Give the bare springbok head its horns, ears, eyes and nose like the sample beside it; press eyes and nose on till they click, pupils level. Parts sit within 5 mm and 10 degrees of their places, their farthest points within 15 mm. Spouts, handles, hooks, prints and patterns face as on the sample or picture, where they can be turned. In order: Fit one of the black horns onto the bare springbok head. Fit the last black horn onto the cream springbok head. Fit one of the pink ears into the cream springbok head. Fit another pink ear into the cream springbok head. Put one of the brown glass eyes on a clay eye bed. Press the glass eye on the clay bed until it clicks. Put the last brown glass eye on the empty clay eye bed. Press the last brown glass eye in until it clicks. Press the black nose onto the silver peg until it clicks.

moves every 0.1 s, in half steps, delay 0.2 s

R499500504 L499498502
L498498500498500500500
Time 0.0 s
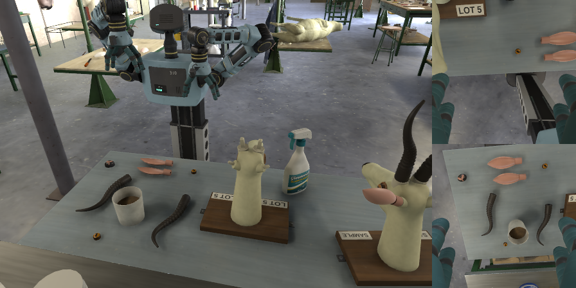C530 R413576534500600500596500470112t519434631i519566631m481566631r481434631e377548596 L485605532500600500404500530112t519566631i519434631m481434631r481566631e548560574

L502496491494502501500
L506494474485506506500e508504506
L512488450473510509500e516510513
L520478425460516512500e523516519
R499498502 L533466399446522514500e529522526
L548452377429530512500e536532530
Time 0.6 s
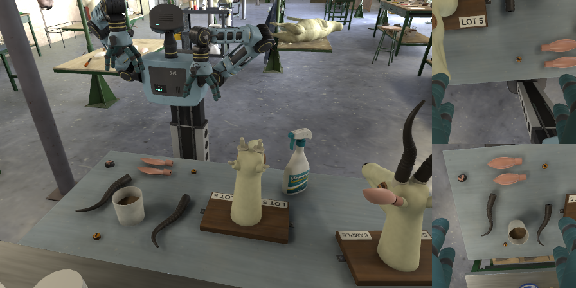C530 R413576534500600500596500470112t519434631i519566631m481566631r481434631e377548596 L486604526496599490406500534112t519566631i519434631m481434631r481566631e550562575

L563434356415536505500e543540533
L579412344400542494500e548550533
L596390340388546481500e549560531
L610368345377548463500e548570529
L619350357368548442500e547578523
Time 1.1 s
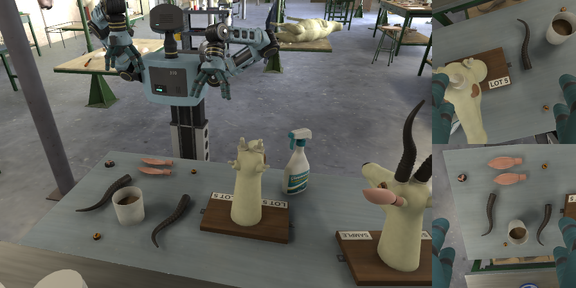C530 R413576534500600500596500470112t519434631i519566631m481566631r481434631e377548596 L500589494484576437418525551112t519566631i519434631m481434631r481566631e558569581

L620336377362544419500e545588514
L610330403358538395500e540594502
L584330432355530373500e532596488
L548338459354522351500e522594474
L497352488351512333500e512590456
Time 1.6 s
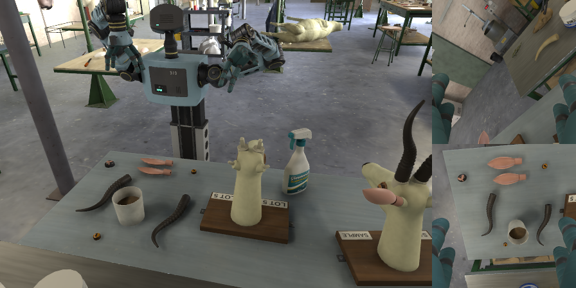C530 R413576534500600500596500470112t519434631i519566631m481566631r481434631e377548596 L521560473485517403459589522112t519566631i519434631m481434631r481566631e566585584

L442376516348500319500e504588441
L383406542343492308500e492574428
L328442562335484302500
L283486579326482298500e469542407
Re500496498 L258536587315482297500e462520406
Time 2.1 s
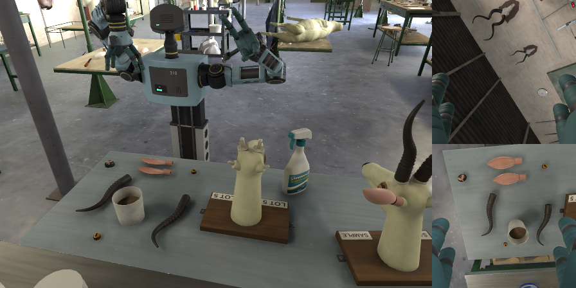C530 R413576534500600500596500470112t519434631i519566631m481566631r481434631e377548596 L511536474458454422561550438112t519566631i519434631m481434631r481566631e567600574

R497500505e500498498 L252590589309488296500e455498410
Re501504498 L265638581303496298500e450476416
L297678563303506298500e449454426
L352700535308516301500e447442435
L416702500318524300500e448430449
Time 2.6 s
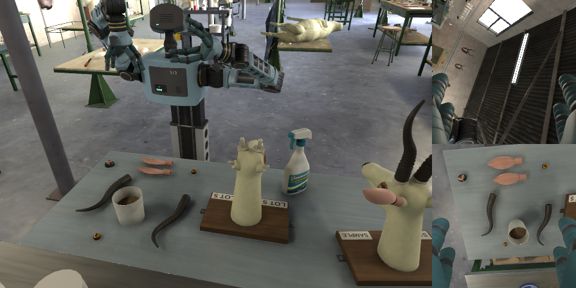C530 R413576534500600500596500470112t519434631i519566631m481566631r481434631e377548596 L466552490407481468525405483112t519566631i519434631m481434631r481566631e559601558

L482684467333530302500e449422461
L541646442355530305500e452416475
L591600426376526310500e455412486
L627550421397520320500e460414498
L647502426418510329500e462418505
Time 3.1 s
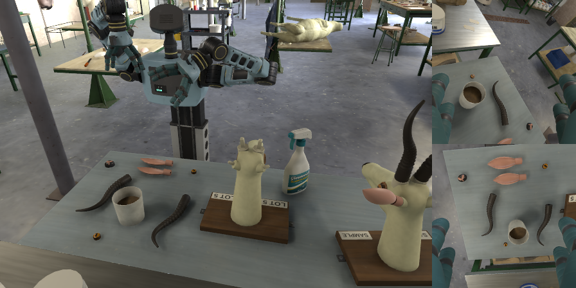C530 R413576534500600500596500470112t519434631i519566631m481566631r481434631e377548596 L460587484433561458435478573112t519566631i519434631m481434631r481566631e551587551

L654464439437502345500e466424513
L648438457451494362500e471432516
L635424472462488382500e476442518
L614422488473484402500e480452517
L591430500481484424500e483462515
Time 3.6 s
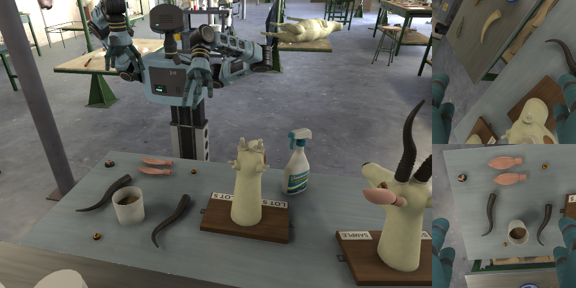C530 R413576534500600500596500470112t519434631i519566631m481566631r481434631e377548596 L490584472503570429464567565112t519566631i519434631m481434631r481566631e545574553

L563444505486486446500
L539462507492490467500
L518480506496494483500
hold
hold
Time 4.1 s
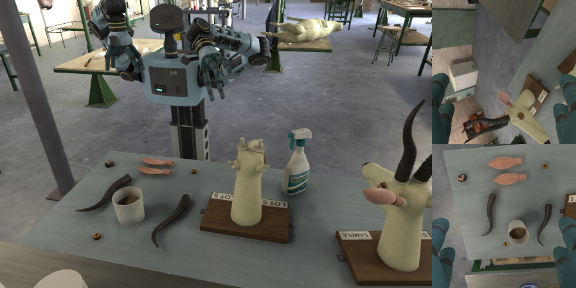C530 R413576534500600500596500470112t519434631i519566631m481566631r481434631e377548596 L504573471532557424487582556112t519566631i519434631m481434631r481566631e544569556

hold
hold
hold
L497498505
L496496507
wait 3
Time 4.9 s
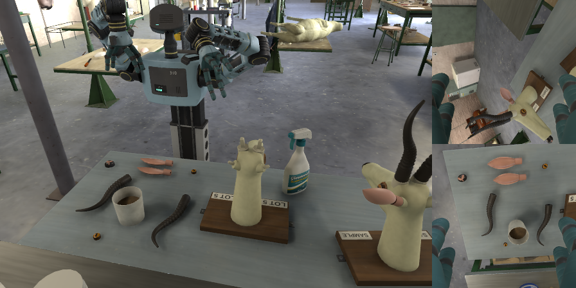C530 R413576534500600500596500470112t519434631i519566631m481566631r481434631e377548596 L504573472533556424488582556112t519566631i519434631m481434631r481566631e543569556

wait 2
R496502499496498501500
R493508489491496506500
R486516477483490513500
R479522458472484521500e504496507
R471528441461474532500e505492513
R465528424451462543500e507490519
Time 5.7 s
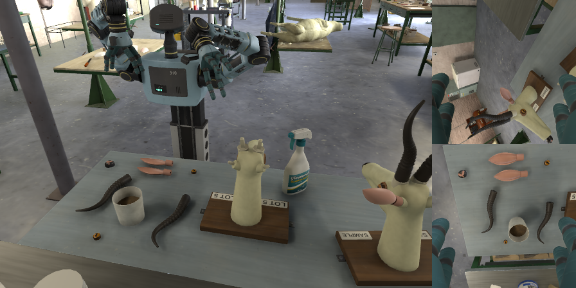C530 R412578531496600495596502473112t519434631i519566631m481566631r481434631e377547597 L503573472533556424488582556112t519566631i519434631m481434631r481566631e543568556

R459526409444448557500e506488523
R458518399439432569500e504486526
R466508395438412583500e505484530
R485500399440392597500e505482536
R515500410448372612500e506482540
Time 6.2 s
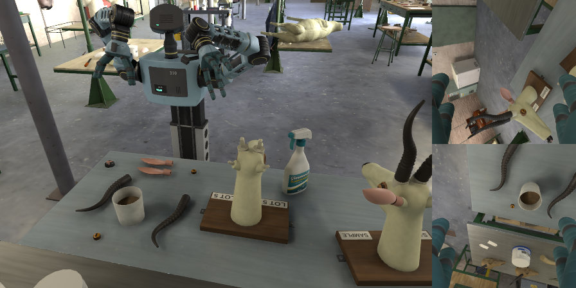C530 R405583514473587460596528497112t519434631i519566631m481566631r481434631e378545601 L504573472533556424488582556112t519566631i519434631m481434631r481566631e543569556

R552510429454358621500e503484538
R591524451459352615500e494490526
R619536466463356590500e479502505
R634540477467368556500e460516479
R632542486476380520500e444532456
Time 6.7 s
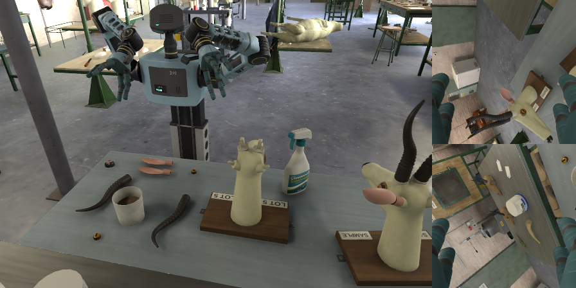C530 R413584496487542410526589538112t519434631i519566631m481566631r481434631e378543607 L504573472533556424488582556112t519566631i519434631m481434631r481566631e543568556

R623550498488390501500e432546441
R605566517500398494500e424558434
R584588539512404497500e421568433
R555610556524410504500e422576437
R523634568532418515500e426580442
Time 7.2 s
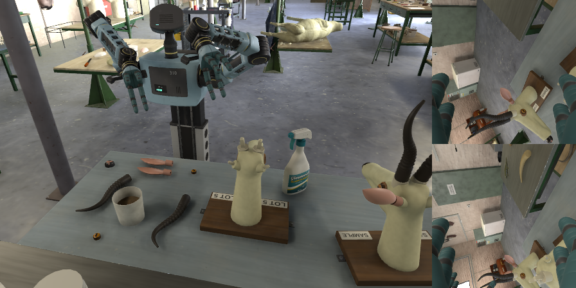C530 R436592494543534416494593535112t519434631i519566631m481566631r481434631e367550597 L503573472533556424488582556112t519566631i519434631m481434631r481566631e543568556

R488658575539428525500e429584448
R453674576542440537500e435586454
R425682572545452547500e441586461
R399684566543464555500e447582468
R381678559540476560500e452580475
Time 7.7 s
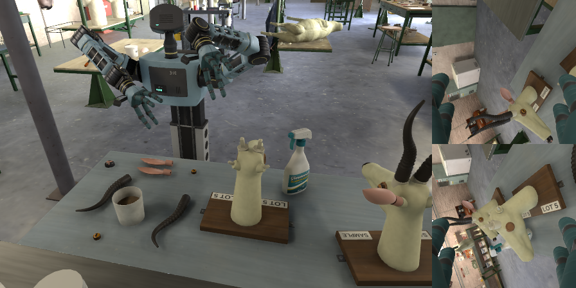C530 R438623508570559459459580545112t519434631i519566631m481566631r481434631e354565588 L503573472533556424488582556112t519566631i519434631m481434631r481566631e543569556

R366668550536486563500e458574480
R360652541532494564500e465570484
R360634535528500561500e470564487
R365614530523504558500e473558492
R378594522517506553500e480550493
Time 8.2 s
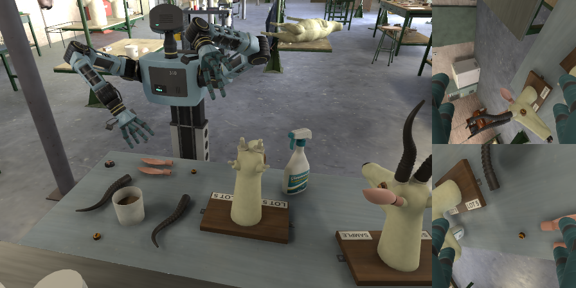C530 R414655518545588483429546554112t519434631i519566631m481566631r481434631e346579585 L503573472533556424488582556112t519566631i519434631m481434631r481566631e543569556

R391576517512508547500e484540496
R411558514510508539500e489532497
R433542511505506530500e493522498
R457526509503504520500e495518497
R477512506e498510499
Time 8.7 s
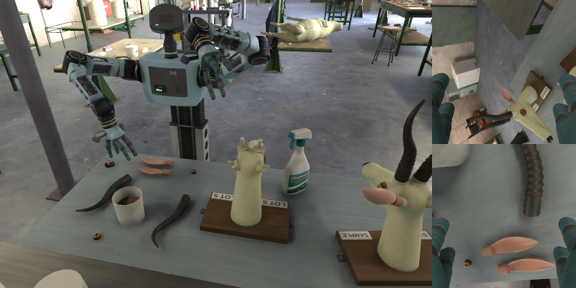C530 R395669521519598490422521559112t519434631i519566631m481566631r481434631e342586584 L503573472533556424488582556112t519566631i519434631m481434631r481566631e543569556

Re500504498
R497500503
hold
hold
hold
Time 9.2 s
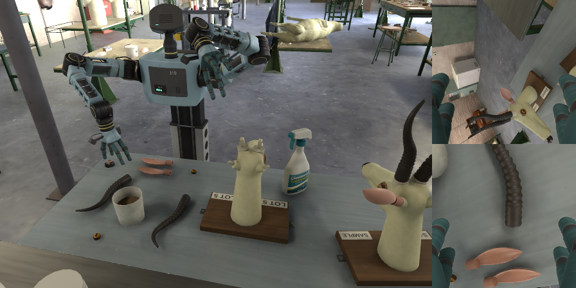C530 R390671522512599491422516560112t519434631i519566631m481566631r481434631e342587584 L503573472533556424488582556112t519566631i519434631m481434631r481566631e543568556

hold
hold
R499498504
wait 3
R499512504t500507500i500493500m500493500r500507500 Lt500493500i500507500m500507500r500493500
R499524504498500500500t500512500i500488500m500488500r500512500 Lt500488500i500512500m500512500r500488500
R499536504496500501500t500512500 Lt500488500i500512500m500512500r500488500
R500540502t500511500i500489500m500489500r500511500 Lt500489500i500511500m500511500r500489500
R500542502t500511500i500489500m500489500r500511500 Lt500489500i500511500m500511500r500489500
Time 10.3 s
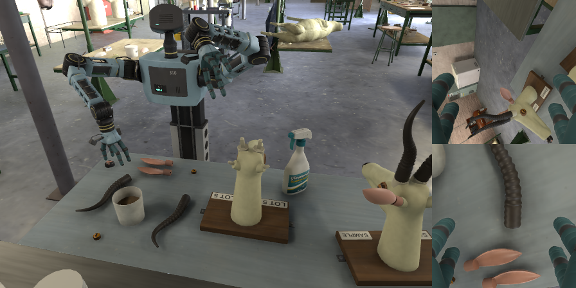C530 R390675522512599490422516560093t519446631i519555631m481555631r481445631e341588584 L503573472533556424488582556093t519554631i519445631m481445631r481555631e543568556

R500542502t500511500i500489500m500489500r500511500 Lt500489500i500511500m500511500r500489500
R499542502t500511500i500489500m500489500r500511500 Lt500489500i500511500m500511500r500489500
R499542502t500511500i500489500m500489500r500511500 Lt500489500i500511500m500511500r500489500
R499542502t500509500i500489500m500489500r500511500 Lt500491500i500511500m500511500r500489500
R499542502500500500500t500505500i500496500m500496500r500504500 Lt500494499i500510499m500510499r500490499
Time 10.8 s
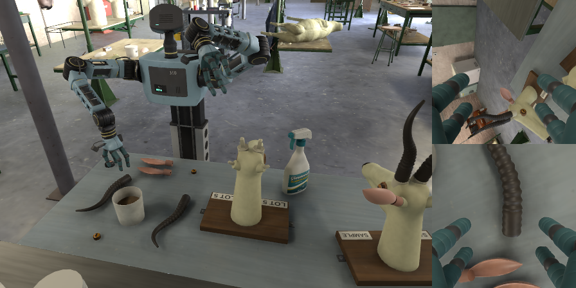C530 R390683522512599489422516560062t519462631i519540632m481540632r481460632e342592582 L503573472533556424488582556062t519538631i519460631m481460631r481540632e543568556

R500542502502500500500t500503500i500496500m500495500r500504500 Lt500497500i500503500m500503500r500497500
R501540504t500503499i500496499m500496499r500504499e500540492 Lt500492499i500510499m500510499r500490499
R499530502502502500500t500507498i500489498m500489498r500511498 Lt500499500i500501500m500501500r500499500
R499516502t500503499i500497499m500496499r500503499 Lt500501500
Rt500498500i500501500m500501500r500499500 Li500497500m500497500r500503500
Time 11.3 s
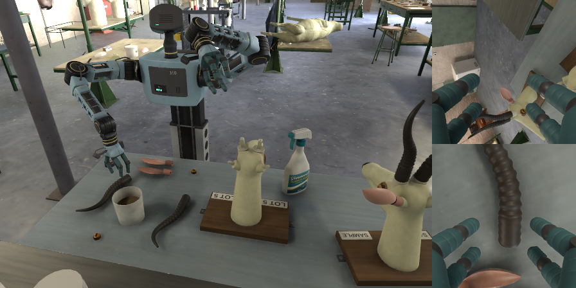C530 R390691522512599490422515560045t519470630i519531631m481531631r481469631e343597580 L503573472533556424488582556045t519530631i519469631m481469631r481531631e543568556

Rt500496501i500503501r500497501
hold
hold
hold
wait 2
L500498502
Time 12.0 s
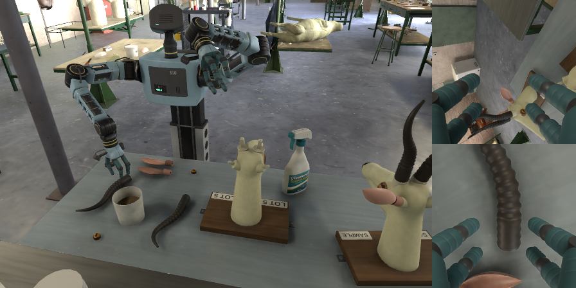C530 R390691522512599490422515561050t519467631i519533631m481533631r481467631e343599580 L503573472533556424488582556050t519533631i519467631m481467631r481533631e543568556

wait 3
R501530504
R501558504500498498500
R501572504
R500564502
R500546502500500500500
R500530502
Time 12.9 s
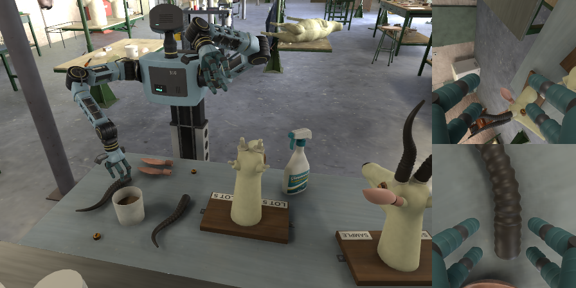C530 R390700522513599491422516560050t519467631i519533631m481533631r481467631e344604578 L504573472533556424488582556050t519533631i519467631m481467631r481533631e543568556

R499518504
hold
hold
hold
hold
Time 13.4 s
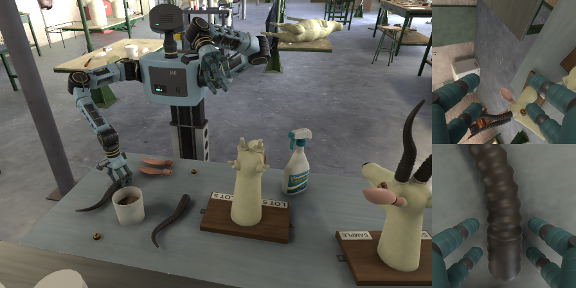C530 R390704522513599491422516560050t519467631i519533631m481533631r481467631e345606577 L504573472533556424488582556050t519533631i519467631m481467631r481533631e543568556

Rt500505500i500495500m500495500r500505500
R500498502
Rt500505500i500495500r500505500
Rt500505500i500495500m500495500r500505500
Rt500505500i500495500m500495500r500505500
Rt500505500i500494500m500495500r500506500
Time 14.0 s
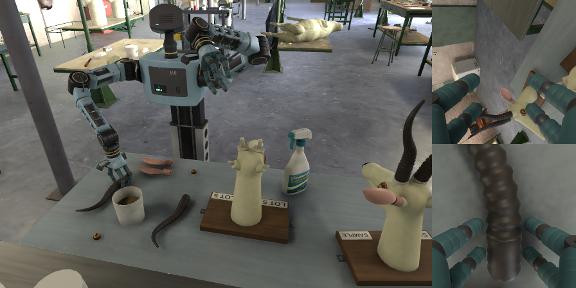C530 R390704522513599491422516560040t519472631i519528631m481529631r481472631e345606577 L504573472533556424488582556050t519533631i519467631m481467631r481533631e543568556

Rt500505500i500494500m500495500r500506500
Rt500501500i500498499m500499500r500502499
Rt500510496i500483494m500484495r500517494
Rt500520492i500469486m500469487r500530486
Rt500526488i500460479m500461480r500539479
Rt500525489r500538480
Rt500524490r500537481
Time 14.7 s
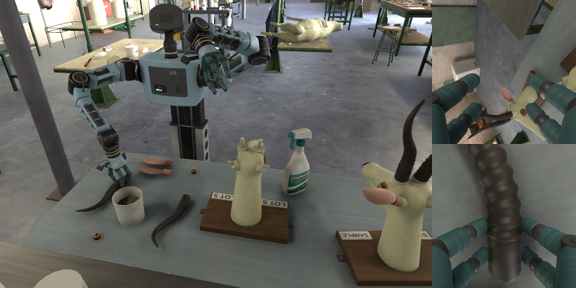C530 R390704522513599491422516560030t519478630i519524631m481524631r481477630e345606577 L504573472533556424488582556050t519533631i519467631m481467631r481533631e543568556

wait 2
R499476502 L485540508509496510500
R499450502498498499500 L472580511518492522500
R495410503495494495500 L462616514526488531500
R488380503487486491500 L456632515529484534500
R472364505477482489500e442440572 L456636515531482533500e487522472
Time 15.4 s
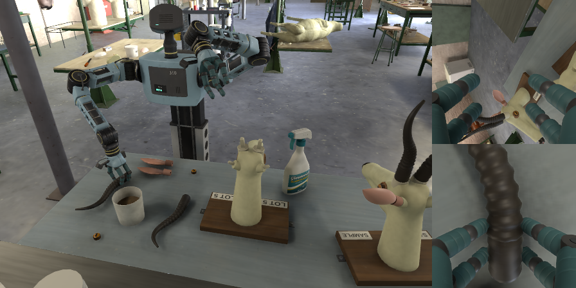C530 R390696522514598490421517559030t519478630i519524631m481524631r481478630e343603579 L500585473530566431478575562050t519533631i519467631m481467631r481533631e543570554

R451362508467480492500e433444593 L454638516533482533500e484522471
R429370512462486497500e432450608 L454636516532480531500
R411378514460494506500 L454636516532478531500
R402384514461502516500e446476614 L454638516532476529500
R402386512461510524500e453492611 L454638514532474529500
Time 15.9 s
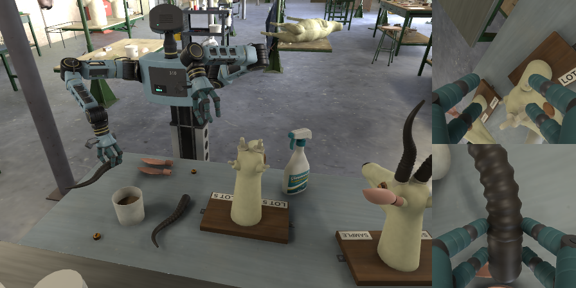C530 R379672523518594471417530547030t519478630i519524631m481524631r481478630e331593596 L491611475522584450455554571050t519533631i519467631m481467631r481533631e541575548

R406382511464514530500 L456640513532472527500
R411378508467518533500 L455638511531470525500
R419372506470520536500 L456638513529468524500
R426368502472522538500 L455638511528466522500
R435362498472524538500 L456638513526464520500
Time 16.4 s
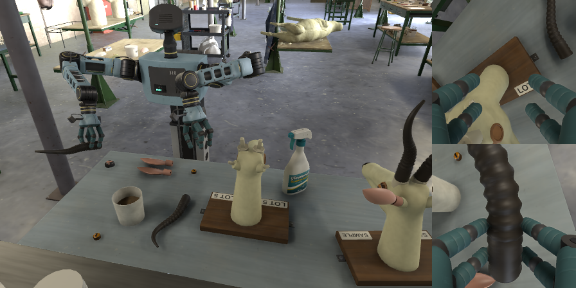C530 R363652524500588452416526547030t519478630i519524631m481524631r481478630e324591615 L483636477515594470436533569050t519533631i519467631m481467631r481533631e535581541

R443358494475524539500e508462516 L454640514526462520500e453546460
R450356488475524539500e515452502 L454640514523460519500
R457354484477524541500 L454638514521458517500
R465352476477524541500 L454638514516456517500
R472352470478524543500 L454638514514456515500
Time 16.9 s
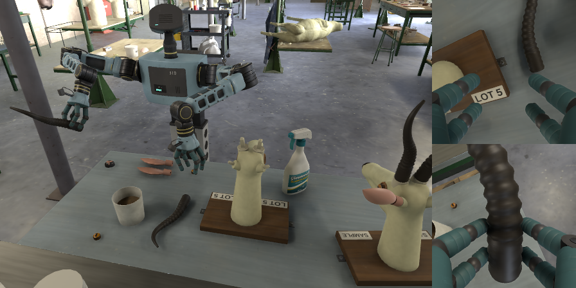C530 R350623521469574440419513558030t519478630i519524631m481524631r481478630e325584619 L472665480508599491415512552050t519533631i519467631m481467631r481533631e527590533

R480354462478524543500 L454640516512454516500
R487362458480522542500e548432451 L458632515512456514500
R494396467483516533500e542446461 L470598512507468511500
L484556508
hold
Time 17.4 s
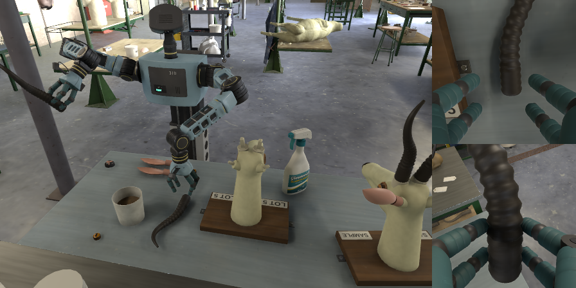C530 R346600514446556438426502567030t519478630i519524631m481524631r481478630e332573612 L465688482501600500404501529050t519533631i519467631m481467631r481533631e518603528

hold
hold
hold
R502498501
hold
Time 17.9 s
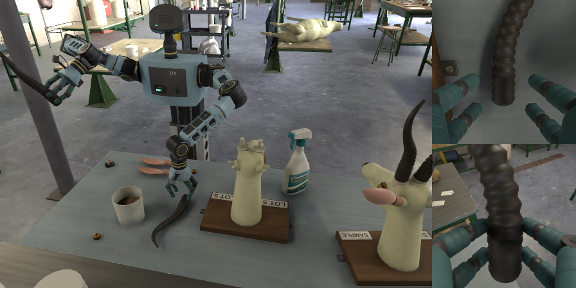C530 R345596513442553438427500568030t519478630i519524631m481524631r481478630e334571611 L464691482500600500403500526050t519533631i519467631m481467631r481533631e517604528

L502498501
R505498503 L504498501
hold
Ri500461479m500462480
hold
hold
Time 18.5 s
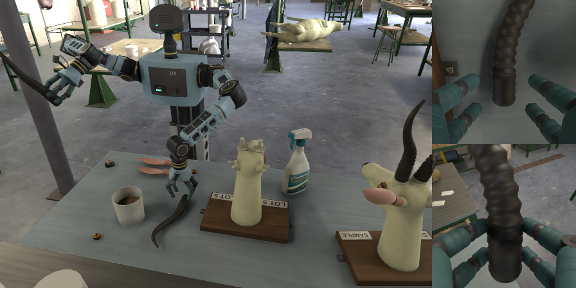C530 R346596513442553438427500568030t519478630i519524631m481524631r481478630e334571610 L464691482500600500403500526050t519533631i519467631m481467631r481533631e517604528

L499530502500498500500
L499558502
L499570502
L500562502
L500546502
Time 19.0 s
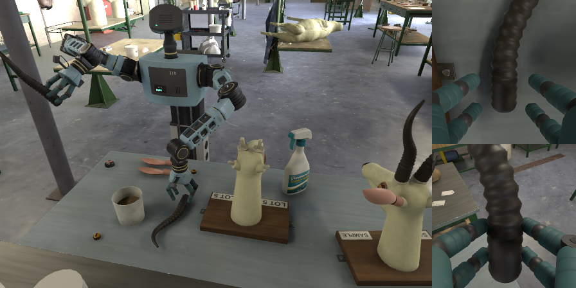C530 R346596513442553438427500568030t519478630i519524631m481524631r481478630e334571610 L464697482500600500403500525050t519533631i519467631m481467631r481533631e515608528

L500530502
L501518504
hold
hold
hold
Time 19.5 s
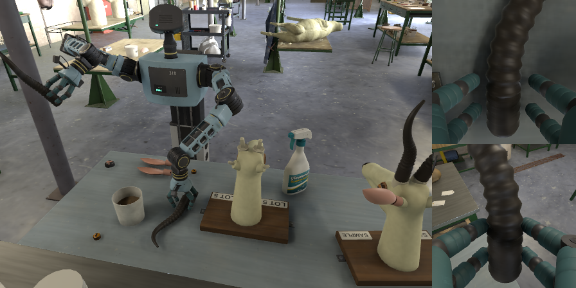C530 R346596513442553438427500568030t519478630i519524631m481524631r481478630e334571610 L464704482500600500403500525050t519533631i519467631m481467631r481533631e514612528

hold
Lt500495500i500505500m500505500r500495500
hold
Rt500523491m500461479 Lt500495500i500505500m500505500r500495500
Lt500495500i500505500m500505500r500495500
Lt500495500i500505500m500505500r500495500
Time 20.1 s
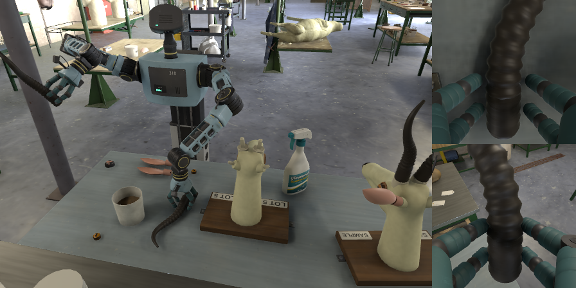C530 R346596513442553438427500568030t519478630i519524631m481524631r481478630e334571610 L464704482500600500403500525042t519529631i519471631m481471631r481529631e514612528

Lt500495500i500505500m500505500r500495500
Lt500498500i500505500m500505500r500495500
Lt500499500i500501500m500501500r500499500
Lt500490497i500515496m500515496r500485496
Lt500480493i500529488m500530488r500471488
Lt500473488i500539480m500539480r500461480
Lr500463480
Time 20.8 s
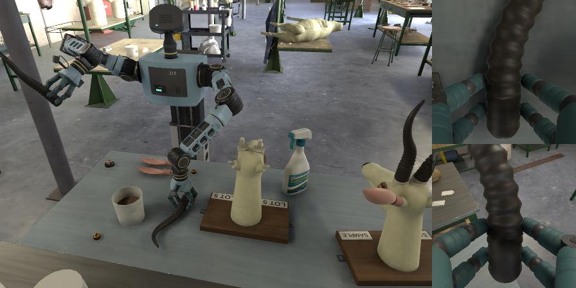C530 R346596513442553438427500568030t518478630i519524631m481524631r481478630e334571610 L464704482500600500403500525032t519524631i519476631m481476631r481523631e514612528

Li500538480
Lm500538480
Lr500464481
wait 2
R508472475495502512500 L500476502
R518446448490504525500 L500450502498500499500e508470500
R527422425486506534500 L500412502490502500500e528444505
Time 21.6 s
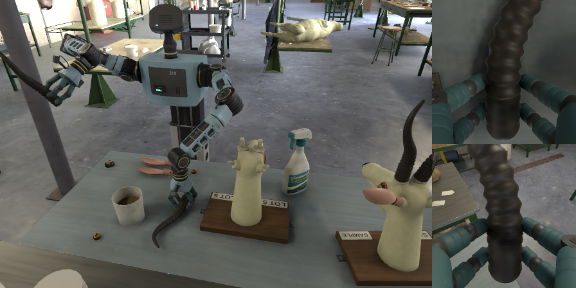C530 R346596513442553438427500568030t518478630i519524631m481524631r481478630e334570610 L464704482500600500403500525030t519523630i519476631m481476631r481522631e514611528

R533412418483508539500 L503384503480504503500e546426511
R537406417481508540500 L505362505468508504500e561414520
R537406417481512540500 L508354506458510506500e571416530
R537416417481516540500 L508350506454510507500e573422537
R537432419482520535500 L508350506451510508500e575434543
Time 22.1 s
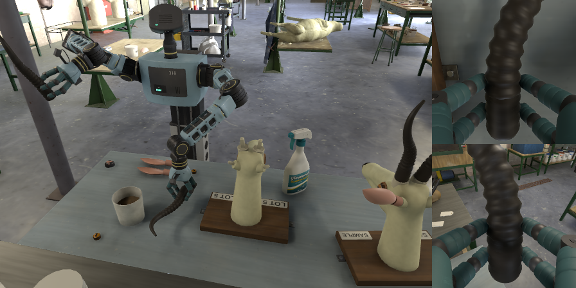C530 R350582499430534437431491572030t518478630i519524631m481524631r481478630e348563596 L464686482499599490404502527030t519523630i519476631m481476631r481522631e523598530

R530454439486514526500 L509348504451508508500e569442547
L511348503451508508500e568452549
L512348505451508510500e562460550
R500494502 L508348508451506510500
L508348508451506510500
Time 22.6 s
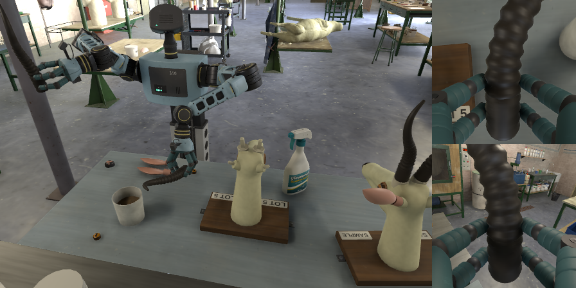C530 R356571485420515442440485579030t518478630i519524631m481524631r481478630e362562585 L466655481492590456406507532030t519523630i519476631m481476631r481522631e537587539

R499498504498500500500 L510348506453504510500
L509350504453502510500t500476490i500538479
L509350504453500510500
R499498502 L505350505453500512500e529488534
Ri500461478m500461478r500536482 L503348505453498512500e522482532
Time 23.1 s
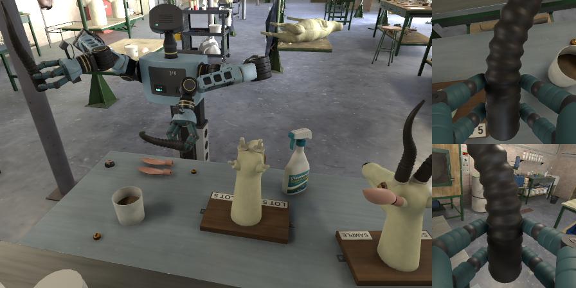C530 R356571486420514442440485579030t518478630i519524631m481524631r481478630e362562585 L468626481485571431406511532030t519523630i519476631m481476631r481522631e547584549

L501348506451496512500e513480526
L497350505451494512500e505476519
L490352500451490512500
L483356496451486512500
L471364491453480512500
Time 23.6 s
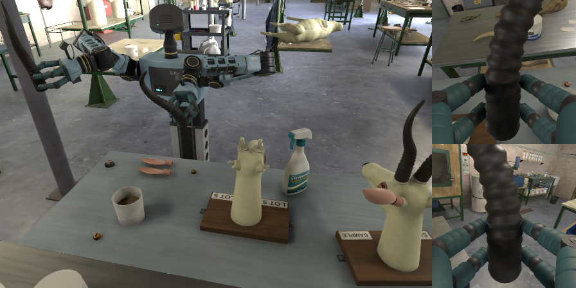C530 R356571486420514442440486579030t518478630i519523631m481524630r481477631e362562585 L468600481483548414404513527030t519523630i519476631m481476631r481522631e550580554

L462380487457478511500
L467414490467482508500
L476450496
hold
hold
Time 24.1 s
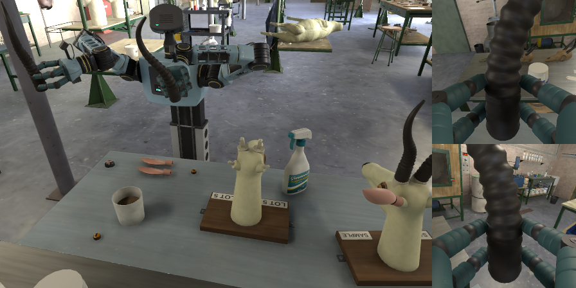C530 R355571485420514442440486579030t518478630i519523631m481524630r481477631e362562585 L463577478492522403401512511030t519523630i519476631m481476631r481522631e541572551

hold
hold
hold
hold
R497498505
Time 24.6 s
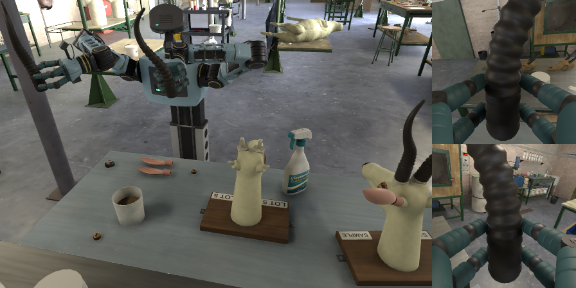C530 R356571486420514442440486579030t518478630i519523631m481524630r481477631e362562585 L463576478492520402401511510030t519523630i519476631m481476631r481522631e541572551

R496498507 L497498505
hold
hold
hold
hold
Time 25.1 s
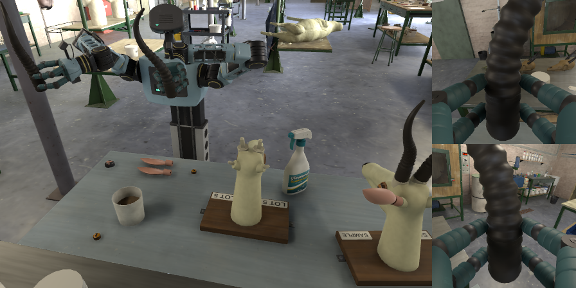C530 R355571486420514442440485579030t518478630i519523631m481524630r481477631e362562585 L462576478492520402401511510030t519523630i519476631m481476631r481522631e540571550

hold
B499503502
B497509506
L503498505 B495518512
B492527518
B489535524
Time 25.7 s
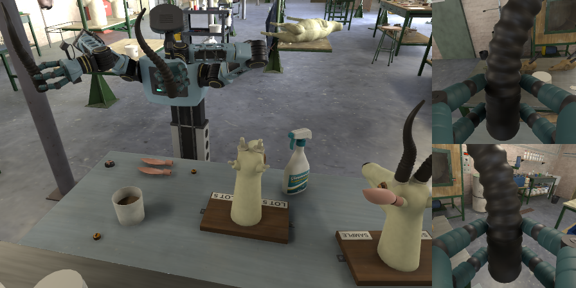C530 R359571484421514441439486578030t518478630i519523631m481524630r481477631e366562584 L466576478494520402401512509030t519523630i519476631m481476631r481522631e545571552

B487542529
B485549534
B483554537
B481558540
B480562543
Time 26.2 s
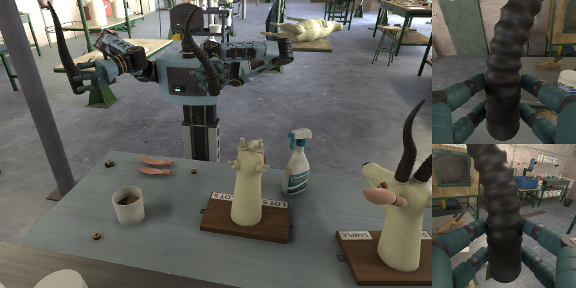C530 R405571475428514432430486570030t518478630i519523631m481524630r481477631e394562576 L512576482506520402401512497030t519523630i519476631m481476631r481522631e577571563

B479565545
Lt500477491m500538479 B479566545
B479565545
B479564544
B480561543
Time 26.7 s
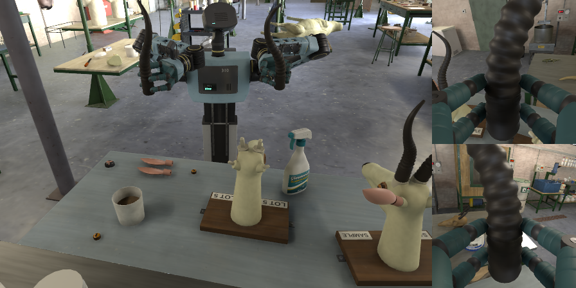C530 R466571472440514421420485558030t518478630i519523631m481524630r481477631e438562569 L571576496521520404403511481030t519523630i519477631m481476631r481522631e620572586

B481558540
B483553537
B485547532
B487540528
B490533523
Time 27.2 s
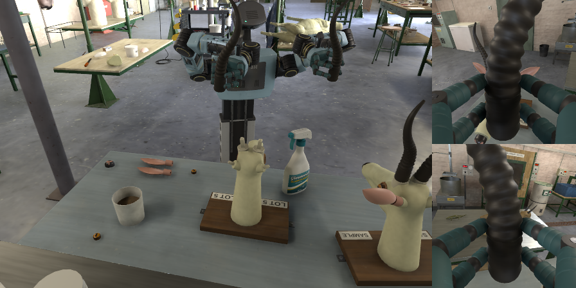C530 R516571477451513414413485547030t518477630i519523631m481524630r481477631e477562569 L617576515534520408406511468030t519523630i519477631m481476631r481522631e654571611

B492526517
B495517511
B498508505
hold
hold
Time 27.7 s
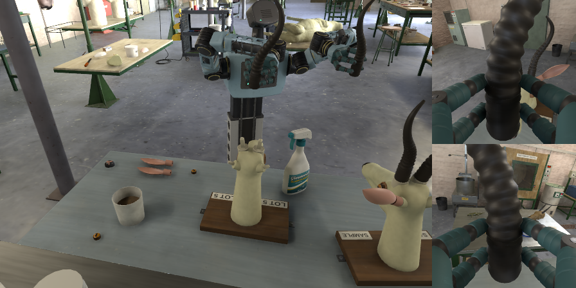C530 R533571480455513412411485543030t518477630i519523631m481524630r481477631e492562571 L632576522538520410407511464030t519523630i519477631m481476631r481522631e667571622

hold
hold
hold
hold
hold
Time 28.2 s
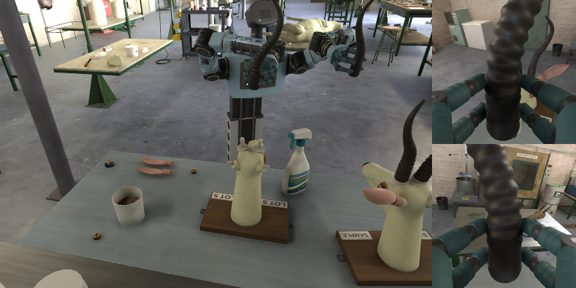C530 R532571480455514412411485543030t518477630i519523631m481524630r481477631e492562571 L631576522538520410407511464030t519523630i519477631m481476631r481522631e667572622

hold
hold
hold
hold
hold
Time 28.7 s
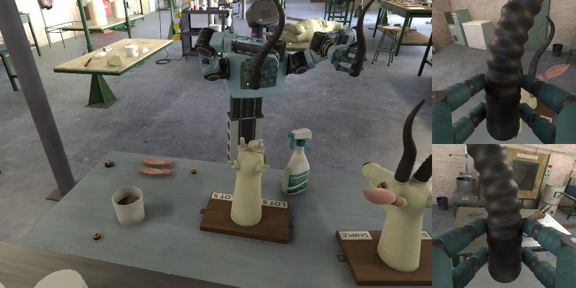C530 R532571480455514412411486543030t518477630i519523631m481524630r481477631e492562571 L631576522538520410407512464030t519523630i519477631m481476631r481522631e667572622

R499500504 L499500504
R497508503e503512497 L499508502e499510496
R497522503e503526497 L497522503e499524496
R497540503e503542497 L497538503e499540496
R499556502e501554498 L497556503e499552496
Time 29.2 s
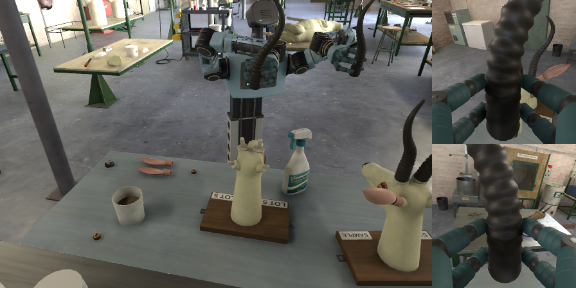C530 R532572480455514412411486543030t518478630i519523631m481524630r481477631e492563571 L631577522538520410407512464030t519523630i519477631m481476631r481522631e667573622

R499564502e501560496 L499564502e501558496
R499562504e501560496 L499564502e501558498
R497556505e501558498 L499556504e500556498
R497554505e502558500 L497552505e500556498
R497554505e504560499 L497552505e500558498
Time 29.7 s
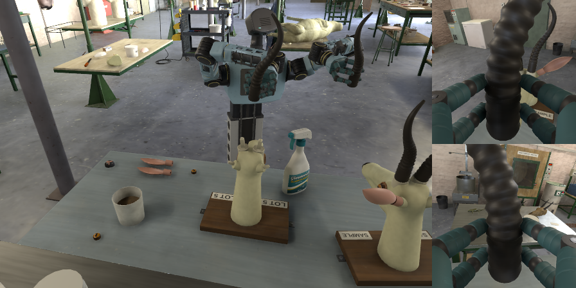C530 R532585480455514412411486543030t518477630i519523631m481524630r481477631e492574570 L631590522538520410407511464030t519523630i519477631m481476631r481522631e668583622

R497558505e503562497 L497556505e499560496
R499556502e503562497 L499558502e499560496
R499554502e503560497 L499556502e500558498
R499552502e504558499 L499554502e498556499
R497554505e504560499 L497554503e498556499
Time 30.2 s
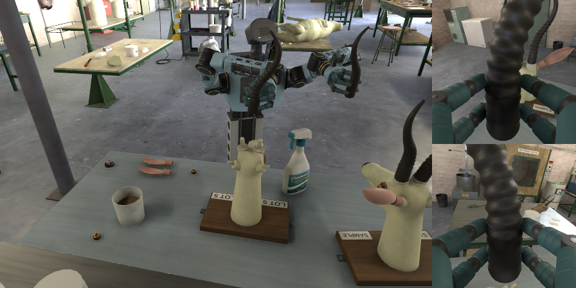C530 R532595480455514412411486543030t518477630i519523631m481524630r481477631e492585570 L631600522538520410407512464030t519523630i519477631m481476631r481522631e668594622

R497554505e502562500 L497552505e498558499
R497548503e504560499 L497546505e498558499
R497536503e504548501 L499534502e498546499
Rt500523492m500461478e504530499 L499518502
hold
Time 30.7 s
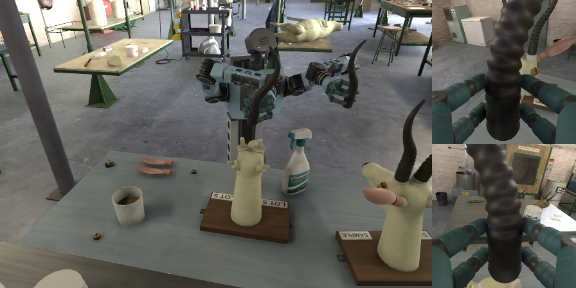C530 R532605480455514412411485543030t518477630i519523631m481524630r481477631e492595571 L631610522538520410407512464030t519523630i519477631m481476631r481522631e667605622

R499500504
hold
Ri499462480
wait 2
R512514491494502501500
R525528477491506504500
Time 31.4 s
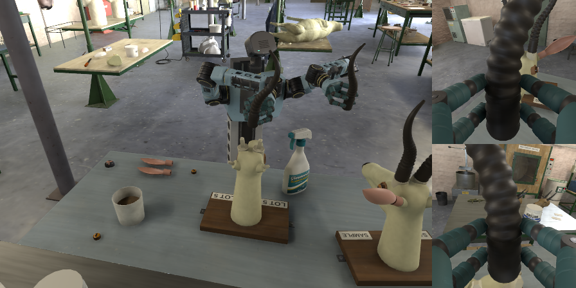C530 R532606480455514412411485543030t518477631i519523630m481523630r481477631e492597571 L631611522538520410407512464030t519523630i519477631m481476631r481522631e667606622

R539542466493510504500
R545546464497514503500
R535536475
R520520489
Lt500477492i500538478r500464480
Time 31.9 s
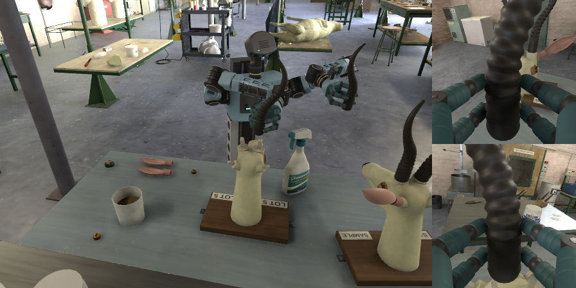C530 R539613474449510415414485549030t518477631i519523630m481523630r481477631e504603567 L631611522538520410407511464030t519523630i519477631m481476631r481522631e667606622

hold
hold
hold
hold
hold
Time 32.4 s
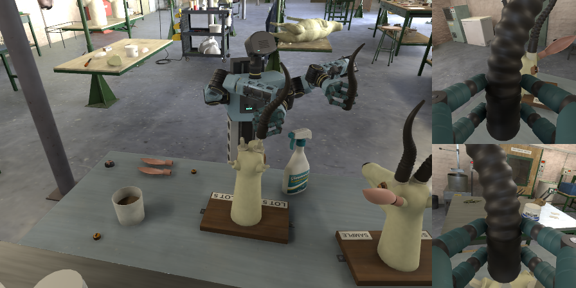C530 R540614473449510415415485550030t518477631i519523630m481523630r481477631e506604566 L631611522538520410407512464030t518523630i519477630m481477631r481522631e667606622

hold
R499496504
hold
hold
hold
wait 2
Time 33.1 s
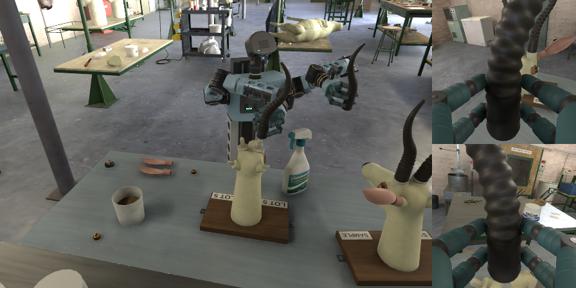C530 R540613474449510415414485550030t518477631i519523630m481523630r481477631e506604566 L631611522538520410407511464030t518523631i519477630m481477631r481522631e667606622

R493508506
R492518510
R490528511
R492532510
R492534508
R494536510
R494538510
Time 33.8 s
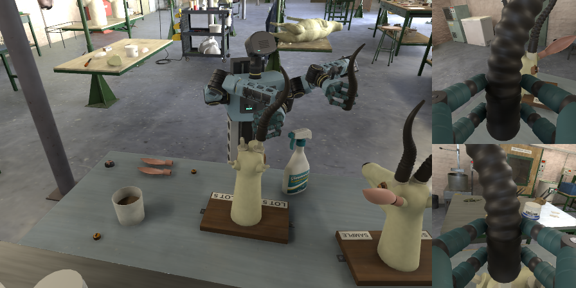C530 R539618475449510415414485550030t518477631i519523630m481523630r481477631e504605566 L631611522538520410407511464030t518523631i519477630m481477631r481522631e667606622

R492550510
R492558510t500524490i499463480m499463478
R492562510i499463480r499538480
R492552510
R494542508
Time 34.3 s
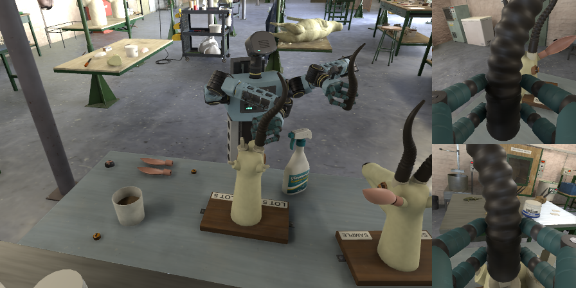C530 R539624476449509415414486550030t519477631i519523630m481523630r481476631e503606564 L631611522538520410407511464030t518523631i519477630m481477631r481522631e667606622

hold
Rt500526489m500464482
R497516503
R497508503
hold
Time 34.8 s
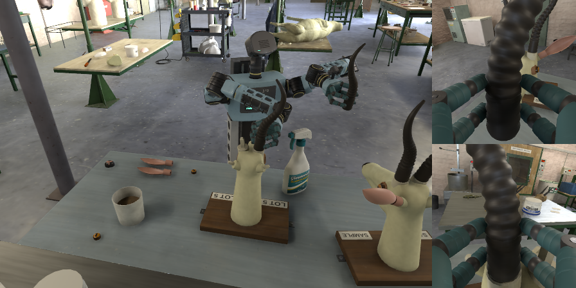C530 R538627476449508415414486550030t519477631i519523630m481523630r481476631e503607564 L631611522538520410407511464030t518523631i519477630m481477631r481522631e667606622

R497508503
hold
hold
R497504503t500520493i500471487m500472488r500530487 L468496481495488495500
R497502503t500507498i500489497m500490497r500511497 L443494463491476490500
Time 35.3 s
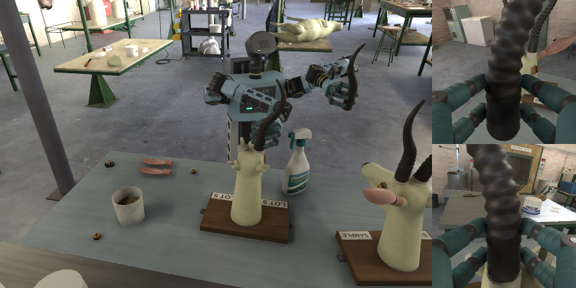C530 R538627476449509415415485550030t519477631i519523630m481523630r481476631e503607564 L631611522538520410407511464030t518523631i519477630m481477631r481522631e667606622

R497500503t500499500i500501500m500501500r500499500 L439494462491476490500
Rt500497500i500503500m500503500r500497500
Rt500495500i500505500m500505500r500495500 L478496493
R500498506t500486500i500515500m500515500r500486499
R510496522t500486500i500513500m500513500r500486499
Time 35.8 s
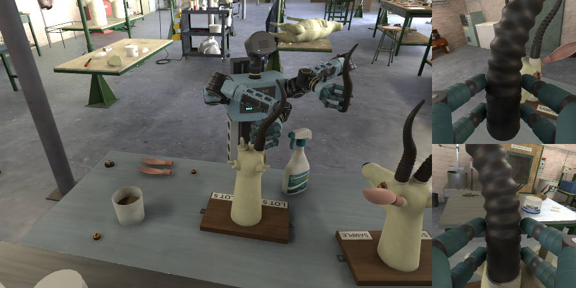C530 R538628476449510415414485550037t519473631i519526631m481526630r481473631e503607564 L624610516549515414413514453030t518523631i519477630m481477631r481522631e657600612

R521494542t500491500m500509501r500491500 L497498503498500500500
R530492563500496494500i500504500
R532490572503492487500t499501500
R518492565506486476500
R499494554510480467500 L499498504
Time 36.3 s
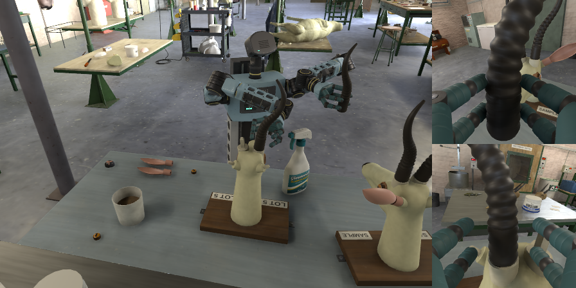C530 R542627484450511414413487548061t519461631i519538631m481538631r481461631e502604566 L624610516549514414413514453030t518523631i519477630m481477631r481522631e657600611

R476500545517478461500
R460504545520476458500
R445508553524476457500
R437510561525476459500
R433514570529476460500
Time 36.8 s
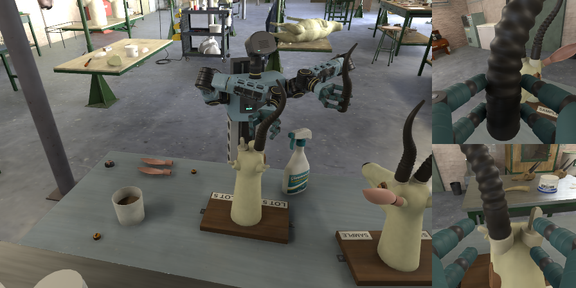C530 R539627493468530410406504535060t518462631i519538631m481538631r481461631e485601568 L624610517549514414413514453030t518523631i519477630m481477631r481522631e657600611

R433520577532478461500
R437528580536480464500e378534549
R442536582539484468500
R455544583544486468500
R468546580543490473500
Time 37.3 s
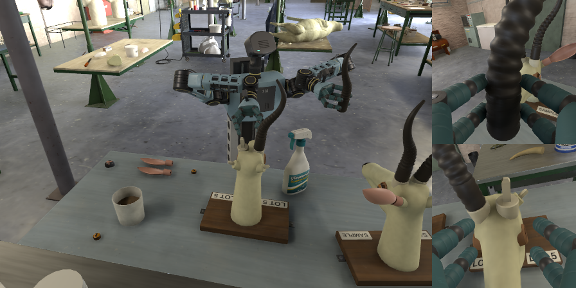C530 R528632506491553416405522524060t518462631i519538631m481538631r481461631e460606576 L623610517549514414413514453030t518523631i519477630m481477631r481522631e657600611

R482536560534494479500
R490522535
hold
hold
hold
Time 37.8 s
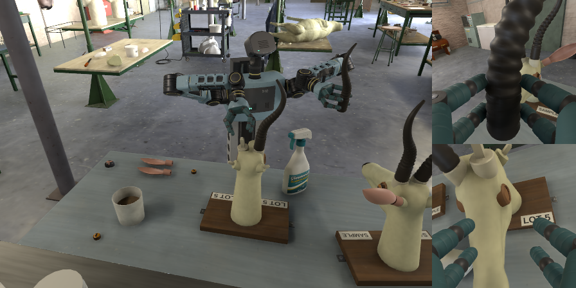C530 R524639517502569428408529525060t518462631i519538631m481538631r481461631e451612581 L623610517549514414413514453030t518523631i519477630m481477631r481522631e657600611

hold
hold
hold
hold
R500500502 L503498503
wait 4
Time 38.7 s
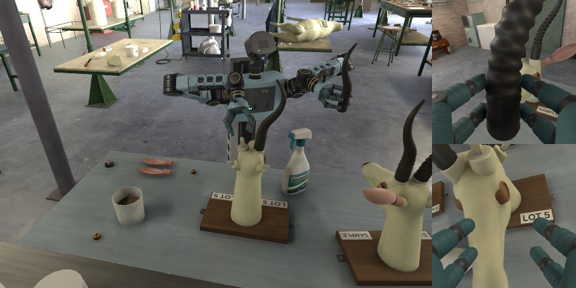C530 R524639517502570428408529525060t518462631i519538631m481538631r481461631e451612581 L624610517549514414413514453030t518523631i519477630m481477631r481522631e657600611

B500499496
B502495486
B503489470
R496500501 B504483455
B505478442
B506474433
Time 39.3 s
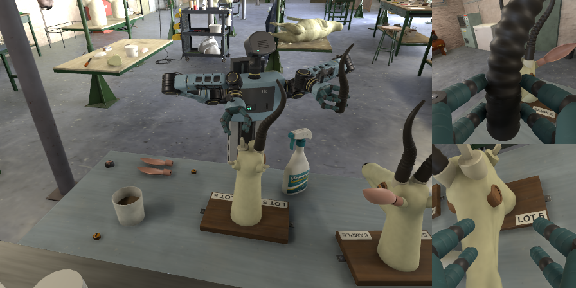C530 R515639518498569428409528530060t518462631i519538631m481538631r481461631e442612587 L615610512544514411410513458030t518523631i519477630m481477631r481522631e650600602

B507472426
B507472424
B506473426
B505475432
B505478442
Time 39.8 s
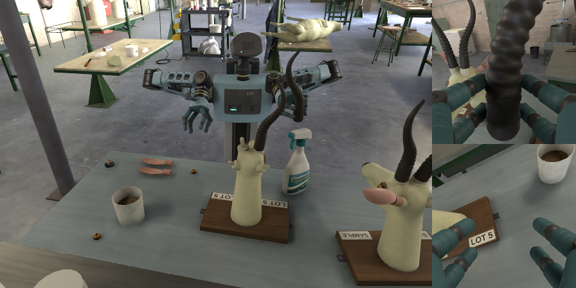C530 R469639526481570431419529552060t518462631i519538631m481538631r481461631e416612612 L564610495521514403403514481030t518523631i519477630m481477631r481522631e621600574

Li499537479 B505483454
B503488469
B501495484
hold
hold
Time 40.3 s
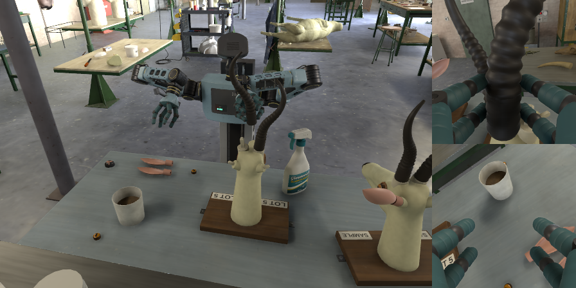C530 R439639539469570435430529565060t518462631i519538631m481538631r481461631e405611629 L528610492504514401401514498030t518523631i519477630m481477631r481522631e602600561

hold
hold
hold
hold
hold
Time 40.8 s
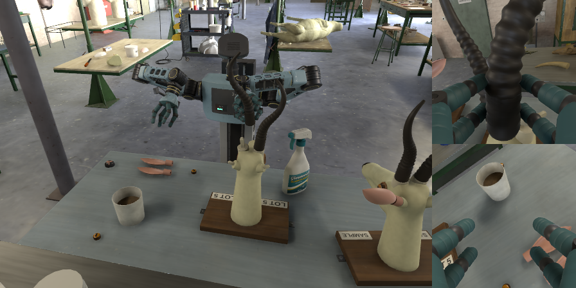C530 R440639539469570435430529565060t518462631i519538631m481538631r481461631e405612629 L529610492504514401401514498030t518523631i519477630m481477631r481522631e602600561

hold
L484504475496490499500
L462512448491480496500
L446518425488470493500
L443522419487468491500
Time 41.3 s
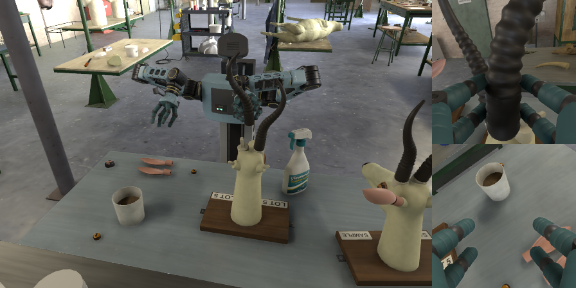C530 R440639539469569435430529565060t518462631i519538631m481538631r481461631e405612629 L528610491506514401401514496030t518523631i519477630m481477631r481522631e598600560

L458516440490476494500
L477508467
L493502489
hold
hold
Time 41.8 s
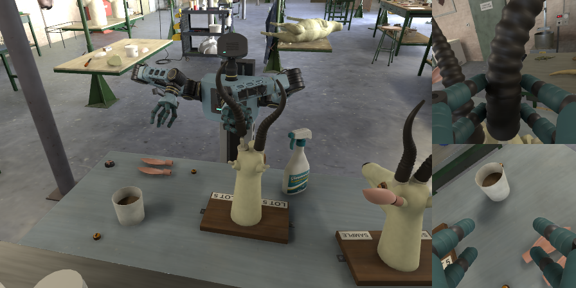C530 R440639539469570435430529565060t518462631i519538631m481538631r481461631e405612629 L520613479522507403404517480030t518523631i519477630m481477631r481522631e581601555

hold
hold
hold
L503506503498500500500
L505516505498502500500
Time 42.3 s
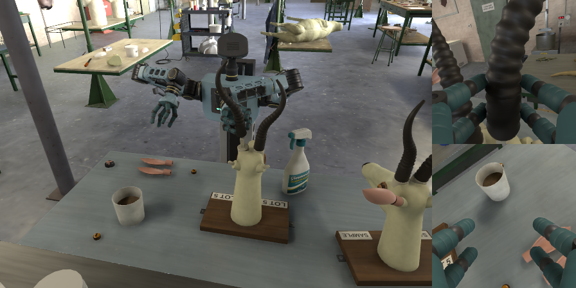C530 R440639539469570435430529565060t518462631i519538631m481538631r481461631e405612629 L520614478522507403404517479030t518523631i519477630m481477631r481522631e581602555

L505526505
L507530504
L508532506i499537479m499538479r499463479
L508536506
L508540506
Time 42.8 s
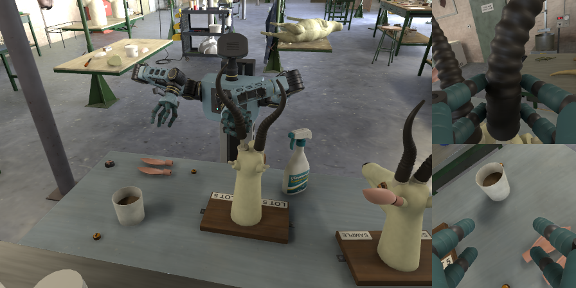C530 R440639539469570435430529565060t518462631i519538631m481538631r481461631e405612629 L520617479521506402404517480030t518523631i519477630m481477631r481522631e582603554

L510550506
L510558506
L512560505
L510552506
L508542506
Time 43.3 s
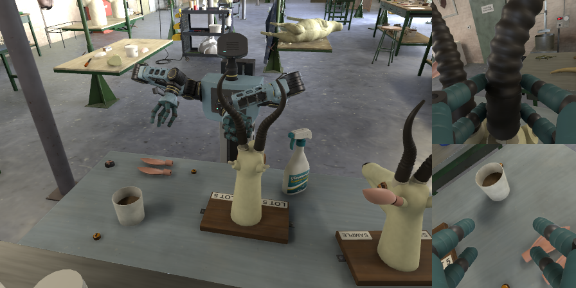C530 R440639539469570435430529565060t518462631i519538631m481538631r481461631e405612629 L521624479521505402403517480030t519523631i519477630m481477631r481522631e582605552

hold
L505522503t500474489i500537481m500537481r500463481
L505514503
L502508501
L502506501
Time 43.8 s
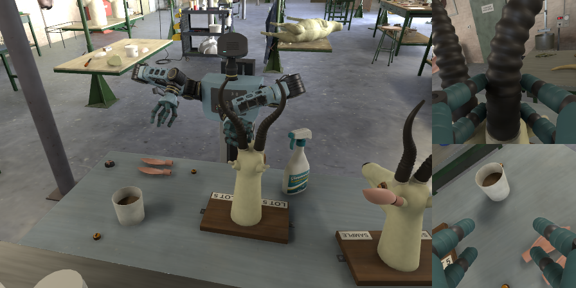C530 R440639539469569435430529565060t518462631i519538631m481538631r481461631e405612629 L522627480521505402403516480030t519523630i519477631m481477631r481522631e583606552

hold
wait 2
L502504501t500481493i500529487m500529487r500471487
L502500501t500493498i500511497m500511497r500490497
L502498501t500501500i500499500m500499500r500501500
R506502500501500498500 Lt500503500i500497500m500497500r500503500
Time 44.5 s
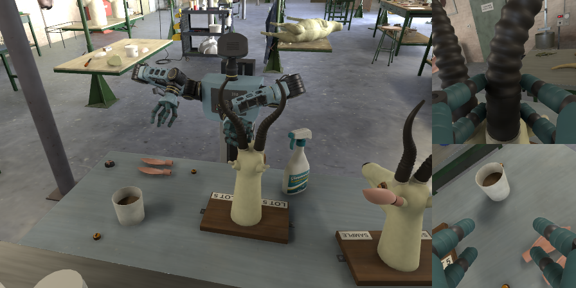C530 R440639539469570435430529565060t518462631i519538631m481538631r481461631e405612629 L522627480521506402404517480031t519523630i519476631m481476631r481523631e582606552

R529518501510502489500 Lt500505500i500495500m500495500r500505500
R554538503520504481500 L501498506t500515500i500486500m500486500r500515500
R579554503528506472500 L498498523t500513500e495490505
R592562504532508469500 L493496547t500509500i500491500m500491500r500510500
R598568506533510467500 L490494568504504499500t500502500
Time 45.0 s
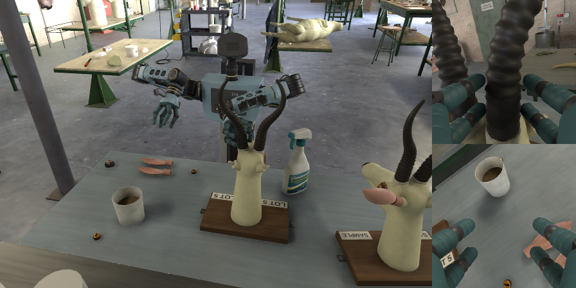C530 R444642539472575440432529567060t518462631i519538631m481538631r481461631e407610625 L522627480521506403404517480050t519533631i519468631m481468631r481532631e582606552

R603568507533512467500 L489492579511508495500
R607568508533514467500 L496492567520516491500
R611570507533516467500e548502426 L506492548530522488500
R613572507532518469500 L516492531537528484500
R617572508532520469500 L524492523539530482500
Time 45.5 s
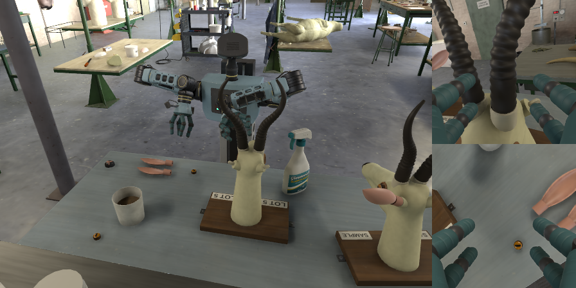C530 R465657540487591461445526579060t518462631i519538631m481538631r481461631e414610611 L520626492515514402403522488060t519538631i519462631m481462631r481538631e586602555

R617574506530524472500 L528492522541532482500
R614578504530526470500 L532492523538532480500
R610582502528528472500 L535494526538532480500
R604586497526530471500 L537496526538530478500
R596592488524532473500 L536500528538530478500
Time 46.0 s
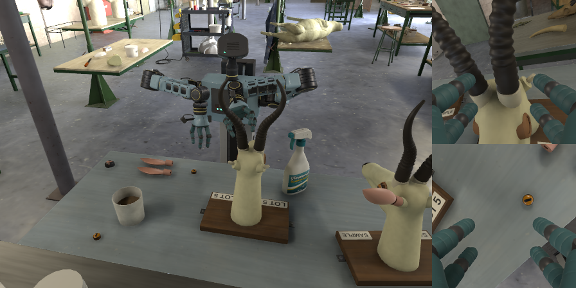C530 R485670541500598480460518590060t518462631i519538631m481538631r481461631e425613597 L524626496501535406406532512060t519538631i519462631m481462631r481538631e601602559

R584594483522532474500 L535504526537530476500
R558572485516524482500 L533508527537530476500
R533544492 L533514527539530474500
L528518528539528474500
L523520527535528475500
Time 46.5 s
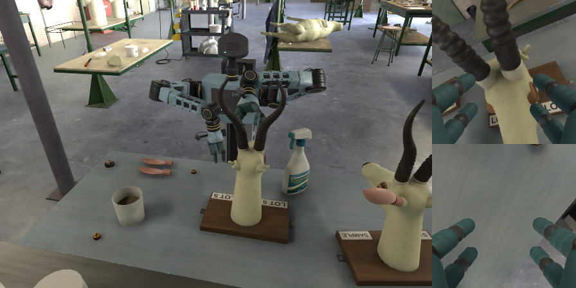C530 R503687539513599495481508598060t518462631i519538631m481538631r481461631e434623587 L531627501490560421418540541060t519538631i519462631m481462631r481538631e611605563

L514516521526520481500
L507510513
hold
hold
hold
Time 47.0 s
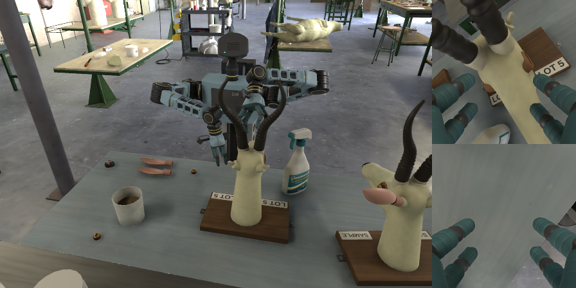C530 R503688539514599494482508598060t518462631i519538631m481538631r481461631e434623587 L534630505488573433429540557060t519538631i519462631m481462631r481538631e612606563

hold
hold
hold
L499500502
L497500503
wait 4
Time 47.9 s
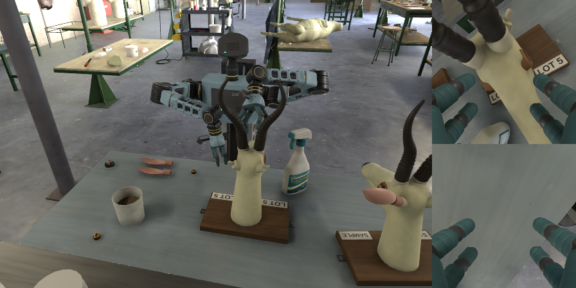C530 R503688539514599494482508598060t518462631i519538631m481538631r481461631e434623587 L534631505488574433429540557060t519538631i519462631m481462631r481538631e612606563

B501497496
B503489484
B505476467
R490500502500500498500 L488498503 B507464450
B508455438
B509450431
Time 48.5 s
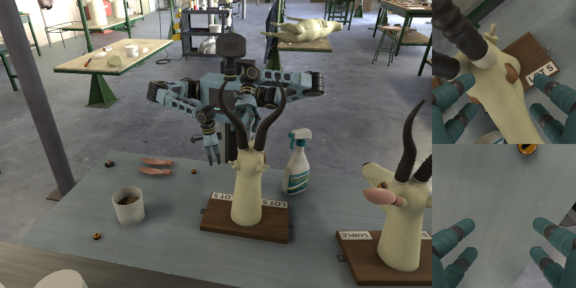C530 R482688543513599493493508599060t518462631i519538631m481538631r481461631e421623596 L509631506481574435435540565060t519538631i519462631m481462631r481538631e596606557

B509449429
R507496504 B509452433
B508459443
B506469457
B504481473
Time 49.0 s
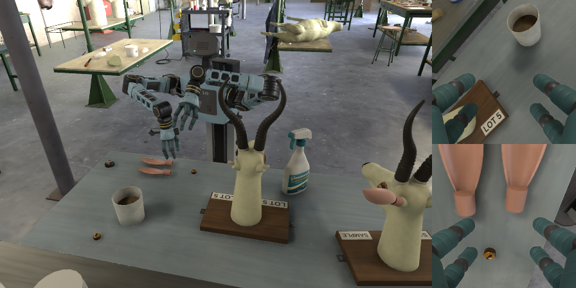C530 R438688559512599490514508599060t518462631i519538631m481538631r481461631e388623626 L456631517468574440451541577060t519538631i519462631m481462631r481538631e550606548

hold
hold
hold
hold
hold
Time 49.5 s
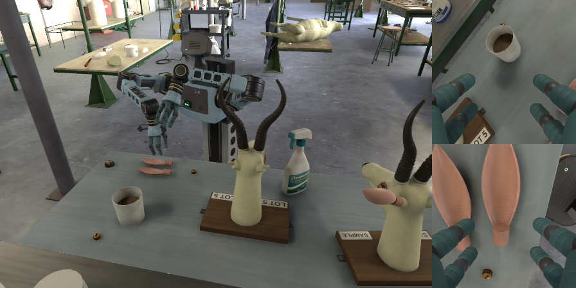C530 R430687563511599490518508598060t518462631i519538631m481538631r481461631e383623633 L447631520465574442454540579060t519538631i519462631m481462631r481538631e540606547

hold
hold
hold
R512518491501504496500
R518540483500508494500
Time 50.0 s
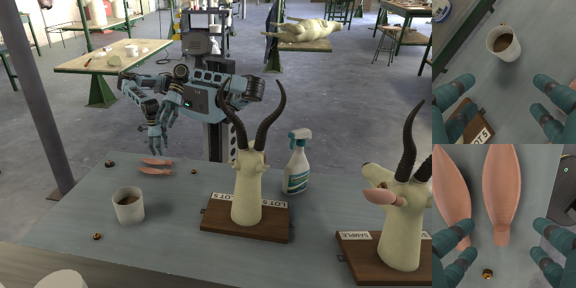C530 R430688563511599490518508598060t518462631i519538631m481538631r481461631e382623633 L446631520465574442454540579060t519538631i519462631m481462631r481538631e540606547

R518560481500508494500
R513570486
R507566494
R502556501
R501542504
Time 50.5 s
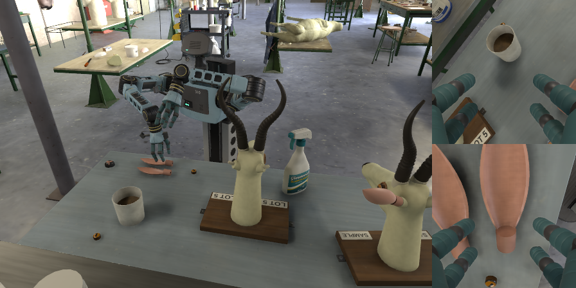C530 R432699560514599490522507597060t518462631i519538631m481538631r481461631e384628629 L446631520465574442454540579060t519538631i519462631m481462631r481538631e540606547

R499530504
R500518502
hold
hold
hold
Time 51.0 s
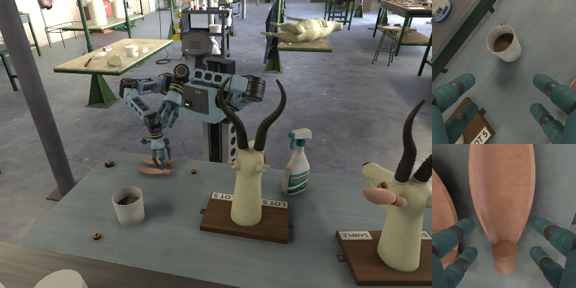C530 R433704560514599490522507597060t518462631i519538631m481538631r481461631e384631629 L446631520465574442454540579060t519538631i519462631m481462631r481538631e540606547

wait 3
R499498502
hold
hold
R499498504t500508500i500490500m500488500r500512500
Rm500492502r500508502
Rm500492502r500507502
Rm500492501r500507501
Rm500490500r500509500
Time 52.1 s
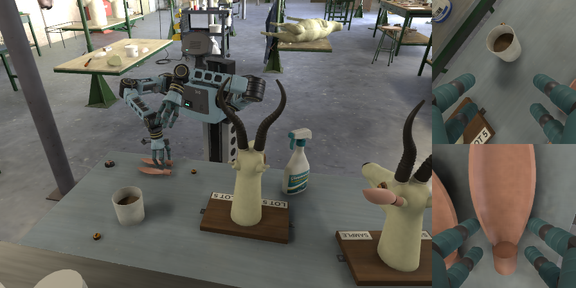C530 R432704560514599490522507597045t518469631i519530631m481530633r481469632e384631629 L446631520465574442454540579060t519538631i519462631m481462631r481538631e540606547

Rm500490500r500510500
Rm500490499r500510500
Rm500490499r500510500
Rm500489498r500510499
Rt501501500r500511498
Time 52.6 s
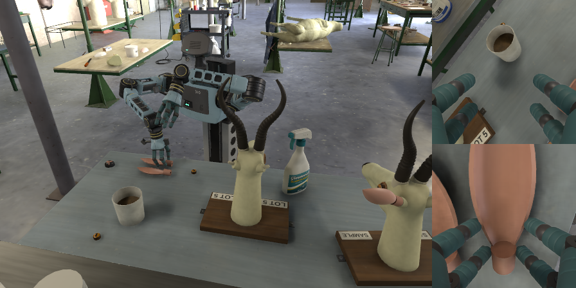C530 R432704560514599490522507597043t518469631i519529631m481520633r481478634e384631629 L446631520465574442454540579060t519538631i519462631m481462631r481538631e540606547

Rt501502501r500511498
Rt501503501
hold
Rt500503500
R499498502 L499504504501502498500
R499480502 L493526512507506488500
R499458502 L486552520515512476500
R495436505493502506500 L480572528520518464500
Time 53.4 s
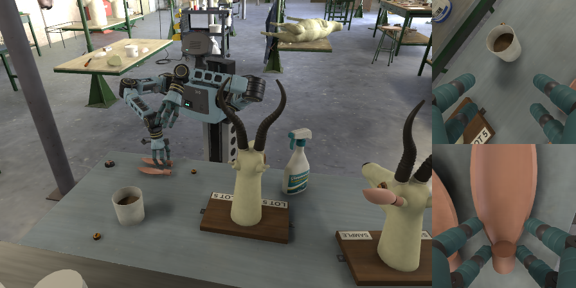C530 R432703560514599490522507597042t519471632i519529631m481520634r481479634e384631629 L446631520465574442455540579060t519538631i519462631m481462631r481538631e540606547

R486426510487502514500 L477584531523522459500
R461432518479502524500 L477588532524522457500
R437444528472502530500 L478592534524522457500
R410454535469502534500 L476594535524522457500
R388458540467500535500 L474596535524522457500e418514494
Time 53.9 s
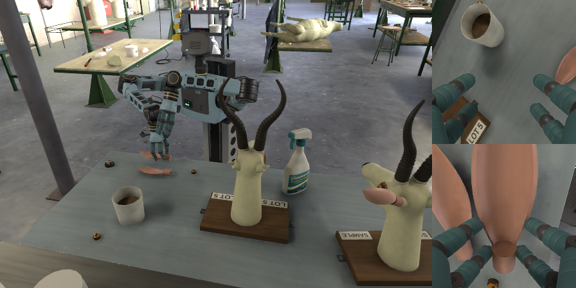C530 R429692561506598483522516596042t519471632i519529631m481520634r481479634e382623634 L443646525478587457474538589060t519538631i519462631m481462631r481538631e529607544

R377458543467500535500e456460597 L474596535526522456500e412518495
R370456543469498534500 L473598533526522456500e409524498
R368454541471496534500 L474600535524522457500
R369452537471496534500 L474602535524522457500
R368448531471494534500 L474602535524522457500
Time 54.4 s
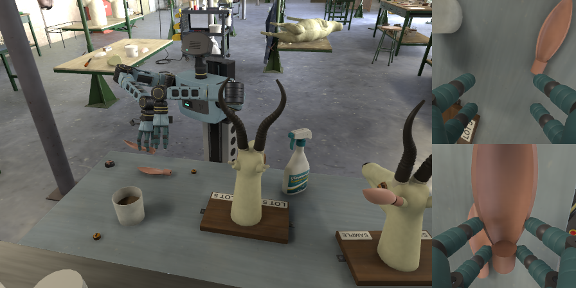C530 R404683569483590460515542589042t519471632i519529631m481520634r481479634e373616653 L438666532503597476499524597060t519538631i519462631m481462631r481538631e513611543

R368444525469492534500 L472602536525522459500
R372438517469490534500 L474604535525522459500
R378430508467488535500e486516594 L475598533523520459500
R391424494467486533500 L482572527517514471500
R405422482467484533500 L492542516510508483500
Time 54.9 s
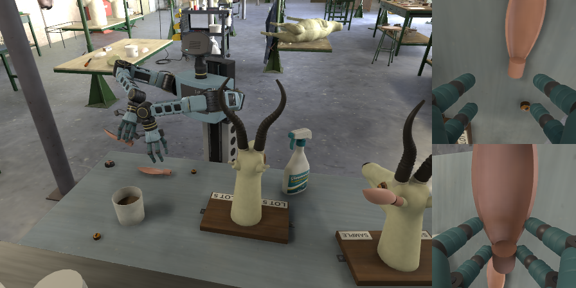C530 R381673572469577444501559580042t519471632i519529631m481520634r481479634e367618674 L434684538526596488516508598060t519538631i519462631m481462631r481538631e494622546

R436440483475486525500
R466462488
hold
hold
hold
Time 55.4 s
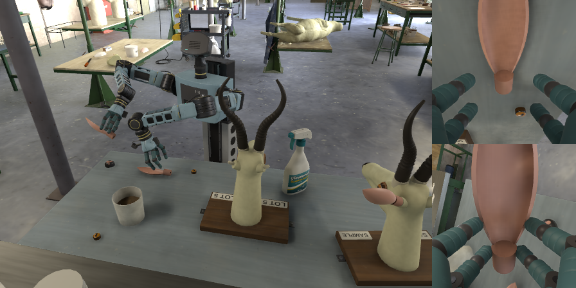C530 R366662569464561429484571569042t519471632i519529631m481520634r481479634e367620682 L432691541535593493521500598060t519538631i519462631m481462631r481538631e488626548

hold
hold
L502498501
R504498501 L504498499
R506498499
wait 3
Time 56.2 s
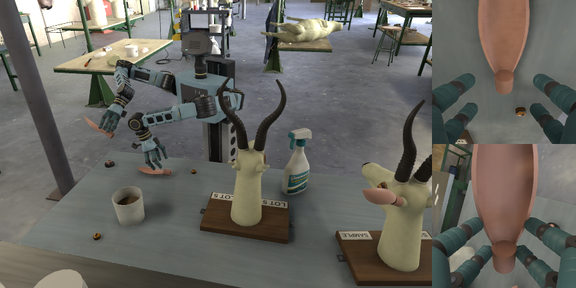C530 R366661569463560429483571568042t519471632i519529631m481520634r481479634e367620682 L432691540535593493521500598060t519538631i519462631m481462631r481538631e488626548

hold
L504530499
L506558499
L506572499
L504564501
L502546501
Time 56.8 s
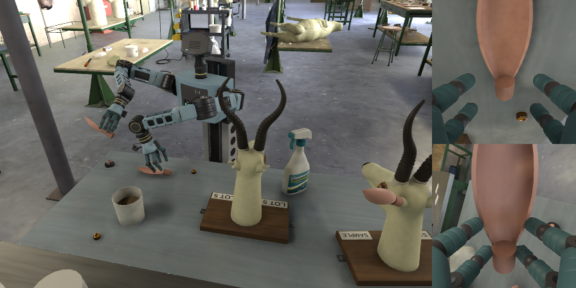C530 R366661569463560429483571568042t519471632i519529631m481520634r481479634e367620682 L432699540535593493521500598060t519538631i519462631m481462631r481538631e488629547

L502532501
hold
hold
hold
hold
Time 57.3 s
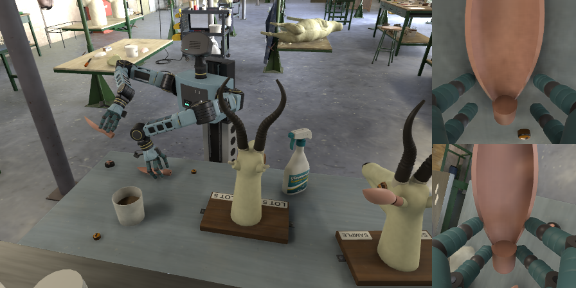C530 R366661569463560429483571568042t519471632i519529631m481520634r481479634e367620682 L432704540535593493521500598060t519538631i519462631m481462631r481538631e487632547

Lt500492500m500508500r500492500
Lt500490500m500509501r500491501
Lt499486500i500510500m500507502r500493502
Lt499485500i500509500m500506502r500493502
Lt499486499m500507501r500492501
Lt500492500i500508500m500509501r500491501
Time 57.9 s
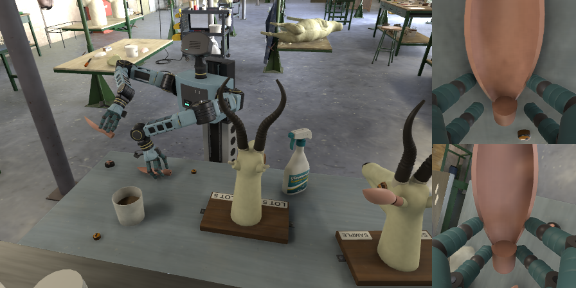C530 R366661569463560429483571568042t519471632i519529631m481520634r481479634e367620682 L432704540535593493521500598042t518525631i519467631m481470632r481530632e487632547

Lt500501501i500509500m500510500r500490500
Lt501511501i500511499m500510500r500490499
Lt502518500i500509499m500511499r500489499
Lt502517499i500503499m500511498r500489498
Lt502516498i500496500m500512497r500489498
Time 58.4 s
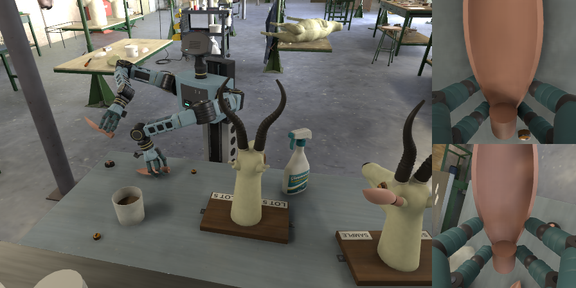C530 R366661569463560429483571568042t519471632i519529631m481520634r481479634e367620682 L432704540535593492521500598034t519526631i519477631m481481633r481518633e487632547

Lt500510498i500493500m500512496r500489497
Lt499501500i500493501m500511497r500489497
Lt498491501i500490501m500511497r500488496
Lt499492501m500508498r500491497
Lt501501500i500499500m500503499r500498499
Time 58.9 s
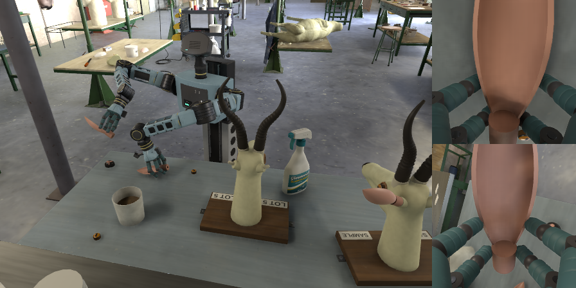C530 R366661569463560429483571568042t519471632i519529631m481520634r481479634e367620682 L432704540535593492521500598050t519538630i519472631m481489632r481511632e487632547

Lt501508499i500504499m500499499r500502500
Lt501511499i500502499m500497499r500504500
Lt501510499i500499499m500495499r500505499
Lt500510500i500489500m500476498r500524498
Lt499504501i500489501m500473499r500527499
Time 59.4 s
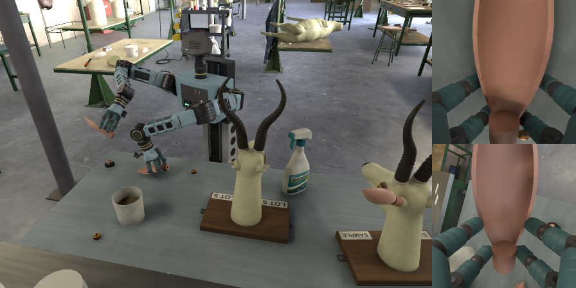C530 R366661569463560429483571568042t519471632i519529631m481520634r481479634e367620682 L432704540535593492521500598057t520544630i519471630m481486632r481514632e487632547

Lt499498501i500492501m500478499r500522499
Lt499492501m500489500
Lt499492501i500498500r500504500
Lr500501500
Lt500497500
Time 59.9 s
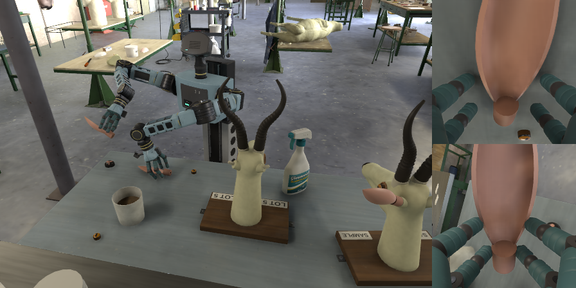C530 R366661569463560429483571568042t519471632i519529631m481520634r481479634e367620682 L432704540535593492521500598065t519543631i519461631m481461631r481540631e487632547

Lt500498500i500504500m500505500r500495500
Li500500501m500501500r500499500
Li500499500
Lm500498500r500502500
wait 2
L505500505500506500500
L506500509500512498500i500501500
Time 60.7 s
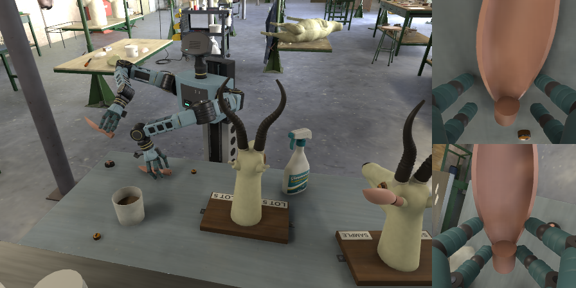C530 R366661569463560429483571568042t519471632i519529631m481520634r481479634e367620682 L432704540535593493521500598064t518539631i519460631m481461631r481539631e487632547

L506500509500512498500
Li500501500
L503500503500504500500t500501500
hold
hold
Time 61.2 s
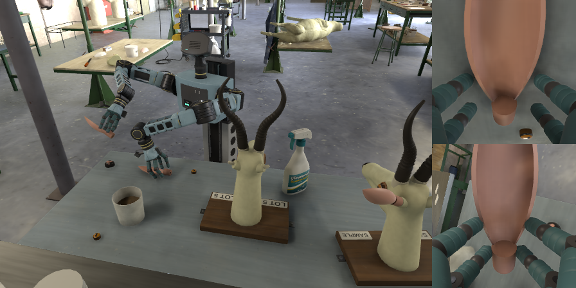C530 R366661569463560429483571568042t519471632i519529631m481520634r481479634e367620682 L433704541535593491526500596063t518539631i519460631m481461631r481539631e487631547

hold
Lm500513500r500488500
Lm500508502r500492502
Lm500508502r500492502
Lm500508501r500492501
Lm500510500r500491500
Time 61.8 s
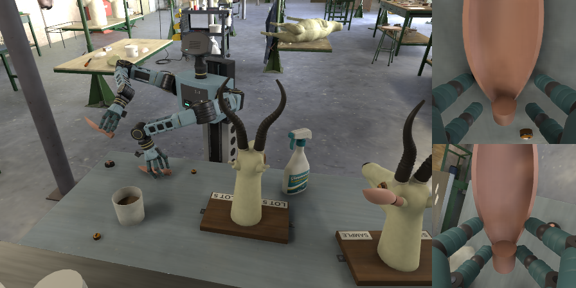C530 R366661569463560429483571568042t519471632i519529631m481520634r481479634e367620682 L433704541535593491527500596064t518540631i519460631m481469633r481532632e487631547

Lm500510500r500490500
Li500501500m500510500r500490500
hold
hold
Lm500512498r500489498
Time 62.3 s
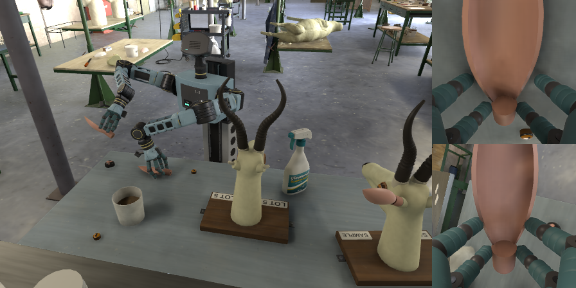C530 R366661569463560429483571568042t519471632i519529631m481520634r481479634e367620682 L433704541535593491527500596064t518540631i519460631m481479634r481521633e487631547

hold
Lr500489498
hold
hold
Lt500490500i500510500
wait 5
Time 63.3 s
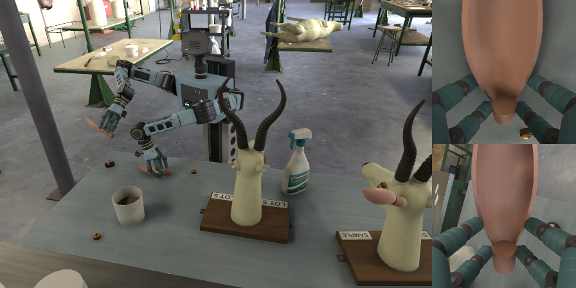C530 R366661569463560429483571568042t519471632i519529631m481520634r481479634e367620682 L433704541535593490527500596045t518530631i519470631m481480634r481520634e487631547

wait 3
L504478499
L504454499500500502500
L506424500502494510500e523456494
L509404502504488517500
L517388504509480527500
R504498501 L526380506513476534500
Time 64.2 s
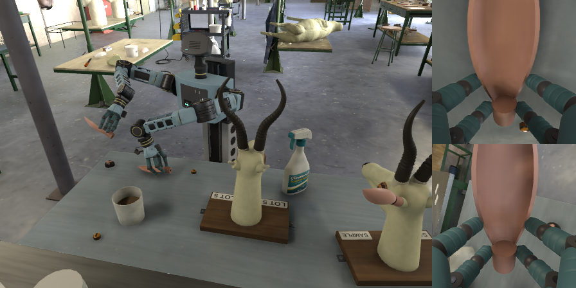C530 R366661569463560429483571568042t519471632i519529631m481520634r481479634e367620682 L433695541532594492525500597044t518530631i519470631m481480634r481520634e490626546

L535372508516472537500
L539364509516470539500
L544358510516470539500
L546354509516468539500
L545354507518468539500e605468499
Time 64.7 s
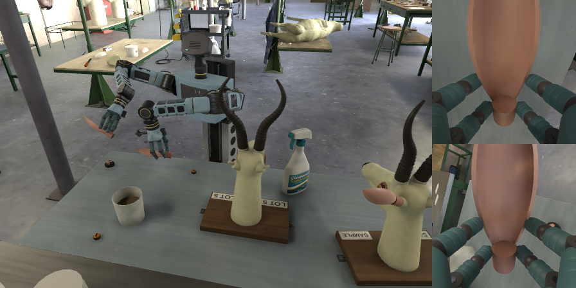C530 R366661569463560429483571568042t519471632i519529631m481520634r481479634e367620682 L437674543512599502510496599044t518530631i519470631m481480634r481520634e510617542

L545354505518468539500
L544358501518468539500
L541362500518468539500
L536368495520468538500
L531376490519468536500
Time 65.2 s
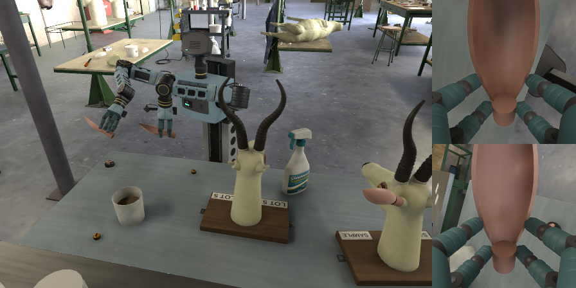C530 R366661569463560429483571568042t519471632i519529631m481520634r481479634e367620682 L444647544484598512491486599044t518530631i519470631m481480634r481520634e529612542

L525386485519468536500e552496512
L520398481519468536500e548498511
L513410476517466537500e544502510
L507420471517466537500e539506507
L502434467517466537500
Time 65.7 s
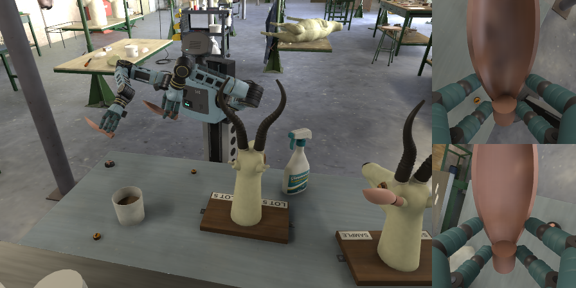C530 R366661569463560429483571568042t519471632i519529631m481520634r481479634e367620682 L449624541457589518476470592044t518530631i519470631m481480634r481520634e540611544

L498446466517468535500
L498464474513476526500
L498480484
L499490494504494507500
L500496500
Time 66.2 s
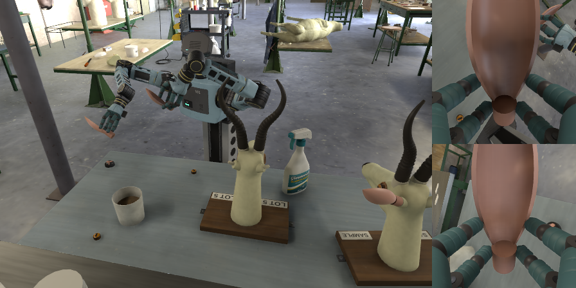C530 R366661569463560429483571568042t519471632i519529631m481520634r481479634e367620682 L448613535436575515466455582044t518530631i519470631m481480634r481520634e545613545

hold
hold
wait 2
L501500504
hold
hold
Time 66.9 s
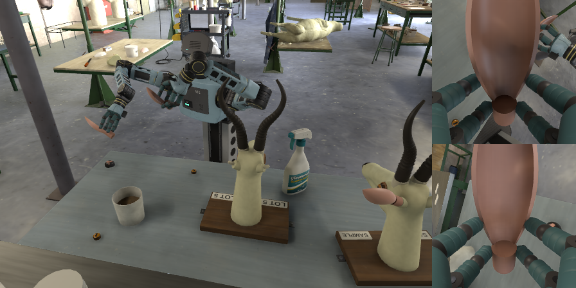C530 R366661569463560429483571568042t519471632i519529631m481520634r481479634e367620682 L448612535434574515466453581044t518530631i519470631m481480634r481520634e546614545

hold
B500503502
B499510507
B498521514
B497533521
B496543529
B495552535
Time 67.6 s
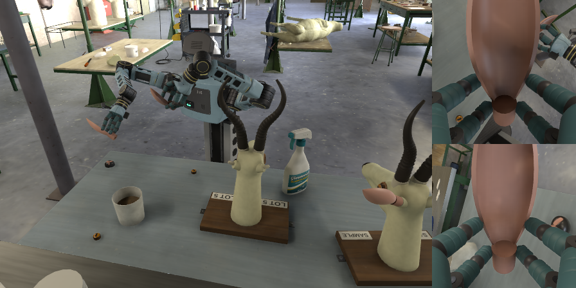C530 R375662561466560427481571567042t519471632i519529631m481520634r481479634e372620673 L457612530434574513463453580044t518530631i519470631m481480634r481520634e556614543

B493558540
B493563542
B492566544
B492567545
B492566544
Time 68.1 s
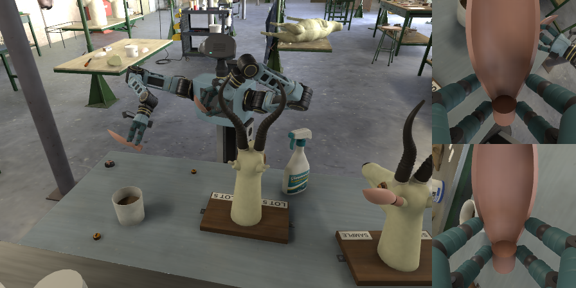C530 R416661530476560423472571564042t519471632i519529631m481520634r481479634e397620642 L502612511433574503452453574044t518530631i519470631m481480634r481520634e597614538

B493562542
B494557538
B495549534
B496540527
B497529520
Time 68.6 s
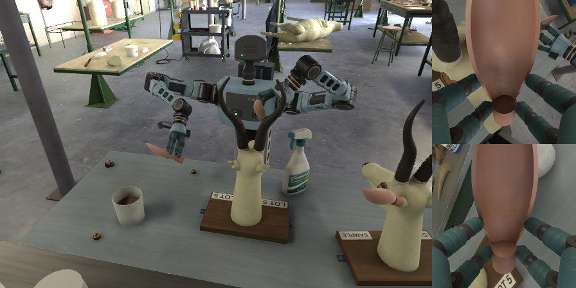C530 R462661505487560421462571560042t519471632i519529631m481520634r481479634e426620613 L551613499433574494442453567044t518530631i519470631m481480634r481520634e639614539

B498518512
B499508506
hold
hold
hold
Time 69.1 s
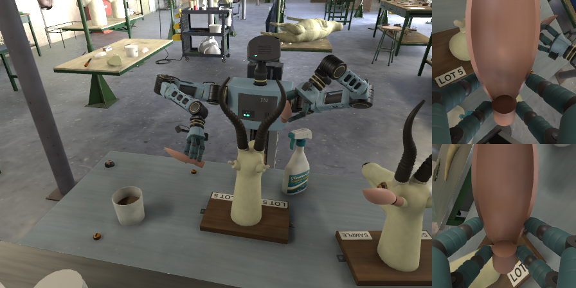C530 R475661500491560420460571558042t519471632i519529631m481520634r481479634e435620606 L563612497433574491439453564044t518530631i519470631m481480634r481520634e651613541

hold
hold
hold
hold
L500502498500498502500
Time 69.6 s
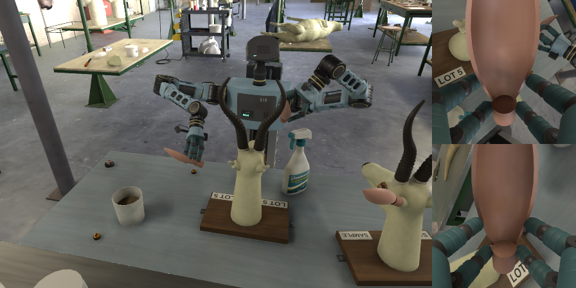C530 R475661500491560420460571558042t519471632i519529631m481520634r481479634e435620606 L564613497433574491439453564044t518530631i519470631m481480634r481520634e651614541

L498516474499492513500
L497532447500484525500
L495546423500476535500
L494554409502472541500
L494558401502470541500
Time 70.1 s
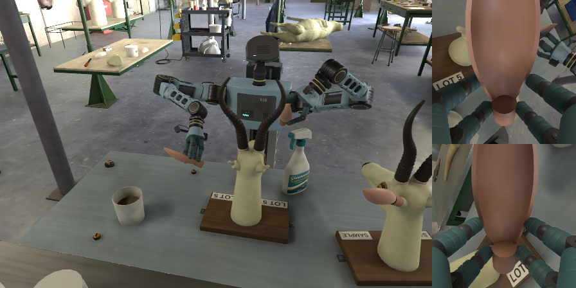C530 R475661500491560420460571558042t519471632i519529631m481520634r481479634e435620606 L563617489426566486440446559044t518530631i519470631m481480634r481520634e653617541

L491560399502468543500
L491562399502466541500
L489560400502466541500
L488558404504464540500e497530488
L486554411506464540500
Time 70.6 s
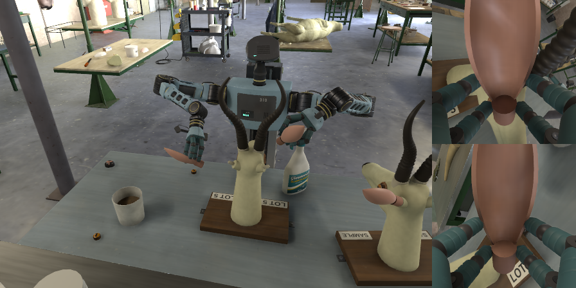C530 R475661500491560420460571558042t519471632i519529631m481520634r481479634e435620606 L561627471416547472446431547044t518530631i519470631m481480634r481520634e656627539

L483546424507462537500
L483540438508458533500
L484530454509456527500
L489522472509456520500
L493512487506468515500
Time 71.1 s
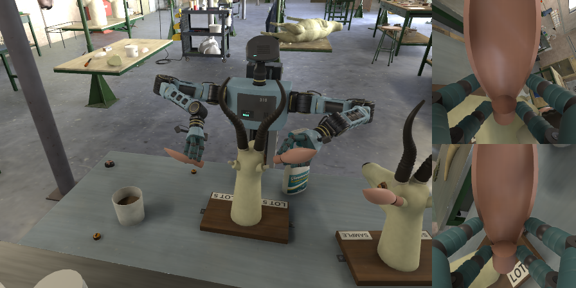C530 R475661500491560420460571558042t519471632i519529631m481520634r481479634e435620606 L558636456417529453453417531044t518530631i519470631m481480634r481520634e655630538

hold
L499500502501492504500
hold
L500498502
hold
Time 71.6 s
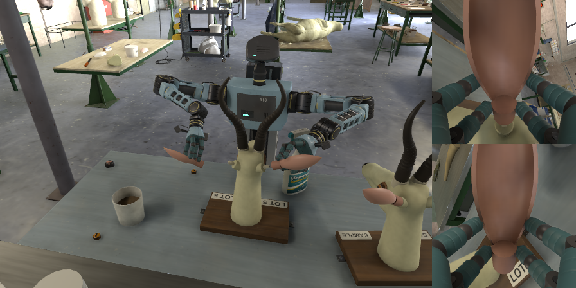C530 R475661500491560420460571558042t519471632i519529631m481520634r481479634e435620606 L557637454422526442455413522044t518530631i519470631m481480634r481520634e655626539

L499498502
L494504508496498501500
L487508516493498504500
L480512519
L479512522
L478512518
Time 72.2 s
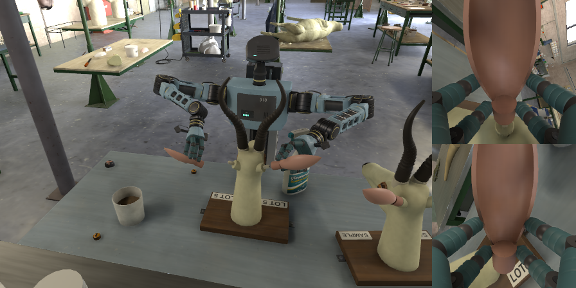C530 R475661500491560420460571558042t519471632i519529631m481520634r481479634e435620606 L556638454423524441456413523044t518530631i519470631m481480634r481520634e655625539

L481510515e492498494
hold
hold
hold
L497500505
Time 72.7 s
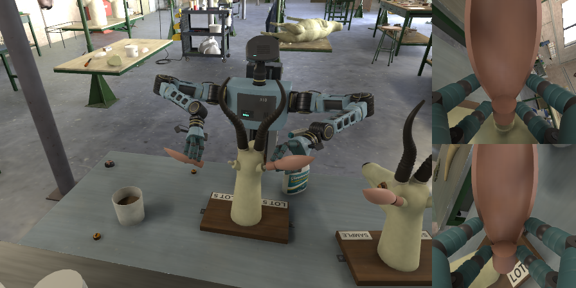C530 R475661500491560420460571558042t519471632i519529631m481520634r481479634e435620606 L553640456423523441456413524044t518530631i519470631m481480634r481520634e654624539

hold
hold
hold
L499500502498502500500t500495500i500505500m500510497r500491497
L499500502497502503500
L497500503t500495500i500505500e499516494
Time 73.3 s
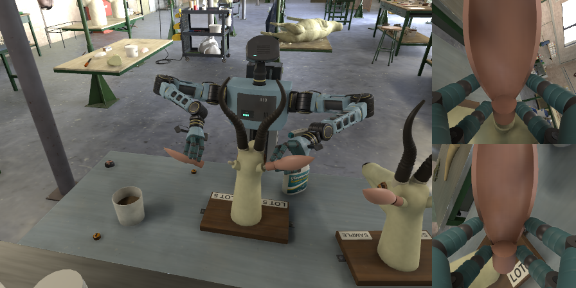C530 R475661500491560420460571558042t519471632i519529631m481520634r481479634e435620606 L553640457423523441456413524044t518530631i519470631m481480634r481520634e654624539

L495502505t500496499i500507499m500517494r500484495
L488506509t500486496i500522493m500532485r500469486
L481510515t500476490i500535484m500544473r500457474
L475514516t500474489i500538481m500547469r500454470
L473514517i500536483
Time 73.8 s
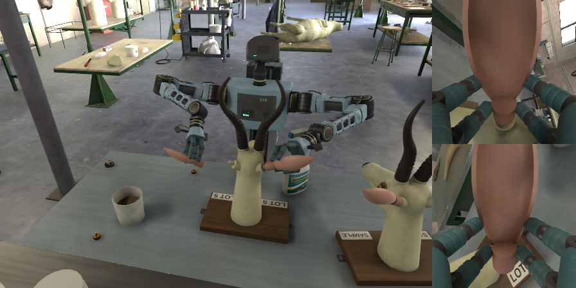C530 R475661500491560420460571558042t519471632i519529631m481520634r481479634e435620606 L552641457422521441458413525035t518526631i519475631m481481634r481520634e654627538

L473514517i500535483m500545470r500455471
L475514516
L477512516
L479510514500502498500
L486506510
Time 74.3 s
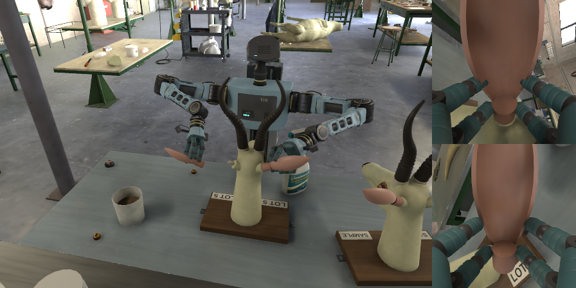C530 R476661499491560420460571558042t519471632i519529631m481520634r481479634e435620605 L550642459422520441458413525032t519525630i519477630m481482633r481519633e654630537

L493500506e499484502
L495500505e499486502
L495500505e498492500
Le498498499
L493500506
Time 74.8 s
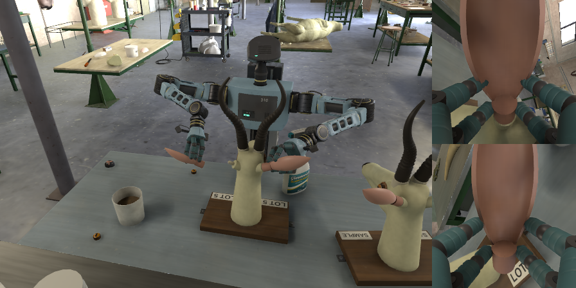C530 R476661500491560420460571558042t519471632i519529631m481520634r481479634e435620606 L550642459422521442458413525032t519524630i519477630m481482633r481519633e653627537

hold
hold
R517478475485496500500 L495500503t500481494i500528489m500536481r500463481
R536456446472492497500 L499498502t500493499i500510498m500513496r500486496
R554436419462486497500 Lt500501500i500499500m500499500r500501500
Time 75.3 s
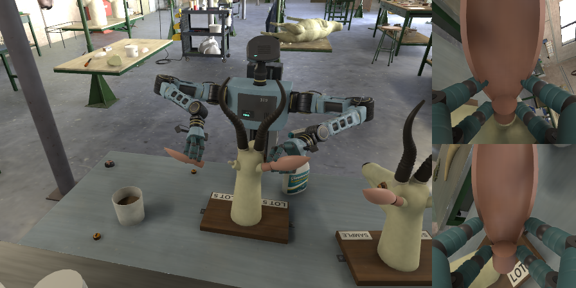C530 R476661499491559420460572557042t519471632i519529631m481520634r481479634e435620605 L550642459422521442458413525032t519525630i519477630m481482633r481519633e653627537

R561428406458480498500 Lt500503500i500497500m500497500r500503500
R563424404459474500500e530496437 Lt500505499i500496499m500496499r500505499
R562422402463468501500e532498438 Lt500516500i500485500m500478497r500522497
R562418402467462502500e537488441 Lt500514500i500484500m500477496r500519497
R559420407474460502500 Lt500507501i500490501m500486498r500512498
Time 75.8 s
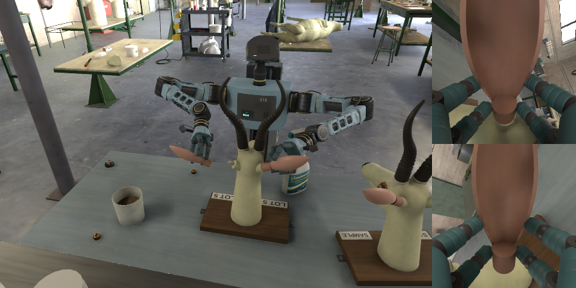C530 R487648482502538408455583533042t519471632i519530631m481520634r481479634e440619594 L549642459422521442457413526045t519532630i519470630m481475633r481526633e653627537

R543438434482470500500 Lt500498500i500499500m500497499r500502499
R526462463488482501500 L503498503
L517492512i500503500m500503500
L539484523
L567474537500500498500r500499500e551510547
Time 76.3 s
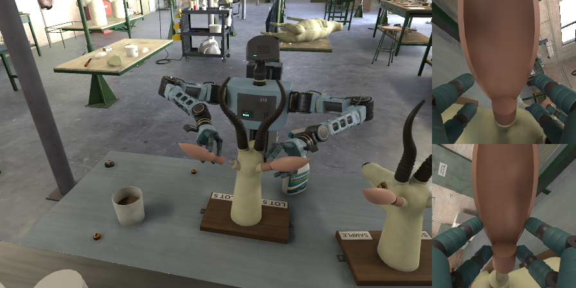C530 R495637469519528406450585515042t519471632i519530631m481520634r481479634e446616587 L550642458422521442457413526059t519537631i519462631m481462631r481538631e654627538

L588464548500498492500
L586452565501498479500
L574440581500496469500
R499498502 L557428597502496460500
L543420607506494457500
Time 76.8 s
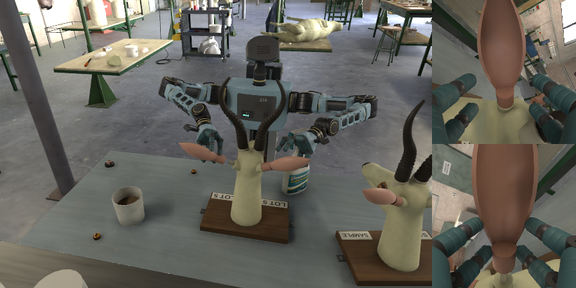C530 R495637469519527406450585514042t519471632i519530631m481520634r481479634e446617587 L565635467424527440451417525057t519537631i519463631m481463631r481537631e665629549

L534414613508494457500
L531412616512494456500
L531414614514494455500
L531420610517494454500e481432505
L535434592519494454500
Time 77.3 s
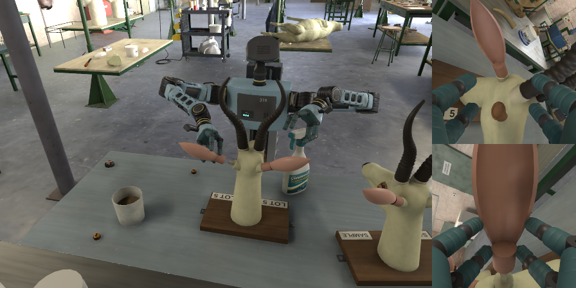C530 R495637469519527406450585514042t519471632i519530631m481520634r481479634e446617587 L571622485435547439431430520057t519537631i519463631m481463631r481537631e668625554

L539450573522494455500
L531468548518496467500
hold
hold
hold
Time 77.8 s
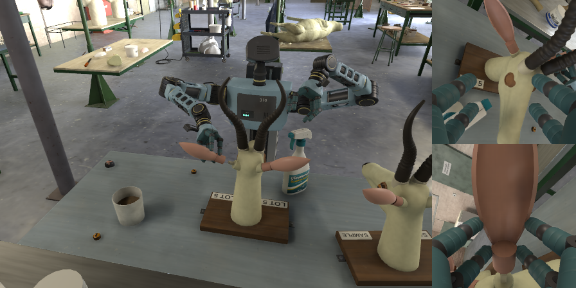C530 R495637469519527406450585514042t519471632i519530631m481520634r481479634e446617587 L578612500453569445414450509057t519537631i519463631m481463631r481537631e664615555

L501498504
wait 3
R499500502
R497500503
hold
hold
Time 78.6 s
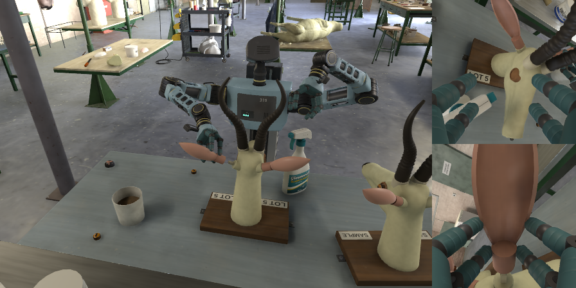C530 R495637469519527406450585514042t519471632i519530631m481520634r481479634e446617587 L579612501455571446413451509057t519537631i519463631m481463631r481537631e663614554

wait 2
R512502505504500501500
R522506507507502502500
R531508509507502502500
R531510507
R526510506
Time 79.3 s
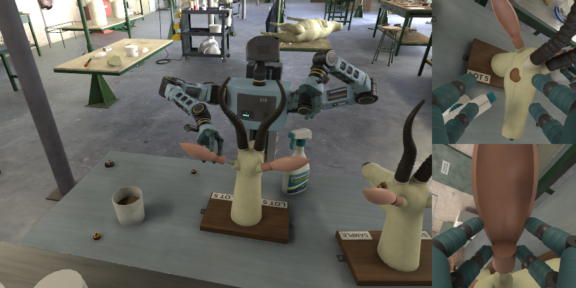C530 R497638470518530406449585517042t519471632i519530631m481520634r481479634e447616586 L579612501455571446413451509057t519537631i519463631m481463631r481537631e663614554

R520510505
hold
hold
hold
hold
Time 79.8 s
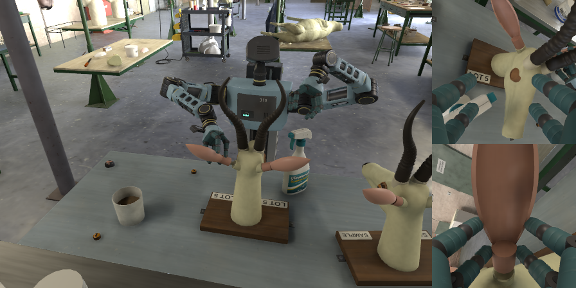C530 R501640470518530406449584518042t519471632i519530631m481520634r481479634e448617585 L579612501455571446413451509057t519537631i519463631m481463631r481537631e663614554

R500500502504498501500t500506498i500494499m500486495r500516494
R500498502506498500500t500517495i500478494m500471487r500531486
R500498502t499526490i500464485m500458475r500543474
R505500503t499527489i500459481m500454470r500546470e508486498
R513506503t500523491i500463484m500457473r500542474
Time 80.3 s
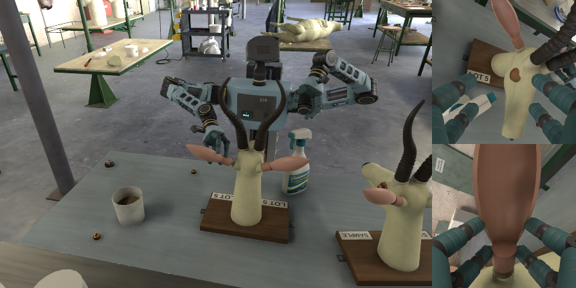C530 R501640470518532407449584519039t519474631i519529631m481520634r481481634e448615585 L579612501455571446413451509057t519537631i519463631m481463631r481537631e663614554

R522512505t500518494i500468488m500462479r500537480
R528516505t500521493i500465485m500459476r500540477
R530516505t500523491i500461482m500455471r500543473
R528514505t500524490i500460481m500454469r500544471
R524514506t500524491
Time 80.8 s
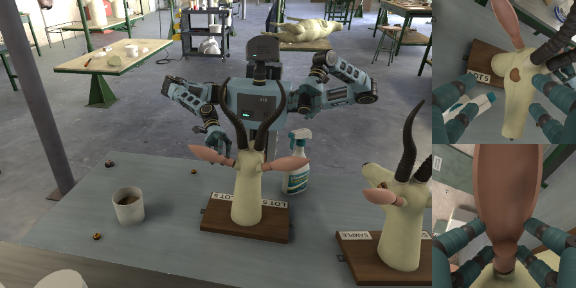C530 R504641470518533407449584520037t519475630i519528631m481520634r481482633e450615583 L579612501455571446413451509057t519537631i519463631m481463631r481537631e664614554

R524512506m500455470
R522512505t500525490i500461482m500455471
R514506505
R505502505
R503502503
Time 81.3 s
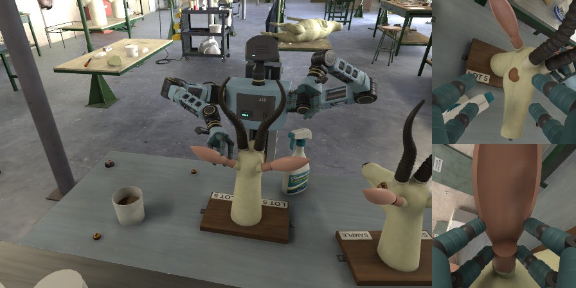C530 R505642470517532407449584519036t519475630i519528631m481520633r481482633e450616582 L578612501455571446413451509057t519537631i519463631m481463631r481537631e663614554

hold
hold
hold
hold
R503500503t500513496i500479494m500474489r500525489
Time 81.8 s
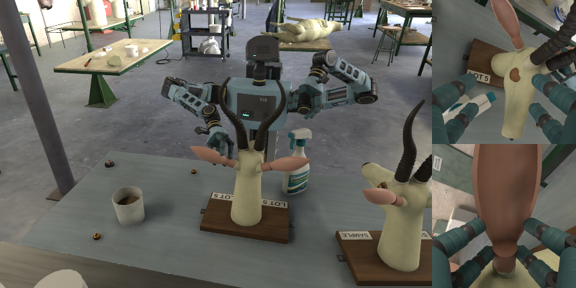C530 R505642470518533407449584520036t519475630i519528631m481520633r481482633e450616583 L579612501455571446413451509057t519537631i519463631m481463631r481537631e664614555

R501498504t501500500i500501500m500501500r500501500
R499498504t500498500i500502500m500502500r500498500
Rt500496500i500504500m500504500r500496500
Rt499490500i500509500m500514498r500485498
R497496505t499486500i500512500m500518497r500479497
R489488521t499492500i500507500m500512497r500486498
R480478542t500500501i500500501m500505498r500494499
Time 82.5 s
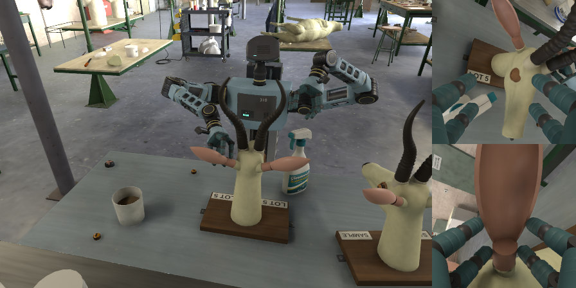C530 R505642470518533407449584520050t519468630i519534631m481528633r481473633e449616583 L579612501455571446413451509057t519537631i519463631m481463631r481537631e664614554

R469468567505498503500i500496500m500500499e470472561
R464466587512496505500m500499500r500502500e468464578
R467486593521490511500t500501500m500499500e476458578
R475514589531486517500
R480540583536480522500
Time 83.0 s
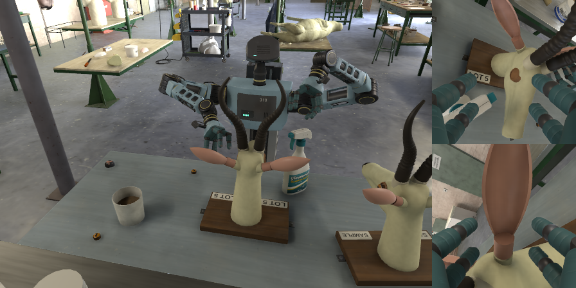C530 R499637482519537409446582522055t519465631i519536631m481536631r481464631e444611594 L579612501454571446413451509057t519537631i519463631m481463631r481537631e664614554

R479554580541476525500
R475562581541474525500
R471566583541472525500
R467568584541470525500
R464568585541470525500
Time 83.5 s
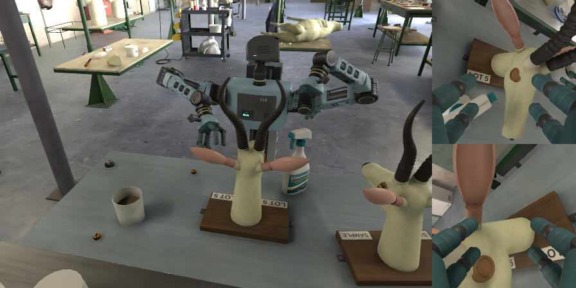C530 R495646495523558422433567531054t519465631i519536631m481536631r481465631e441610603 L579612501454571446413451509057t519537631i519463631m481463631r481537631e664614554

R460568586541470525500
R458568587541470525500
R456570587539470525500
R454572588540470527500
R452572588540470527500e490514519
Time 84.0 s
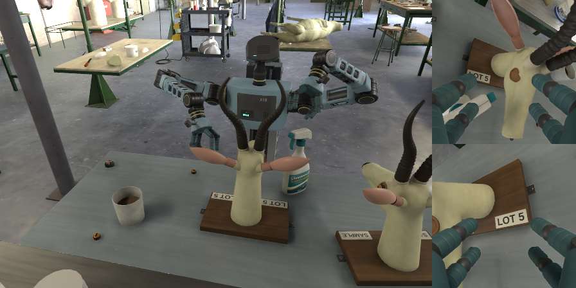C530 R487660513524581447416545531054t519465631i519536631m481536631r481465631e436615609 L579612501455571446413451509057t519537631i519463631m481463631r481537631e664614554

R452574588540470527500e492512516
R452574590540470527500
R454576590540470527500e490526509
R458578589540470527500e489530505
R463582590540470527500
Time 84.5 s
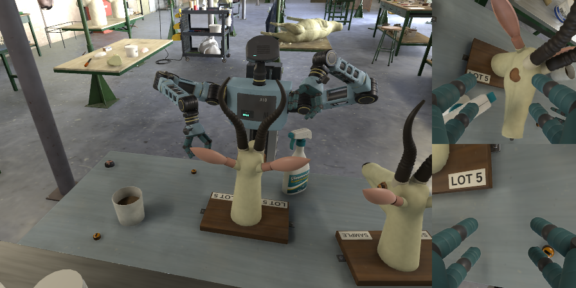C530 R478675530516595472405523522054t519465631i519536631m481536631r481465631e434618613 L579612501455571446413451509057t519537631i519463631m481463631r481537631e664614554

R468586588540470527500e492530494
R474584585537472526500e494528491
R483562564528480520500
hold
R496514517508494506500
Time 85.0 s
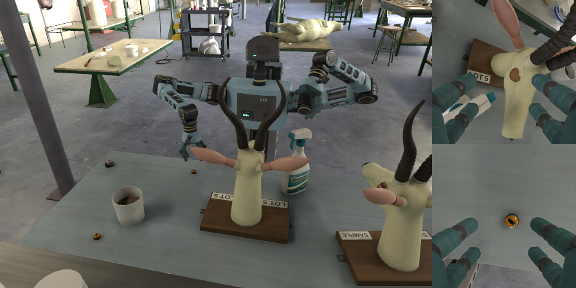C530 R472690546503600497400503507054t519465631i519536631m481536631r481465631e432624613 L579612501455571446413451509057t519537631i519463631m481463631r481537631e663614554

hold
hold
hold
R502532500t500505500i500494500m500494500r500506500
R504560499i500489500m500489500r500510500e496530484
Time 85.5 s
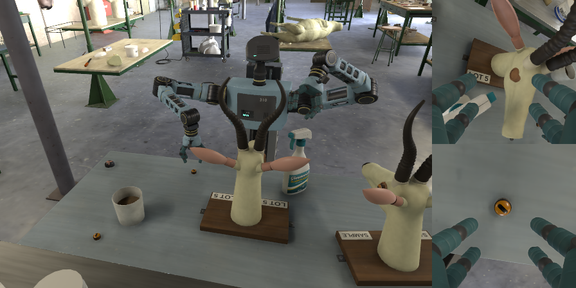C530 R471692548500600501400500504054t519465631i519536631m481536631r481465631e432625613 L579612501455571446413451509057t519537631i519463631m481463631r481537631e663614554

R504574499498500500500t500505500i500494500r500505500e496532484
R502566500t500505500i500495500m500495500r500505500
R500546500t500505500i500497500m500497500r500504500
R500532502t500503499i500495499m500496499r500506499
Rt500503500i500498500m500499500r500502500
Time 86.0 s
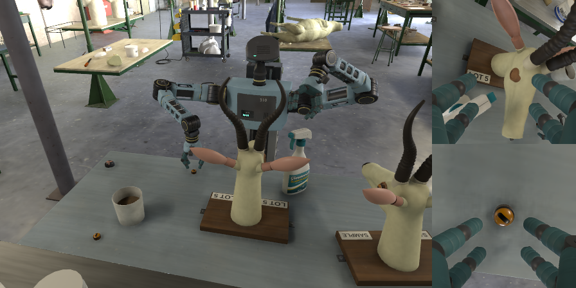C530 R471703548500600500400500504039t519472631i519527631m481527631r481472631e432629610 L579612501455571446413451509057t519537631i519463631m481463631r481537631e663614554

Rt500504499i500495499m500495499r500505499
Rt500499500i500501500m500501500r500500501
Rt500500501i500501500r500499500
Rt500499501i500501501
hold
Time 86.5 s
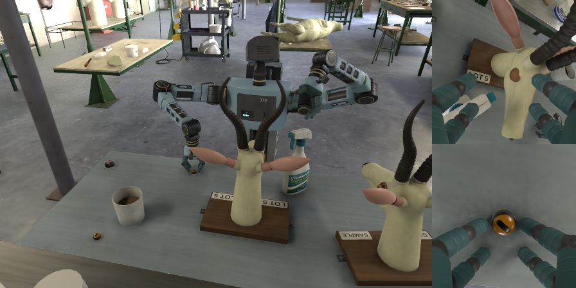C530 R471706548500600500400500504034t519474631i519525631m481524631r481476631e432630610 L579612501455571446413451509057t519537631i519463631m481463631r481537631e663614554

Rt500506500i500496501m500496501r500505500
Ri500495500r500505500
Rt500506499i500494499
Rt500506500i500494500m500495500r500505500
Rt500501500i500499500m500494500r500505500
Rm500494500r500505500
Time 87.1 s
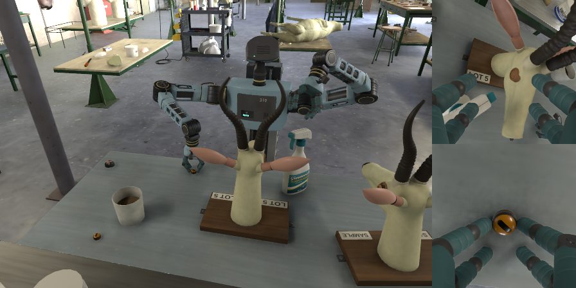C530 R471706548500600500400500504024t519481632i519521632m481520631r481481631e432630610 L579612501455571446413451509057t519537631i519463631m481463631r481537631e663614554

Rm500494500r500505500
Rm500494500r500505500
Rm500494499r500505500
Rm500494500r500505500
Rm500495500r500505500
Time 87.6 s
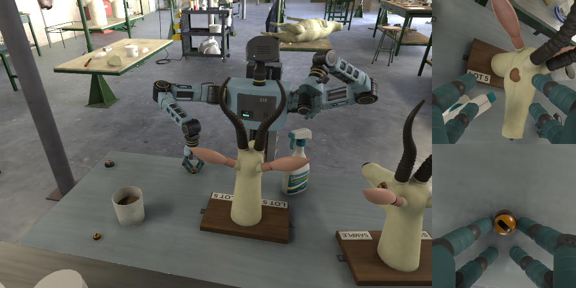C530 R471706548500600500400500504025t519480632i519521632m481512631r481487631e432630610 L579612501455571446413451509057t519537631i519463631m481463631r481537631e663614554

Rm500495500r500505500
Rm500495500r500505500
Rt500502500i500498500m500498500r500503500
Rt500505499i500493498m500496498r500504498
hold
Rt500505499i500492498m500495498r500505498
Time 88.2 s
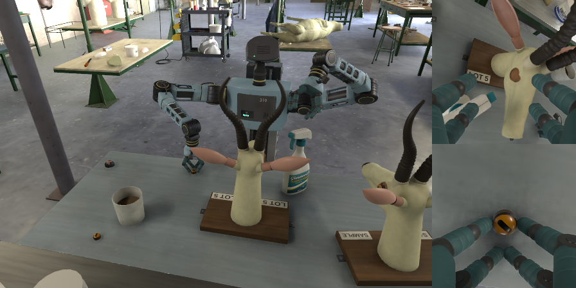C530 R471706548500600500400500504023t519481632i519521631m481506631r481493631e432630610 L579612501455571446413451509057t519537631i519463631m481463631r481537631e663614554

Rt500505498m500495498
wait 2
R500476502
R500454502500502498500
R500436502501504489500
R500436500505508480500
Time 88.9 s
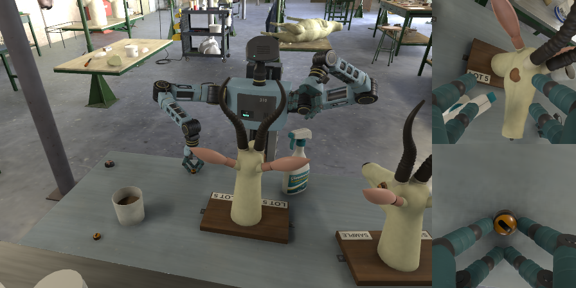C530 R471703548500600500400500504023t519482631i519521632m481506631r481493631e432629611 L579612501455571446413451509057t519537631i519463631m481463631r481537631e663614554

R501448498506514468500
R502462493508518459500
R503470489509520454500
R507472486511522452500
R512472481511522452500
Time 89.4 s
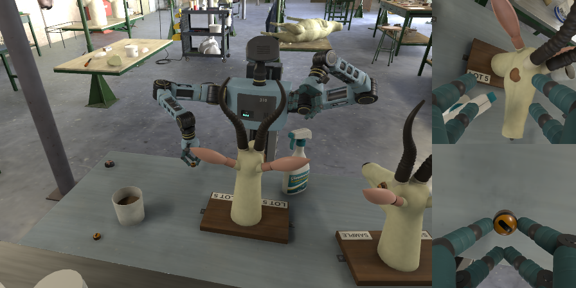C530 R472694547516599503402516512023t519482631i519521632m481506631r481493631e431630615 L579612501455571446413451509057t519537631i519463631m481463631r481537631e663614554

R517468475511522452500
R521466470511522452500
R524462465511522452500
R529458460513522451500e505502470
R533454457513524451500e506498468
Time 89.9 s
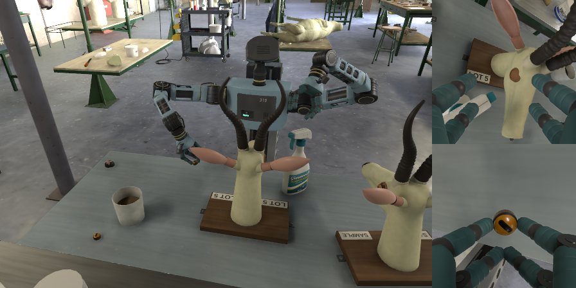C530 R475688543547588505414544527023t519482631i519521632m481506631r481493631e431632613 L579612501455571446413451509057t519537631i519463631m481463631r481537631e663614554

R537450450513524451500
R542448444513524451500
R546442437513524453500
R551438432513524453500
R556434426515526453500
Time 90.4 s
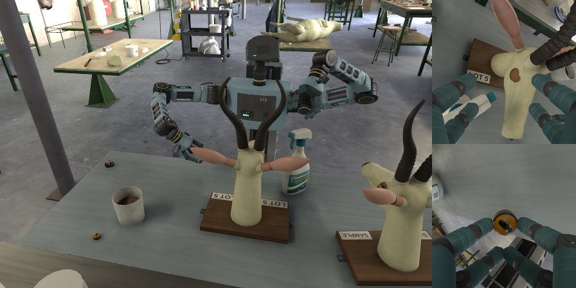C530 R482679533572569503437564544023t519482631i519521632m481506631r481493631e432632606 L579612501455571446413451509057t519537631i519463631m481463631r481537631e664614554

R559432421515526453500
R564428416515526453500
R568424411516528455500
R571422406516528455500e531504441
R575420403516530455500
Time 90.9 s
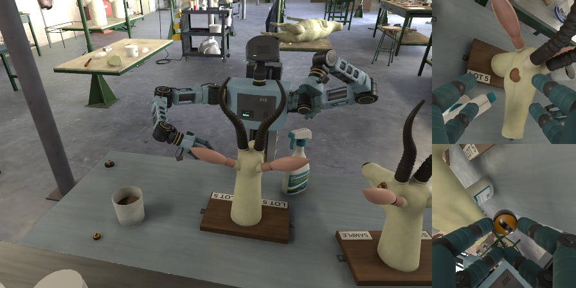C530 R494666518590544496466574559023t519482631i519521632m481506631r481493631e436634595 L579612501455571446413451509057t519537631i519463631m481463631r481537631e664614554

R579420402516530455500
R578424406515530459500
R557444432511524470500
R533468461
R515484486502508491500
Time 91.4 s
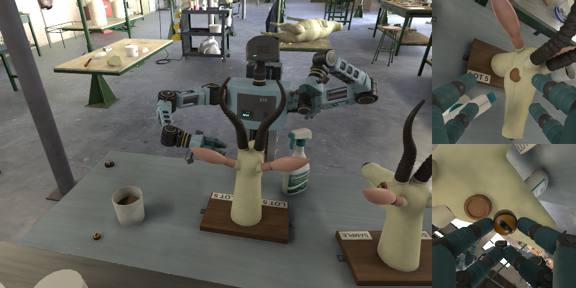C530 R508651499597519482499572570023t519482631i519521632m481506631r481493631e443635584 L579612501455571446413451509057t519537631i519463631m481463631r481537631e664614554

hold
R500498502t500503500
hold
R502500501
R514500499499500502500
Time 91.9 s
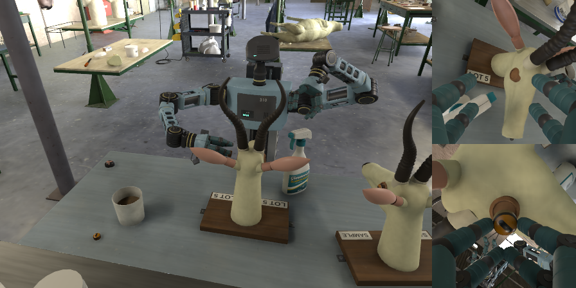C530 R511648496597514478506570571023t519482632i519521632m481506631r481493631e443635583 L579612501455571446413451509057t519537631i519463631m481463631r481537631e664614554

R526502496499500504500
R532502494500500506500
R530504495
R526502496
R520502497
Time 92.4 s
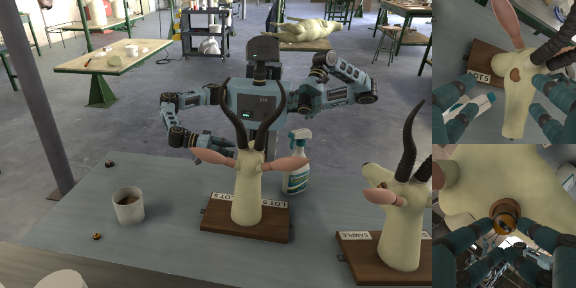C530 R514648495596516478505570571023t519481632i519520632m481506631r481493631e445635582 L579612501455571446413451509057t519537631i519463631m481463631r481537631e664614554

R514502499500500500500
R512502499
R508500500
hold
hold
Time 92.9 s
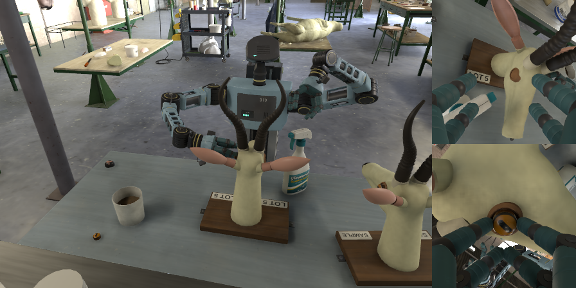C530 R517649494596517478504570571023t519482632i519520632m481506631r481493631e446635580 L579612501455571446413451509057t519537631i519463631m481463631r481537631e664614554

hold
Rt500502499i500496499m500498499r500502499
Rt500499500i500499500m500499500r500499500
Rt500498500i500502500m500502500r500498500
Rt500496500i500504500m500504500r500496500
Rt500490500i500510500m500516500r500485500
Rt500490499i500511499m500517500r500484500
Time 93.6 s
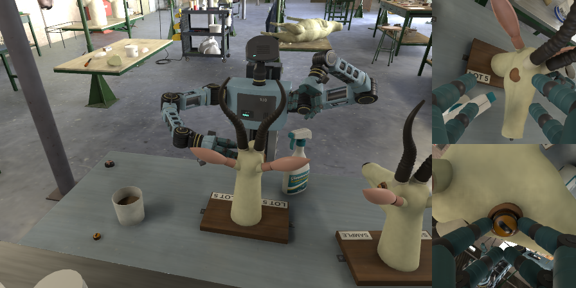C530 R518649494596517478504570571028t519479632i519523632m481509631r481490631e446635580 L579612501455571446413451509057t519537631i519463631m481463631r481537631e664614554

Rt500490499i500508499
Ri500499500
R487498507i500494500
R458494515i500493500
R445494518t500503501e484494520
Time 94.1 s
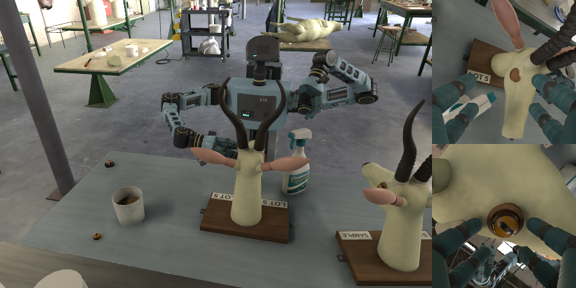C530 R518649494596517478504570571043t519468630i519528631m481524631r481475631e446635580 L579612501455571446413451509057t519537631i519463631m481463631r481537631e664614554

R454494516t500507501
hold
hold
hold
hold
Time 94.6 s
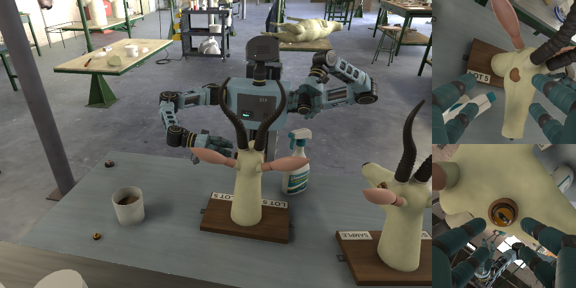C530 R511648496596516478504570571034t519475631i519525631m481524631r481475631e444634583 L579612501455571446413451509057t519537631i519463631m481463631r481537631e664614554

hold
R501498504500498500500t500512500i500488500m500488500r500512500
Rt500513500
R504498501t500512500i500488500m500488500r500512500
R508500500t500507497i500490496m500489496r500511496
R514500499t500502500i500496500m500497500r500504500
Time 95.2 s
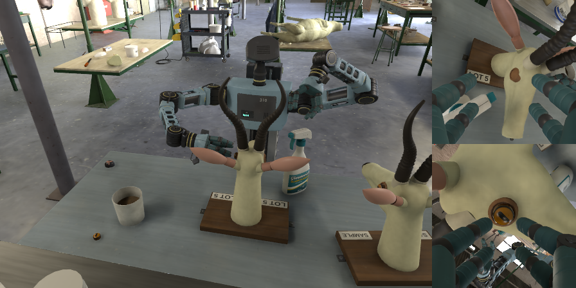C530 R511648496596517479504570571014t519485632i519516631m481516631r481484631e444634583 L579612501455571446413451509057t519537631i519463631m481463631r481537631e664614554

R518502498r500501500
R526502498t500499501
R534504496
R538504495
R538504495
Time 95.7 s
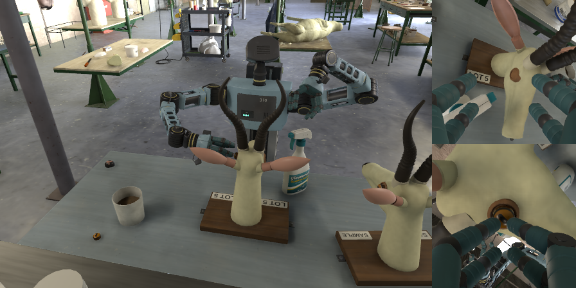C530 R515649495596517479503570571006t519489631i519511631m481511631r481489631e445634581 L579612501455571446413451509057t519537631i519463631m481463631r481537631e664614554

R538504495
R534504496
R520502499t500500501
R507500502i500499500m500498499r500501500
R485498508t500503499i500494498m500493497r500506498
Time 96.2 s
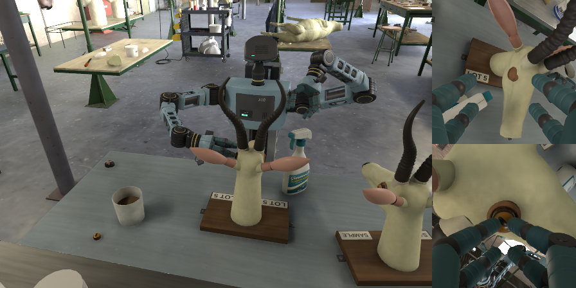C530 R515649495596517477505570571006t518489630i519511631m481511631r481489631e446634581 L577611501455571446413451509057t519537631i519463631m481463631r481537631e663614554

R466494513t500504498i500492497m500491496r500508497
R464494513
Rt500503499m500497499r500504498
Rt500497502i500505502m500505502r500496502
hold
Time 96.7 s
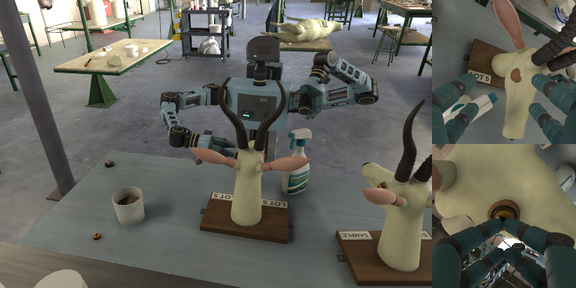C530 R513648495596517479503570571000t518492629i519506629m481506629r481493630e444634583 L580612500455571446413451508057t519537631i519463631m481463631r481537631e664614555

hold
hold
R512500499
R524502496r500499500
R537504493
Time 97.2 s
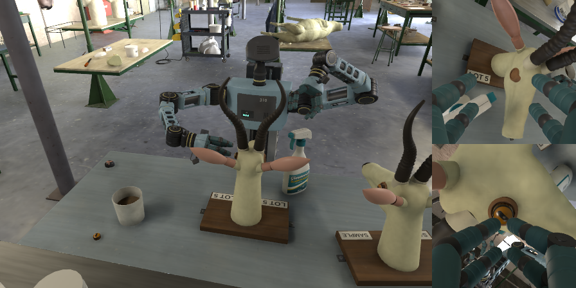C530 R511648496596517479504570571006t518489631i519511631m481511631r481490631e444635583 L579612501455571446413451509057t519537631i519463631m481463631r481537631e664614554

R545506491
R549506490e518496481
R548506492
R548506492
R542506494
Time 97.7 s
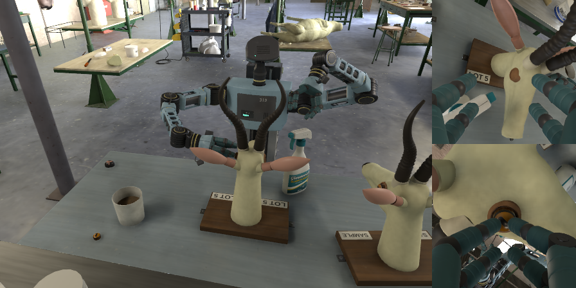C530 R515649495596516478504570571006t518489631i519512631m481511631r481489631e446634581 L578611501455571446413451509057t519537631i519463631m481463631r481537631e663614554

R526504498i500499501
R507500502i500498501
R484498508t501499502
R466494513
R464494513i500498501
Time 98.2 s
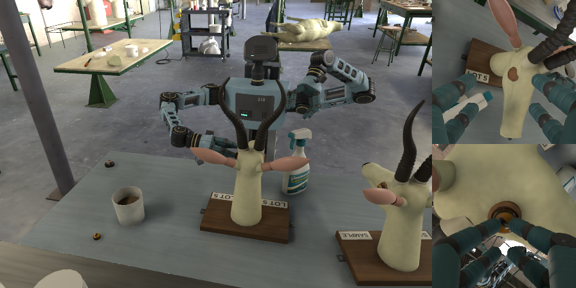C530 R515649494596517477504570571007t518489630i519512631m481511631r481489631e445634581 L578612501455571446413451509057t519537631i519463631m481463631r481537631e664615555

hold
R482496509500500498500
Rt500500499i500500499
Ri500501499
hold
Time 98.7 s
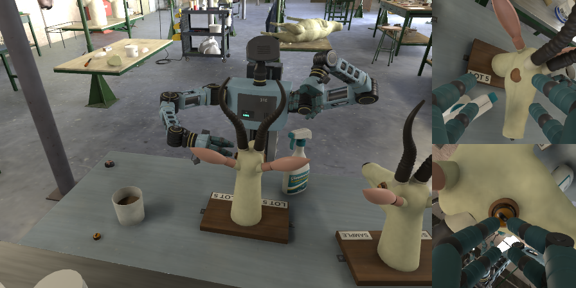C530 R511648496596516479504570571006t519488632i519510632m481511631r481489631e444634583 L579612501455571446413451509057t519537631i519463631m481463631r481537631e664614554

Rt500497500i500504500m500503500r500497500
R485496508499500502500t500486500i500515500m500514500r500485500
R467494515495498505500m500514500r500486500
R444498531489494513500
R428504551481490523500
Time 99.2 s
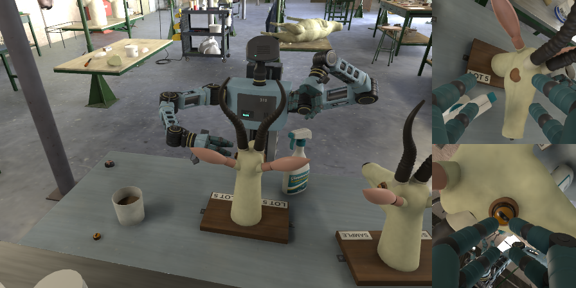C530 R510648496596517478504570571020t519481631i519518631m481517631r481482632e443634584 L579612501455571446413451509057t519537631i519463631m481463631r481537631e664614554

R422516575477488531500
R423528596474486537500
R430540608475486539500
R440550616475486541500
R454556614478486543500e467494599
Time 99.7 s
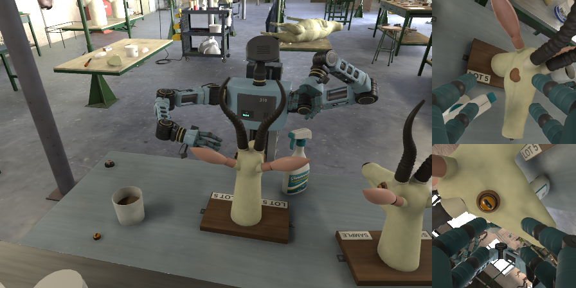C530 R495652509593532481485579560035t519475631i519526631m481525631r481475631e436633596 L579612501454571446413451509057t519537631i519463631m481463631r481537631e664614554

R467562609480486544500
R483562599483486546500
R495562588485486547500
R501548564488488536500
R503530538494492524500
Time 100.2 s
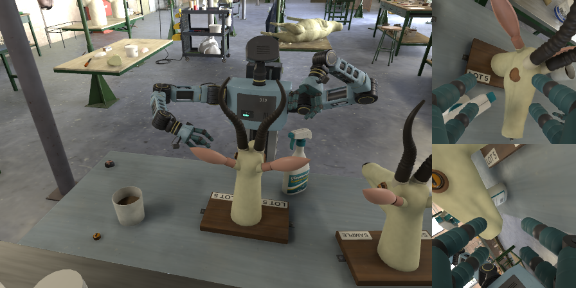C530 R489663529582554482459578547035t519475631i519526631m481525631r481475631e431633614 L579612501455571446413451509057t519537631i519463631m481463631r481537631e663614554

hold
hold
hold
hold
hold
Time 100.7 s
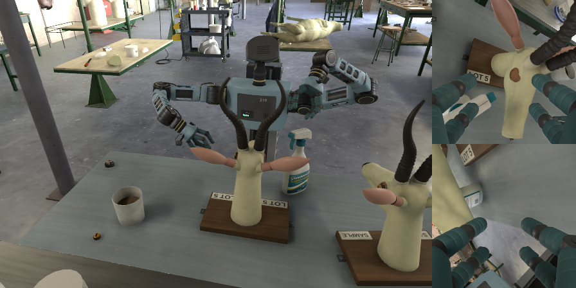C530 R489667534577562483449574543035t519475631i519526631m481525631r481475631e430633618 L579612501455571446413451509057t519537631i519463631m481463631r481537631e663614554

hold
hold
R502500501
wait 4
B502497497
B506492491
B511484483
B516475475
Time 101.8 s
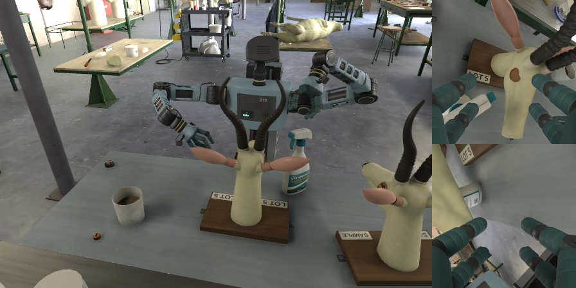C530 R488667534576562483449574543035t519475631i519526631m481525631r481475631e429633618 L578612501454570446413451509057t519537631i519463631m481463631r481537631e661614553

B521467467
R493500504 B525461460
B529455454
B532450449
B534445445
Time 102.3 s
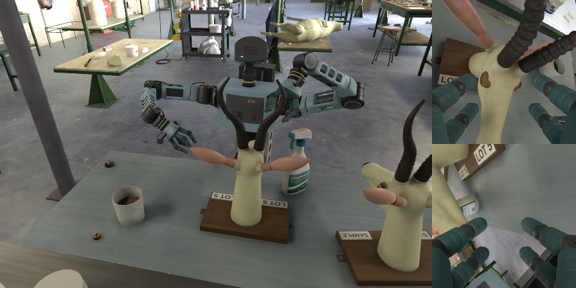C530 R461668538574562475454574549035t519475631i519526631m481525631r481475631e409633630 L546612495449571451415451518057t519537631i519463631m481463631r481537631e632614536

B536442441
B537439439
B538437437
B538436436
B538437436
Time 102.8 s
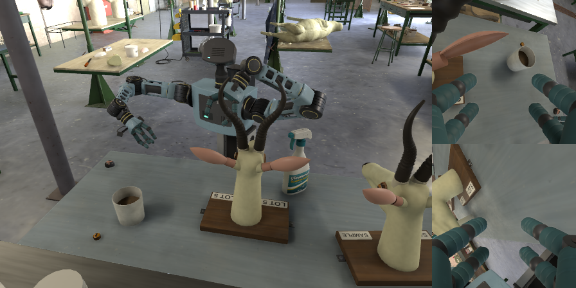C530 R412667553567562460465574557035t519475631i519526631m481525631r481475631e379633654 L486612493440571463420451535057t519537631i519463631m481463631r481537631e578614516

B537440438
B536443442
B534446446
B531450450
B528456455
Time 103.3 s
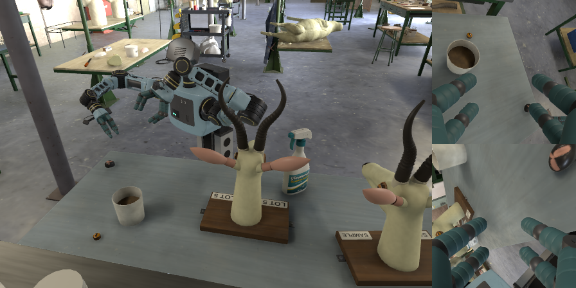C530 R360668583556562445480574564035t519475631i519526631m481525631r481475631e355633685 L418612508433571478431451553057t519537631i519463631m481463631r481537631e519614508

B524463461
B520470468
B515477476
B510484484
B505492492
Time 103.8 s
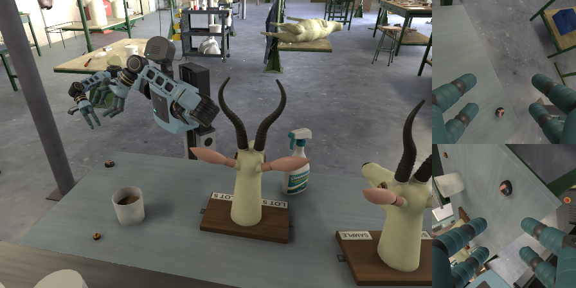C530 R335668605549562438488575566035t519475631i519526631m481525631r481475631e344633707 L383612522431571487439451562057t519537631i519463631m481463631r481537631e483614509

hold
hold
hold
hold
hold
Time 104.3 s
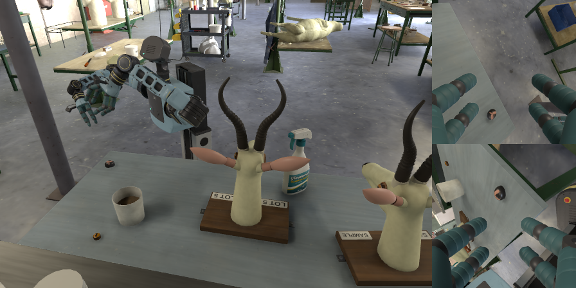C530 R333667607548562438489574566035t519475631i519526631m481525631r481475631e342633709 L380612524430571488440451563057t519537631i519463631m481463631r481537631e479614510

hold
hold
hold
L504530468505510495500t500491500i500508500m500508500r500492500
L507560436510520491500t500497500i500505500m500505500r500495500
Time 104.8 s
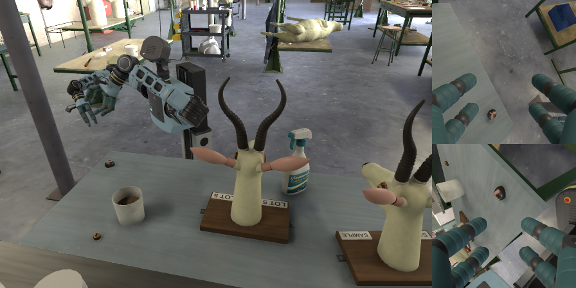C530 R333667607548562438489574566035t519475631i519526631m481525631r481475631e342633709 L380612524430571488440451563057t519537631i519463631m481463631r481537631e479614510

L508588409513528486500t500488498i500518497m500518497r500482497
L509598397513532484500t500495500i500505500m500505500r500495500
L511602394510530483500i500504500m500504500r500495500
L509602395508528482500t500497500i500505500m500505500r500494499
L507602397505526480500t500488497i500520495m500519495r500480494
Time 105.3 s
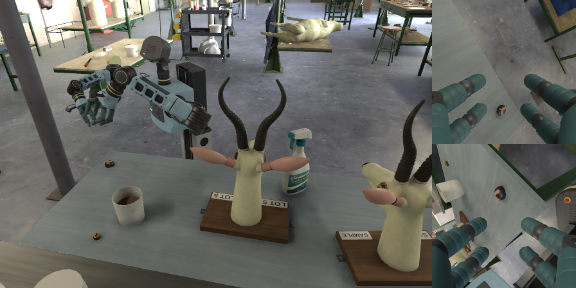C530 R333667607548562438489574566035t519475631i519526631m481525631r481475631e342633709 L381624511435576502445451568035t519526630i519475630m481475630r481525630e482624507

L507602395502524477500t500497500i500505500m500504500r500495499
L507602395502520475500t500502501i500495501m500496501r500505501
L507600395500516473500m500490503r500511503e454490491
L505602398497512472500e449488492
L505600398493510471500e438486493
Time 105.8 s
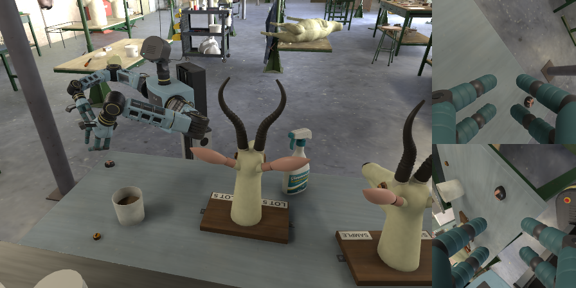C530 R333667607548562438489574566035t519475631i519526631m481525631r481475631e342633709 L382644491448584516451455574027t519523630i519480630m481480630r481520629e477627505

L506602400490506469500
L508602399487502466500
L511604403487498464500
L513604404484492463500
L518606407484488461500
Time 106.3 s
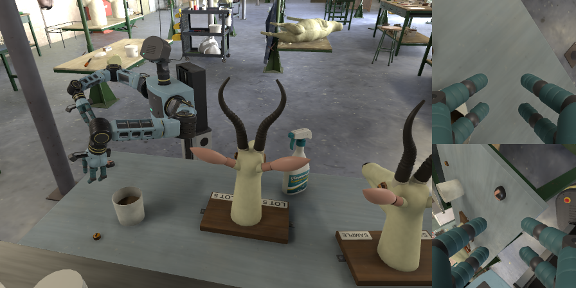C530 R333667607548562438489574566035t519475631i519526631m481525631r481475631e343633709 L384666469468594515446469579034t519525631i519475631m481475631r481525631e465625504

L521608410482484461500
L526610415482480459500
L530604420482478461500
L523576445484482471500
L515544468
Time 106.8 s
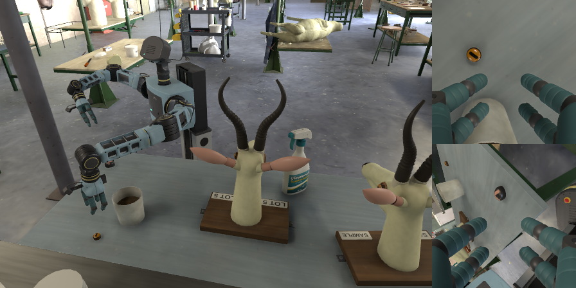C530 R333667607548562438489574566035t519475631i519526631m481525631r481475631e343633709 L388685453490599506435489575034t519525631i519475631m481475631r481525631e447630504

hold
hold
hold
hold
L499530502
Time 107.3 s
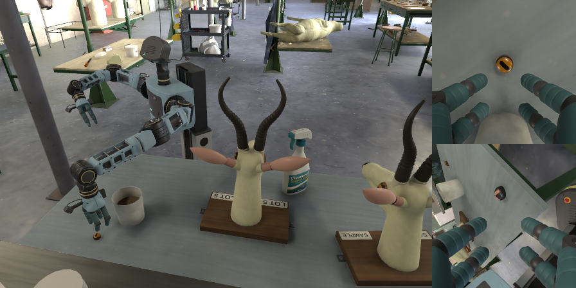C530 R333667607548562438489574566035t519475631i519526631m481525631r481475631e343633709 L391693447500600500430500571034t519525631i519475631m481475631r481525631e441633505

L499558502500498500500
L499570502
L499562502
L500546502
L501530504
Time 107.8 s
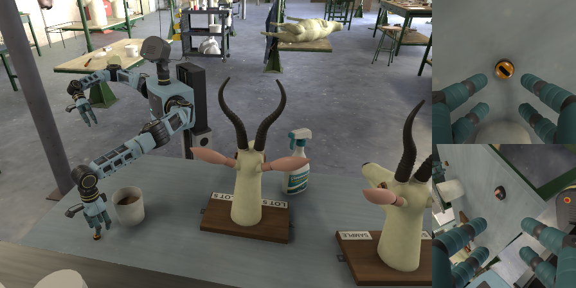C530 R333667607548562438489574566035t519475631i519526631m481525631r481475631e343633709 L390701447500600500429500571034t519525631i519475631m481475631r481525631e440637505

L503518503
hold
hold
hold
Lt500496500i500504500m500505500r500496500
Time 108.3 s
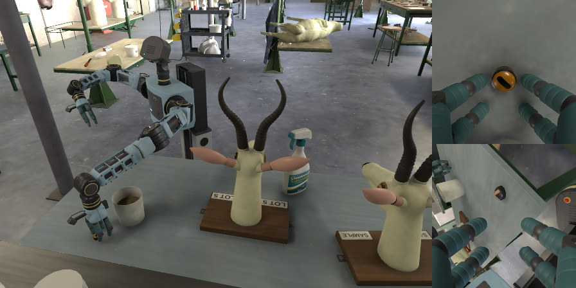C530 R333667607548562438489574566035t519475631i519526631m481525631r481475631e343633709 L390706447500600500429500571034t519525631i519475631m481475631r481525631e440639505

hold
L501498504t500496500m500505500r500496500
Lt500496500i500504500m500505500r500496500
L500498502t500496500i500504500m500505500r500496500
Lt500496500m500505500r500496500
L502498501t500501500i500499500m500505500r500496500
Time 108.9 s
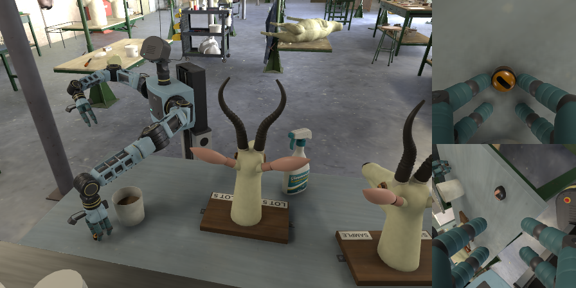C530 R333667607548562438489574566035t519475631i519526631m481525631r481475631e343633709 L390706447500600500429500571025t519520631i519479631m481481631r481519631e439639505

Lm500505500r500496500
Lm500505500r500496500
Lm500505500r500496500
Lm500505500r500496500
Lm500505500r500496500
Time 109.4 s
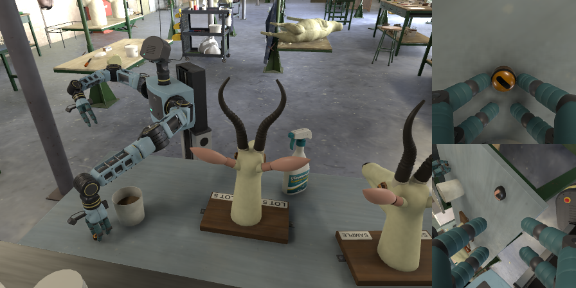C530 R333667607548562438489574566035t519475631i519526631m481525631r481475631e343633709 L390706447500600500429500571027t519521631i519478631m481488631r481514631e439639505

Lm500505500r500501500
Lm500505500
Lt500497499i500505499m500504498r500496499
Lt500496500i500504500m500502500r500496500
Li500504500m500501500
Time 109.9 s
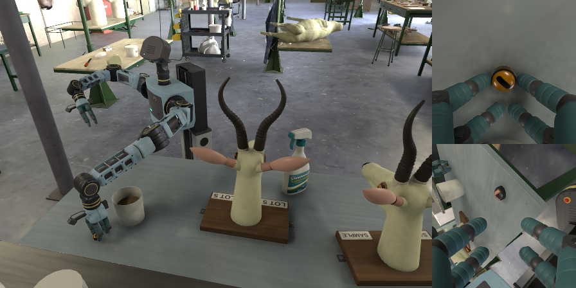C530 R333667607548562438489574566035t519475631i519526631m481525631r481475631e343633709 L390706447500600500429500571026t519520631i519478631m481495631r481513631e439639505

Lt500501501i500499501r500497501
Li500499500r500496500
Lr500495500
Lt500496499i500505499m500503499r500497499
Lt500495498i500507498m500506497r500495497
Li500507498
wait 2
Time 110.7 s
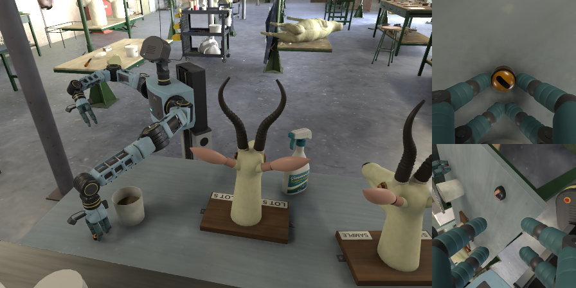C530 R333667607548562438489574566035t519475631i519526631m481525631r481475631e343633709 L390706447500600500429500571023t519519631i519479631m481495631r481508631e439639505

Lm500505498
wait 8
R520512497507498513500 L503476503
R539526490517494527500 L501452504
R555538482524492537500 L500414510
R562544474527490543500 L498388517499498502500e523438502
R563548464529490542500 L496370532495496505500e545428497
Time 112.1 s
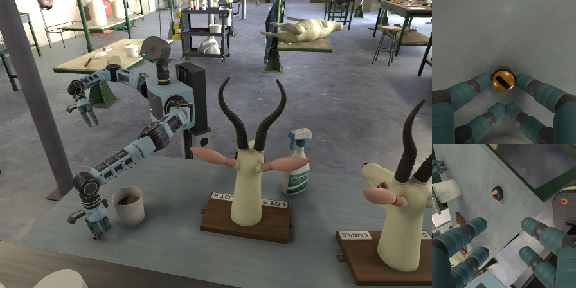C530 R337671606543570443481569570035t519475631i519526631m481525631r481475631e342632708 L390700447500600500429500571023t519519631i519480631m481495631r481508631e440637505

R562550452531488542500 L493366545492494508500e560424500
R563550437532486539500 L490368558488492511500
R561552423534484539500e464432356 L488370567489490513500
R561552406536484536500e474430321 L489372573487490514500
R561550390535482534500e490436294 L488372575487490514500
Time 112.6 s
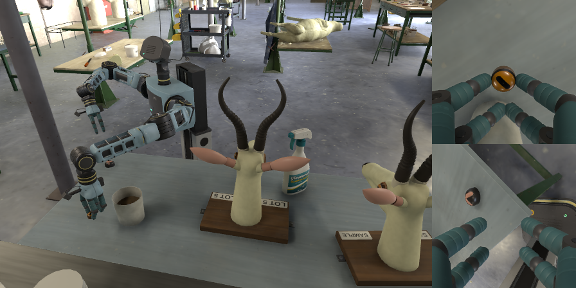C530 R347680598527588461461547579035t519475631i519526631m481525631r481475631e336623693 L388678454496600495427500569023t519519631i519480631m481495631r481508631e452623505

R560548378535480533500 L491374579485490516500
R560544368535478533500 L491374581483488516500
R561534363536476530500 L494376584484488518500
R558526370533476527500 L495376586484486518500
R546514404525482518500 L499376589482486519500
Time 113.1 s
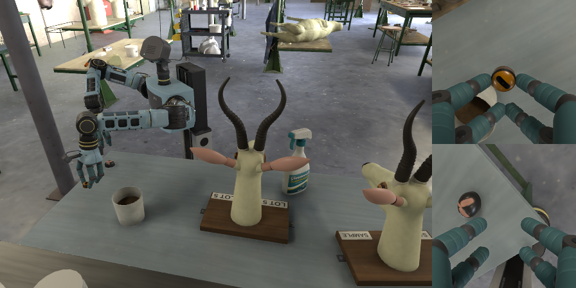C530 R358690574507599489441513580035t519475631i519526631m481525631r481475631e338614652 L385652469485597483422499563023t519519631i519480631m481495631r481508631e463615507

R532506445 L502378590482486519500
L509380595482486519500e526462520
L514382598482488519500e524462523
R500500502 L529388598483488516500e529466524
R500500502 L539400591485490514500e530472521
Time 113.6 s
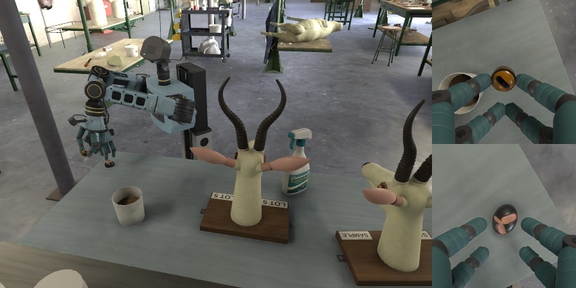C530 R364692562500600501435499576035t519475631i519526631m481525631r481475631e346616634 L385632483476593471418497556023t519519631i519480631m481495631r481508631e469609510

L535428567
L523458542495496505500
hold
hold
hold
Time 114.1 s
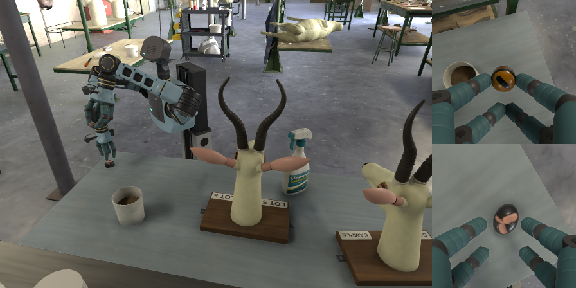C530 R364692562500600500435500576035t519475631i519526631m481525631r481475631e346616633 L391617496471588462415494552023t519519631i519480631m481495631r481508631e473605513

hold
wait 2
R499498504 L501498504
hold
hold
L501498506
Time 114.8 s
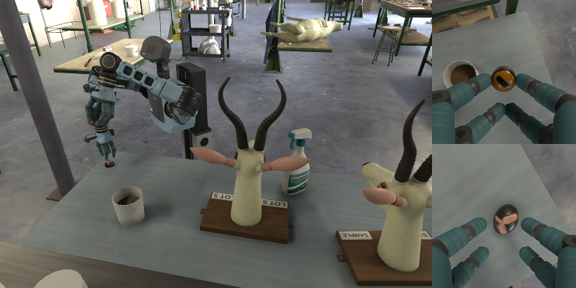C530 R364692562500600500435500576035t519475631i519526631m481525631r481475631e346616634 L391616497471588462415494552023t519519631i519480631m481495631r481508631e473605513

hold
hold
hold
R501500504
R501500504500508500500
R499502504500522500500
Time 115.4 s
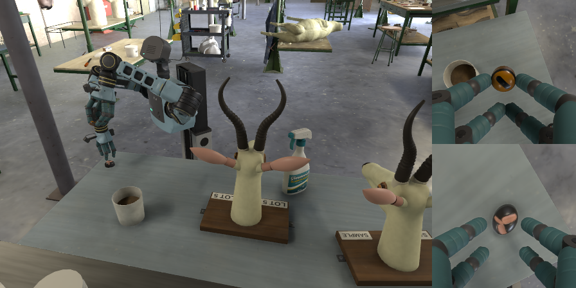C530 R364692562500600500435500576035t519475631i519526631m481525631r481475631e346616634 L391616497471588462415494552023t519519631i519480631m481495631r481508631e473605513

R499502504498536500500
R499504502498546500500
R499504502498550500500
R499504502500552500500e509490496
R499504502500552500500
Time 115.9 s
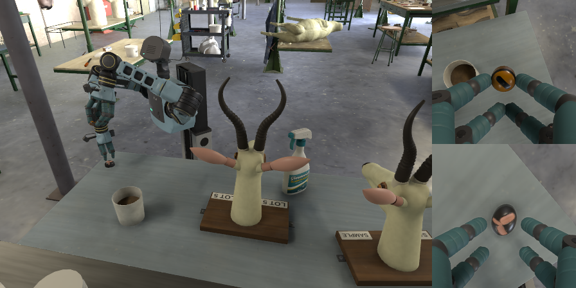C530 R364693562500600500452500588035t519475631i519526631m481525631r481475631e347615634 L391616497471588462415494552023t519519631i519480631m481495631r481508631e473605513

R499504502500552500500
R500516502500544500500
R499536502
R499552502
R500556502
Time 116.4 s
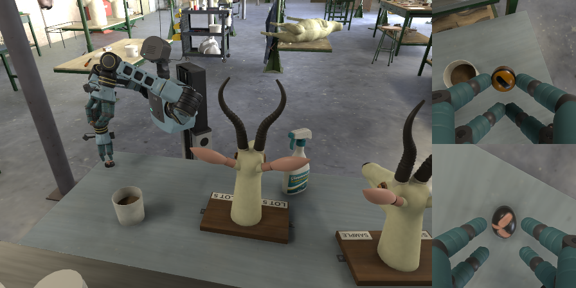C530 R363695562500600500481500598035t519475631i519526631m481525631r481475631e348614633 L391616497471588462415494552023t519519631i519480631m481495631r481508631e473605513

R500548502
R501536504
R503524503
R501512504
hold
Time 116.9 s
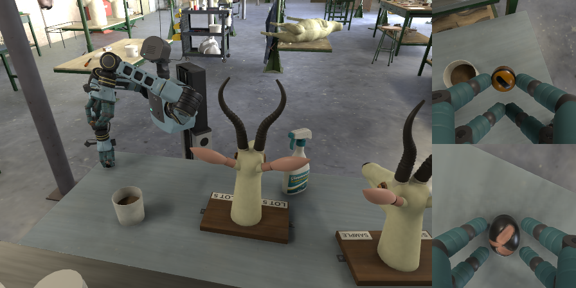C530 R363704562500600500483500599035t519475631i519526631m481525631r481475631e348618631 L391616497471588462415494552023t519519631i519480631m481495631r481508631e473605513

hold
hold
Rt500505500i500495500m500495500r500506500
hold
Rt500505500m500495500r500506500
Rt500505500i500495500m500495500r500506500
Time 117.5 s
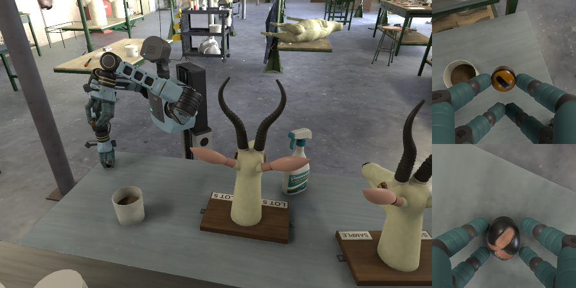C530 R363705562500600500483500599029t519478631i519523631m481523631r481478631e348619631 L391616497471588462415494552023t519519631i519480631m481495631r481508631e473605513

Rt500505500i500495500m500499500r500501499
Rt500503500
Rt500503499i500495499m500494498r500507498
Rt500506497i500490496m500488496r500513496
Rm500487496r500513496
Ri500490496
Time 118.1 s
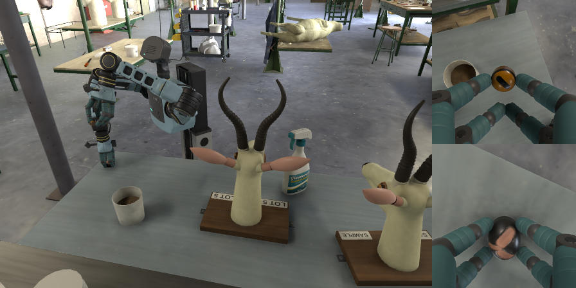C530 R363705562500600500483500599022t519482631i519520631m481521631r481480631e348619631 L391616497471588462415494552023t519519631i519480631m481495631r481508631e473605513

Rm500489497
hold
hold
R500476502 L485486506504514507500
R501454504498502499500 L467476506508528515500
R499438504495508495500 L453474501512538524500
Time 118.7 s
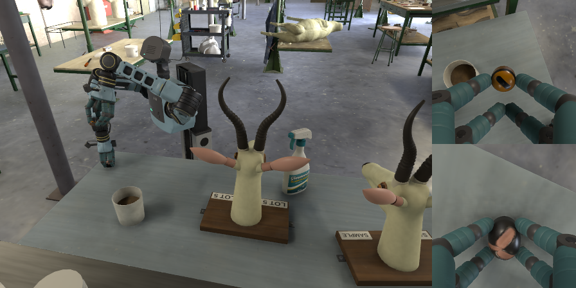C530 R363705562500600500483500599020t519482630i519519631m481520631r481481631e348618631 L391616497471588462415494552023t519519631i519480631m481495631r481508631e473605513

R496436509489518490500 L451480496515540525500
R491450515485528483500 L464488495512530522500
R488466519482534478500
R484478527481540474500
R479482532481542474500e465498575
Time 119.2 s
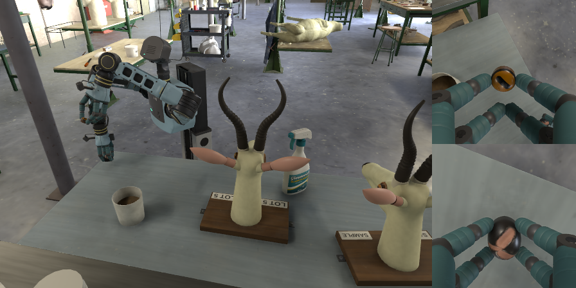C530 R363695563505600494493506600020t519482630i519519631m481520631r481481631e344614638 L383613496453585477430480568023t519519631i519480631m481495631r481508631e472607511

R476482537483544473500
R473482542485544473500
R470482545486544470500
R467482549488544470500
R464480552490544469500
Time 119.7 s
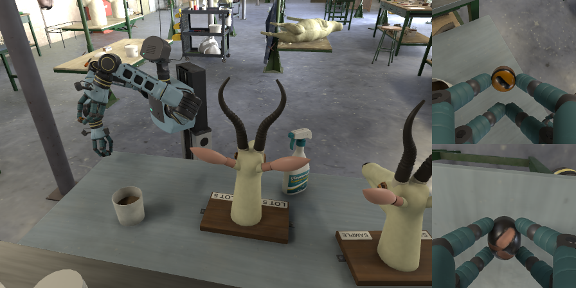C530 R359691569518596480522516596020t519482630i519519631m481520631r481481631e338614654 L382612496451585479431478569023t519519631i519480631m481495631r481508631e473608511

R465480556492544469500
R465478556493544471500
R465478556493544471500
R462478555495544470500
R462478555494544468500
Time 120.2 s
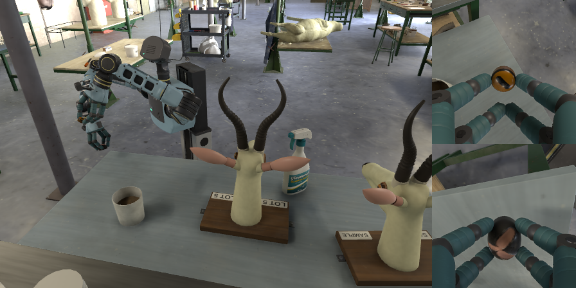C530 R352688578529590467552515584020t519482630i519519631m481520631r481481631e334617672 L382613496451585479431478569023t519519631i519480631m481495631r481508631e473608511

R462478555496544468500
R464478554496544468500
R466478554498542467500e515516575
R466478552498542467500
R465476550498542467500
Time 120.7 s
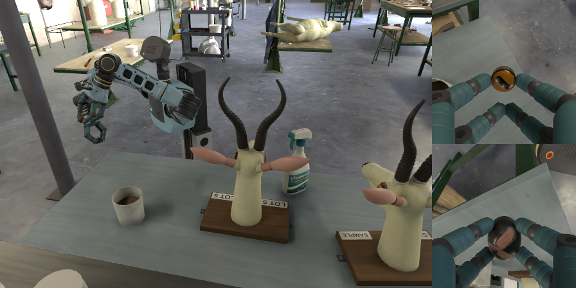C530 R345683588535582454576504564020t519482630i519519631m481520631r481481631e335622689 L382612497451585479431478569023t519519631i519480631m481495631r481508631e473608511

R467476548498544467500
R468476545500544467500
R469478543500542469500
R472478538500542467500
R474478535498542467500
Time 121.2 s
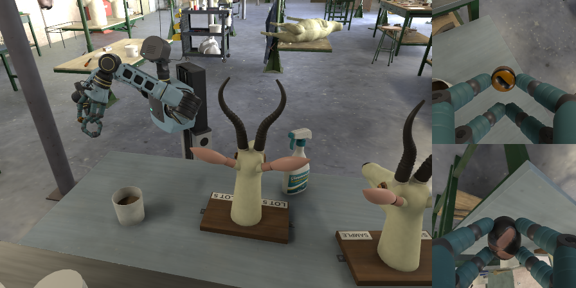C530 R338679596537573443590486540020t519482630i519519631m481520631r481481631e339625701 L382612497451585479431478569023t519519631i519480631m481495631r481508631e473608511

R477478531498542467500e522532546
R478478528498542467500
R481478523498542467500
R482478519496542466500
R484478512496542466500
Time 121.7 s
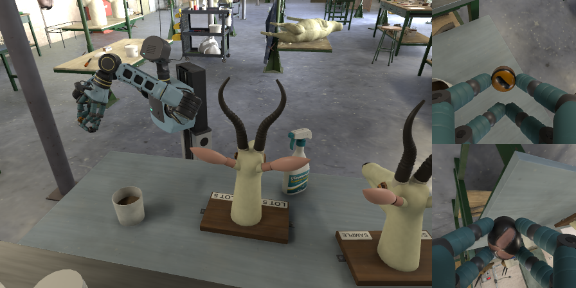C530 R332674603534564431593464512020t519482630i519519631m481520631r481481631e344631711 L382612497451585479431478569023t519519631i519480631m481495631r481508631e473608511

R485478508496542466500
R488480503496542466500
R491482498494540468500
R495486497494530477500
hold
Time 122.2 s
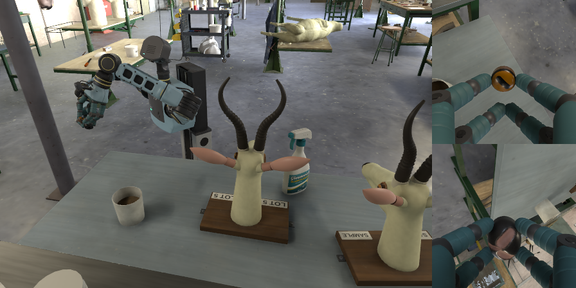C530 R329670604527556421582445489020t519482630i519519631m481520631r481481631e348634716 L382612497451585479431478569023t519519631i519480631m481495631r481508631e473608511

hold
hold
hold
hold
Rt499505499m500488496r500511497
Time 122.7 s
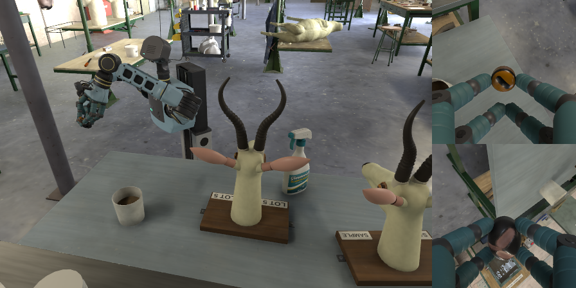C530 R329669603524553418578440483020t519482630i519519631m481520631r481481631e349635717 L382612497451585479431478569023t519519631i519480631m481495631r481508631e473608511

hold
R504500499 L502500500
hold
hold
hold
hold
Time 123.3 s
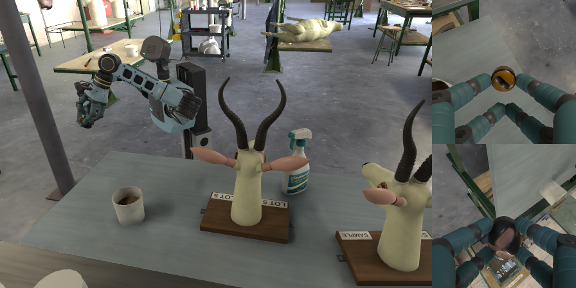C530 R329669603524553418578440483021t519482631i519519630m481520631r481481631e349635717 L382613496451585479431478569023t519519631i519480631m481495631r481508631e473608511

hold
B498502500
B493504500
B488507501
R506496500500500500500 B482510501
B477513501
B472516501
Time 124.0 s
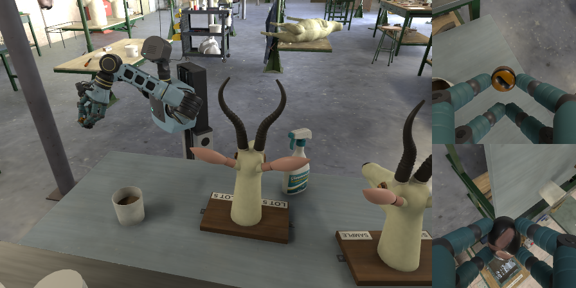C530 R334669603524553418578439484021t519482631i519519630m481520631r481481631e354635717 L386613497451585478431478569023t519519631i519480631m481495631r481508631e478608511

R504498501 B468519501
L504500499 B464522502
B460524502
B455527502
B451529502
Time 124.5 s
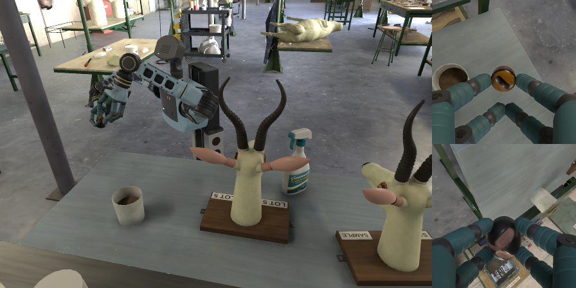C530 R354669603524553419578439484021t519482631i519519630m481520631r481481631e373635717 L407613497451585478431478569023t519519631i519480631m481495631r481508631e498608512

B448531502
B445532503
B442534503
B439536503
B437537502
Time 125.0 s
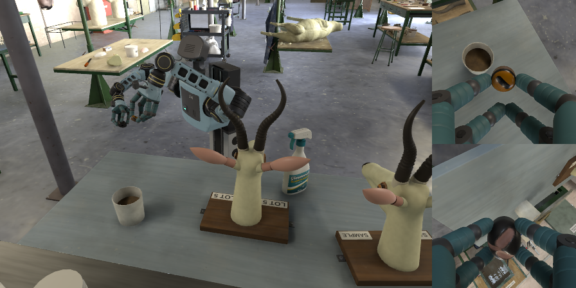C530 R385669603525553419578439485021t519482631i519519630m481520631r481481631e404635717 L440613497452585478430478568023t519519631i519480631m481495631r481508631e531608513

B435538502
B434539503
B433540503
B433540503
B432540503
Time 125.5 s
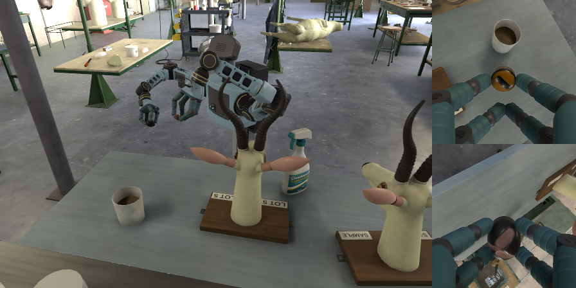C530 R421669604526553419578439485021t519482631i519519630m481520631r481481631e442635718 L476613498452585477430478568023t519519631i519480631m481495631r481508631e571608515

B432539503
B433539503
B435539503
B436538503
B437537503
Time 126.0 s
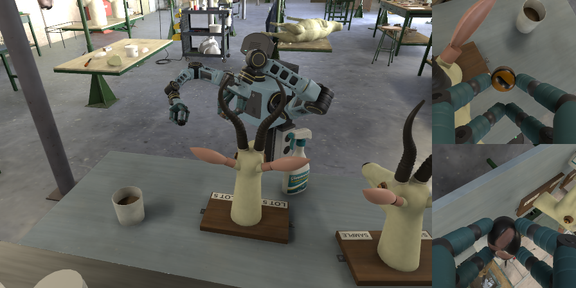C530 R461669605526553419578439486021t519482631i519519630m481520631r481481631e481635719 L518613500452585477429478567023t519519631i519480631m481495631r481508631e612608518

B439535503
B442534503
B446532502
B449531502
B452528502
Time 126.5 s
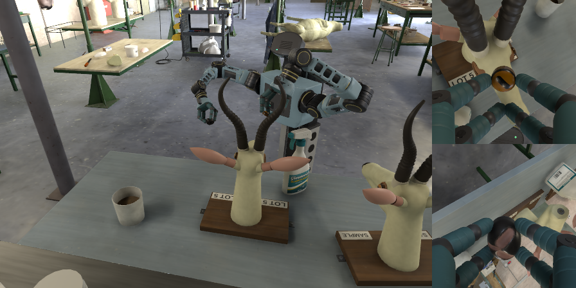C530 R498669606527553420578439487021t519482631i519519630m481520631r481481631e515635720 L556613501452585476428478566023t519519631i519480631m481495631r481508631e649608520

B455526502
B460524502
B464521502
B469518501
B474515501
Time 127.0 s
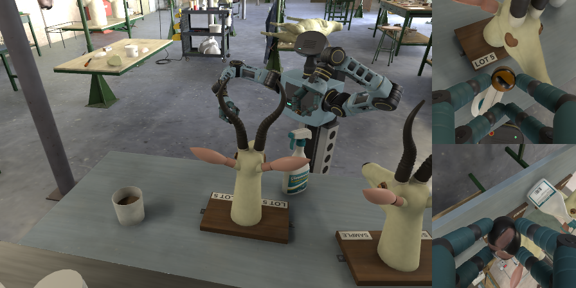C530 R527669607528553420579439487021t519482631i519519630m481520631r481481631e540635722 L586612503452584476428478566023t519519631i519480631m481495631r481508631e675608523

B479513501
B483510501
B488507500
B494504500
hold
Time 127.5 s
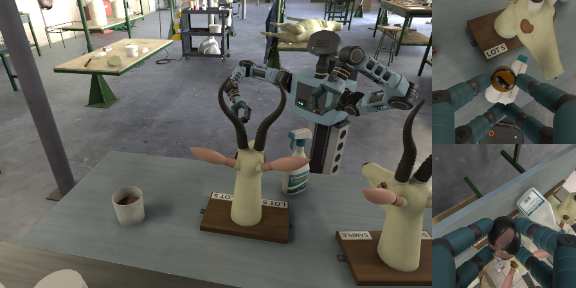C530 R539669607528553420579439488021t519482631i519519630m481520631r481481631e552635722 L597613504452585476428478565023t519519631i519480631m481495631r481508631e687608524

hold
hold
hold
hold
hold
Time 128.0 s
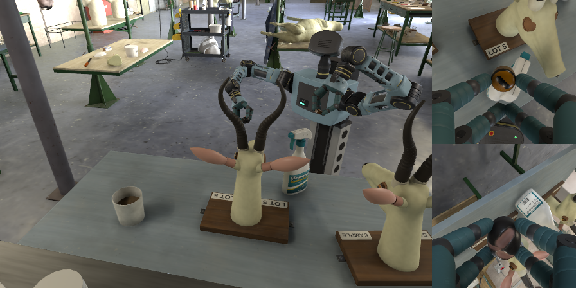C530 R539670607528553420578439488021t519482631i519519630m481520631r481481631e553635722 L598613504453585476428478565023t519519631i519480631m481495631r481508631e688608524

hold
hold
hold
hold
hold
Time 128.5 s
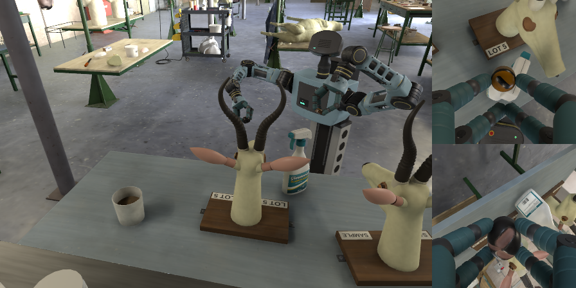C530 R539669607528553420579439488021t519482631i519519630m481520631r481481631e553635722 L598613504452585476428478565023t519519631i519480631m481495631r481508631e688608524

L492530477503510514500
L482564451506518525500
L471590427511526536500
L467600416513528542500
L458602416514528546500
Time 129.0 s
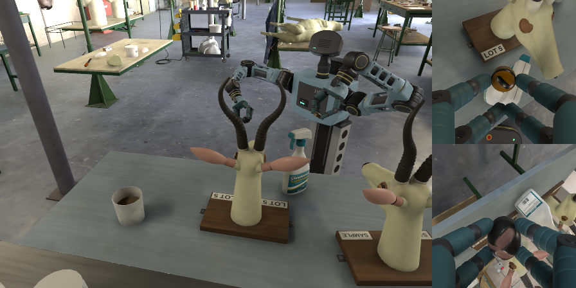C530 R539669608528553420579439488021t519482631i519519630m481520631r481481631e553635722 L595619499443580482435470570023t519519631i519480631m481495631r481508631e691615521

L451600419514526546500
L442596426512524549500
L434592434512522549500
L424588445513522550500
L417582457513520550500
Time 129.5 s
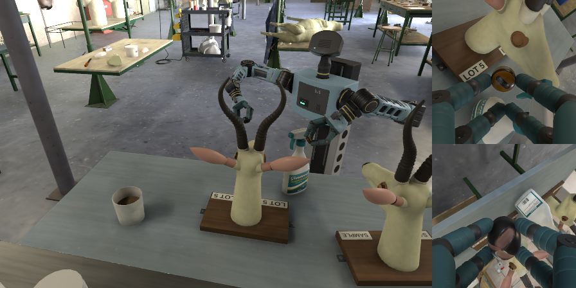C530 R540669607528553420579439488021t519482631i519519630m481520631r481481631e553635722 L585638484421561501461447575023t519519631i519480631m481495631r481508631e693627518

L407574476513518552500
L400566496513516552500
L392556523511514553500e424548486
L393546541511512551500
L419532539509508537500
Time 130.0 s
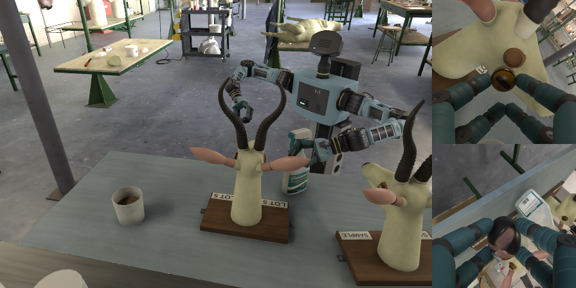C530 R540669607528553420579439488021t519482631i519519630m481520631r481481631e553635722 L567651481407532518491433574023t519519631i519480631m481495631r481508631e682635514

L451518527506504523500
hold
hold
hold
Rt500506498i499492497m499489496r499511496
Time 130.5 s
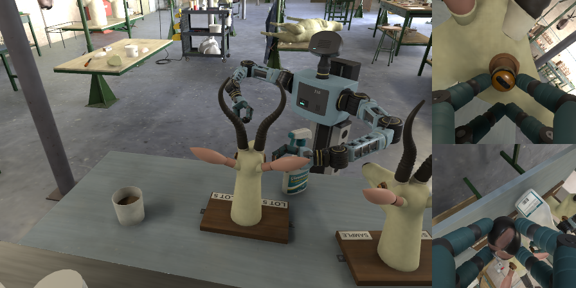C530 R540669607528553420579439488021t519482631i519519630m481520631r481481631e553635723 L556655485404516522505430571023t519519631i519480631m481495631r481508631e675641513

L499500502
L486500503
L475502506500500498500
L469502510
L471504509
L477502508
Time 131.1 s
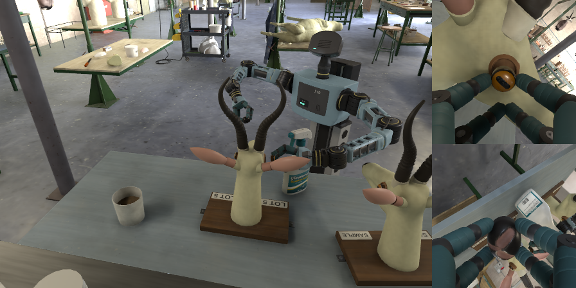C530 R540669607528553420579439488021t519482631i519519630m481520631r481481631e553635722 L554655486404516522505430571023t519519631i519480631m481495631r481508631e672641513

L483502506
L487500505
L489500505
hold
hold
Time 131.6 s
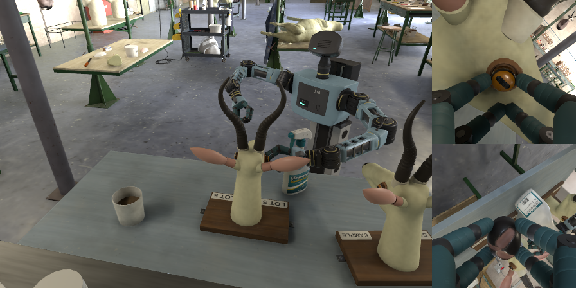C530 R540669607528553420579439488021t519482631i519519630m481520631r481481631e553635722 L550656487404516522504430571023t519519631i519480631m481495631r481508631e669641513

hold
Lt500497500i500505499m500504499r500497499
Lt500499500i500502500m500501500r500499500
Lt500501500i500499500m500499500r500501500
Lt500503500i500496500m500497500r500503500
Lt500505500i500494500m500495500r500505500
Lt500510500i500491500m500482500r500514500
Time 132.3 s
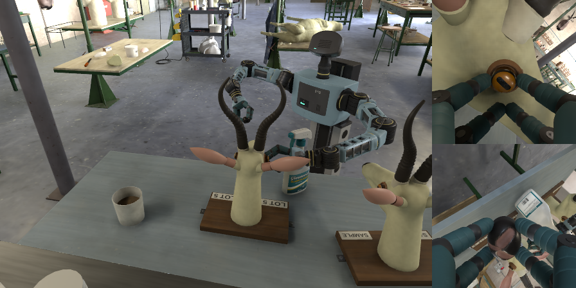C530 R540669607528553420579439488021t519482631i519519630m481520631r481481631e553635722 L549656487404516522504430571025t519520630i519479631m481494631r481510631e668641513

Ri499491497m499489496r499511496 Lt500510500i500493500m500483500r500514500
Ri499491497m499489496r499511496 Lt500508500i500498500
Ri499491498m499489497r499511497 L507498502t500500501
Ri499491498m499489497r499511497 L530494495t500494501m500497500
Ri499491498m499489497r499511497 L555490488i500502500
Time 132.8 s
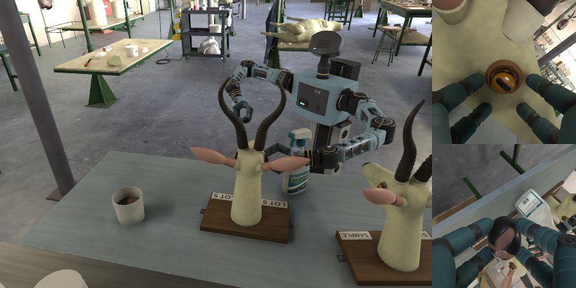C530 R539669607528553420579439488021t519482631i519519630m481520631r481481631e553635722 L549656487404516522504430571043t519531631i519472631m481477631r481524631e668641513

Ri499491497m499488496r499511496 L555490488i500503500
L539492492
hold
Ri499491497m499488496r499511497
hold
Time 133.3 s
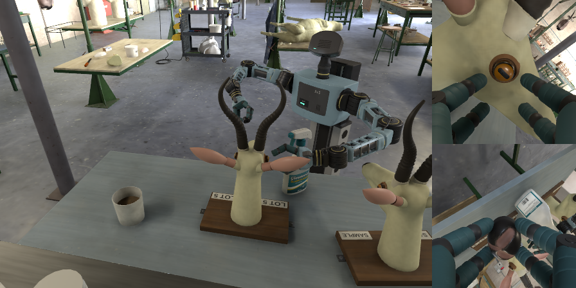C530 R540669607528553420579439488021t519482631i519519631m481520631r481481631e553635723 L556655485404516522504430571034t519525632i519475631m481476631r481525631e674641513

hold
Lt500493500i500506500m500506500r500494500
L501500504t500487500i500512500m500513500r500488500
L495500503i500512500r500488500
L491500504t500493500i500507500m500506500r500495500
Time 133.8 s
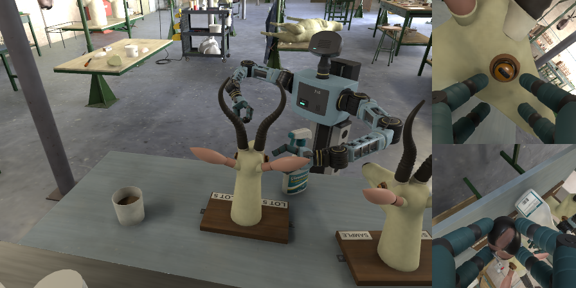C530 R540669607528553420579439488021t519482631i519519631m481520631r481481631e553635722 L556655485404516522504430571019t519516632i519482631m481483631r481518631e675641513

L487500505t500497500i500505500m500504500r500495500
L485502506t500496499i500504499m500505499r500496499
L477502508t500493497i500508497m500510496r500491497
Ri499491497m499489496r499511496 L469504510t499500500i500501500m500501500r500499500
L464504511
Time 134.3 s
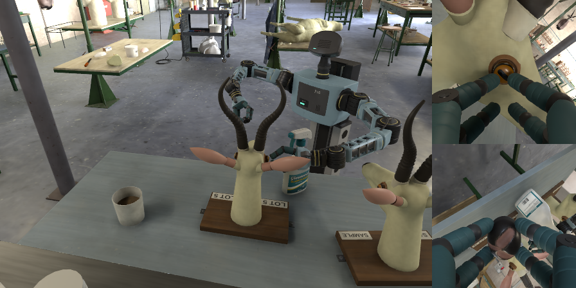C530 R540669607528553420579439488021t519482631i519519631m481520631r481481631e553635722 L554655486404516522504430571004t519509631i519490630m481491631r481511630e672641513

L462506514t500504502
L462508514500502500500t500504502i500497502r500501501
L466508513500502498500t501505502
L479506507t501506503i500499501m500499500
L493504504t501507504
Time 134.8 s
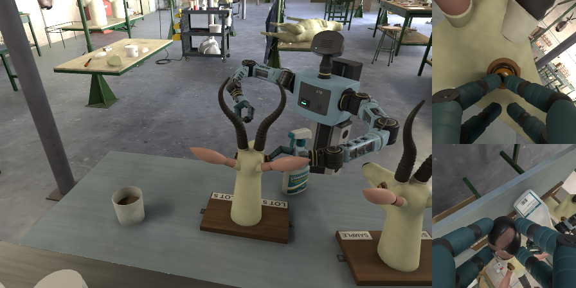C530 R541669607528553420579440488021t519482631i519519631m481520631r481481631e553635722 L552655486403514521505430571003t518508629i519489631m481490631r481511631e669642513

L514500499t501507504
L532496496t501508504
L532496496
Ri499491497m499489496r499511496 L530494497t500503501
Ri499491497m499489496r499511496 Lt500498499i500501500
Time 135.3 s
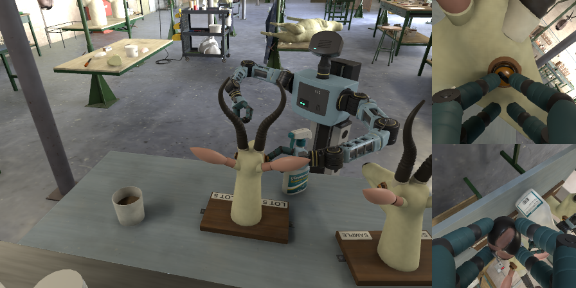C530 R539670608528553420578439487021t519482631i519519631m481520631r481481631e553635723 L554655486404516522505430571011t519515633i519488632m481489631r481511631e672642513

Ri499491497m499489496r499511496 Lt500496499
Ri499491497m499489496r499511497 L504498501t500496499
Ri499491497m499489496r499511497
R500500502498500499500i499491497m499489496r499511497 L502498501t500504499i500495499m500495500r500506500
R505500505486504495500i499491497m499489496r499511496 L513496501t500513500i500486500m500486500r500514500
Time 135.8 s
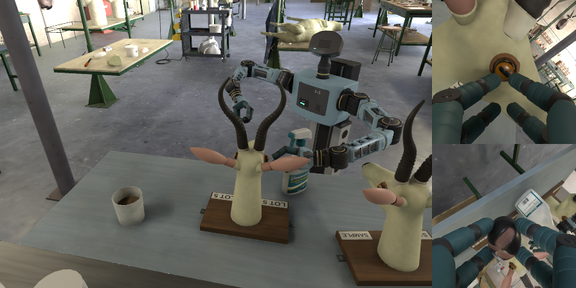C530 R539669607528553420579439488021t519482631i519519631m481520631r481481631e553635722 L556655485404516522505430571006t519511632i519489632m481489631r481511631e674641513

R508500508473510490500i499491497m499489496r499511496 L522494497t500513500m500487500
R509502510462514487500i499491497m499489496r499511496 L527492483499500494500i500490500
R509502512456516482500i499491497m499489497r499511497 L526490473498500490500
R507502511456516480500i499491497m499489497r499511497 L518490473
R508502508457516478500i499491497m499489497r499511497
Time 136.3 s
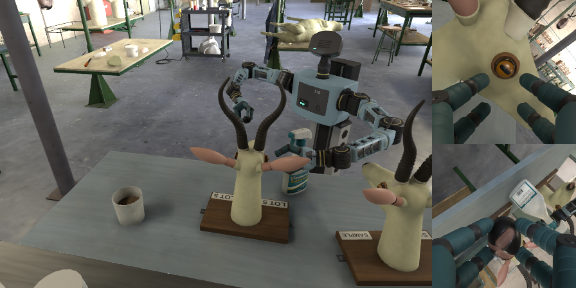C530 R541669608526537411574433494021t519482631i519519631m481520631r481481631e557640727 L560654483404518522503430572033t519525632i519476631m481476631r481524631e676641513

R507502502459516475500i499491497m499489496r499511496
R507502496460516473500i499491497m499489496r499511496
R507502488462516470500i499491497m499489496r499511496
R505500478463518468500i499491497m499489496r499511496
R503500462467518465500i499491497m499489497r499511497
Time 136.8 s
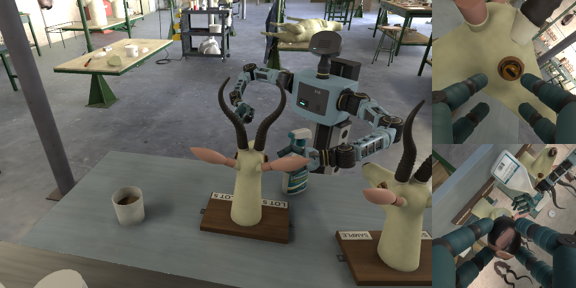C530 R542669608521508403562422507020t519482631i519519631m481520631r481481631e559643729 L561654481405521522502431572034t519525632i519475631m481475631r481525631e675640513

R500498449469518460500i499490496m499488496r499512496
R498496426475518459500t500507498i499489496m499487495r499513496
R500494407481520455500t500508498i499487496m499485495r499515495
R501494386489520455500t500508497i499487495m499485494r499516494
R503494371495520454500i499487495m499485494r499516494
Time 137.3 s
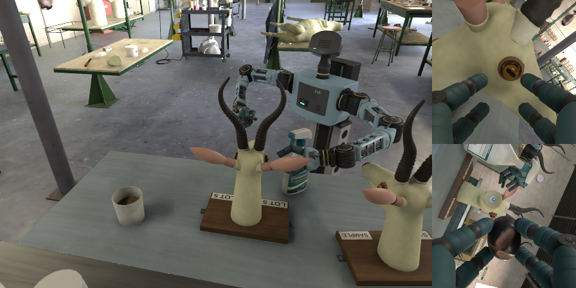C530 R542668597509485402542411517020t519482631i519518630m481519631r481481631e550644720 L561654481405521522502431572034t519525632i519475631m481475631r481525631e675640513

R504492361499520455500i499487495m499485494r499516494e441528372
R509492354504520458500i499487496m499485495r499516495e448522367
R513490353509522461500i499487496m499485495r499516495e457512354
R519492353515522461500i499487496m499485495r499516495e468496345
R530492354519522462500i499487496m499485495r499516495e478474338
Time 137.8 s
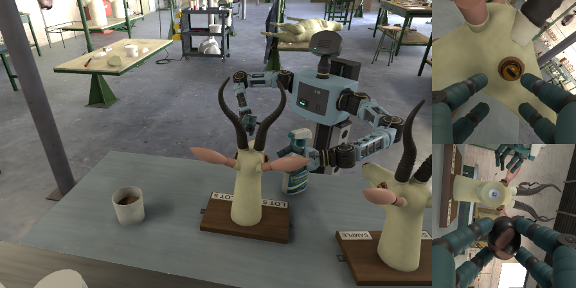C530 R542667568490485402515402514020t519482630i519518630m481519630r481481631e539649696 L561654481405521522502431572034t519525632i519475631m481475631r481525631e676640513

R536494365522522464500i499487495m499485495r499516494e490452337
R531494402518516475500i499487495m499485495r499516494e499456379
R521496443
hold
hold
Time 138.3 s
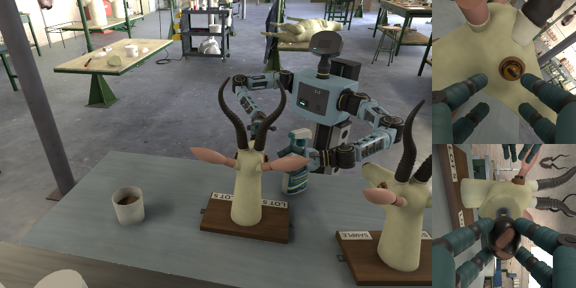C530 R546667548478498402498400502020t519482630i519518630m481519631r481481631e537643671 L561654480405520522502430572034t519525632i519475631m481475631r481525631e676640513

R500496502t500505499i499491497m499490496r499511496
R500496502500502500500i499491497m499490496r499511496
Ri499491497m499490497r499511496
Ri499491497m499490497r499512496
hold
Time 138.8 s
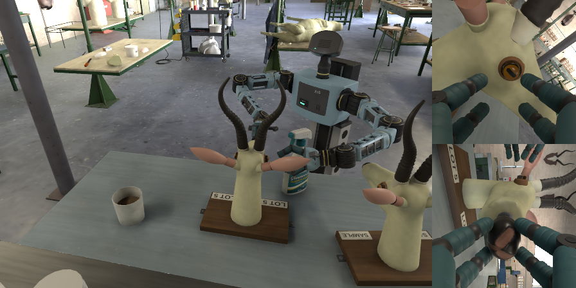C530 R547667547477500403497400501020t519482631i519518630m481519630r481481631e537642670 L561654480405520522502430572034t519525632i519475631m481475631r481525631e676640513

L501498504
hold
R499498504 L501498504
L499498504
R497498505
R499498504
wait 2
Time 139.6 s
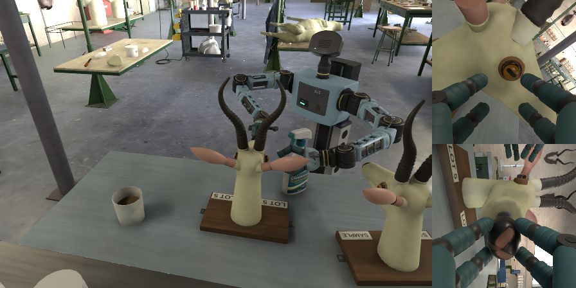C530 R546667547476500403497400501020t519482631i519518630m481519631r481481631e537642670 L560654481405521522502431572034t519525632i519475631m481475631r481525631e676640513

R498498484t499507498i499489496m499487496r499515495
R495496464500500502500t499513495i499480492m499478491r499523490
R491498455t499517493i499474488m499473487r499529486
R491498455t500517493i499474488m499473487r499529486
R493498465t500519492i499471485m499470484r499532483
R494498475t500521490i499468482m499467482r499535480
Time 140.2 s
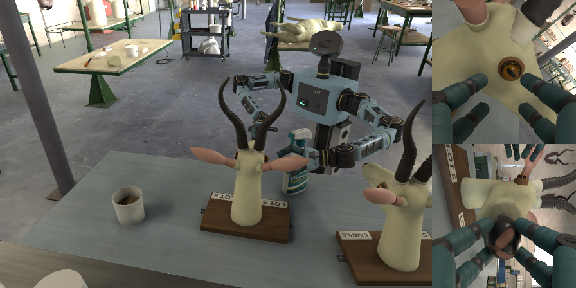C530 R545666542476500403498400501019t519483630i519518630m481519630r481482631e538643665 L560654481405521522502431572034t519525632i519475631m481475631r481525631e676640513

R495498481t499516493i499474487m499473487r499528486
R496498483t499515494i499475488m499474488r499528486
R494498477i499474488m499474488r499528486
R493498471i499474488m499474488r499528486
R492498469t499517493i499473486m499472486r499530485
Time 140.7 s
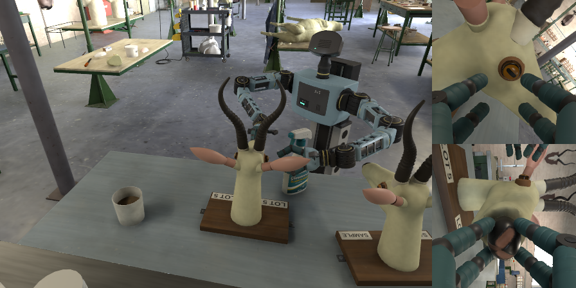C530 R544666536476500403498400501018t520483630i519518630m481518630r481482631e539643661 L560654481405521522502431572034t519525632i519475631m481475631r481525631e676640513

R491498465t499520491i500470484m500469484r500533482 L500500500
R490498469t499522489i500467481m500466481r500536479
R492498477t499523488i500465479m500464479r500537477
Rr500537478
Ri500466480
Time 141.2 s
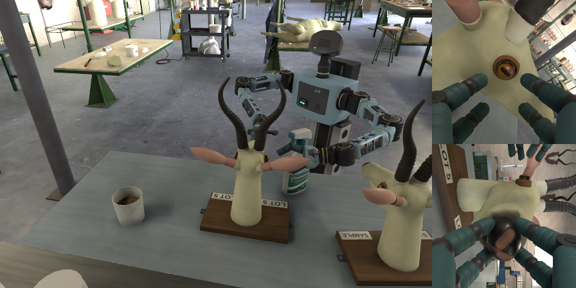C530 R544666536476500403498400501017t520484629i519517630m481518630r481482630e540644659 L561653482405521522502431572034t519525632i519475631m481475631r481525631e675640513

hold
hold
R496498484t499518493i500472486m500471486r500530485
R498498492t499513495i500480491m500479491r500523490
R500498498t499510497i500485494m500484494r500518493
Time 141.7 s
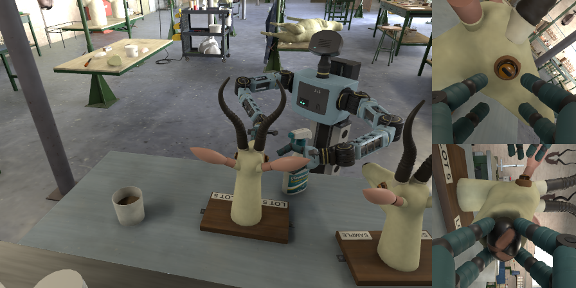C530 R544666536476500403498400501017t520484629i519517630m481518630r481482630e540644659 L561653482405521522502431572034t519525632i519475631m481475631r481525631e675640513

R501498506t499507498i500488496m500487496r500515495
R503498512t499506499i500490497m500489497r500512496
R504498517t499505499i500492498m500491498r500510497
Rt499504499i500493498m500492498r500509497
Rt499502499i500495498m500494498r500507498
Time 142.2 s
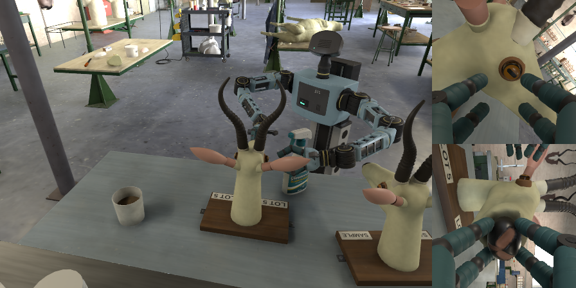C530 R544667536476500403498400501020t519483630i519519630m481520631r481482631e539643661 L560654480405521522502430572034t519525632i519475631m481475631r481525631e675640513

hold
hold
Rt500502500i500497499m500496499r500504499
Ri500499500m500499500
Ri500500501m500499500
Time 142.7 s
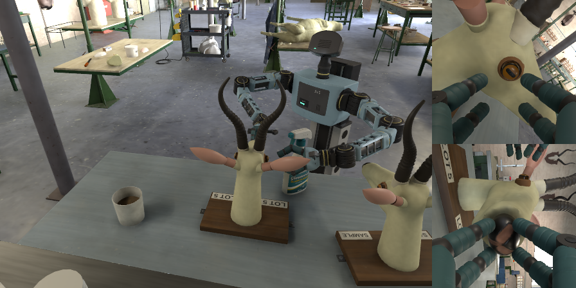C530 R544666538476500403498400501016t519484630i519516629m481515629r481485630e539643662 L561653481405521522502431572034t519525632i519475631m481475631r481525631e676639513

hold
R503498514m500499500r500501500 L511496501t500511500i500489500m500489500r500511500
R508498533t500499500i500500499m500500499r500499500 L524492498t500513500i500487500m500487500r500513500
R514498565500498500500t500498500i500502499m500502500r500498500 L538488488499498494500m500488500
R518498598504494501500t500490500i500509500m500510500r500490500 L542482479498494484500
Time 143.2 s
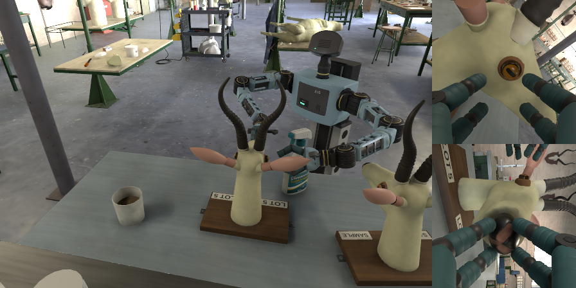C530 R545666539476500403498400501016t519484630i519516630m481515629r481485630e538643663 L562654480405521522502430572048t519533632i519469631m481469631r481531631e677639513

R519498602t500480501i500521502m500521502r500479501 L547478464498490476500
R513496575t500481501m500520502r500480501 L551472448497486470500e502460501
R506498542502496500500i500514501 L549474447497488472500e497460503
Ri500507500 L535482458499490480500
hold
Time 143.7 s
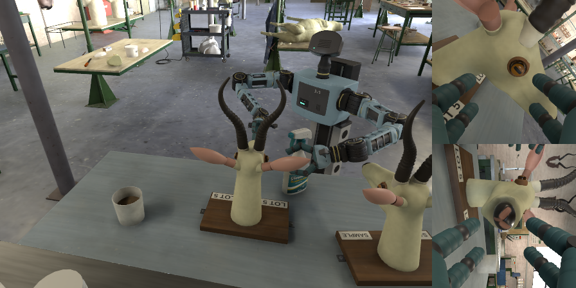C530 R547666554479502402498400499055t519464631i519535631m481535631r481465631e537641677 L570650473407533516488432573059t519538632i519463631m481463631r481537631e680634514

Rr500498500 L507494494
R501498504m500501500
hold
hold
hold
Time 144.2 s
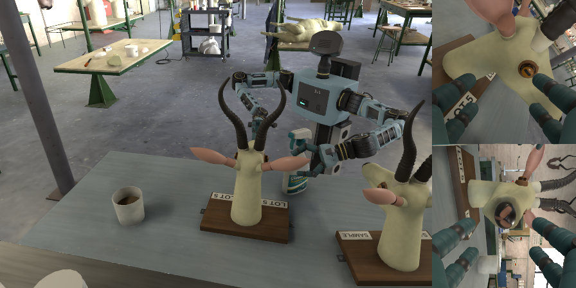C530 R548666554480502402498400498059t519462631i519538631m481537631r481462631e537641678 L573649470409538514483433572059t519538632i519463631m481462631r481537631e680632514

hold
hold
hold
hold
hold
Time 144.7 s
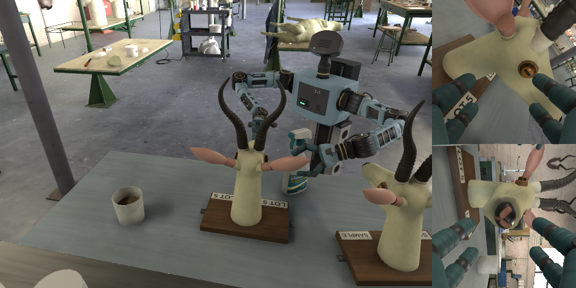C530 R548666554480502402498400498059t519462631i519538631m481537631r481462631e537641678 L573649470409538514483433572059t519538632i519463631m481462631r481537631e680632514

hold
hold
hold
hold
hold
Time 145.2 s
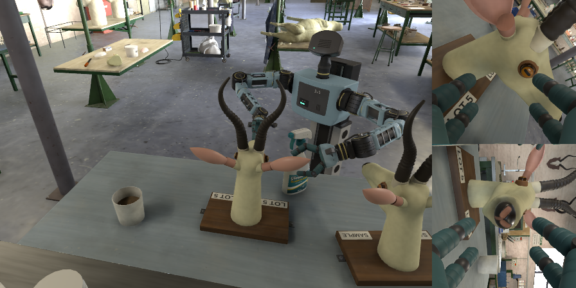C530 R548666554480502402498400498059t519462631i519538631m481537631r481462631e537641678 L573649470409538514483433572059t519538632i519463631m481462631r481537631e680632514

done
